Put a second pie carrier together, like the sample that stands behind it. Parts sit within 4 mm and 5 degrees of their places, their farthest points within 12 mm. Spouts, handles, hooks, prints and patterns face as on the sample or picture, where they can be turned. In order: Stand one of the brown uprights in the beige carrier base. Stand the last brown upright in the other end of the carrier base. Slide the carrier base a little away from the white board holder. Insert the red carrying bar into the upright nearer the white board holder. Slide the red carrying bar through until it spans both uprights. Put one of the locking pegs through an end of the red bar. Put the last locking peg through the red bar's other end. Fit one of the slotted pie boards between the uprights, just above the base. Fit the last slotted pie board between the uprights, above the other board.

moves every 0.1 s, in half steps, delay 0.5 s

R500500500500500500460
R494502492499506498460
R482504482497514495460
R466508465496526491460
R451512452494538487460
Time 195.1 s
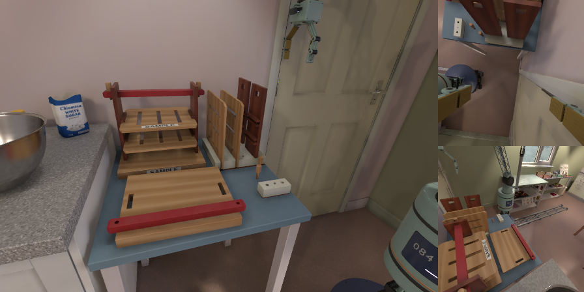C527 R596519524500600500470500596176e660415426

R440514440492546484460
R434514436490550483460
R430512436489552481460
R428510437487552482460
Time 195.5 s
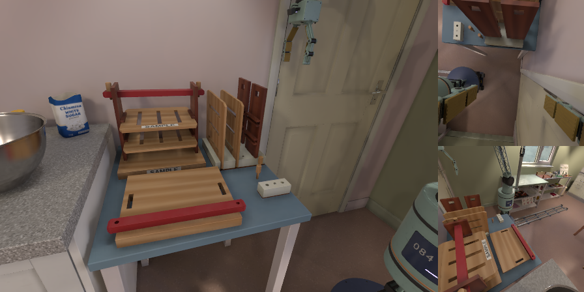C527 R593519520503600498481502598142e657416426

R425510436488552484460
R427510439488554484466
R427508439488554484500
R425510440486554484500
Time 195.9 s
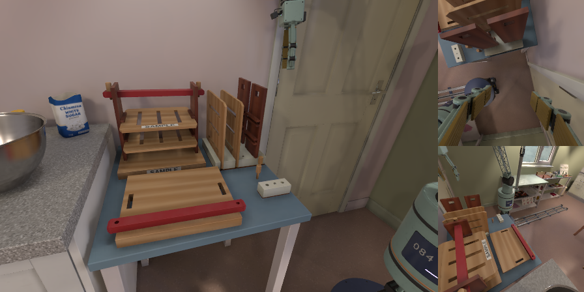C527 R579522508514599490518508598084e644421428

R428510441486554484500
R429512447486556484500
R436514453486554484500
R447516463487550486500
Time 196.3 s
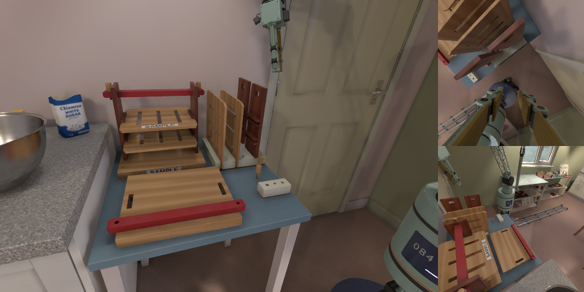C527 R563524495519595477556509582036e630430432

R462520471490544487500
R476526478491534491500
R487528482494522496500
R497522488496512500500
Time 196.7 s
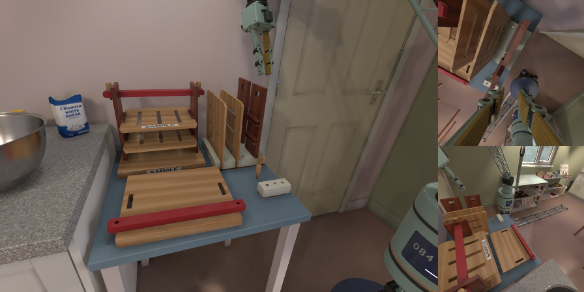C527 R548526483519591462585504553036e619439437

R501512493
hold
hold
hold
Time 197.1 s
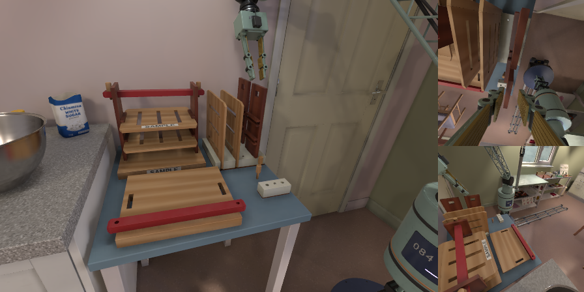C527 R541531478516587453595499530036e615443440

R500502500
R501514493
R503528483
R506542475
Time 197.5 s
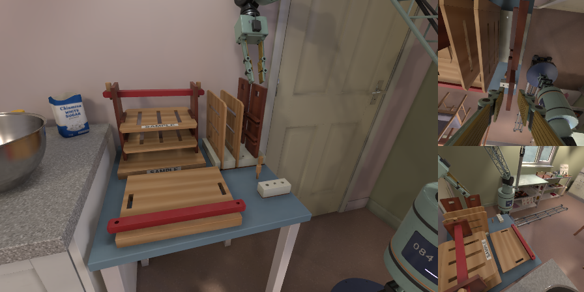C527 R541533477514586452596500528036e616442440

R509550472
R510550473
R507542477
R504526485
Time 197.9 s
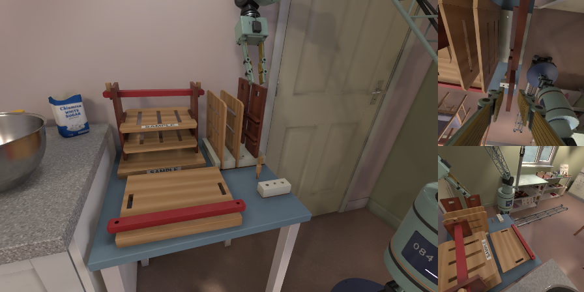C527 R542536475514586452596500528036e616442439

R502516490
hold
hold
R500500500
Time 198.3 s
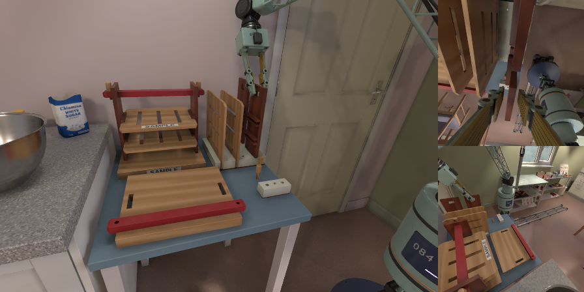C527 R543546470515586451596500528036e617440436

R500500500500500500464
hold
R500500500
hold
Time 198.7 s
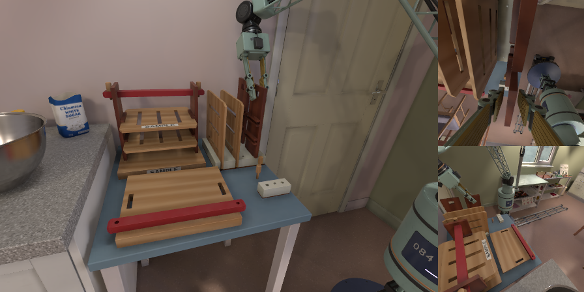C527 R544548468514586452596500528036e617439436

hold
hold
hold
hold
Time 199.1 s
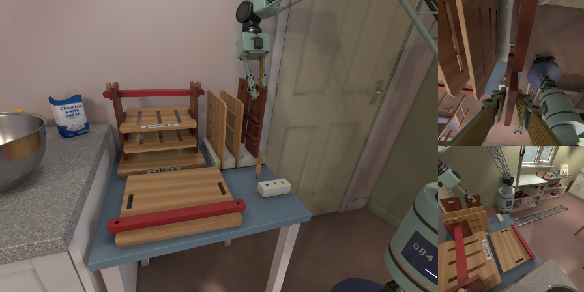C527 R544548468514586452596500528014e617439436

hold
hold
R500482500
R500464500
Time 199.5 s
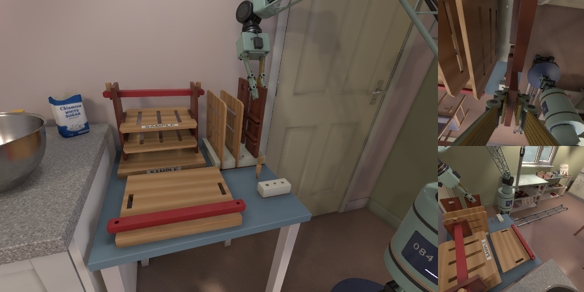C527 R544548468514586452596500528013e617439436

R500448500
R499444498
R502444495500498500500
R502446486500492500500
R507452459498480501500
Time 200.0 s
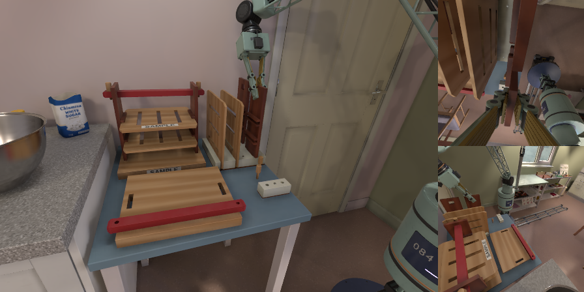C527 R544546468515586452596500528013e618439435

R511462430499468498500
R515474406499458498500
R512484395499450498500
R502492393499446498500
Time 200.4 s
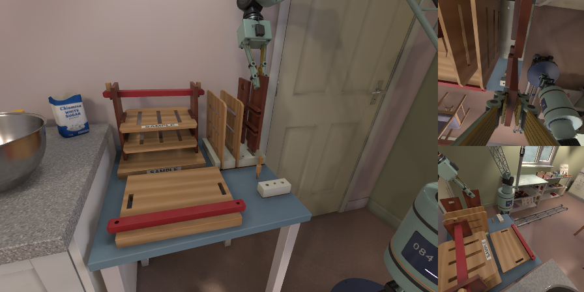C527 R544534468515587453596500529013e620436432

R488498395499444498500
R467506403497442499500
R447514412497442499500
R430518427497444499500
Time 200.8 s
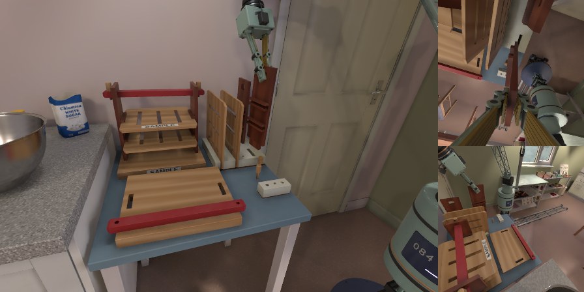C527 R546527452526587458585500552013e619430419

R420516438497444499500
R412514449498442501500
R409512452498442501500
R410510454498442501500
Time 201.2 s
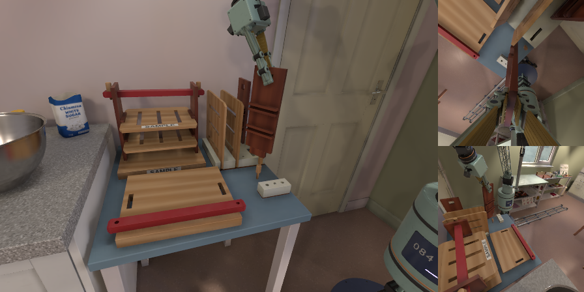C527 R542527431541587473556499583013e610431404

R409508457499442503500
R408508460501442502500
R409508461501442502500
R407508462501440502500
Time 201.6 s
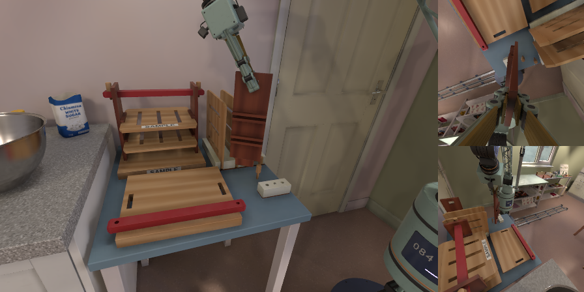C527 R524530418550586493515500599013e592442392

R405506463501440502500
R406506465502440504500
R406506465501440502500
R403504464499438503500
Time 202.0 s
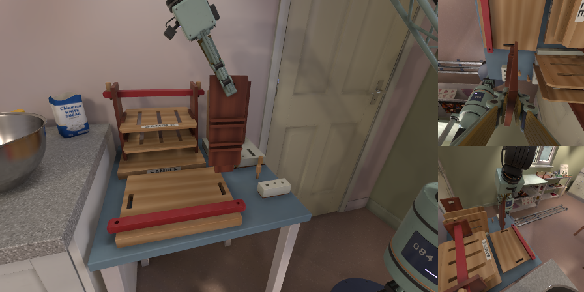C527 R504532409549586514473500596013e578454380

R401506465500438504500
R404506466502438504500
R404506466502438504500
R402508467500438504500
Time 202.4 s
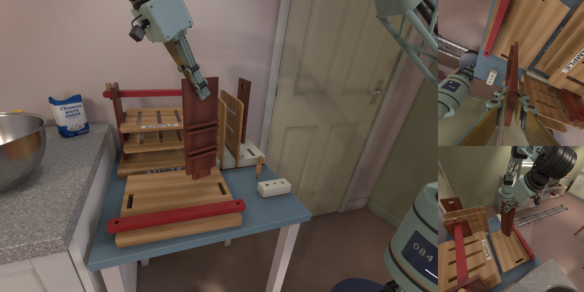C527 R484533402539586533434501575013e568465368

R404508466500440504500
R409510468500442504500
R415512470500446504500
R431512475498456505500
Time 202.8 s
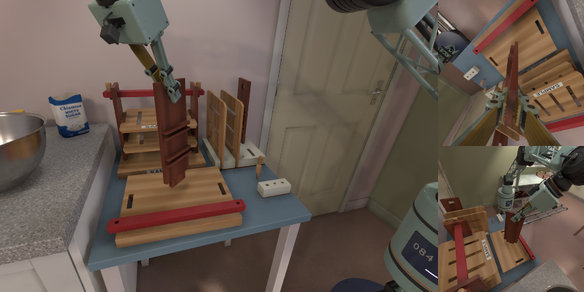C527 R463535394521586546408502539013e562473359

R445514482498466505500
R464514490497476504500
R479512497499486503500
hold
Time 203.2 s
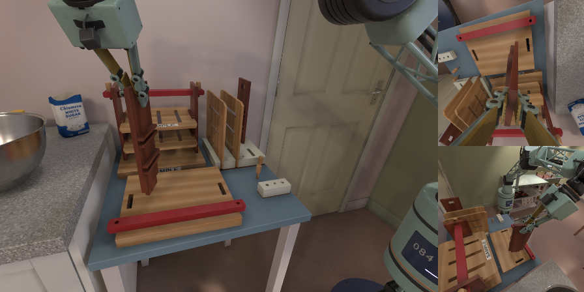C527 R446537388503586551400502503013e560477354

hold
R501498502498500501500
hold
hold
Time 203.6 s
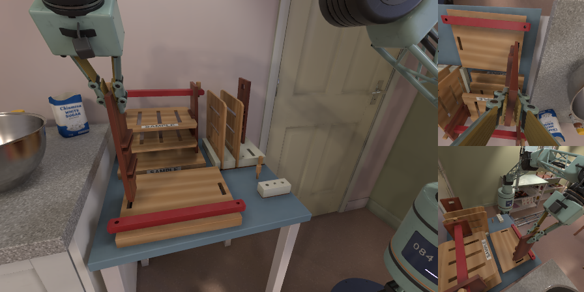C527 R433541383489586549403501476013e560477352

R501498497
R503498492
R502498490
R501498493
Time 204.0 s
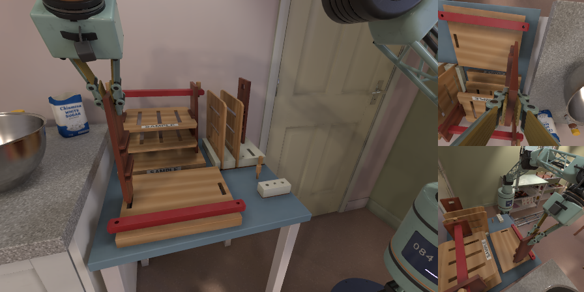C527 R433541383487586549403500475013e561476353

R500500496
hold
hold
hold
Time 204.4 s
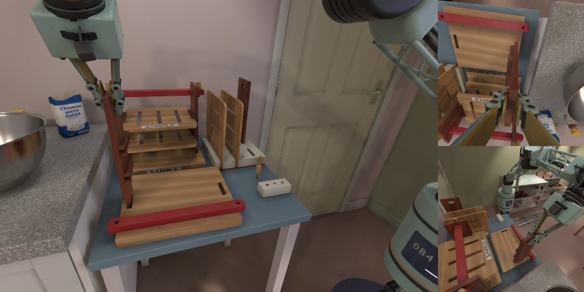C527 R433541382487586549403500475013e561476352

R501508502
R502518504
R502524504
R502522499
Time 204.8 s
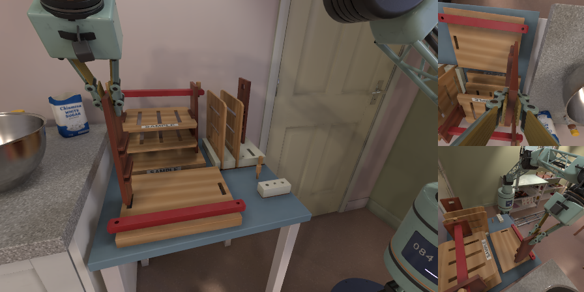C527 R433541381487586549403500475013e561476352

R502522499
R500526500
R498532501
R498534501
R498532501
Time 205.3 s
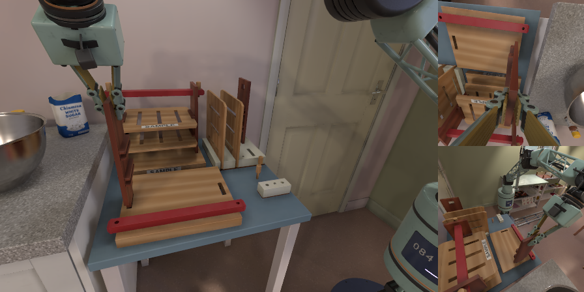C527 R433545382487586549403500475013e562475352

hold
hold
hold
R497532504
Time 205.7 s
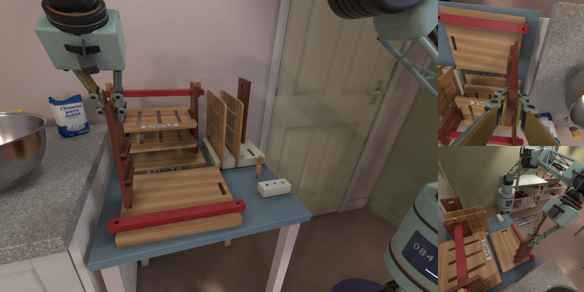C527 R433546382487586549403499475013e562474352

R495540504
R496546506
R496546506
R496544506
R496542506
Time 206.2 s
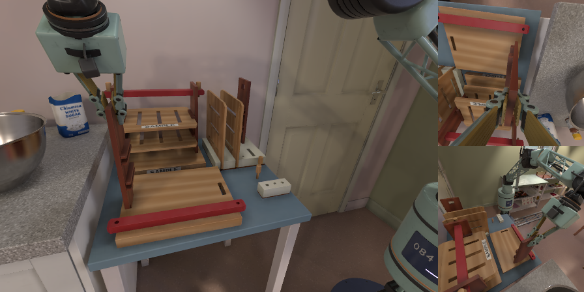C527 R433547382487586549403499475013e562474352

R496540506
R496542506
hold
hold
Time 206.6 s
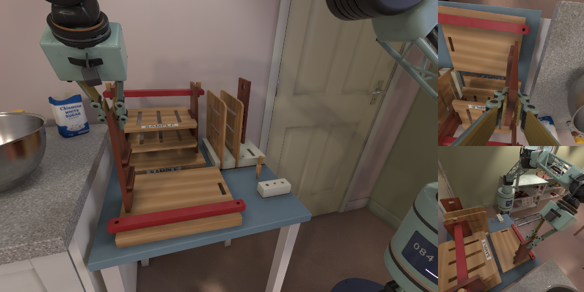C527 R433552382487586549403499475013e562475352

R496530506
R497518504
R499510503
R501506502499500498523
R501504502
hold
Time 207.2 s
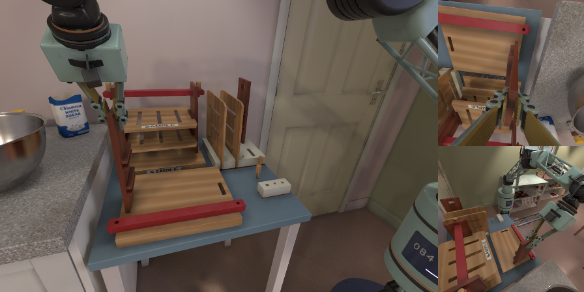C527 R433552382487586549403499475013e562475352

hold
hold
hold
hold
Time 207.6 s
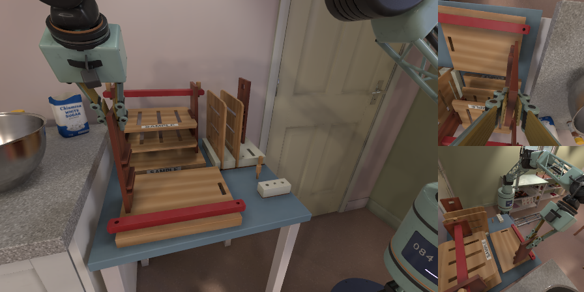C527 R433552382487586549403500475027e561475352

R503484492
R505466482
R509450472
R509444472
R507440486
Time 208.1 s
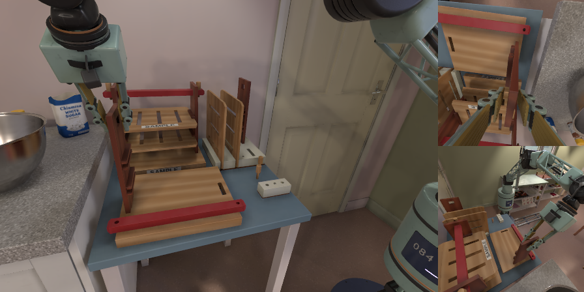C527 R433552382487586549403500475036e561475352

R502436508
R496440533
R495444551497500499500
R508454567
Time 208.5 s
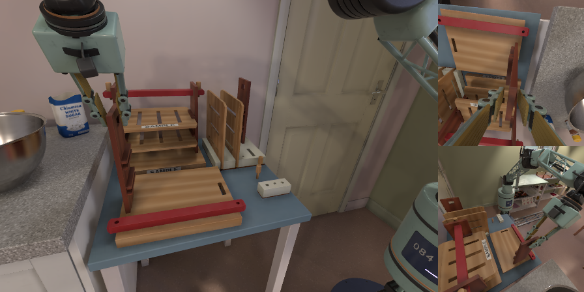C527 R434544378487587548403500475036e563473350

R524462579495500498500
R541474587493500499500
R551486593492500497500
R562492593492500497500
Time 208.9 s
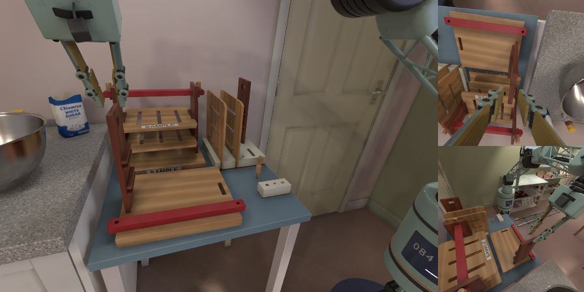C527 R435531381487587548403500474036e562475353

R565498591490500498500
R569502589489500496500
R569502589489500496500
R567506586489500496500
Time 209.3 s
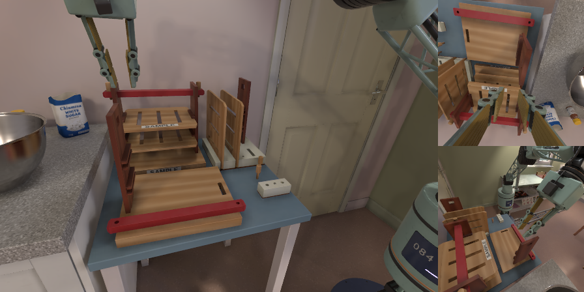C527 R441524398488589544403500474036e570462364

R572506586489500496500
R569508585489500496500
R570510586491500495500
R572510586491500495500
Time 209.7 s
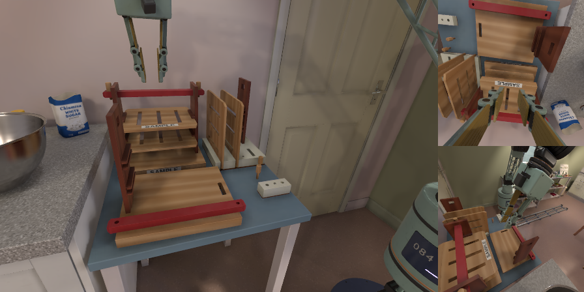C527 R455524417489592539403500474036e584447376

R571510584491500495500
R571508584491500495500
R571510584490500494500
R572508586488500494500
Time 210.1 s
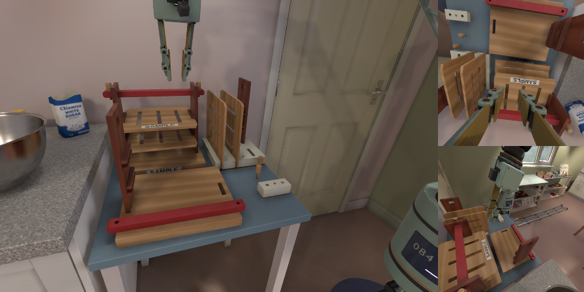C527 R471526435490594532404499473036e596437387

R572506586489500496500
R572504586491500495500
R573502583491500495500
R571502584491500495500
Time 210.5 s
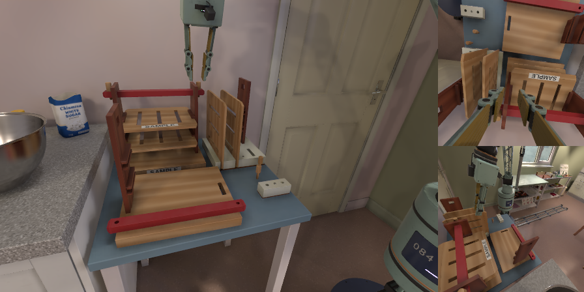C527 R486528453492596525404499473036e605432397

R573500585490500494500
R574496582488500494500
R573492580488500494500
R571488575488500494500
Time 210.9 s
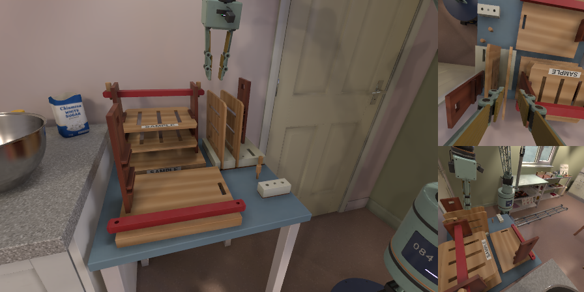C527 R500529469494598518404499472036e612430405

R560492567490500494500
R551502556491500495500
R538508542494500496500
R523512525
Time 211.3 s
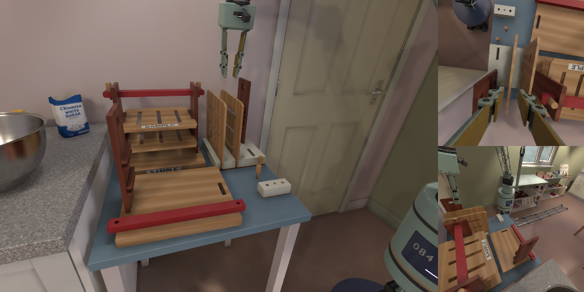C527 R516529486496599510404499472036e619429416

R510516511500500496500
R504510505
R501506502
hold
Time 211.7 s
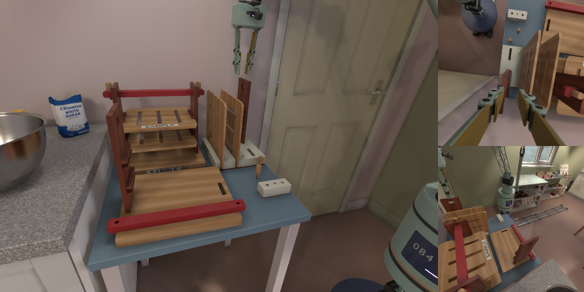C527 R531528502498600501404498472036e624431427

hold
R496514502
R496532502
R496552500
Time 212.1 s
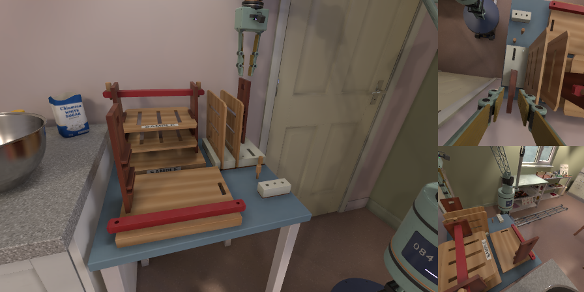C527 R533530504500600500404500471036e623432429

R497560499
R500556500
R501546502
R502532499
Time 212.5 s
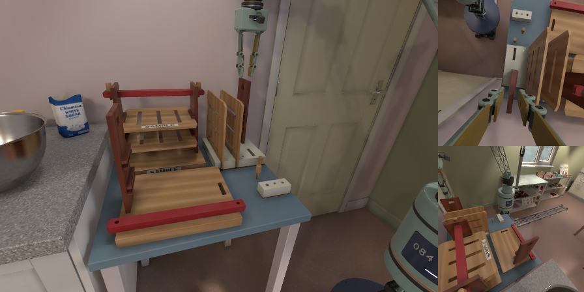C527 R533532504500600500404500471036e623432429

R500520500
R500510500
hold
hold
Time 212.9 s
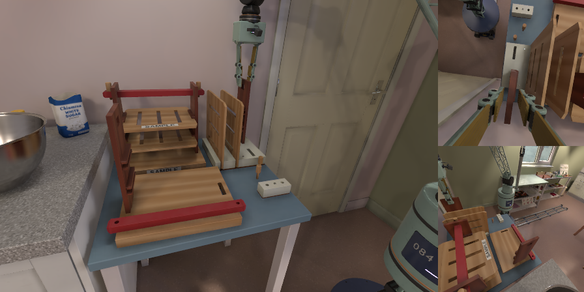C527 R533544504501600500404500471036e621434430

R500500500500500500464
hold
hold
hold
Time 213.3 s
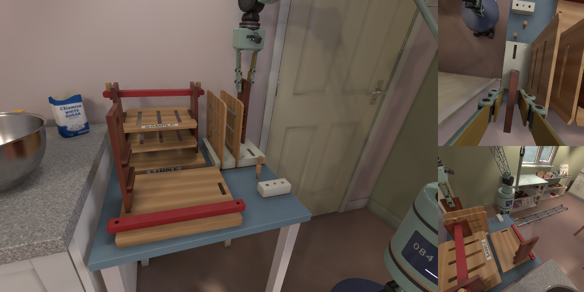C527 R533548504500600500404500471036e621434431

hold
hold
hold
hold
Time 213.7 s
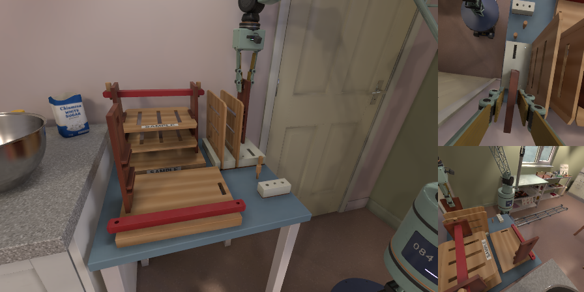C527 R533548504500600500404500471021e620434431

hold
hold
R500482500
R500464500
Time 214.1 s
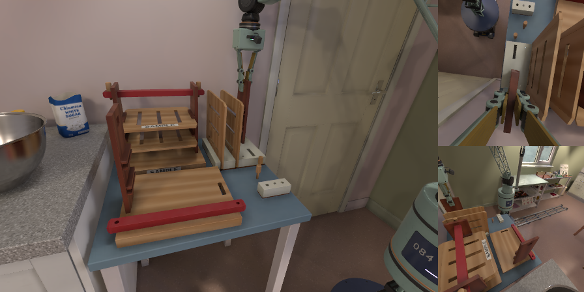C527 R533548504500600500404500471013e620434431

R500450500
R500446500
R500444496
R503446488
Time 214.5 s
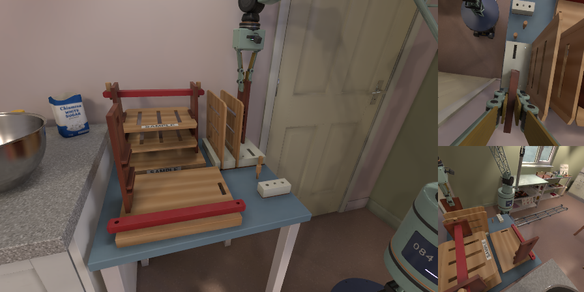C527 R533548504500600500404500471012e620434431

R505456464
R510468438
R513482412
R517490395
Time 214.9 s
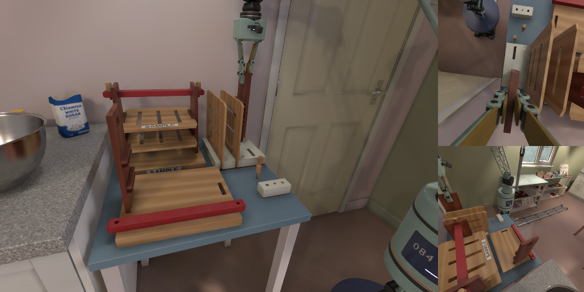C527 R533536504500600500404500471012e622433429

R517498390
R519498391
R517500392
R517502392496502500500
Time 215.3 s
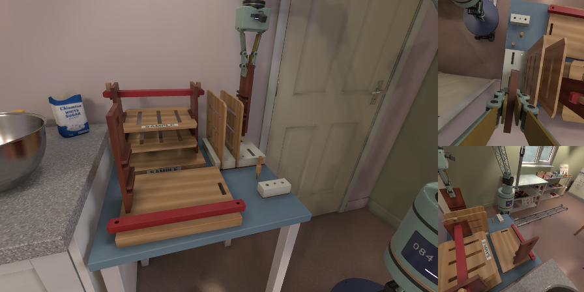C527 R534529492500600501404500472012e627426420

R519502391
R519502391
R517500390
R510502391496502497500
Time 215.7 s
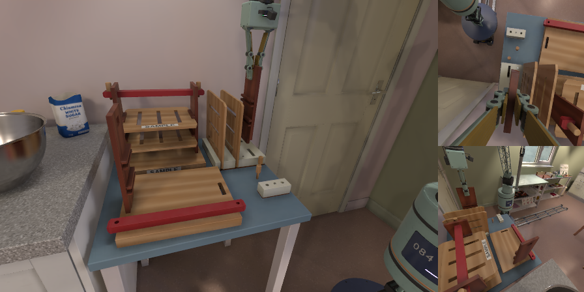C527 R538529468499600502404500471012e635417405

R498504393
R479506395
R456510403
R437512413
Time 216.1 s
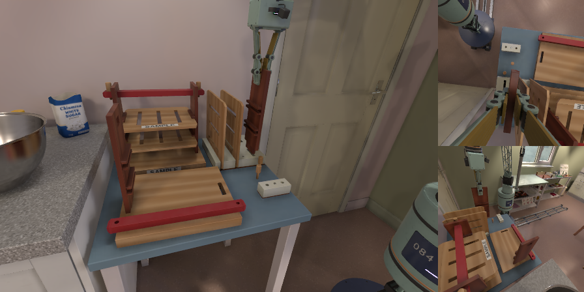C527 R541530445499600502404499472012e643411393

R418516426496502500500
R410516436
R411518447
R420520456
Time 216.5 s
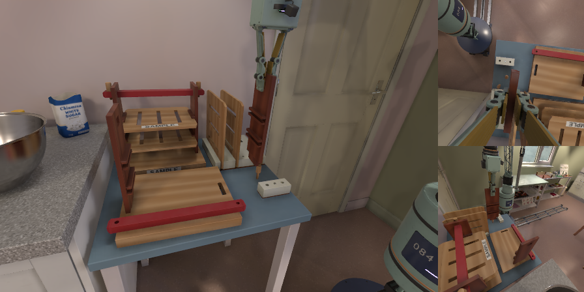C527 R539531425500600502404501473012e645409386

R435524466
R450526475
R469522486
R486518493
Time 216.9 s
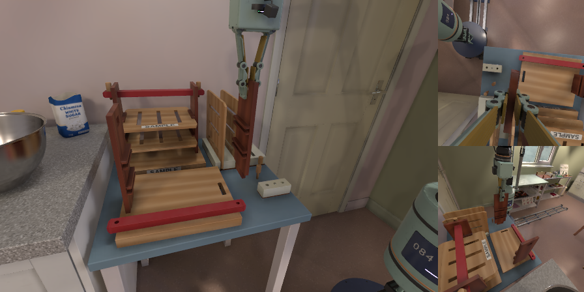C527 R519535409502600501403502474012e628416382

R496510500
hold
hold
hold
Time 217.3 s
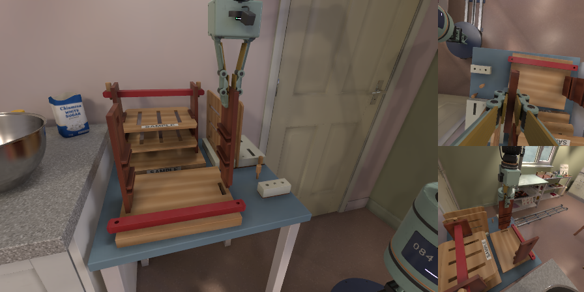C527 R509539403501600501403501474012e620420381

R500508500
R501518497
R501524497
R502524499
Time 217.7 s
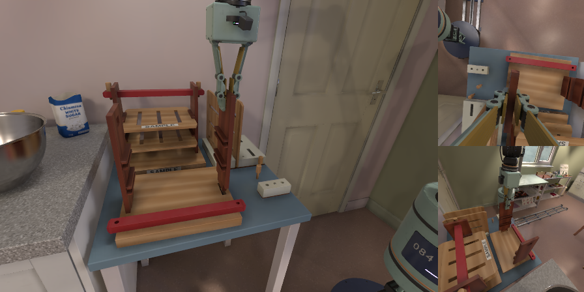C527 R508541403500600500403500474012e619420381

R500524500
R500528500
R498534501
R500534500
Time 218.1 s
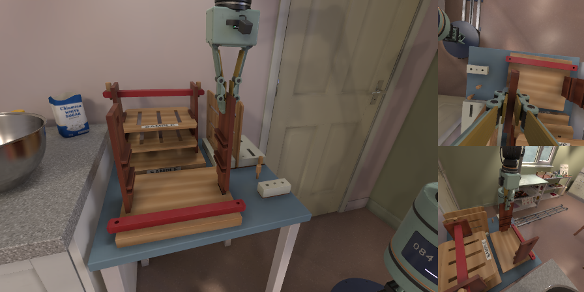C527 R508544402500600500403500474012e618421381

R500534500
R500532500
hold
hold
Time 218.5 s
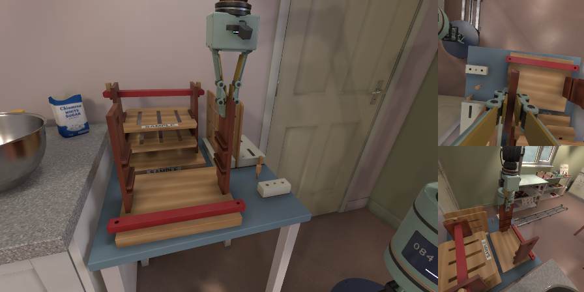C527 R508546402500600501403500474012e617421381

R500536500
R500546500
R500554500
R498554501
R498552501
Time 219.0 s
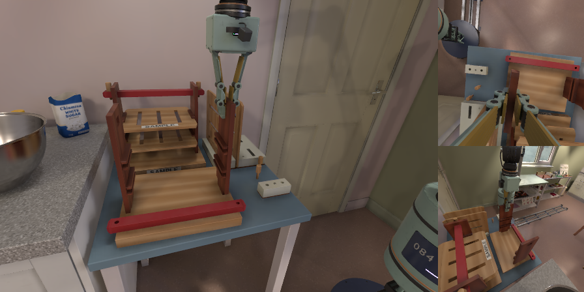C527 R508547402500600500403500474012e617422381

R500548500
R502548499
R501550497
hold
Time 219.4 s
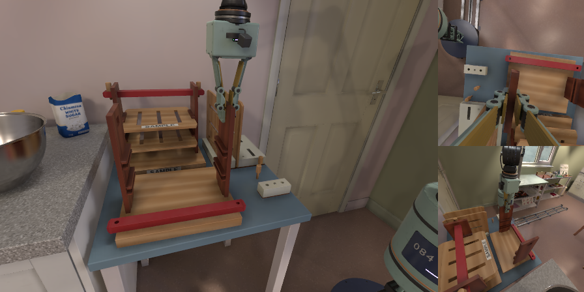C527 R508551402500600501403500474012e616422381

R499552498
hold
hold
R500536500
R500522500
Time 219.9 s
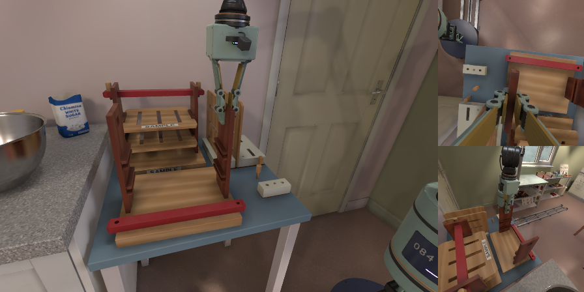C527 R508552403500600500403500474013e615422382

R500512500
R500506500497500499523
R500504500
hold
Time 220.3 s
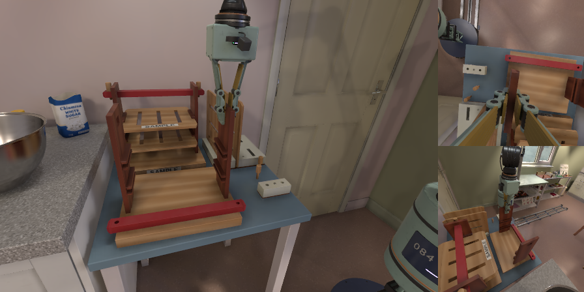C527 R508552403499600501403500474013e615422381

hold
R500500500500500500500
hold
hold
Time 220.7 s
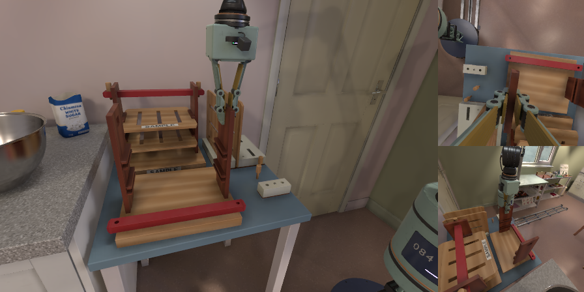C527 R508552403500600500403500474020e616422381

hold
R500482500
R500460500
R502432499
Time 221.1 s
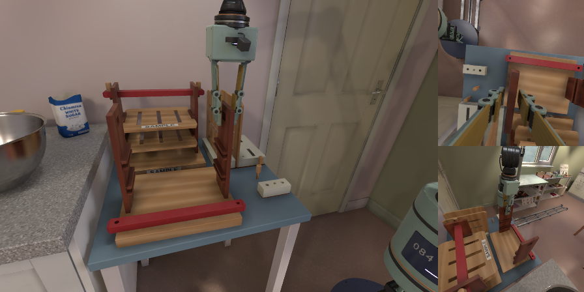C527 R508552403500600500403500474036e615422382

R500420500500502500517
R509422500498512501500
R517438503496524500500
R534464506492534502500
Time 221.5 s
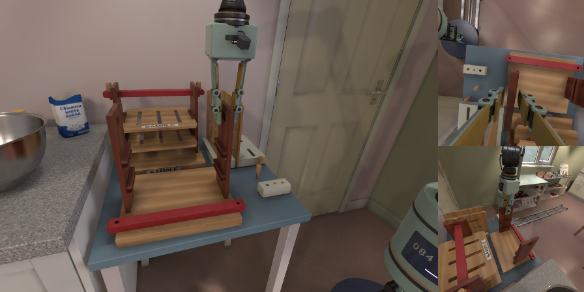C527 R508550403500600500403500474036e616422382

R547488506491544504500
R568510508491550504500
R577526508491554504500
R570550507489554505500
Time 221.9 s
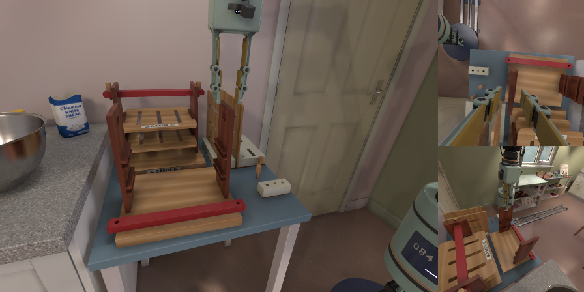C527 R510532403499600499401499483053e623418381

R558568506491552504500
R538588506490550502500
R521600503492548502500
R506610504492544502500
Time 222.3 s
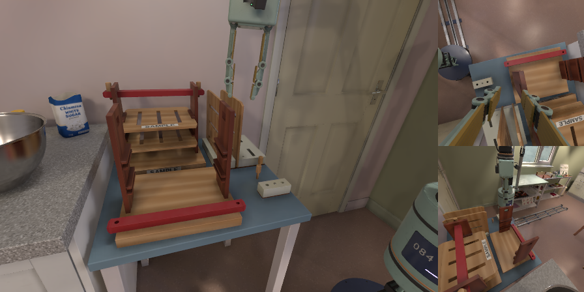C527 R523533404493600494402495519053e637411381

R498610501493540503500
R492610502495538503500
R487610502495536504500
R482610500495534504500
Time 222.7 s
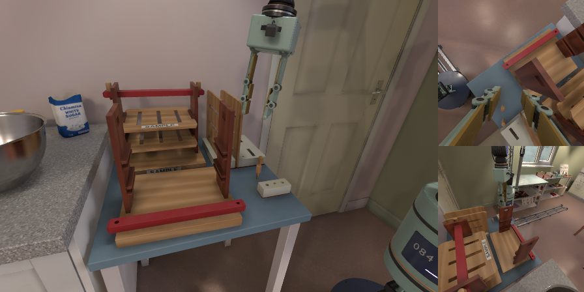C527 R532551405486599490417494555053e642410383

R485610501495534504500
R482610500495532504500
R479608499495530504500
R479602499495530504500
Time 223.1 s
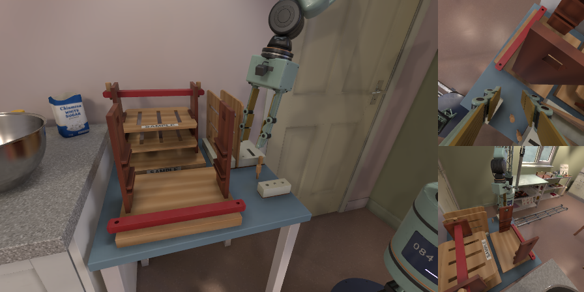C527 R531575405482598490436496577053e631415387

R481594498497526504500
R486576498498520505500
R484560499498514505500
R488538497499508503500
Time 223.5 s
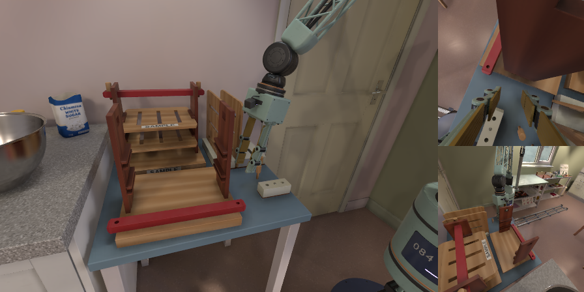C527 R527599405477597491457499590053e615424392

R489524496501504502500
hold
hold
R500500500
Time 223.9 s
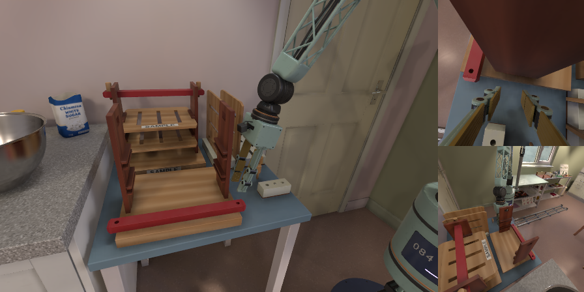C527 R524616405474596492473500596053e603433395

hold
hold
R490500498
R480500494
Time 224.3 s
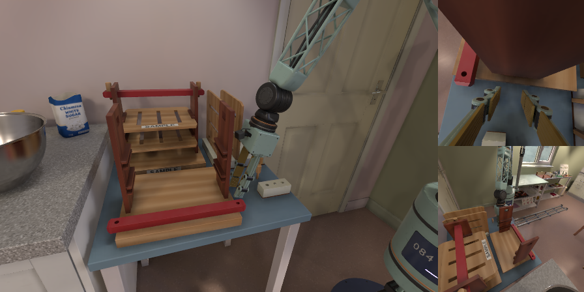C527 R522620405473596493475500597053e600435394

R472500491
R472498491
R470498492
R470500492
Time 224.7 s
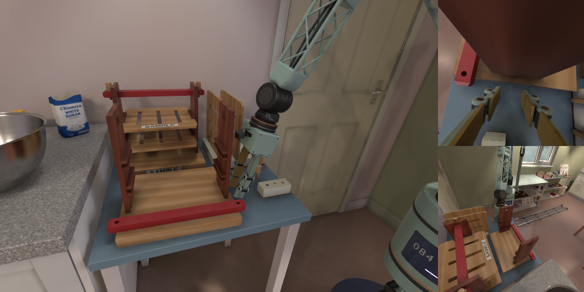C527 R522620405473596493474500597053e600435394

R472500493
R479500492
R487500495
hold
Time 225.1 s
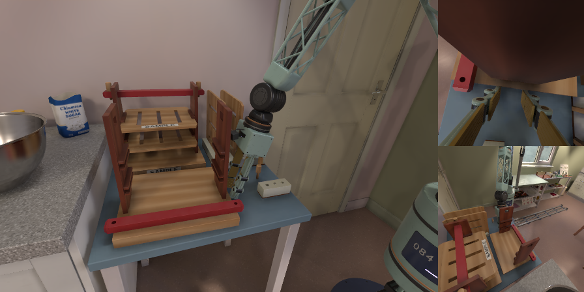C527 R516620403474596493474500597053e597437393

hold
R505490502
R512478501
R519452498499500503500
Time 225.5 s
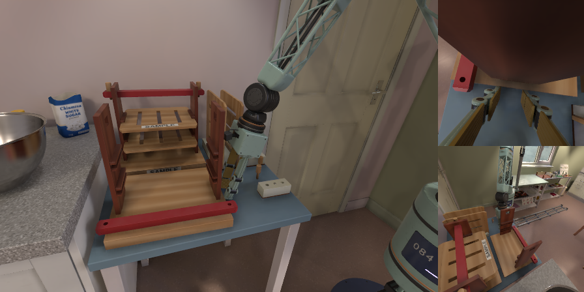C527 R512620402474596493474500597053e595438392

R522432494
R524410491499500503500
R521398488497500504500
R520394486
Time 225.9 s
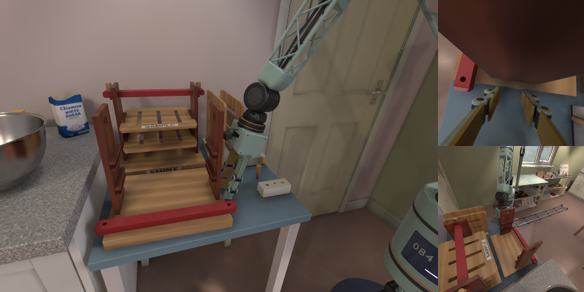C527 R513618402473596493474500597053e597437392

R522392485498500501500
R519394484499500503500
R519394484497500504500
R515394484
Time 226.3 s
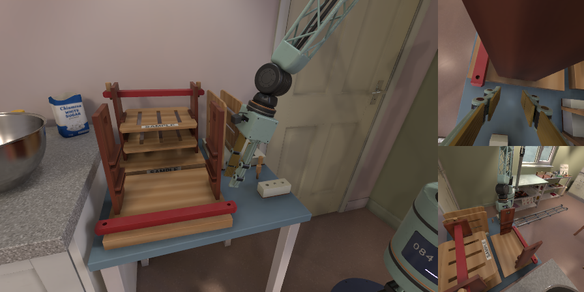C527 R517603401470595493475499597053e608429389

R510394484498498501500
R505392482
R500392480
R488394475500500496500
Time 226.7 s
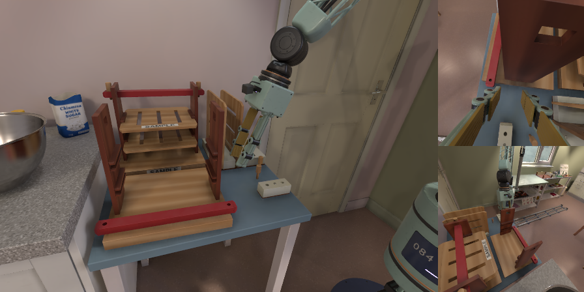C527 R522577397467594492475499597053e631414383

R477400471500500491500
R456410468502500486500
R437422466503500483500
R418446462505500478500
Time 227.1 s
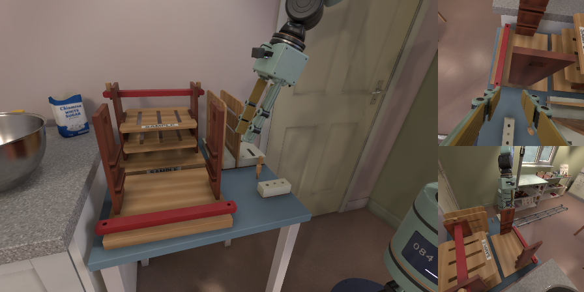C527 R524554393466594492474499597053e647407378

R409474461506500475500
R406508460506498475500
R414538463506498480500
R426566464504500485500
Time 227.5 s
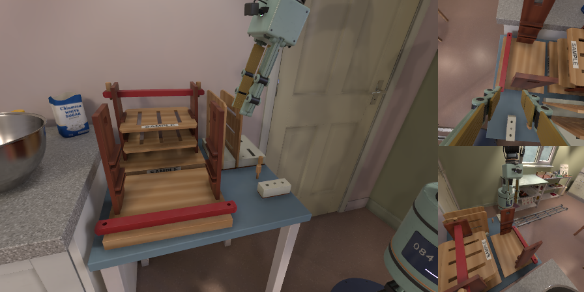C527 R516533387474596494475500597053e645408374

R440588467502500490500
R454600473502500495500
R464604475
R471608476500500500500
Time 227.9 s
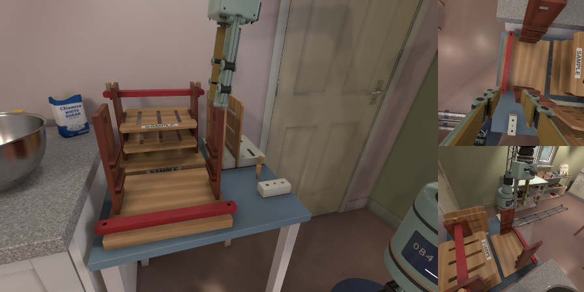C527 R497532380493600498474500597053e618420372

R477608480
R479612483
R483610484
R483610484
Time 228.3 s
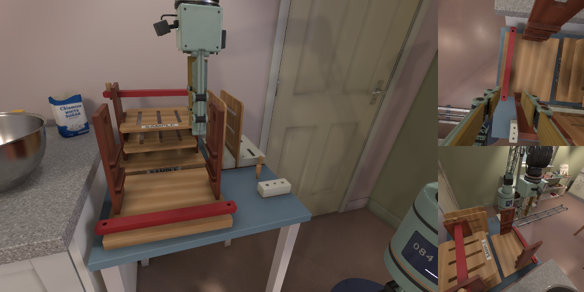C527 R486552374500600500475500597053e599432369

R483608484
R486600484
R489590485
R490574489
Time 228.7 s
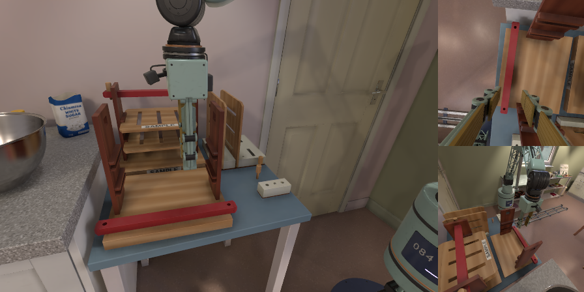C527 R482575370501600500475500597053e589441368

R492560493
R496540497
R499524498500500500500
R499510498
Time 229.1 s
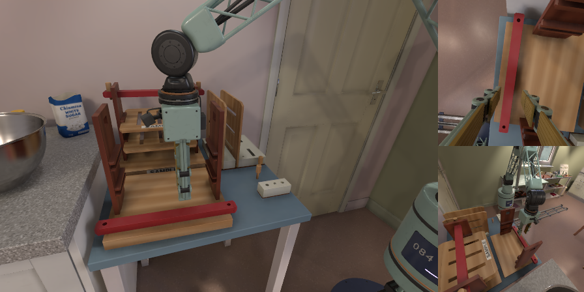C527 R479596367501600500474500597053e579451366

hold
hold
hold
R501512502
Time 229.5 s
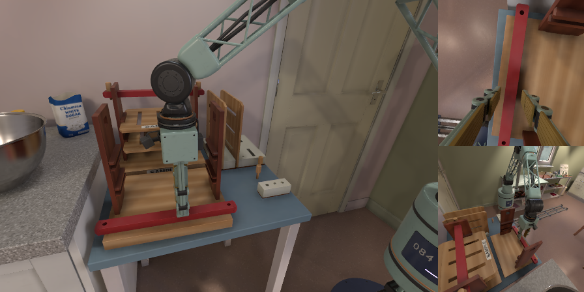C527 R478606366501600500474500597053e575455366

R501524502
R498532501
R500530500
R500524500
R500514500
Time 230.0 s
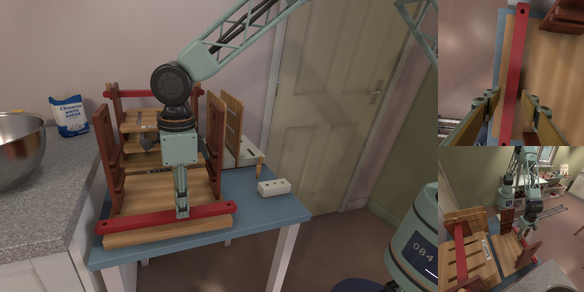C527 R478606366500600500474500597053e575456366

R500506500
hold
R500500500500500500460
R502500499500500500460
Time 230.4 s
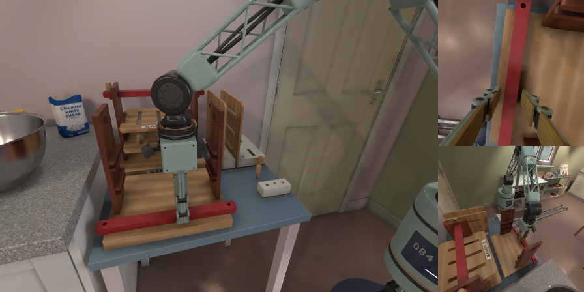C527 R478613366501600500474500597053e572459366

R502500499500500500460
R500500500500500500460
R498500501500500500468
hold
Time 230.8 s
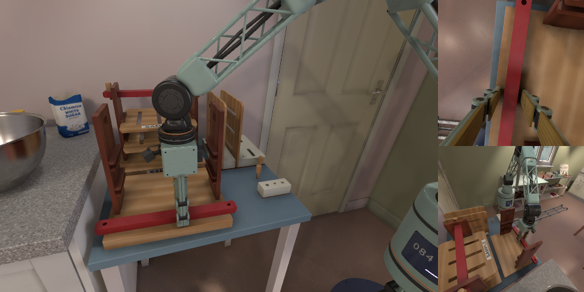C527 R478614366500600500474500597053e572459366

hold
hold
hold
hold
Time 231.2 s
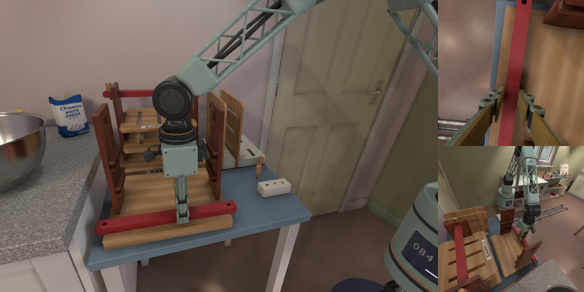C527 R478614366500600500474500597032e572459366

R504484500
R509468500
R530450497
R551440496
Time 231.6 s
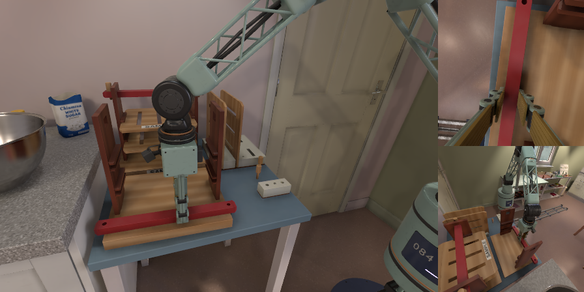C527 R478614366501600500474500597031e572459366

R571434495500500500500
R582434496
R589436496
R590436493
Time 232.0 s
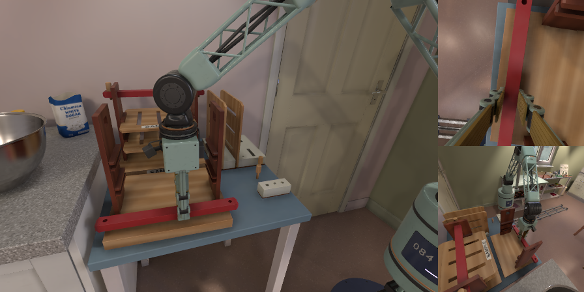C527 R479610366500600500474500597031e574457366

R592438494
R593442496
R593442500
R593444505
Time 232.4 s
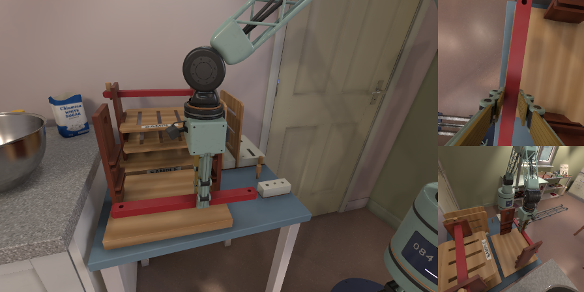C527 R497595365498600500475499597031e592438365

R594446511
R594450517
R594452526
R592456536
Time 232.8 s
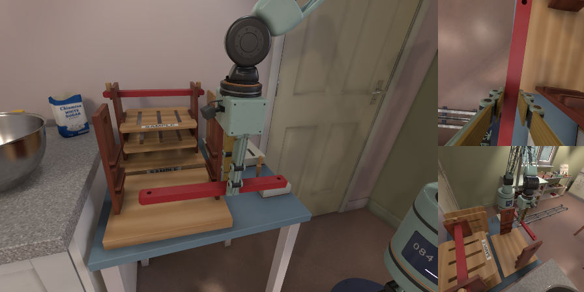C527 R517582363498600500475499597031e611424364

R589462548
R587468558
R581472568
R575474575
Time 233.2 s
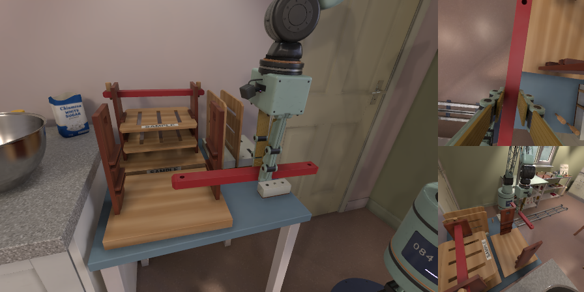C527 R537571367498600500474500597031e631413366

R565474582
R555470589
R534464595
R514462595
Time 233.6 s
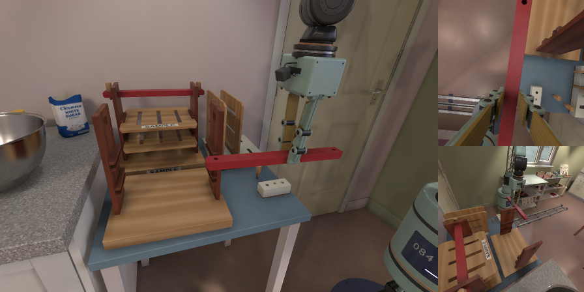C527 R556564378498600499474501597031e649406370

R491462588
R474462576
R467468562
R469476548
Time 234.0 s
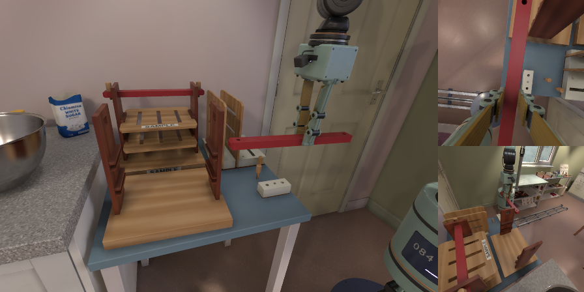C527 R568558396499600498474501597031e661403375

R474484530
R481492516
hold
R496500502
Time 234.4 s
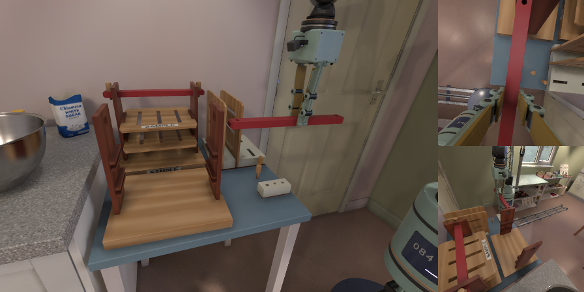C527 R565550412501600498475502597031e660404379

hold
hold
R488498499
R476496496
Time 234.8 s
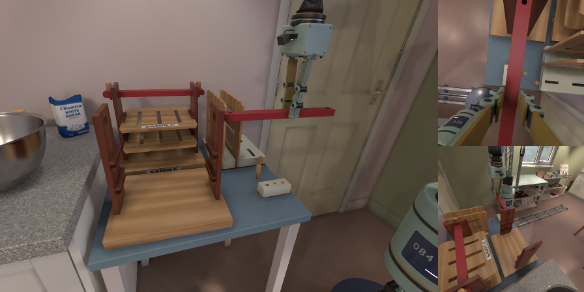C527 R561548416501600500474500597031e657405381

R465498492
R459498488
R440500482
R421500478
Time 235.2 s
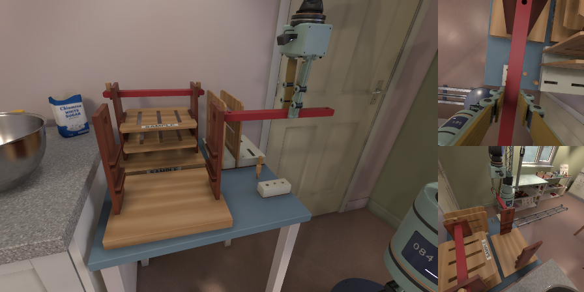C527 R561548416500600500474500597031e657405381

R408502475
R408500475
R408500473
R408502473
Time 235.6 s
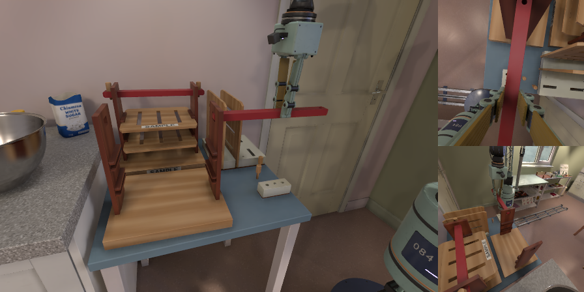C527 R551547414501600500475500597031e649407382

R410502474
R414500477
R429500481
R444500485
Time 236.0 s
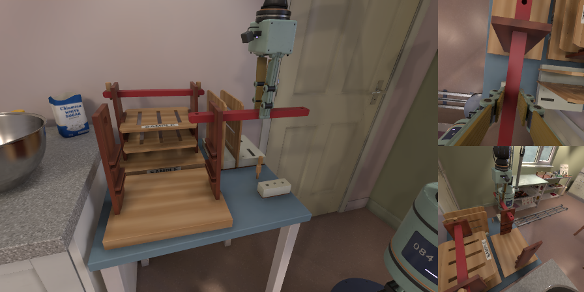C527 R531547409502600500474500597031e634413382

R462500489
R478500495
R490498498
hold
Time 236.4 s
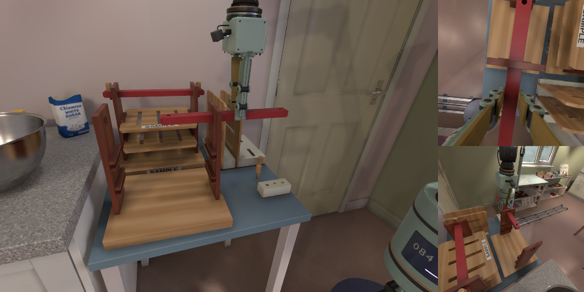C527 R514548404502600500474500597031e620420382

hold
hold
hold
R500500500500500500525
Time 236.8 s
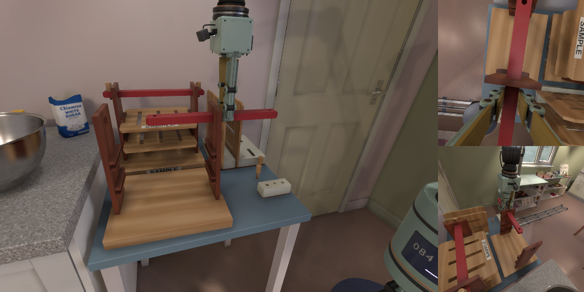C527 R508548403501600500474500597031e616422381

hold
hold
hold
hold
hold
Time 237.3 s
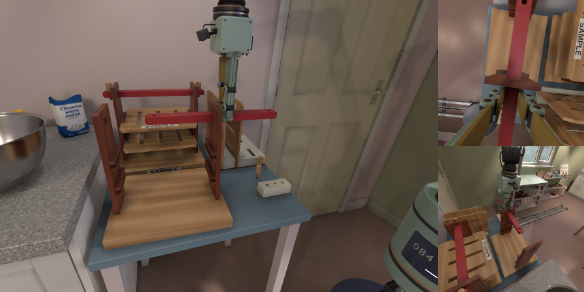C527 R508548403500600500474500597031e616422381

R516500506
R536500510499500503500
R559498516497500508500
R575496522496500515500
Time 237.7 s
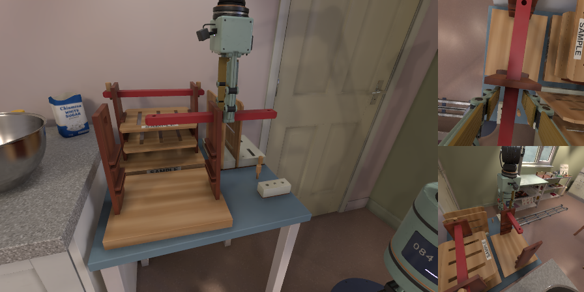C527 R508548403500600500474500597056e616422381

R588496527494500520500
R592494527492500526500
R584496524493500523500
R576498521495500518500
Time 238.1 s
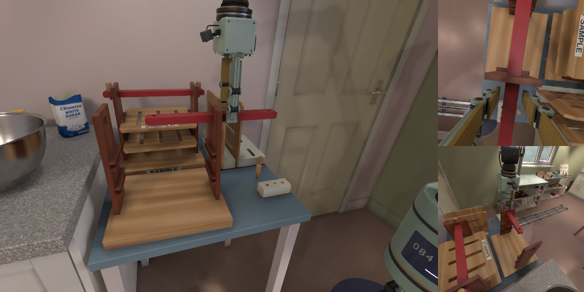C527 R512548404499600500474500597056e623418382

R561500517495500513500
R548498513496500511500
R533498509498500505500
R520500504
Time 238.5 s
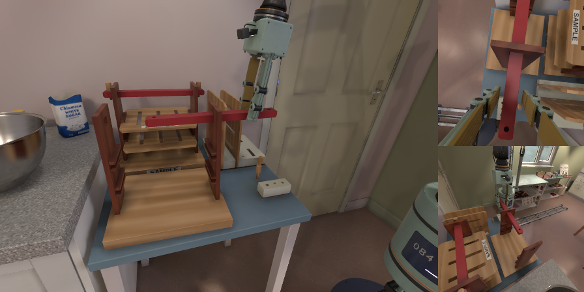C527 R531548409482598495474500597056e648407382

R508502503499500498500
hold
hold
R497500499502500499500
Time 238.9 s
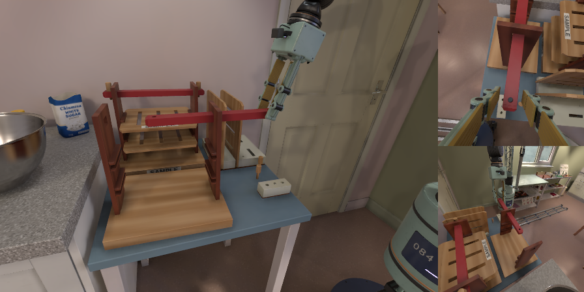C527 R544547412470595492474500597056e662403381

R500500500
hold
R500498500
R500494500500500496500
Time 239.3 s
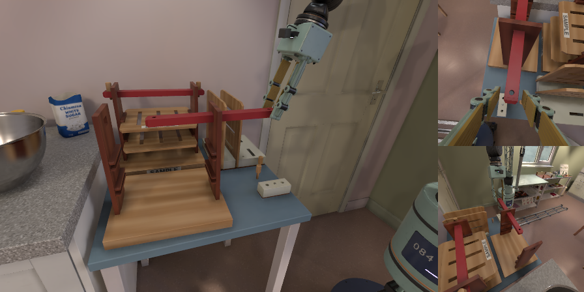C527 R545547413470595492474500597056e662403381

R500492500
R499496498500500496500
R500498500
hold
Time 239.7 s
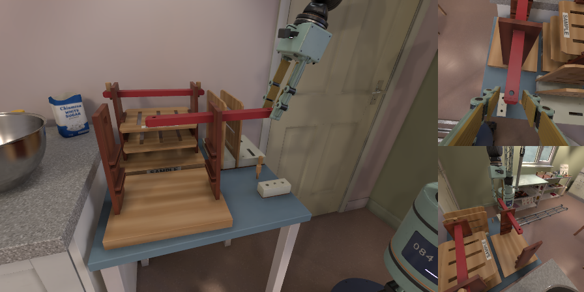C527 R545547413470595493474500597056e662403381

R500500500500500500460
R500498500500500500460
R500500500500500500460
hold
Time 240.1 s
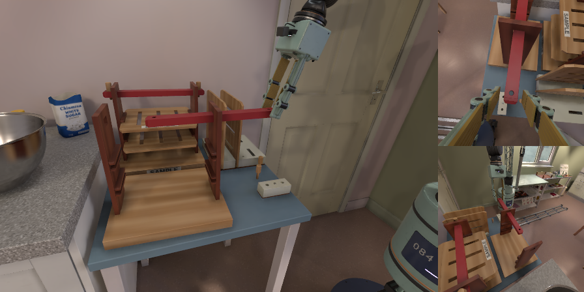C527 R545546412473596493474500597056e662403381

R500500500500500500460
R500498500500500500468
hold
R500500500
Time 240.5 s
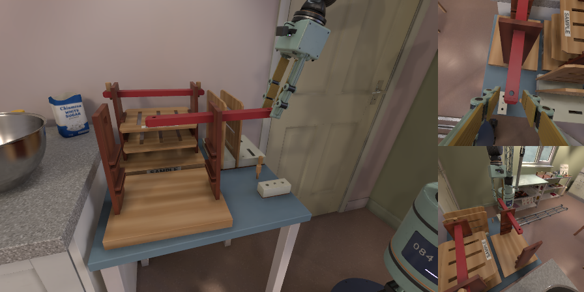C527 R545546413473596493474500597050e661404381

hold
hold
hold
R481504493500500504500
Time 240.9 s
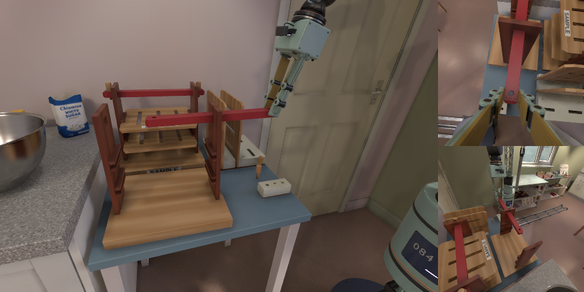C527 R545546413473596493474500597032e661404381

R463508487499502507500
R440508482
R428502479499500503500
R426502480
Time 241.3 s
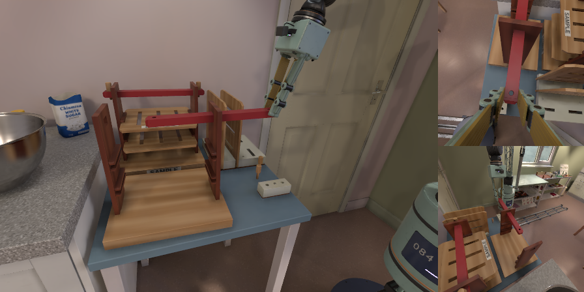C527 R545546413473596493474500597032e661404381

R440502482
R461502488
R472502491
R490500498
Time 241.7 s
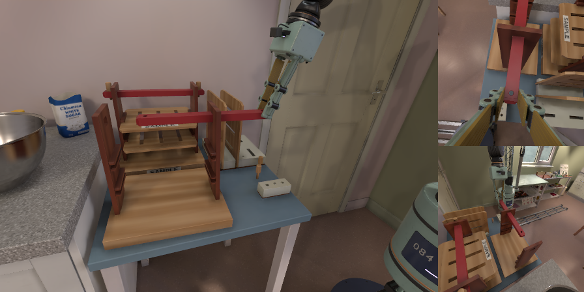C527 R536547410472596493475500597032e653406381

hold
hold
hold
R484498494
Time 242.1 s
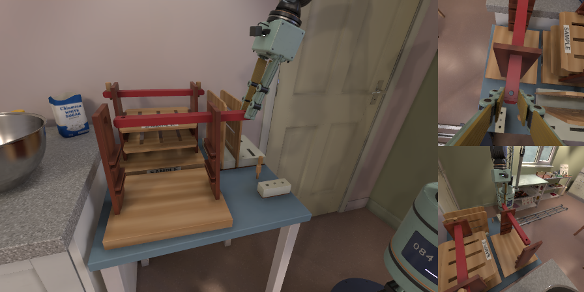C527 R524547407471595492475500597032e646408382

R470498492
R456500487
R454500486
R454500486
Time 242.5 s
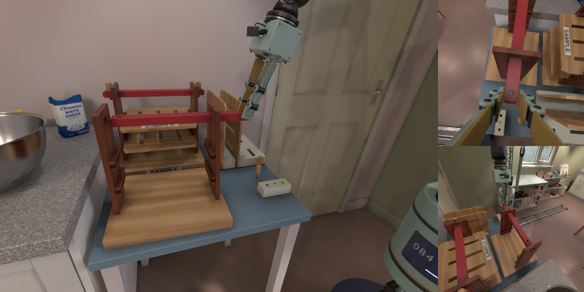C527 R524547407471595492475500597032e646408382

R454500486
R469498490
R477500493
R490498498
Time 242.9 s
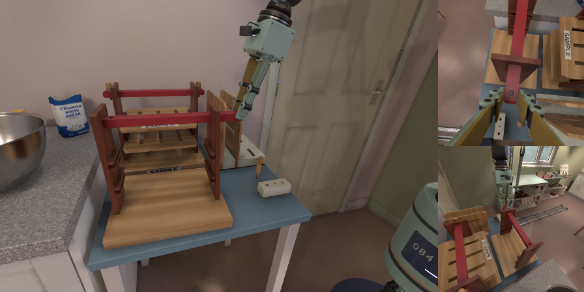C527 R517547405471595492475500597032e640410382

hold
hold
hold
R497500499
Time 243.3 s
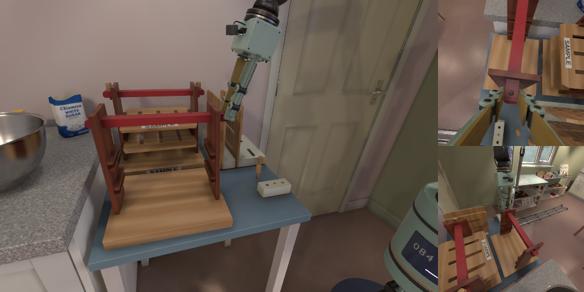C527 R509547403471596492475500597032e635412382

R495500498
hold
hold
hold
R500498500499500503521
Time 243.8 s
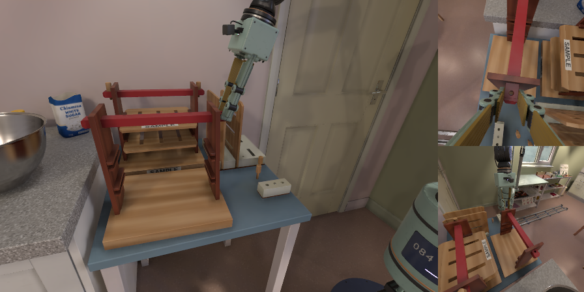C527 R508547402471595493475500597031e634413382

hold
hold
hold
hold
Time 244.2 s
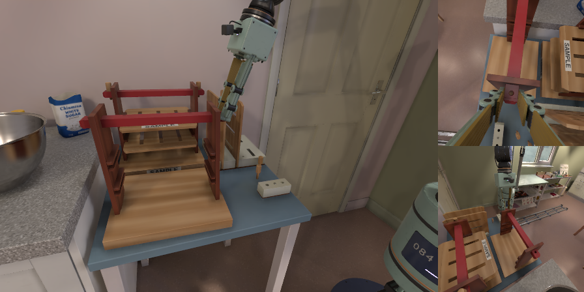C527 R507547402471595492474500597031e633413382

hold
hold
hold
R505484502
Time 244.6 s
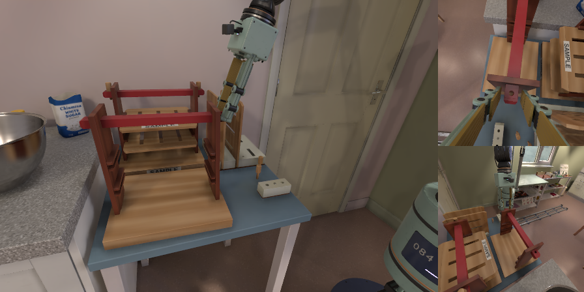C527 R507547402470595492475500597053e634413382

R512468503
R520458506
R527462511500498500486
R545484521497492504500
R563508530496488506500
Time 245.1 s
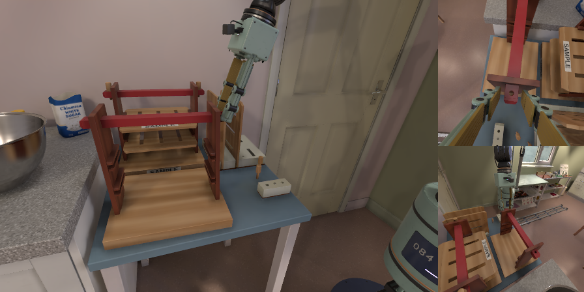C527 R507546402470595492475500597053e635413382

R572540539496488506500
R566564542496490506500
R555580542497492504500
R547588539499494503500
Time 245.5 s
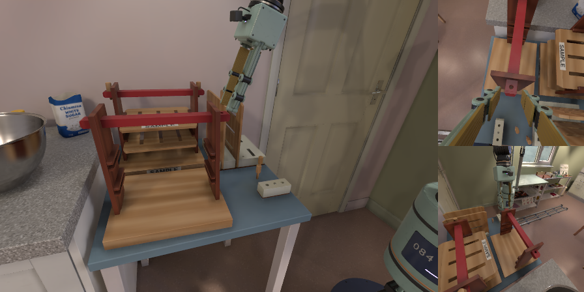C527 R514539405469595491472500596049e643409382

R542592538500494500500
R543592539500494500500
R544592541501492502500
R546590540500492504500
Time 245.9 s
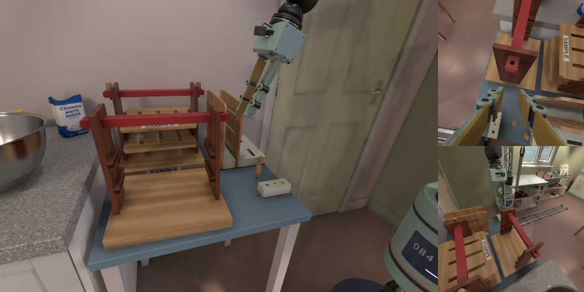C527 R528551413464592486465501594039e649408387

R548588541500492504500
R547588542500490504500
R541584536499490503500
R534576530499492503500
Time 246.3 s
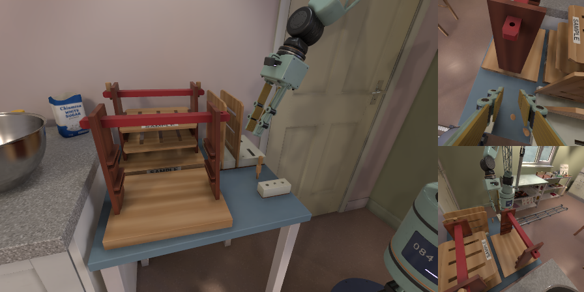C527 R537571421463591483460501592039e643411396

R524564522501494502500
R514554516501496502500
R506538504
R500524500
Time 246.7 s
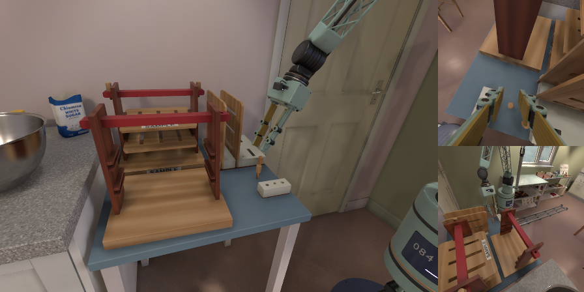C527 R547590430460589478454501589039e636418409

R499510498
hold
hold
hold
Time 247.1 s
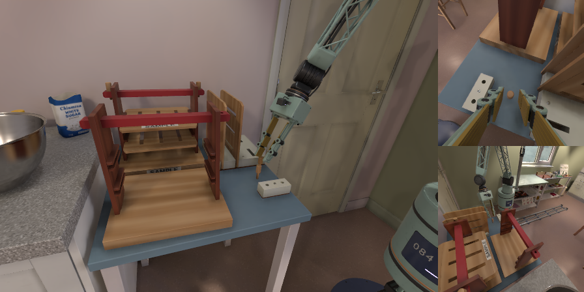C527 R551602433458588476451500587039e630424419

R492514497
R486528493
R481538489
R483536488
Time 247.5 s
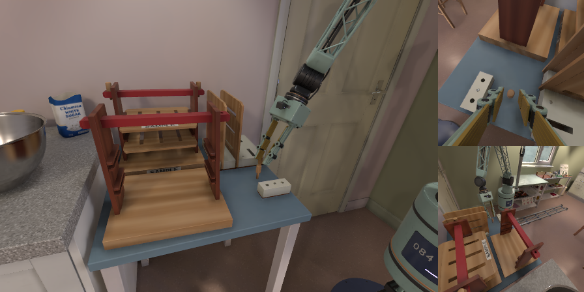C527 R551603433459588477451500587039e629424419

R488528493
R492518497500500500500
R497508499
R497502499
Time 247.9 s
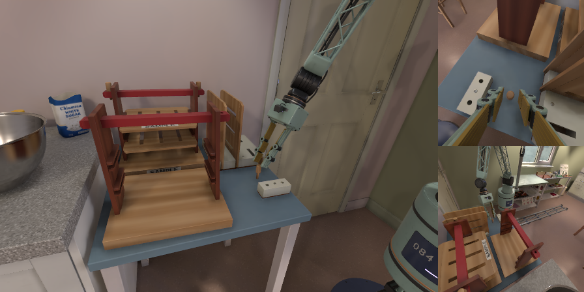C527 R548608432459588477451500587039e624427420

hold
R500498500500500500461
hold
hold
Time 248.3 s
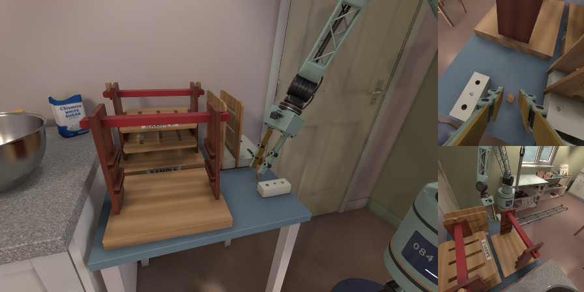C527 R546612431459588477451500587039e621430421

hold
hold
hold
hold
hold
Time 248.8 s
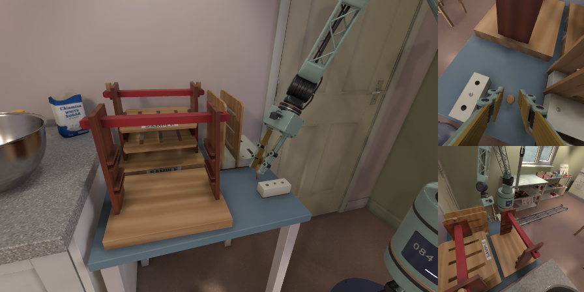C527 R546612430459588477451500587030e620430422

hold
hold
R499482498
R494460496
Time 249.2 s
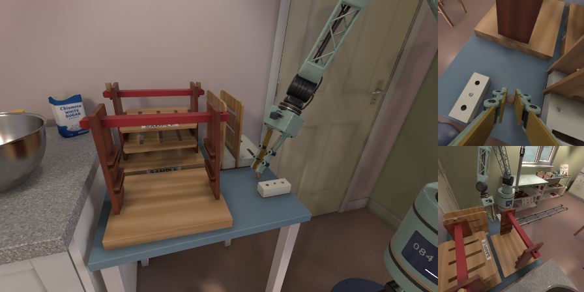C527 R546612430459588477451500587019e620430422

R487432491
R475416485
R469402481500502500500
R465398481
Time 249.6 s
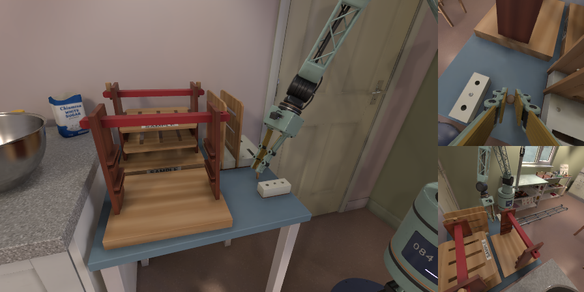C527 R546612430459588477451500587018e621429421

R461396479
R463396478498500501500
R463398478498502501500
R460398477
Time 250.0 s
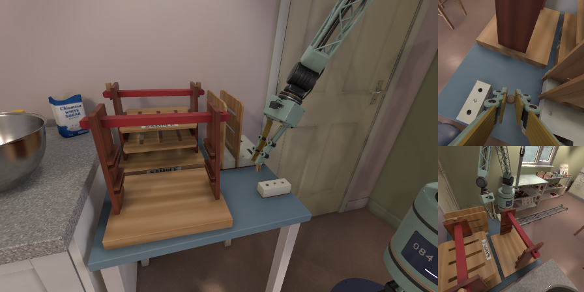C527 R542596428459589477451500587018e630421411

R458398478497502504500
R456398477
R455400475
R448404474498502501500
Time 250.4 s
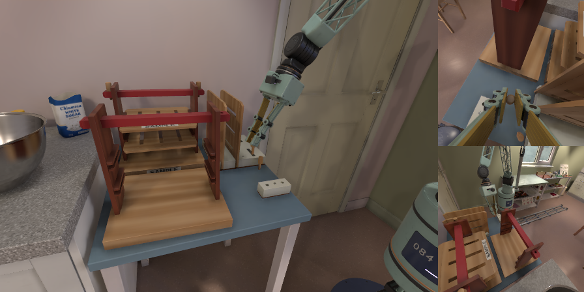C527 R534574424460589478452500588018e640413399

R442408472
R437414470
R430420469497502504500
R423424468
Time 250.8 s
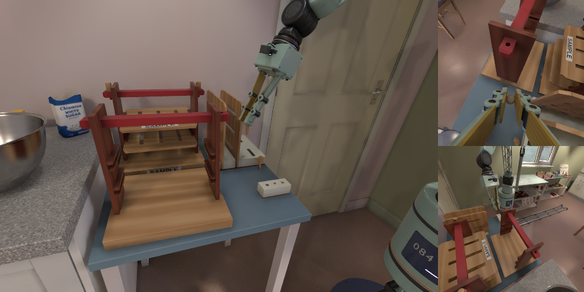C527 R526552419459589479454500589018e647409392

R415434465497502504500
R408444464
R402454462498502505500
R401462463
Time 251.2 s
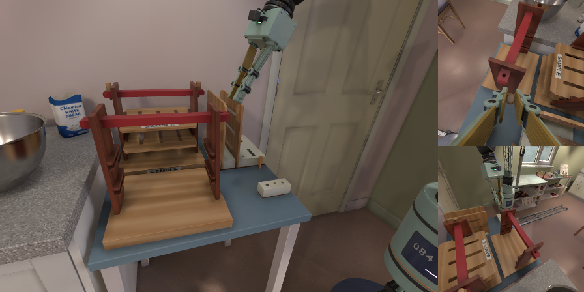C527 R515535414460589480455500589018e647409388

R395472461498502505500
R392480463
R389492462498502505500
R389498462
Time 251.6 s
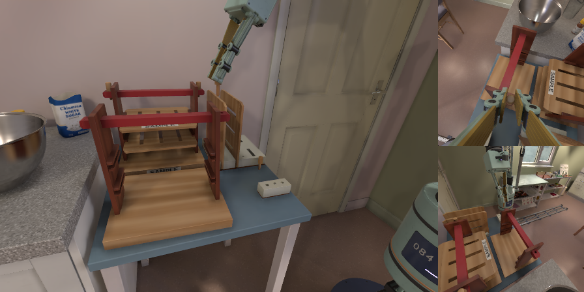C527 R495519407460589480457500590018e635413386

R392504463498502505500
R390506464498502505500
R389508462499504507500
R391510461
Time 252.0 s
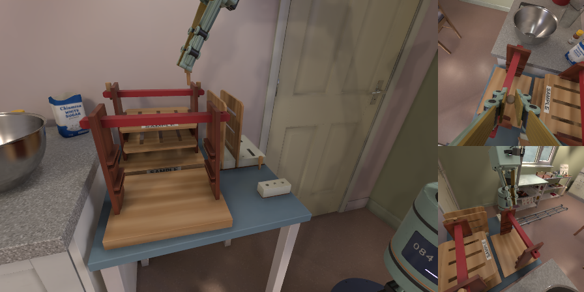C527 R477513401460590481458500591018e623419386

R391514461498504505500
R393520462498506505500
R408524464498506505500
R425526467499508507500
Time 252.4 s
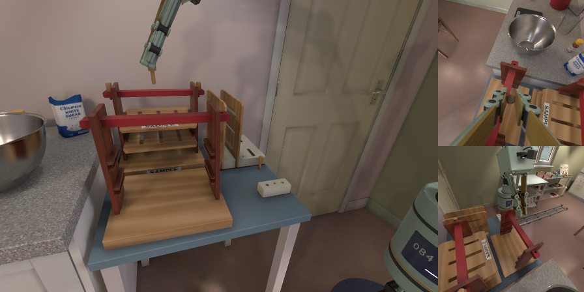C527 R451512393460590482460500592018e598435385

R448536474498510505500
R467546478498512505500
R483550484500512504500
R493550486499510503500
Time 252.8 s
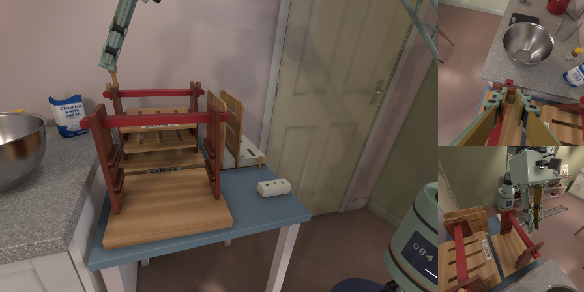C527 R429514385459590484463500593018e578453382

R496544491
R498530496500502500500
hold
R500504500
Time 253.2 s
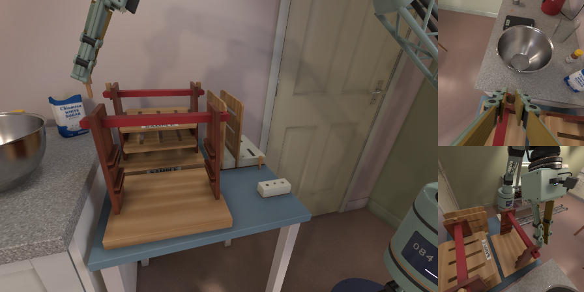C527 R419522380456589486471500596018e574458379

hold
R500502500
R500502500
R502512499
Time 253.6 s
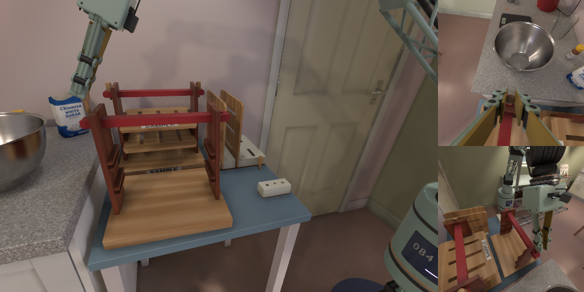C527 R418530379454588488475500597018e574457377

R502524499
R500532500
R500530500
R500530500
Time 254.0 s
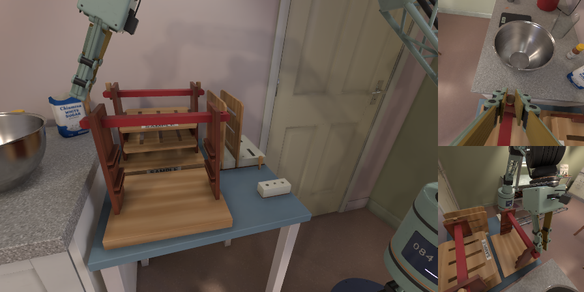C527 R418530379455588488475500597018e574457377

R500530500
R500522500
R500514500
hold
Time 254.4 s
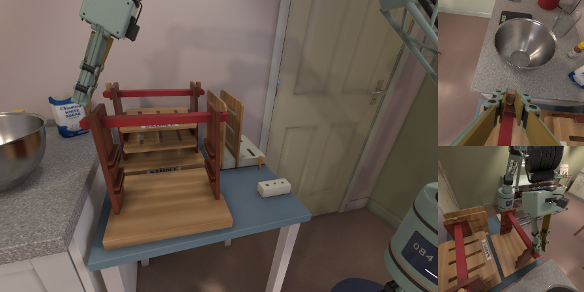C527 R418534379454588488475500597018e574457377

hold
R497520499
R497530499
R495536498
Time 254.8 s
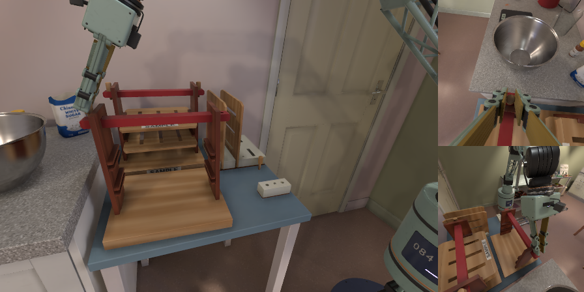C527 R419537379454588488475500597018e575457377

R496534500
R500526500
R505528502
R505528502
hold
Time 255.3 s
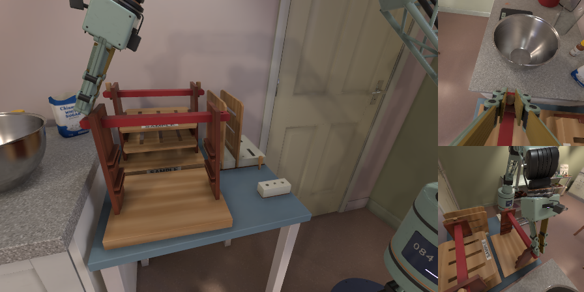C527 R418540379455588488475500597018e574458377

hold
R498518501
R500510500
R500504500
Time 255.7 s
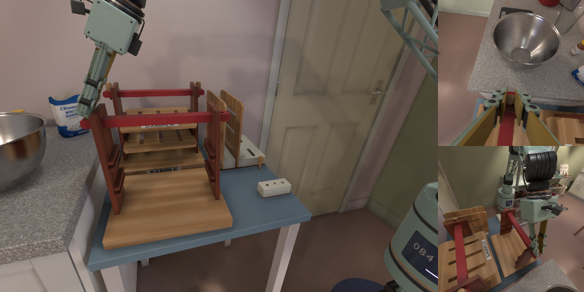C527 R419541379454588489475499597018e575456377

R500500500
R503500501
R504500500500500500521
hold
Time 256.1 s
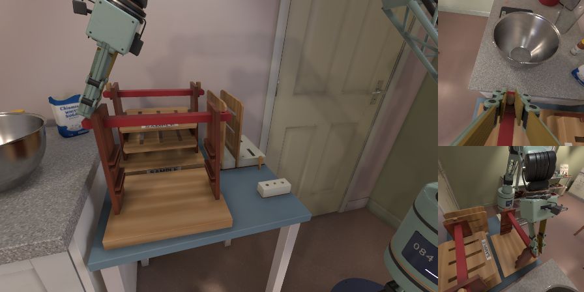C527 R420541379454588488475500597018e575456377

hold
hold
hold
hold
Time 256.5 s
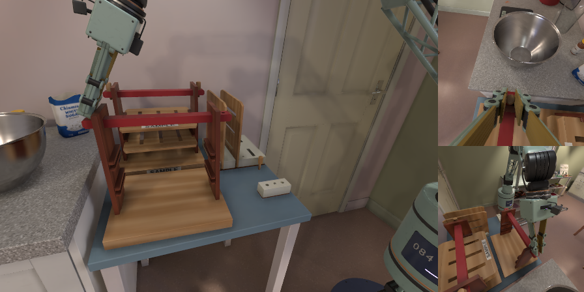C527 R420541379455588488475500597018e575456377

hold
R501482502
R503462501
R513448505
R527446510500502500500
R551450520499506498500
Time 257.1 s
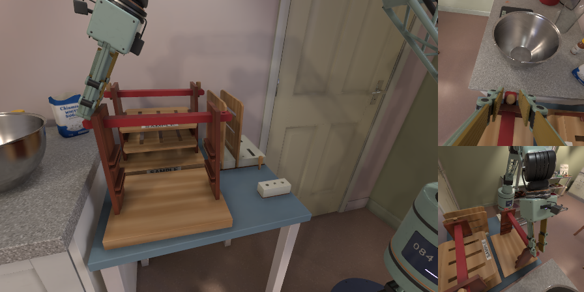C527 R420541379455588488475500597039e576456377

R573458527498508496500
R589472538497514495500
R598486544496522491500
R602496547495528489500
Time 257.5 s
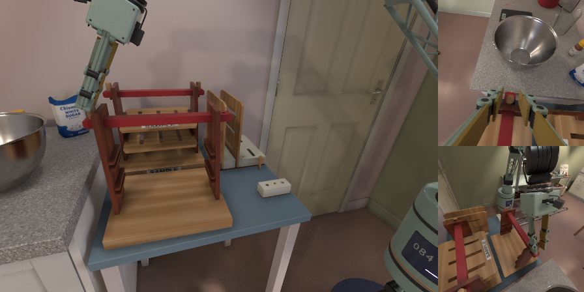C527 R422533380454588488475500597039e579452378

R601500550496530486500
R599506550495530485500
R602506551495532485500
R600508552495532485500
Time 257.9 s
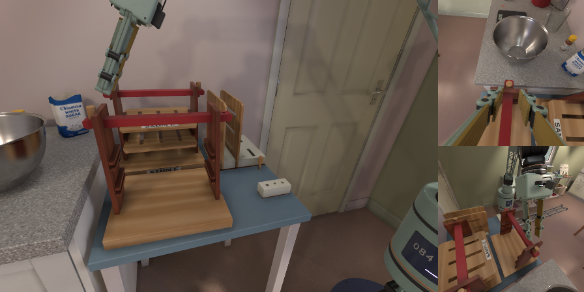C527 R438526386455589491483502599039e595436379

R600510552494534483500
R598512553494534483500
R596514554496534482500
R597516551496534482500
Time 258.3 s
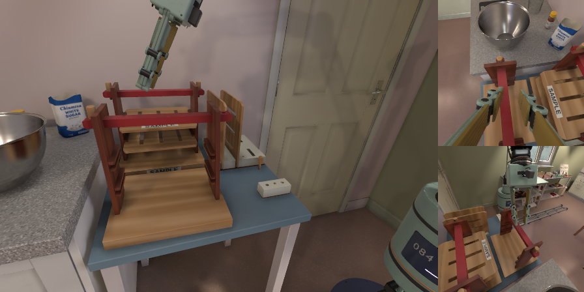C527 R460526396458591496506507600040e611425380

R596522552494536483500
R595528555495536485500
R594532553495534485500
R591540552495534485500
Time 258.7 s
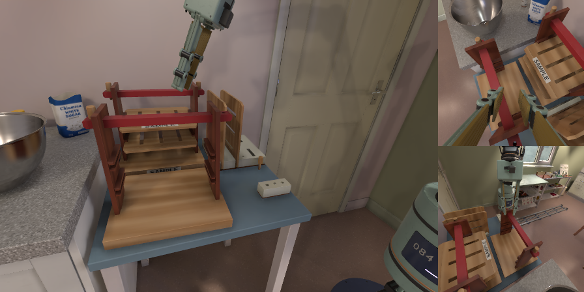C527 R482528407465594500531511595039e624418382

R588548551495534485500
R583558549495532485500
R579564549497532484500
R572572545498530486500
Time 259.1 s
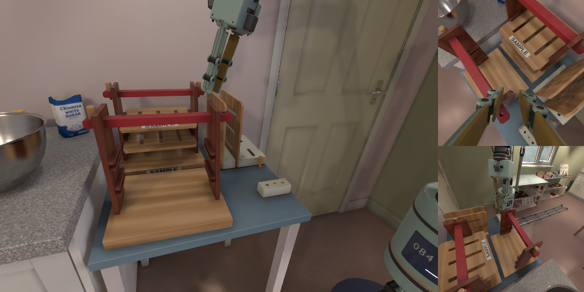C527 R502533418474596504555512583040e634413384

R564580543496526486500
R558588539497524488500
R553594537498524490500
R546598531498522490500
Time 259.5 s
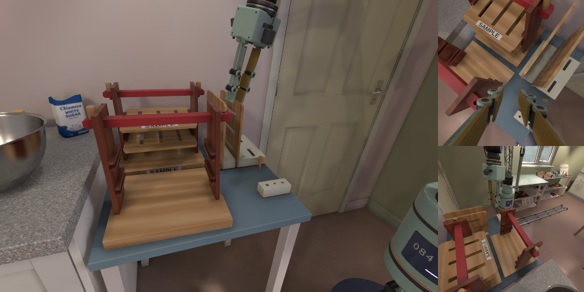C527 R521544428482598504574511567039e638412388

R543600530498520492500
R541600529498518492500
R540596528498518492500
R535592528499516494500
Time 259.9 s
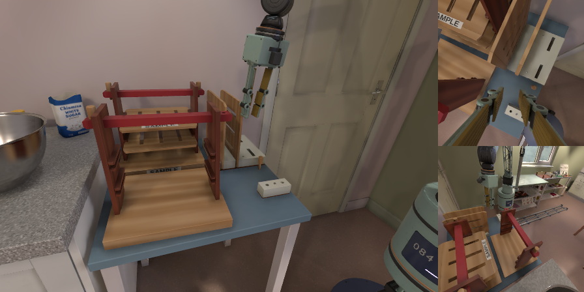C527 R535561436490599503586507551040e634415394

R533586522500514496500
R526570517500510496500
R519556511501508497500
R511540508501506497500
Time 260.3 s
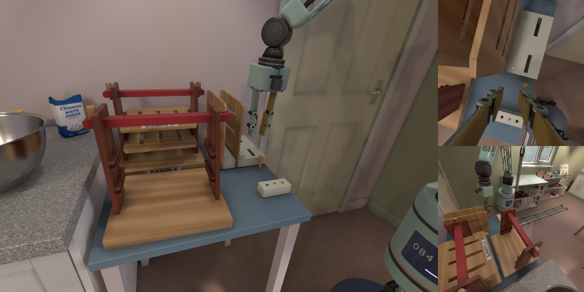C527 R545582442496600501593504537039e626421403

R506524504
hold
R502502499
hold
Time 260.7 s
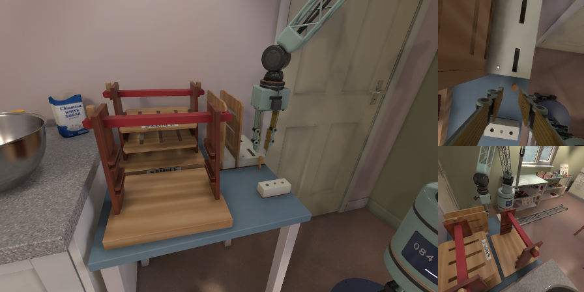C527 R550598446499600500596501529040e620426409

hold
R500510500
R501522502
R499530503
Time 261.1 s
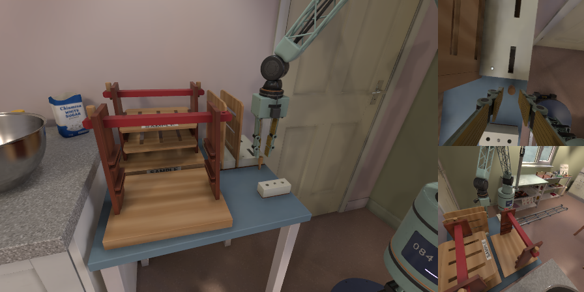C527 R552604447500600500596500527039e617428411

R500528500
R499522498
R500514500
R500506500
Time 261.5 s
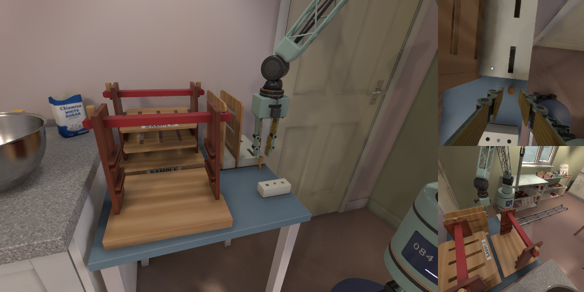C527 R552606447500600500596500527040e616429412

hold
R500500500
R500500500500500500461
hold
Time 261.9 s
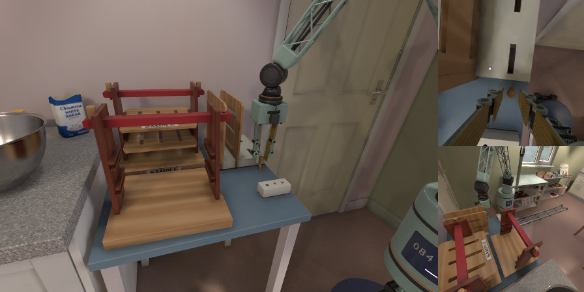C527 R552611448500600500596500527039e613432413

R500500500
hold
hold
hold
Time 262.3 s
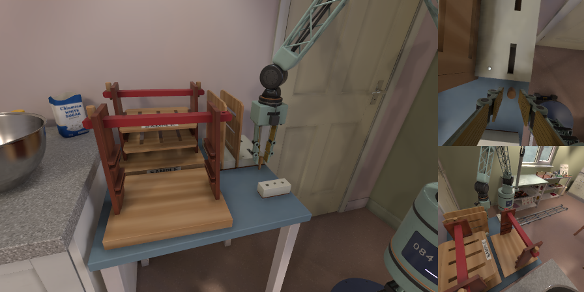C527 R552612448500600500596500527040e613432413

hold
hold
hold
hold
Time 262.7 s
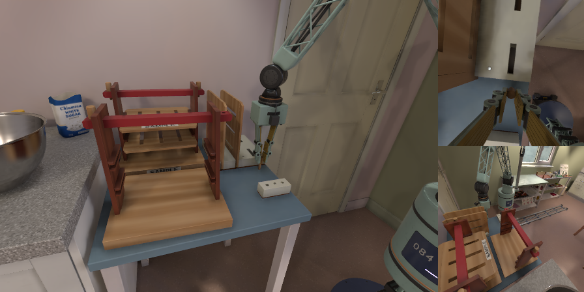C527 R552612448500600500596500527019e613432413

R499482498
R498460492500498500500
R499434474500494500500
R497420457500490500500
R494412441500486500500
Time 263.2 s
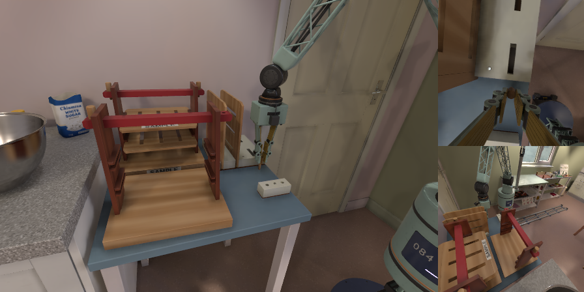C527 R552612448500600500596500527018e613432413

R491412434497480499500
R483410437496472497500
R478406444496464497500
R472406451496456497500
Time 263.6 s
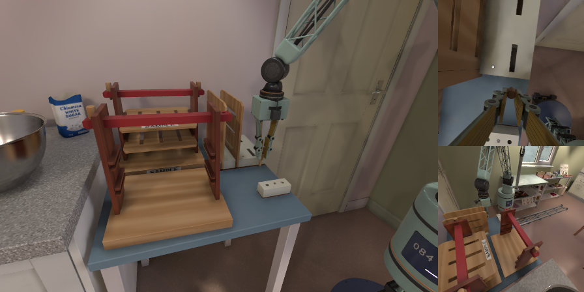C527 R552602444499600500596500529018e620425406

R467406458497452499500
R463406464497448499500
R461406465497446499500
R459408469497446499500
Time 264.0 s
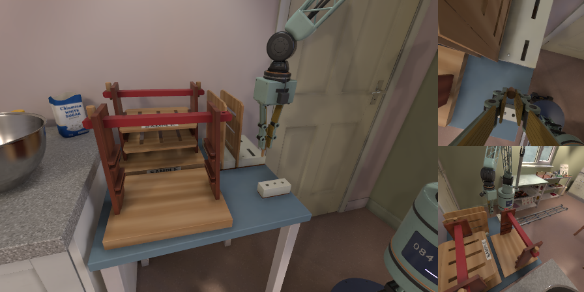C527 R549582431499600501589500546018e630417394

R456412468499446498500
R451414468499444498500
R448418465498442501500
R438424463498444501500
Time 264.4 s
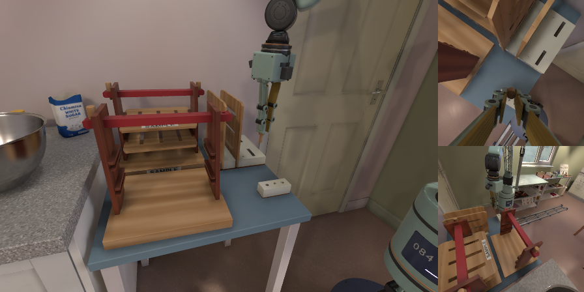C527 R542561422500600501567500574018e636413387

R433434461498446501500
R426452460499450498500
R425468463498454501500
R431484466498462501500
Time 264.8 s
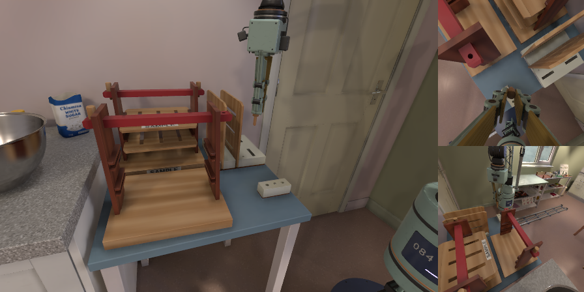C527 R532542415500600501532499595018e636412383

R446496475499472503500
R464508484499482503500
R483514492499490503500
R493510499
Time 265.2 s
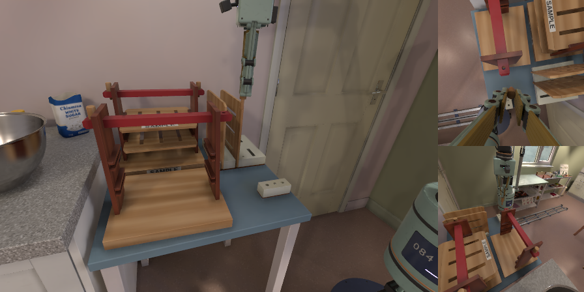C527 R520530408501600501498499600018e630414381

R497504499
hold
hold
R500512500
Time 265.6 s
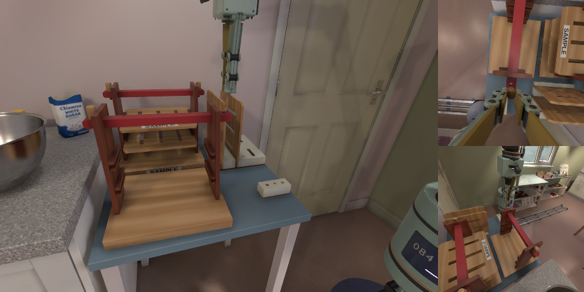C527 R508528402501600501475500597018e621419380

R500524500
R500532500
R500530500
R500528500
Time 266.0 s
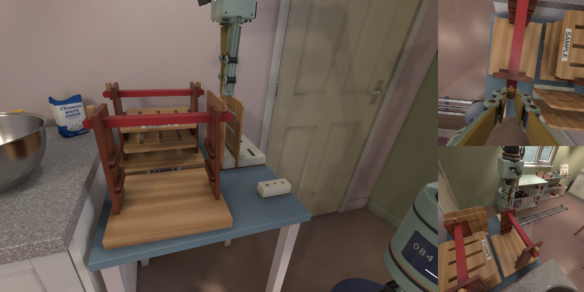C527 R508529402500600500475500597018e621419380

R500528500
R500520500
hold
hold
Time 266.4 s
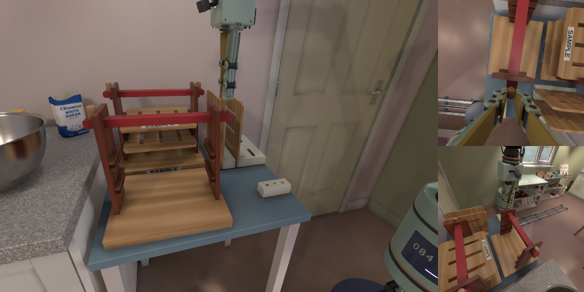C527 R508534402500600500474500597018e620420380

R500516500
R500526500
R498532501
R500532500
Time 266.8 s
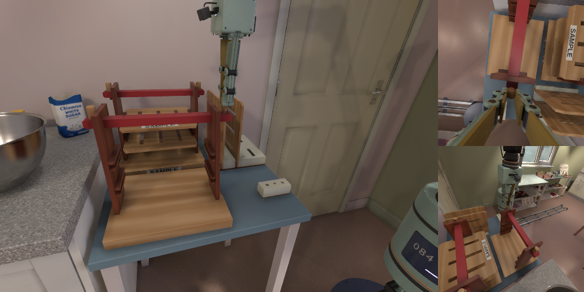C527 R508537402500600500475500597018e619420381

R503528501
R505530502
R508530503
R511530504
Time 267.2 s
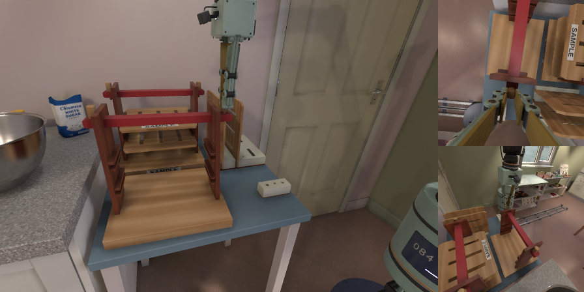C527 R508540402500600500475500597018e619420381

R508530503
hold
hold
R500520500
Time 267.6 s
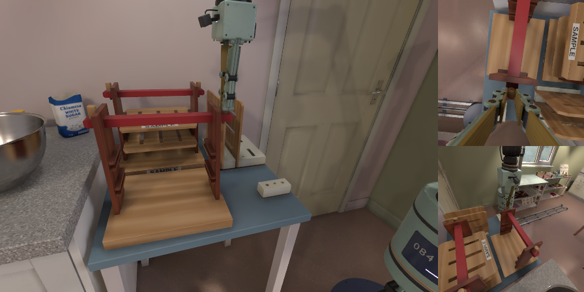C527 R509540402499600500475500597018e619420381

R500510500
R500504500
R500500500
R497500499
R496500500
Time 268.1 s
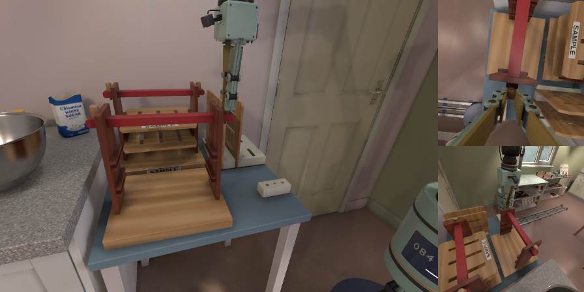C527 R510540403499600500475500597018e620420381

R490500498
R488500497500500500520
hold
hold
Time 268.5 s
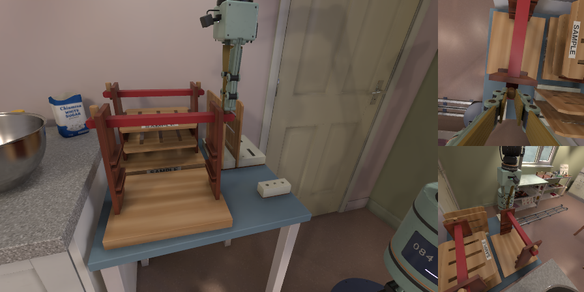C527 R509540403500600500475500597018e620420381

R500500500
hold
hold
hold
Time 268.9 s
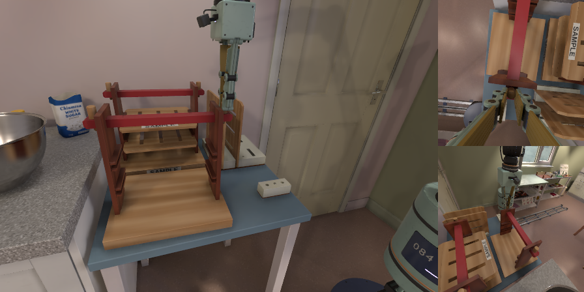C527 R507540402500600500474500597030e618421381

R500482500
R501464502
R507454501504496498500
R513460505511492495489
R528476509521484488500
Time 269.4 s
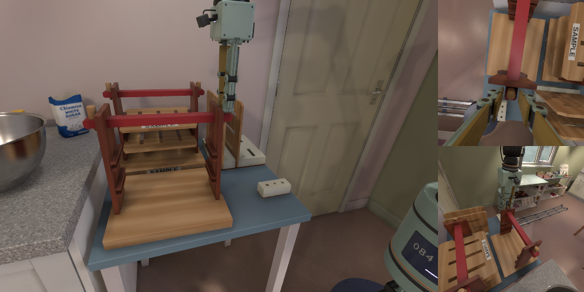C527 R507540402500600500474500597038e618421381

R540494514532474483500
R547516520543468478500
R552532526547464473500
R550544531549462472500
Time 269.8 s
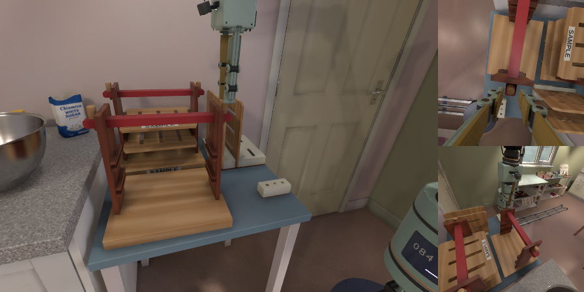C527 R509532403501600503472497596038e621419379

R549552534550462474500
R548556535548464475500
R545560534548464475500
R539564535550464474500
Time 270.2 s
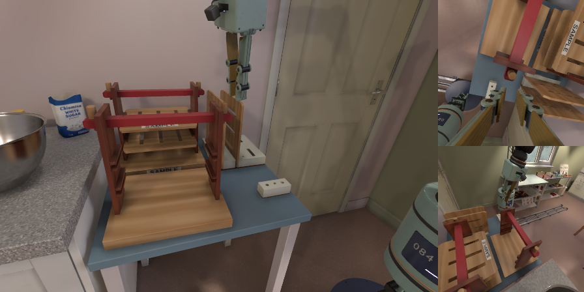C527 R519534407512595530450479584027e621418372

R528568531550462474500
R514570529547462473500
R502574528545464474500
R485576525546464476500
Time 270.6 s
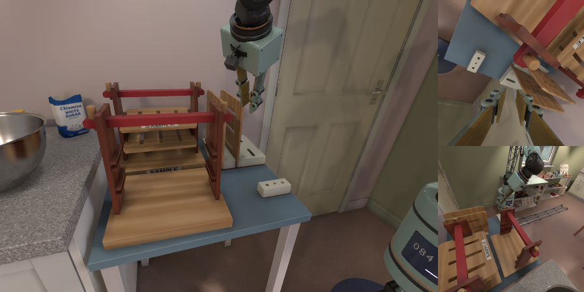C527 R529546415515576563425467558027e617420363

R473576522544466477500
R459576515541468478500
R450574515537470480500
R445570515533470482500
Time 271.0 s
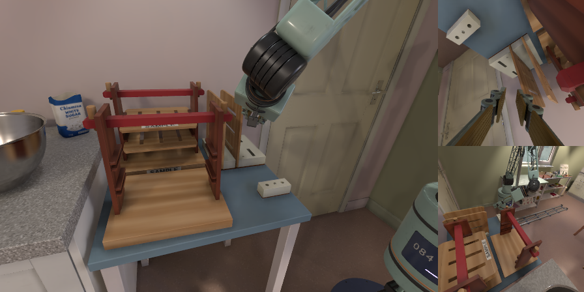C527 R533558420507552585409468527027e608426357

R447566519532472483500
R452558520528476484500
R460548523523480487500
R471530523514484493500
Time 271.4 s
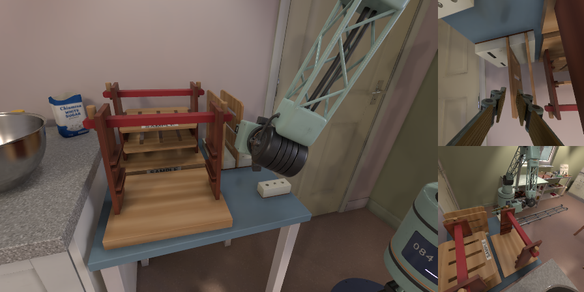C527 R526574425492523597402480496027e586445350

R483516519507490497500
R493506512
hold
R500500500500498500500
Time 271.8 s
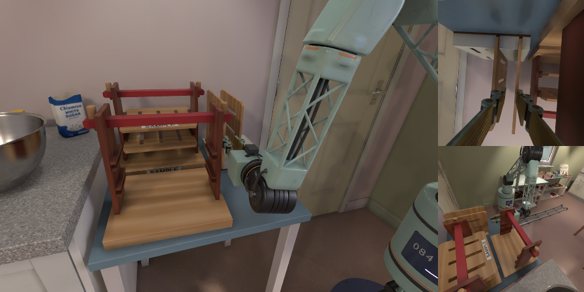C527 R515588430475503597403497476027e564471351

hold
hold
R498500510
R492502521
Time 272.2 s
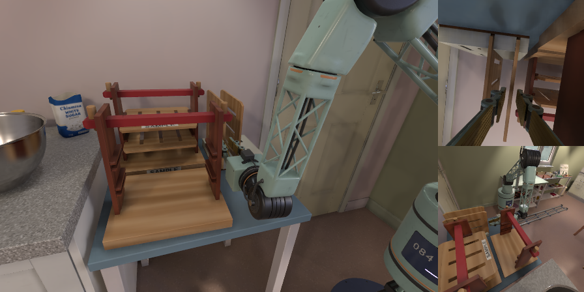C527 R512590433472500596404499472027e562475354

R486502540
R481500558
R479500568
R478500566
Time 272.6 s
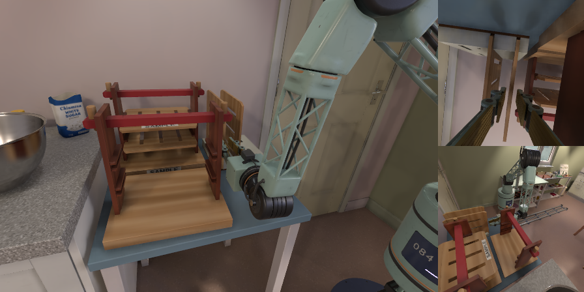C527 R512590433471500596404500471027e562475354

R482500555
R487500548
R489500534
R493500523
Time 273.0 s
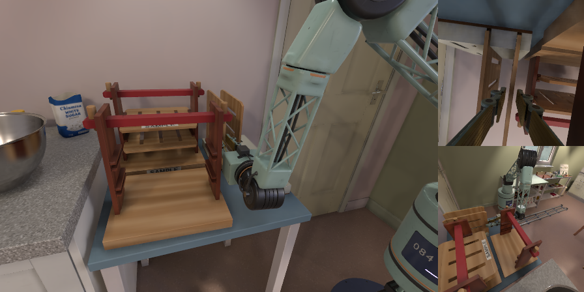C527 R509590445472500596404500472027e561475364

R496500511
hold
R500500500
R500500500500500500473
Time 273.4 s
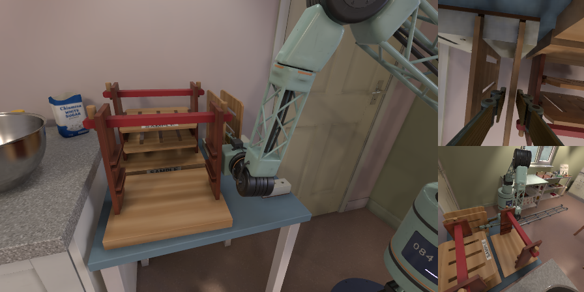C527 R506590454472500596404499472027e560476371

hold
hold
hold
hold
hold
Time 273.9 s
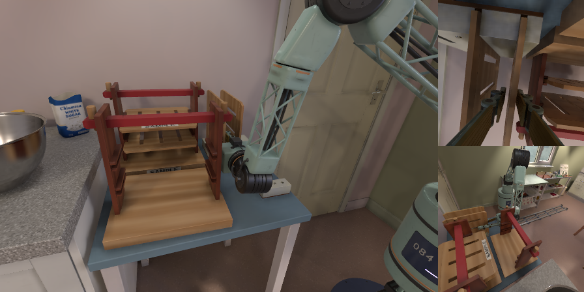C527 R505590456471500596404499471027e560476374

hold
hold
hold
hold
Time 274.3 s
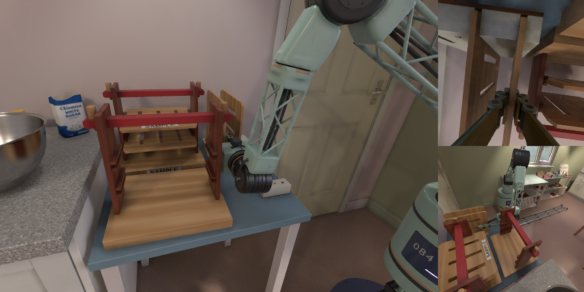C527 R505590457471500596404500471009e560476374

R506490484
R511480466
R515470448
R518464440
R521462437
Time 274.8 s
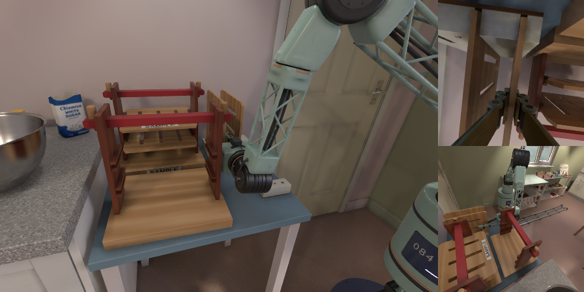C527 R505590457471500596404500471008e560476374

R519462438
R517466443
R517468443
R521476437
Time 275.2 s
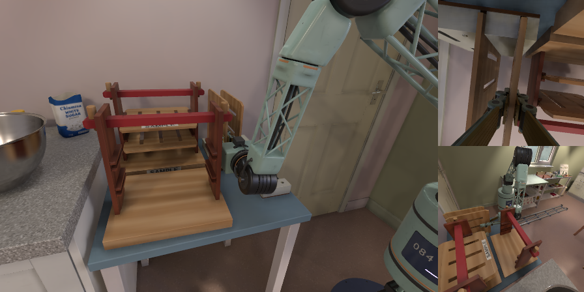C527 R507586449471501596404500471008e564470366

R528484429502502504500
R537488414501502506500
R544490402502500508500
R547492394502502508500
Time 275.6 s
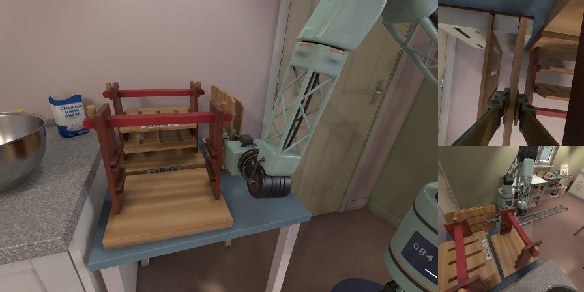C527 R511579436471501596404500471008e569463356

R547496394500502509500
R545496394500504509500
R548496395499502507500
R548498395499502507500
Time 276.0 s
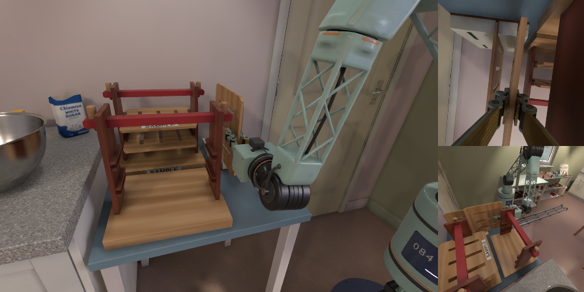C527 R518575419470501596404497471008e574460341

R548498395500502509500
R543500394499502512500
R540500393499502512500
R536502390497502512500
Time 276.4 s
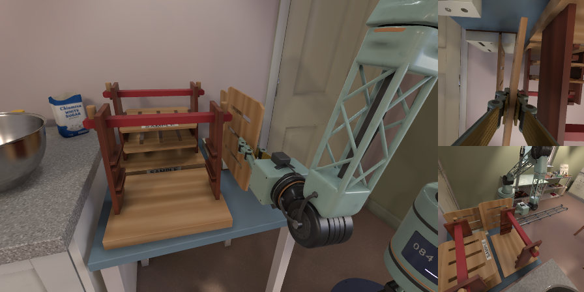C527 R526575399471500596405491471008e578460326

R531506388497502517500
R522510388496500520500
R511516388496500524500
R491520398494500529500
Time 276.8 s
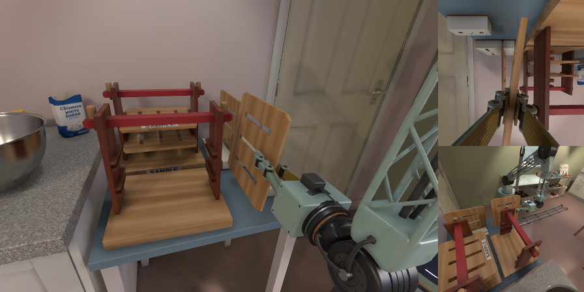C527 R537575373471500596406484471008e588460304

R468528409492500535500
R442534424490500540500
R423540435488498545500
R411540447487496553500
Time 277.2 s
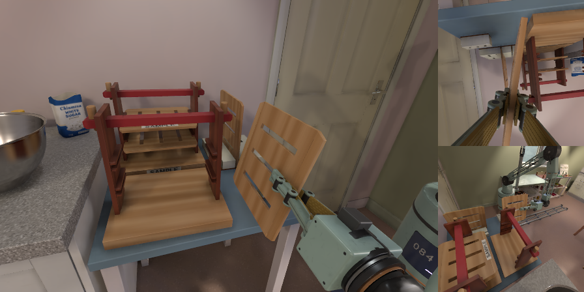C527 R543576349472500596408471473008e595464287

R406538456488494554500
R401536465487492553500
R399534473487492553500
R398532480486494555500
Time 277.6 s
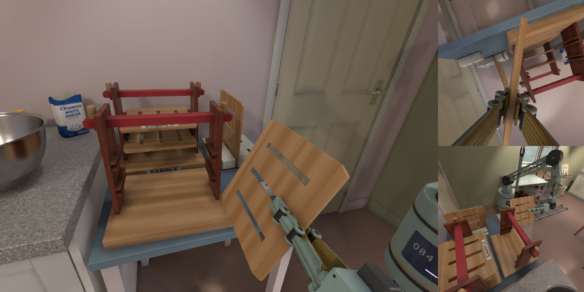C527 R534582331474500597419446478008e591476278

R397532483486494555500
R401530487488494550500
R407526495491492546500
R422520504492492539500
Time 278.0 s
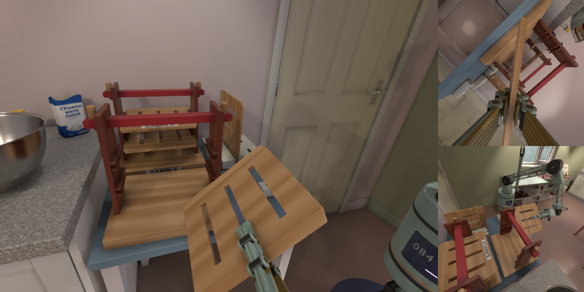C527 R514590322476499597446417486008e581491277

R441516510494494529500
R461510516497494517500
R476504516500494509500
hold
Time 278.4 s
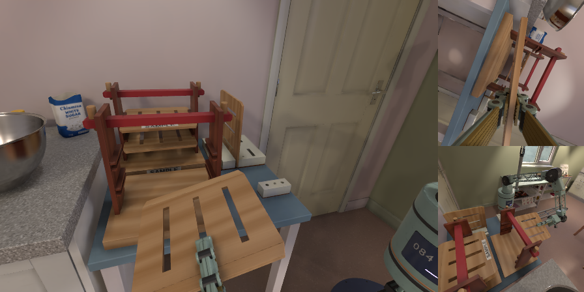C527 R493597319477499597481402495008e572507279

R497500504
hold
hold
R497500512
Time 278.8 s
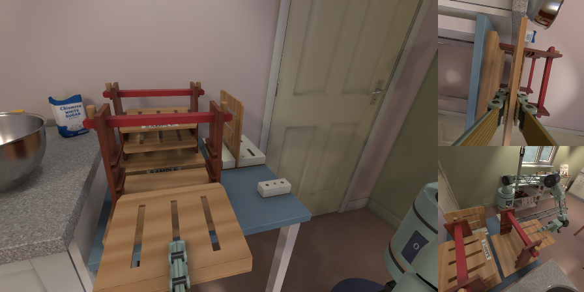C527 R482600321476499597499400499008e568512282

R495502522
R493502528
R493500523
R493500523
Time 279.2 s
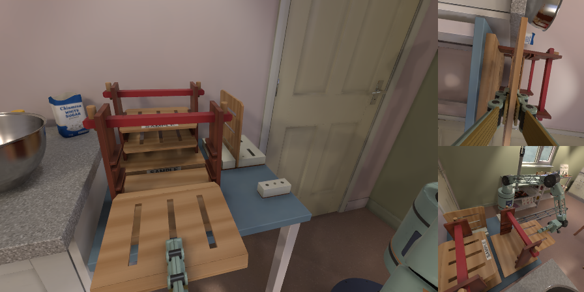C527 R481600322474499597500400499008e568512282

R493500523
R494498520503500501500
R496498515
R498498510
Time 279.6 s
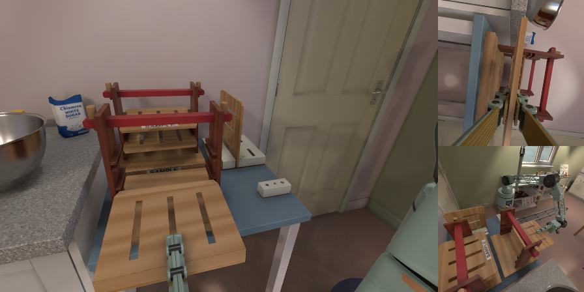C527 R480601327474499597500400499008e567511285

hold
hold
hold
R494500516503502501500
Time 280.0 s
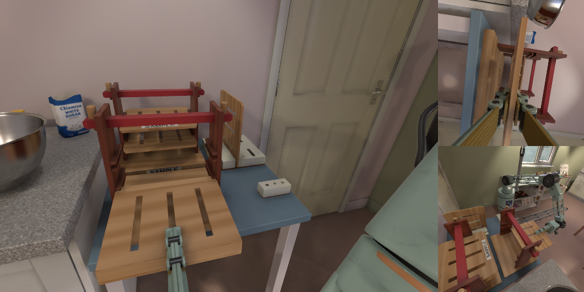C527 R479601331474498597500400499008e565510287

R488500536
R482498564
R479496581
R475496592500500500500
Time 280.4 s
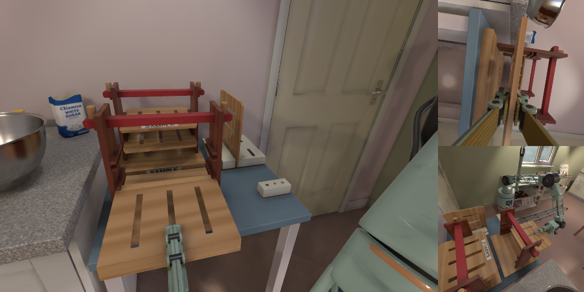C527 R479601332474499597500400499008e565510288

R473498592
R475498587
R475500583500502500500
R480498569
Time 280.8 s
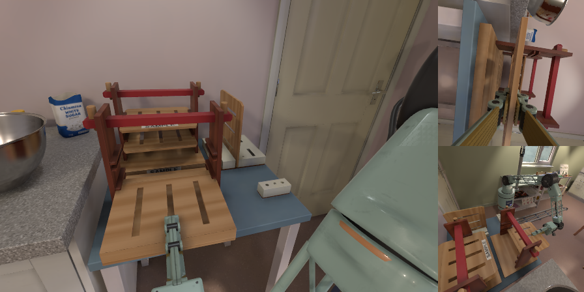C527 R476601344474498597500400498008e562509295

R485498556
R491498537
R495500522
R498500510
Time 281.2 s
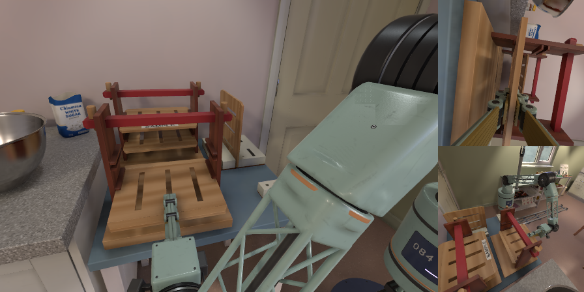C527 R470601363475499597500400499008e557507308

hold
hold
R500500500500500500519
hold
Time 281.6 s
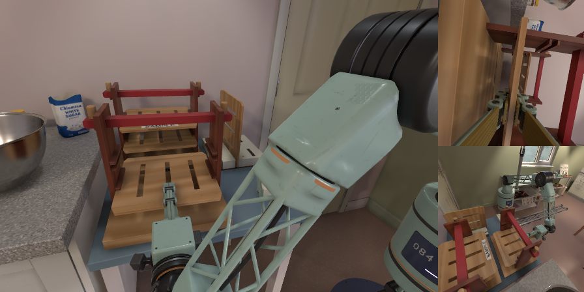C527 R468601372475499597500400499008e555506313

hold
hold
hold
hold
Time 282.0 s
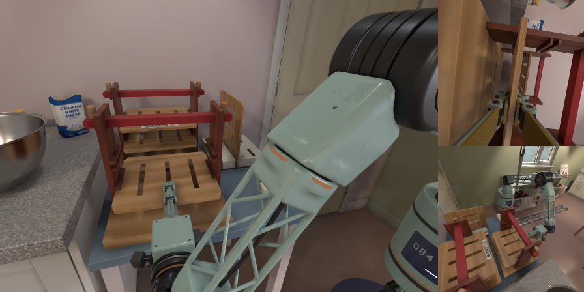C527 R468601373475499597500400499010e555505314

R505500482
R511500462
R518500436
R523500423
R525500422499500498500
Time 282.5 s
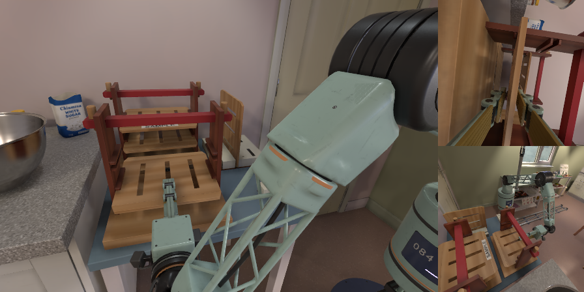C527 R468601373475499597500400499027e555506314

R525500431500500496500
R541496443501498484500
R560494454504496471500
R576486473505494460500
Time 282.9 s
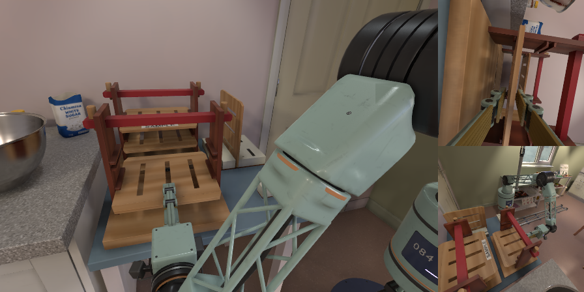C527 R471601363475499597500400499027e558506306

R578482492506492451500
R580470515506494446500
R580462533504494443500
R576458548504496443500
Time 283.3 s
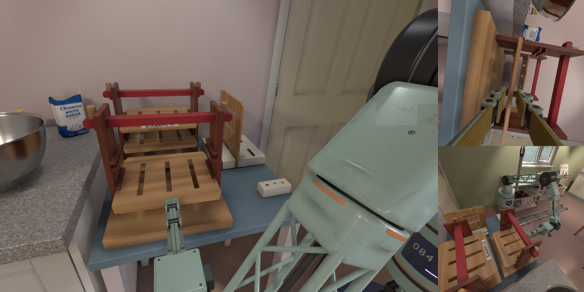C527 R478600349473501596492400498027e564502297

R573452556505496445500
R565456567506496446500
R561456577506498451500
R555462587505498454500
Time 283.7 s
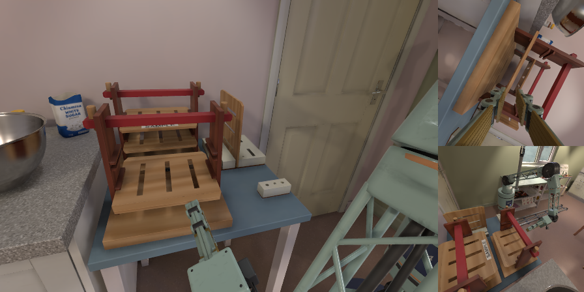C527 R495596348466507594458410491027e574483296

R548466592504498456500
R541470600504498461500
R534474605503498465500
R526480607503498470500
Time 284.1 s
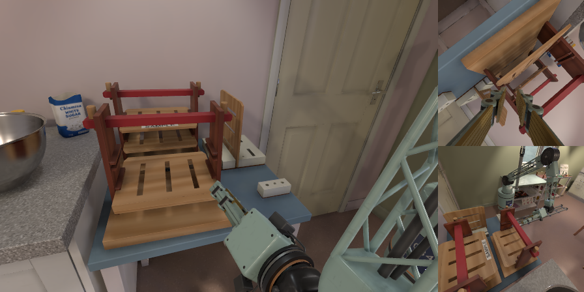C527 R510586360463517592427434483027e584462306

R522484607504498471500
R520486608504498476500
R518486609503498479500
R514488609503498479500
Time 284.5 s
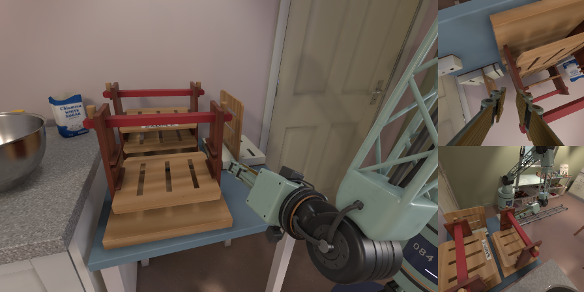C527 R519580377465525591413456478028e590450318

R514490609503498479500
R511492603501498479500
R509494593503498483500
R505496575503498488500
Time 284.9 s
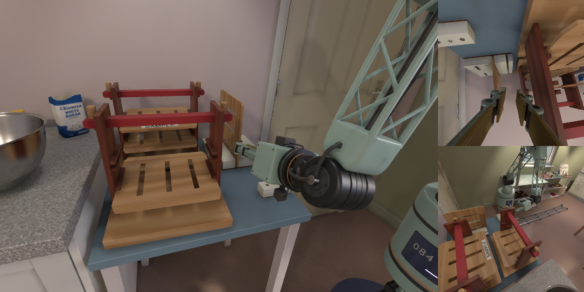C527 R526576402469530590406478474027e594440339

R503500558502498490500
R501502539
R499504525
R496502511
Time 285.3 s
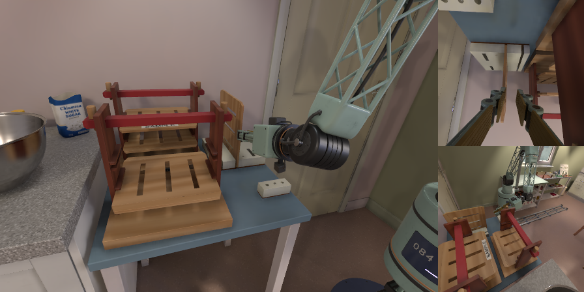C527 R529574425472534590404493472027e596436355

hold
hold
hold
R495506513
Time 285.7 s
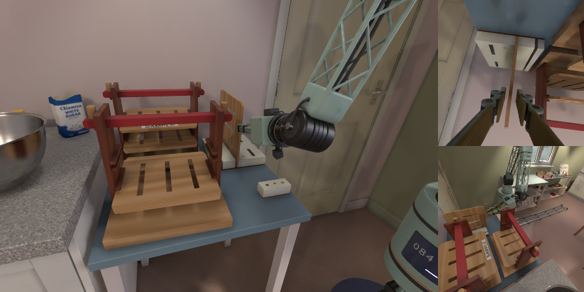C527 R529574436473535590404499471027e596435362

R490512531
R483520552
R478524566
R476528571
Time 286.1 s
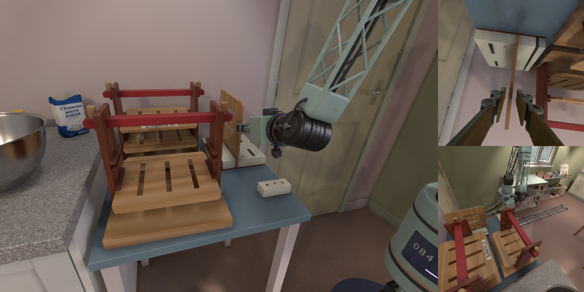C527 R529574437473534590404499471027e596435362

R477526568500498500500
R483522557
R485518547
R489512532
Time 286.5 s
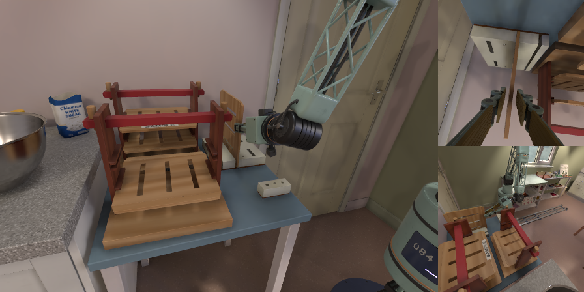C527 R527577445473534590404499472027e593438367

R493506519
R497504508
hold
hold
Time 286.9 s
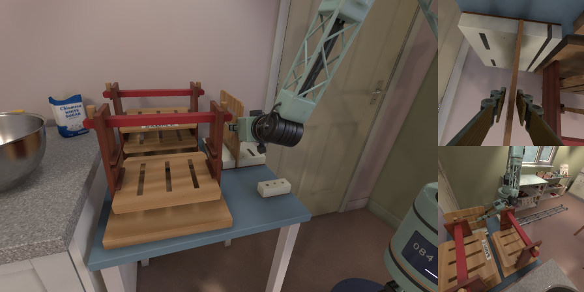C527 R522583460473534590404500472028e587444379

R500500500500500500473
hold
hold
hold
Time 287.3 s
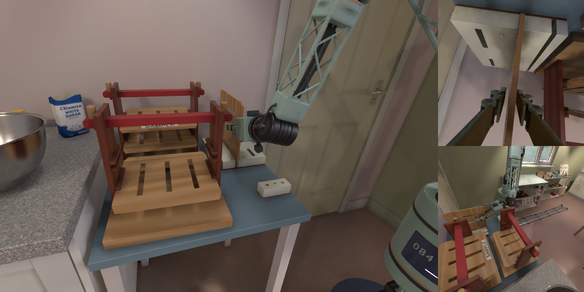C527 R521584463473534590404499471027e586445381

hold
hold
hold
hold
hold
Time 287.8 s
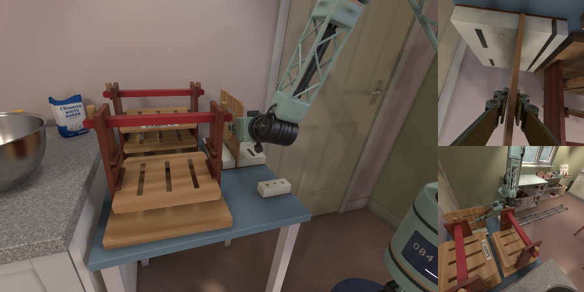C527 R521584463473534590404499471009e586445381

hold
R506490484
R511480466
R516468450
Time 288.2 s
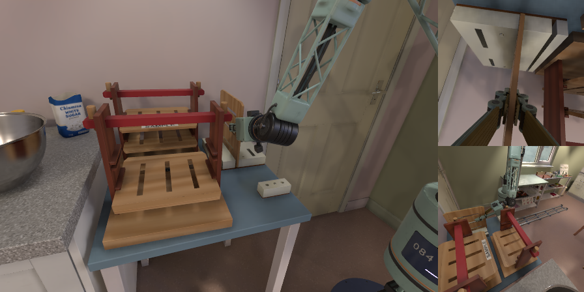C527 R521584463473534590404500471008e586445381

R519464442
R519464438
R519462438
R518464440
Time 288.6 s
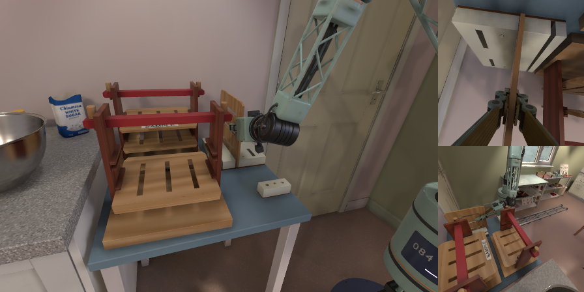C527 R522582459473535590404500471008e588443378

R518466440
R519472433501500502500
R520478422500500504500
R524480407501500506500
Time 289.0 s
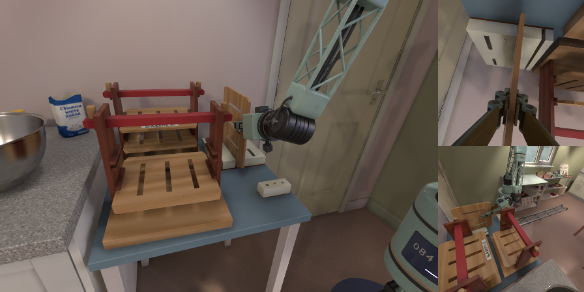C527 R526575446472535589404499471008e595436369

R525482395500502509500
R527482390500502509500
R529484389500502509500
R528484391498500510500
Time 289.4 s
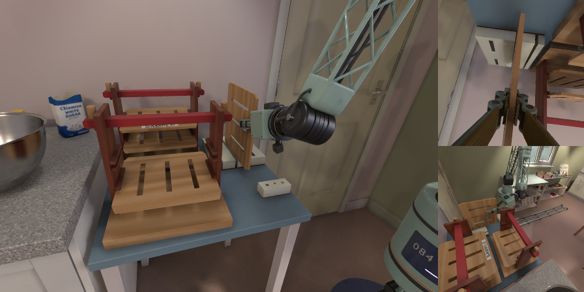C527 R530569432472535589404498471008e601431359

R527484390498500510500
R527484390497500508500
R525486389498502510500
R523486390499502512500
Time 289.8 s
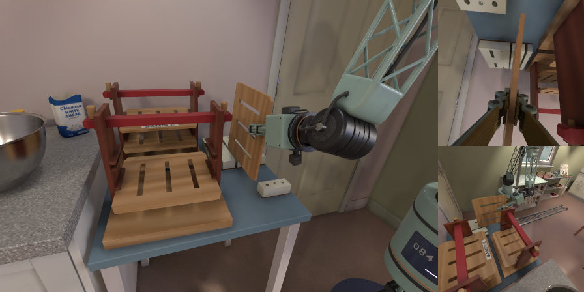C527 R536565409470534589405491471008e607428344

R520486389497500512500
R519484387497500512500
R514484389496500515500
R506486387495500518500
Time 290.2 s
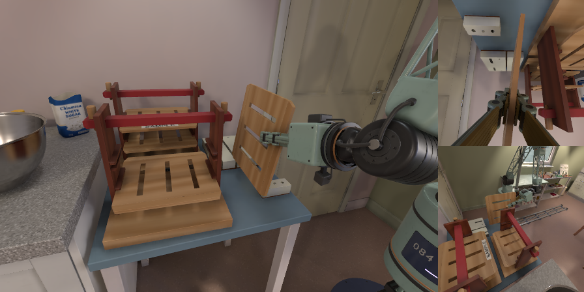C527 R541562385468534588405484472008e615427330

R500486387496500520500
R484486391494500525500
R465488397493500532500
R443496412490500540500
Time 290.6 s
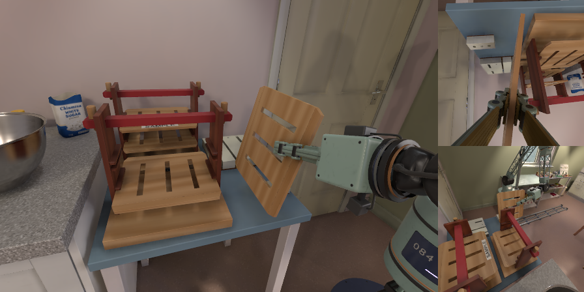C527 R545559361465533587407474472008e621427316

R425506425489498547500
R413518442487496553500
R407530453486496555500
R406538465486496555500
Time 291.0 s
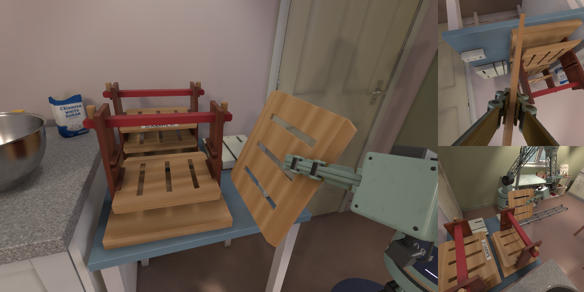C527 R542557338460531587413457476008e624430304

R404544475486496555500
R406548483486496555500
R406550489486496555500
R412548493486496551500
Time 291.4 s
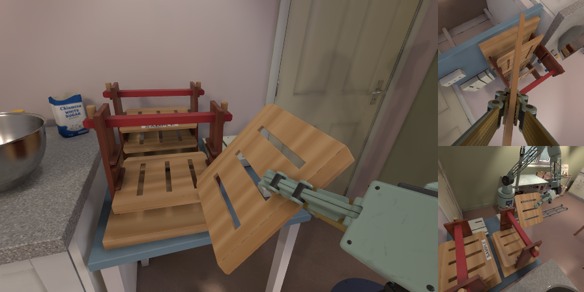C527 R524560325452523585434427482008e614442295

R418544499486496546500
R433534508489494538500
R446526512494494529500
R466516516497496517500
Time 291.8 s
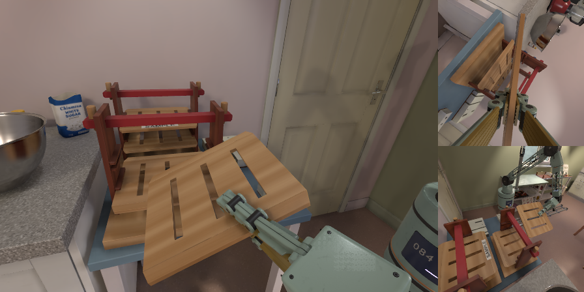C527 R504570322446510583469405491008e598460288

R480508514498498510500
R494500510
R497500504
hold
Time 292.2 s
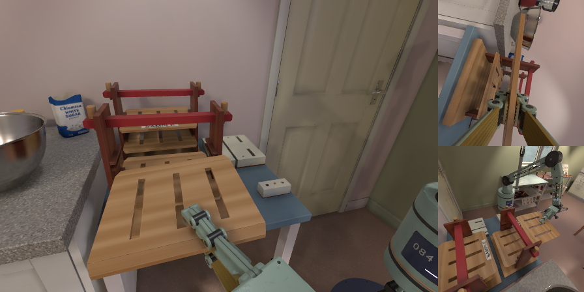C527 R490578323444500583497400498008e586475287

hold
R499500503502500499500
hold
hold
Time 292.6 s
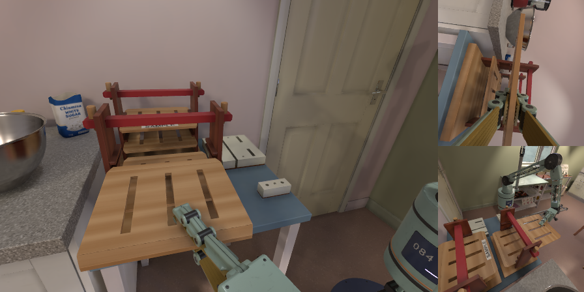C527 R487579325443499582501400500008e584476288

hold
R498498510
R496500520
R494500525
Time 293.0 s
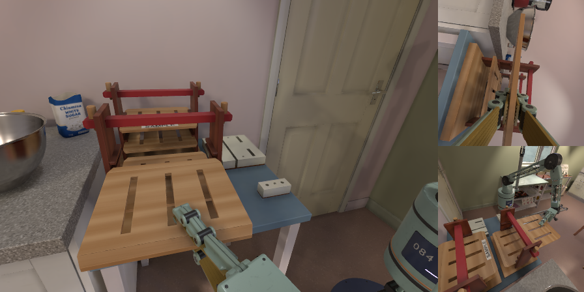C527 R487579325443500582500400499008e583476288

R493498523
R493498523
R493498523
R494500520
R496498515
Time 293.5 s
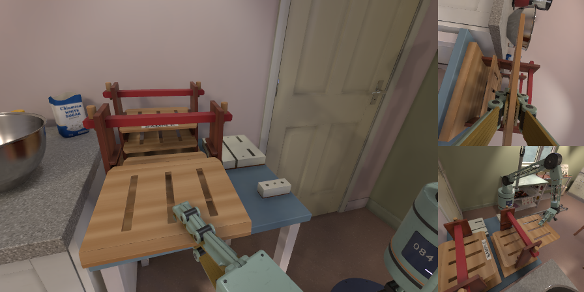C527 R486579328443499582500400499008e582476290

R499498507
hold
hold
R495500518
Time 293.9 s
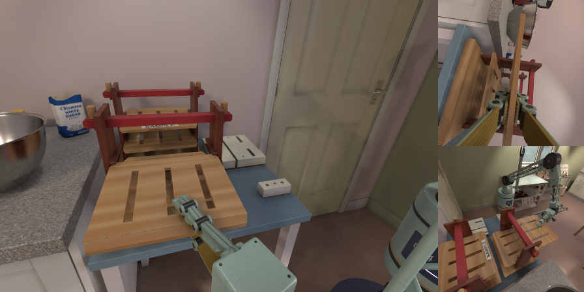C527 R485579333443500582500400499008e581475293

R489500538
R482500564
R476498580
R473498592
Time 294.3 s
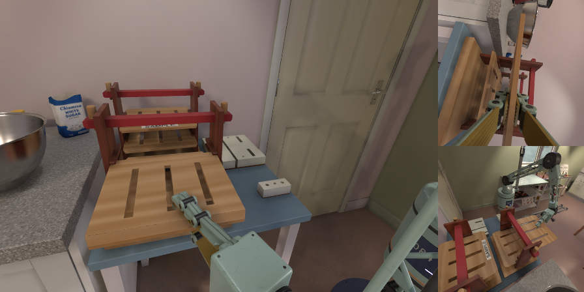C527 R485579334443500582500400500008e581475294

R474498594
R474498590
R476500584
R481500571
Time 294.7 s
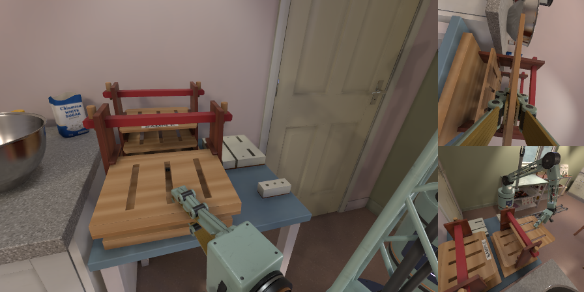C527 R482579344442499582500400499008e577474302

R485500556
R490500536
R493500523
hold
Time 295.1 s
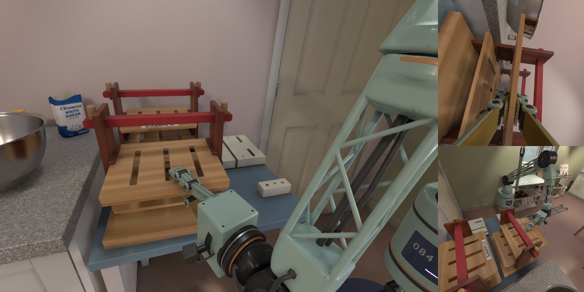C527 R477579364443499582500400499008e572473315

R499500503
hold
hold
R500500500500500500519
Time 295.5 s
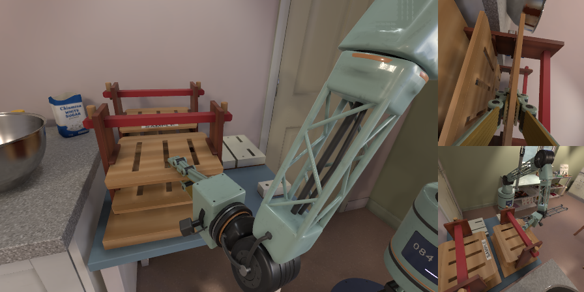C527 R474579375443499582500400499008e569473322

hold
hold
hold
hold
hold
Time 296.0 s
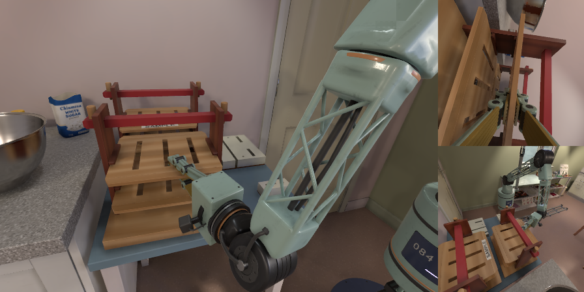C527 R474579376443499582500400499008e569472322

hold
hold
R511500486
R523500469
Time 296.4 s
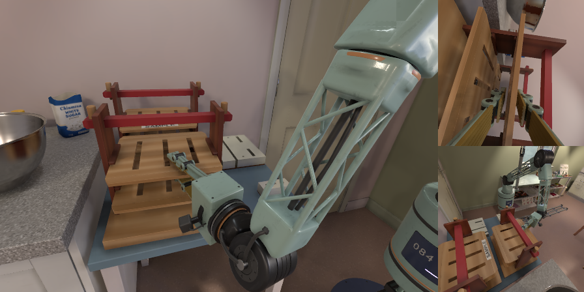C527 R474579376443499582500400499027e569473322

R537500447
R548502433
R558500422
R561498418
R556500422
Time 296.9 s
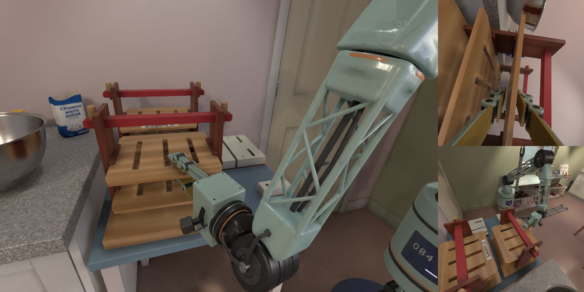C527 R476579372442499582500400499027e571472320

R550500432
R541500445
R532498456
R521500470
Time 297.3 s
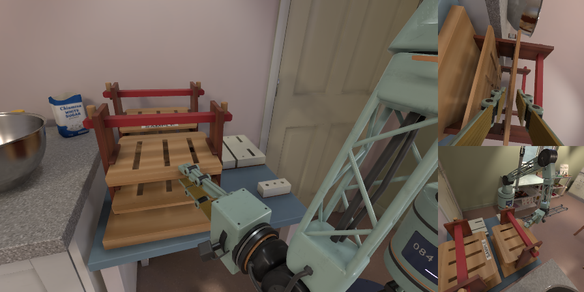C527 R487579356442499581500400499027e577471307

R514500482
hold
R501500497
hold
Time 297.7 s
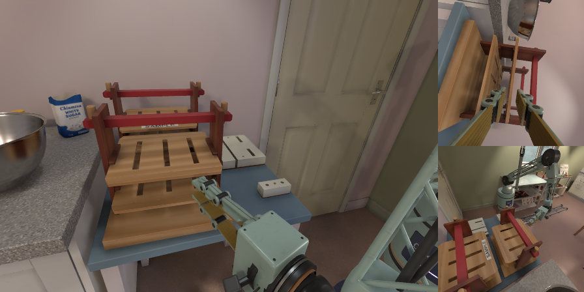C527 R495579345442499581500400499027e581470299

hold
hold
hold
hold
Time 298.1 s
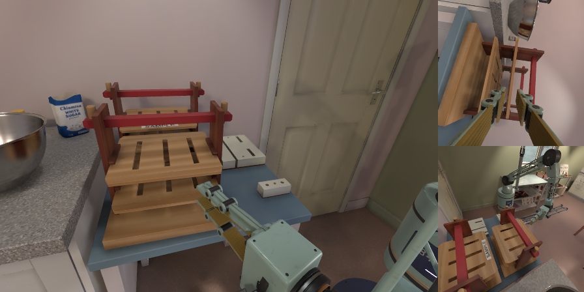C527 R498579341443499582500400499027e584470295

hold
hold
hold
hold
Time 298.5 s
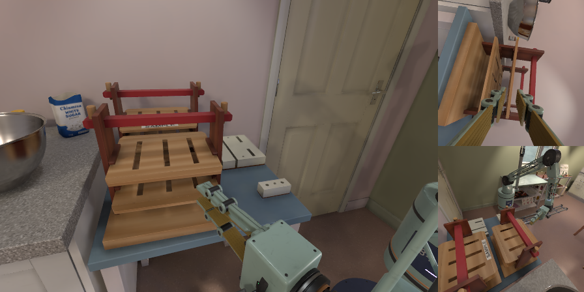C527 R498579341443499582500400499027e584470295

hold
hold
hold
hold
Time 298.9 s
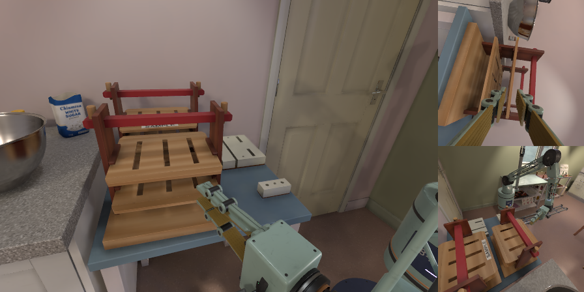C527 R498579341443499582500400499027e584470295

done
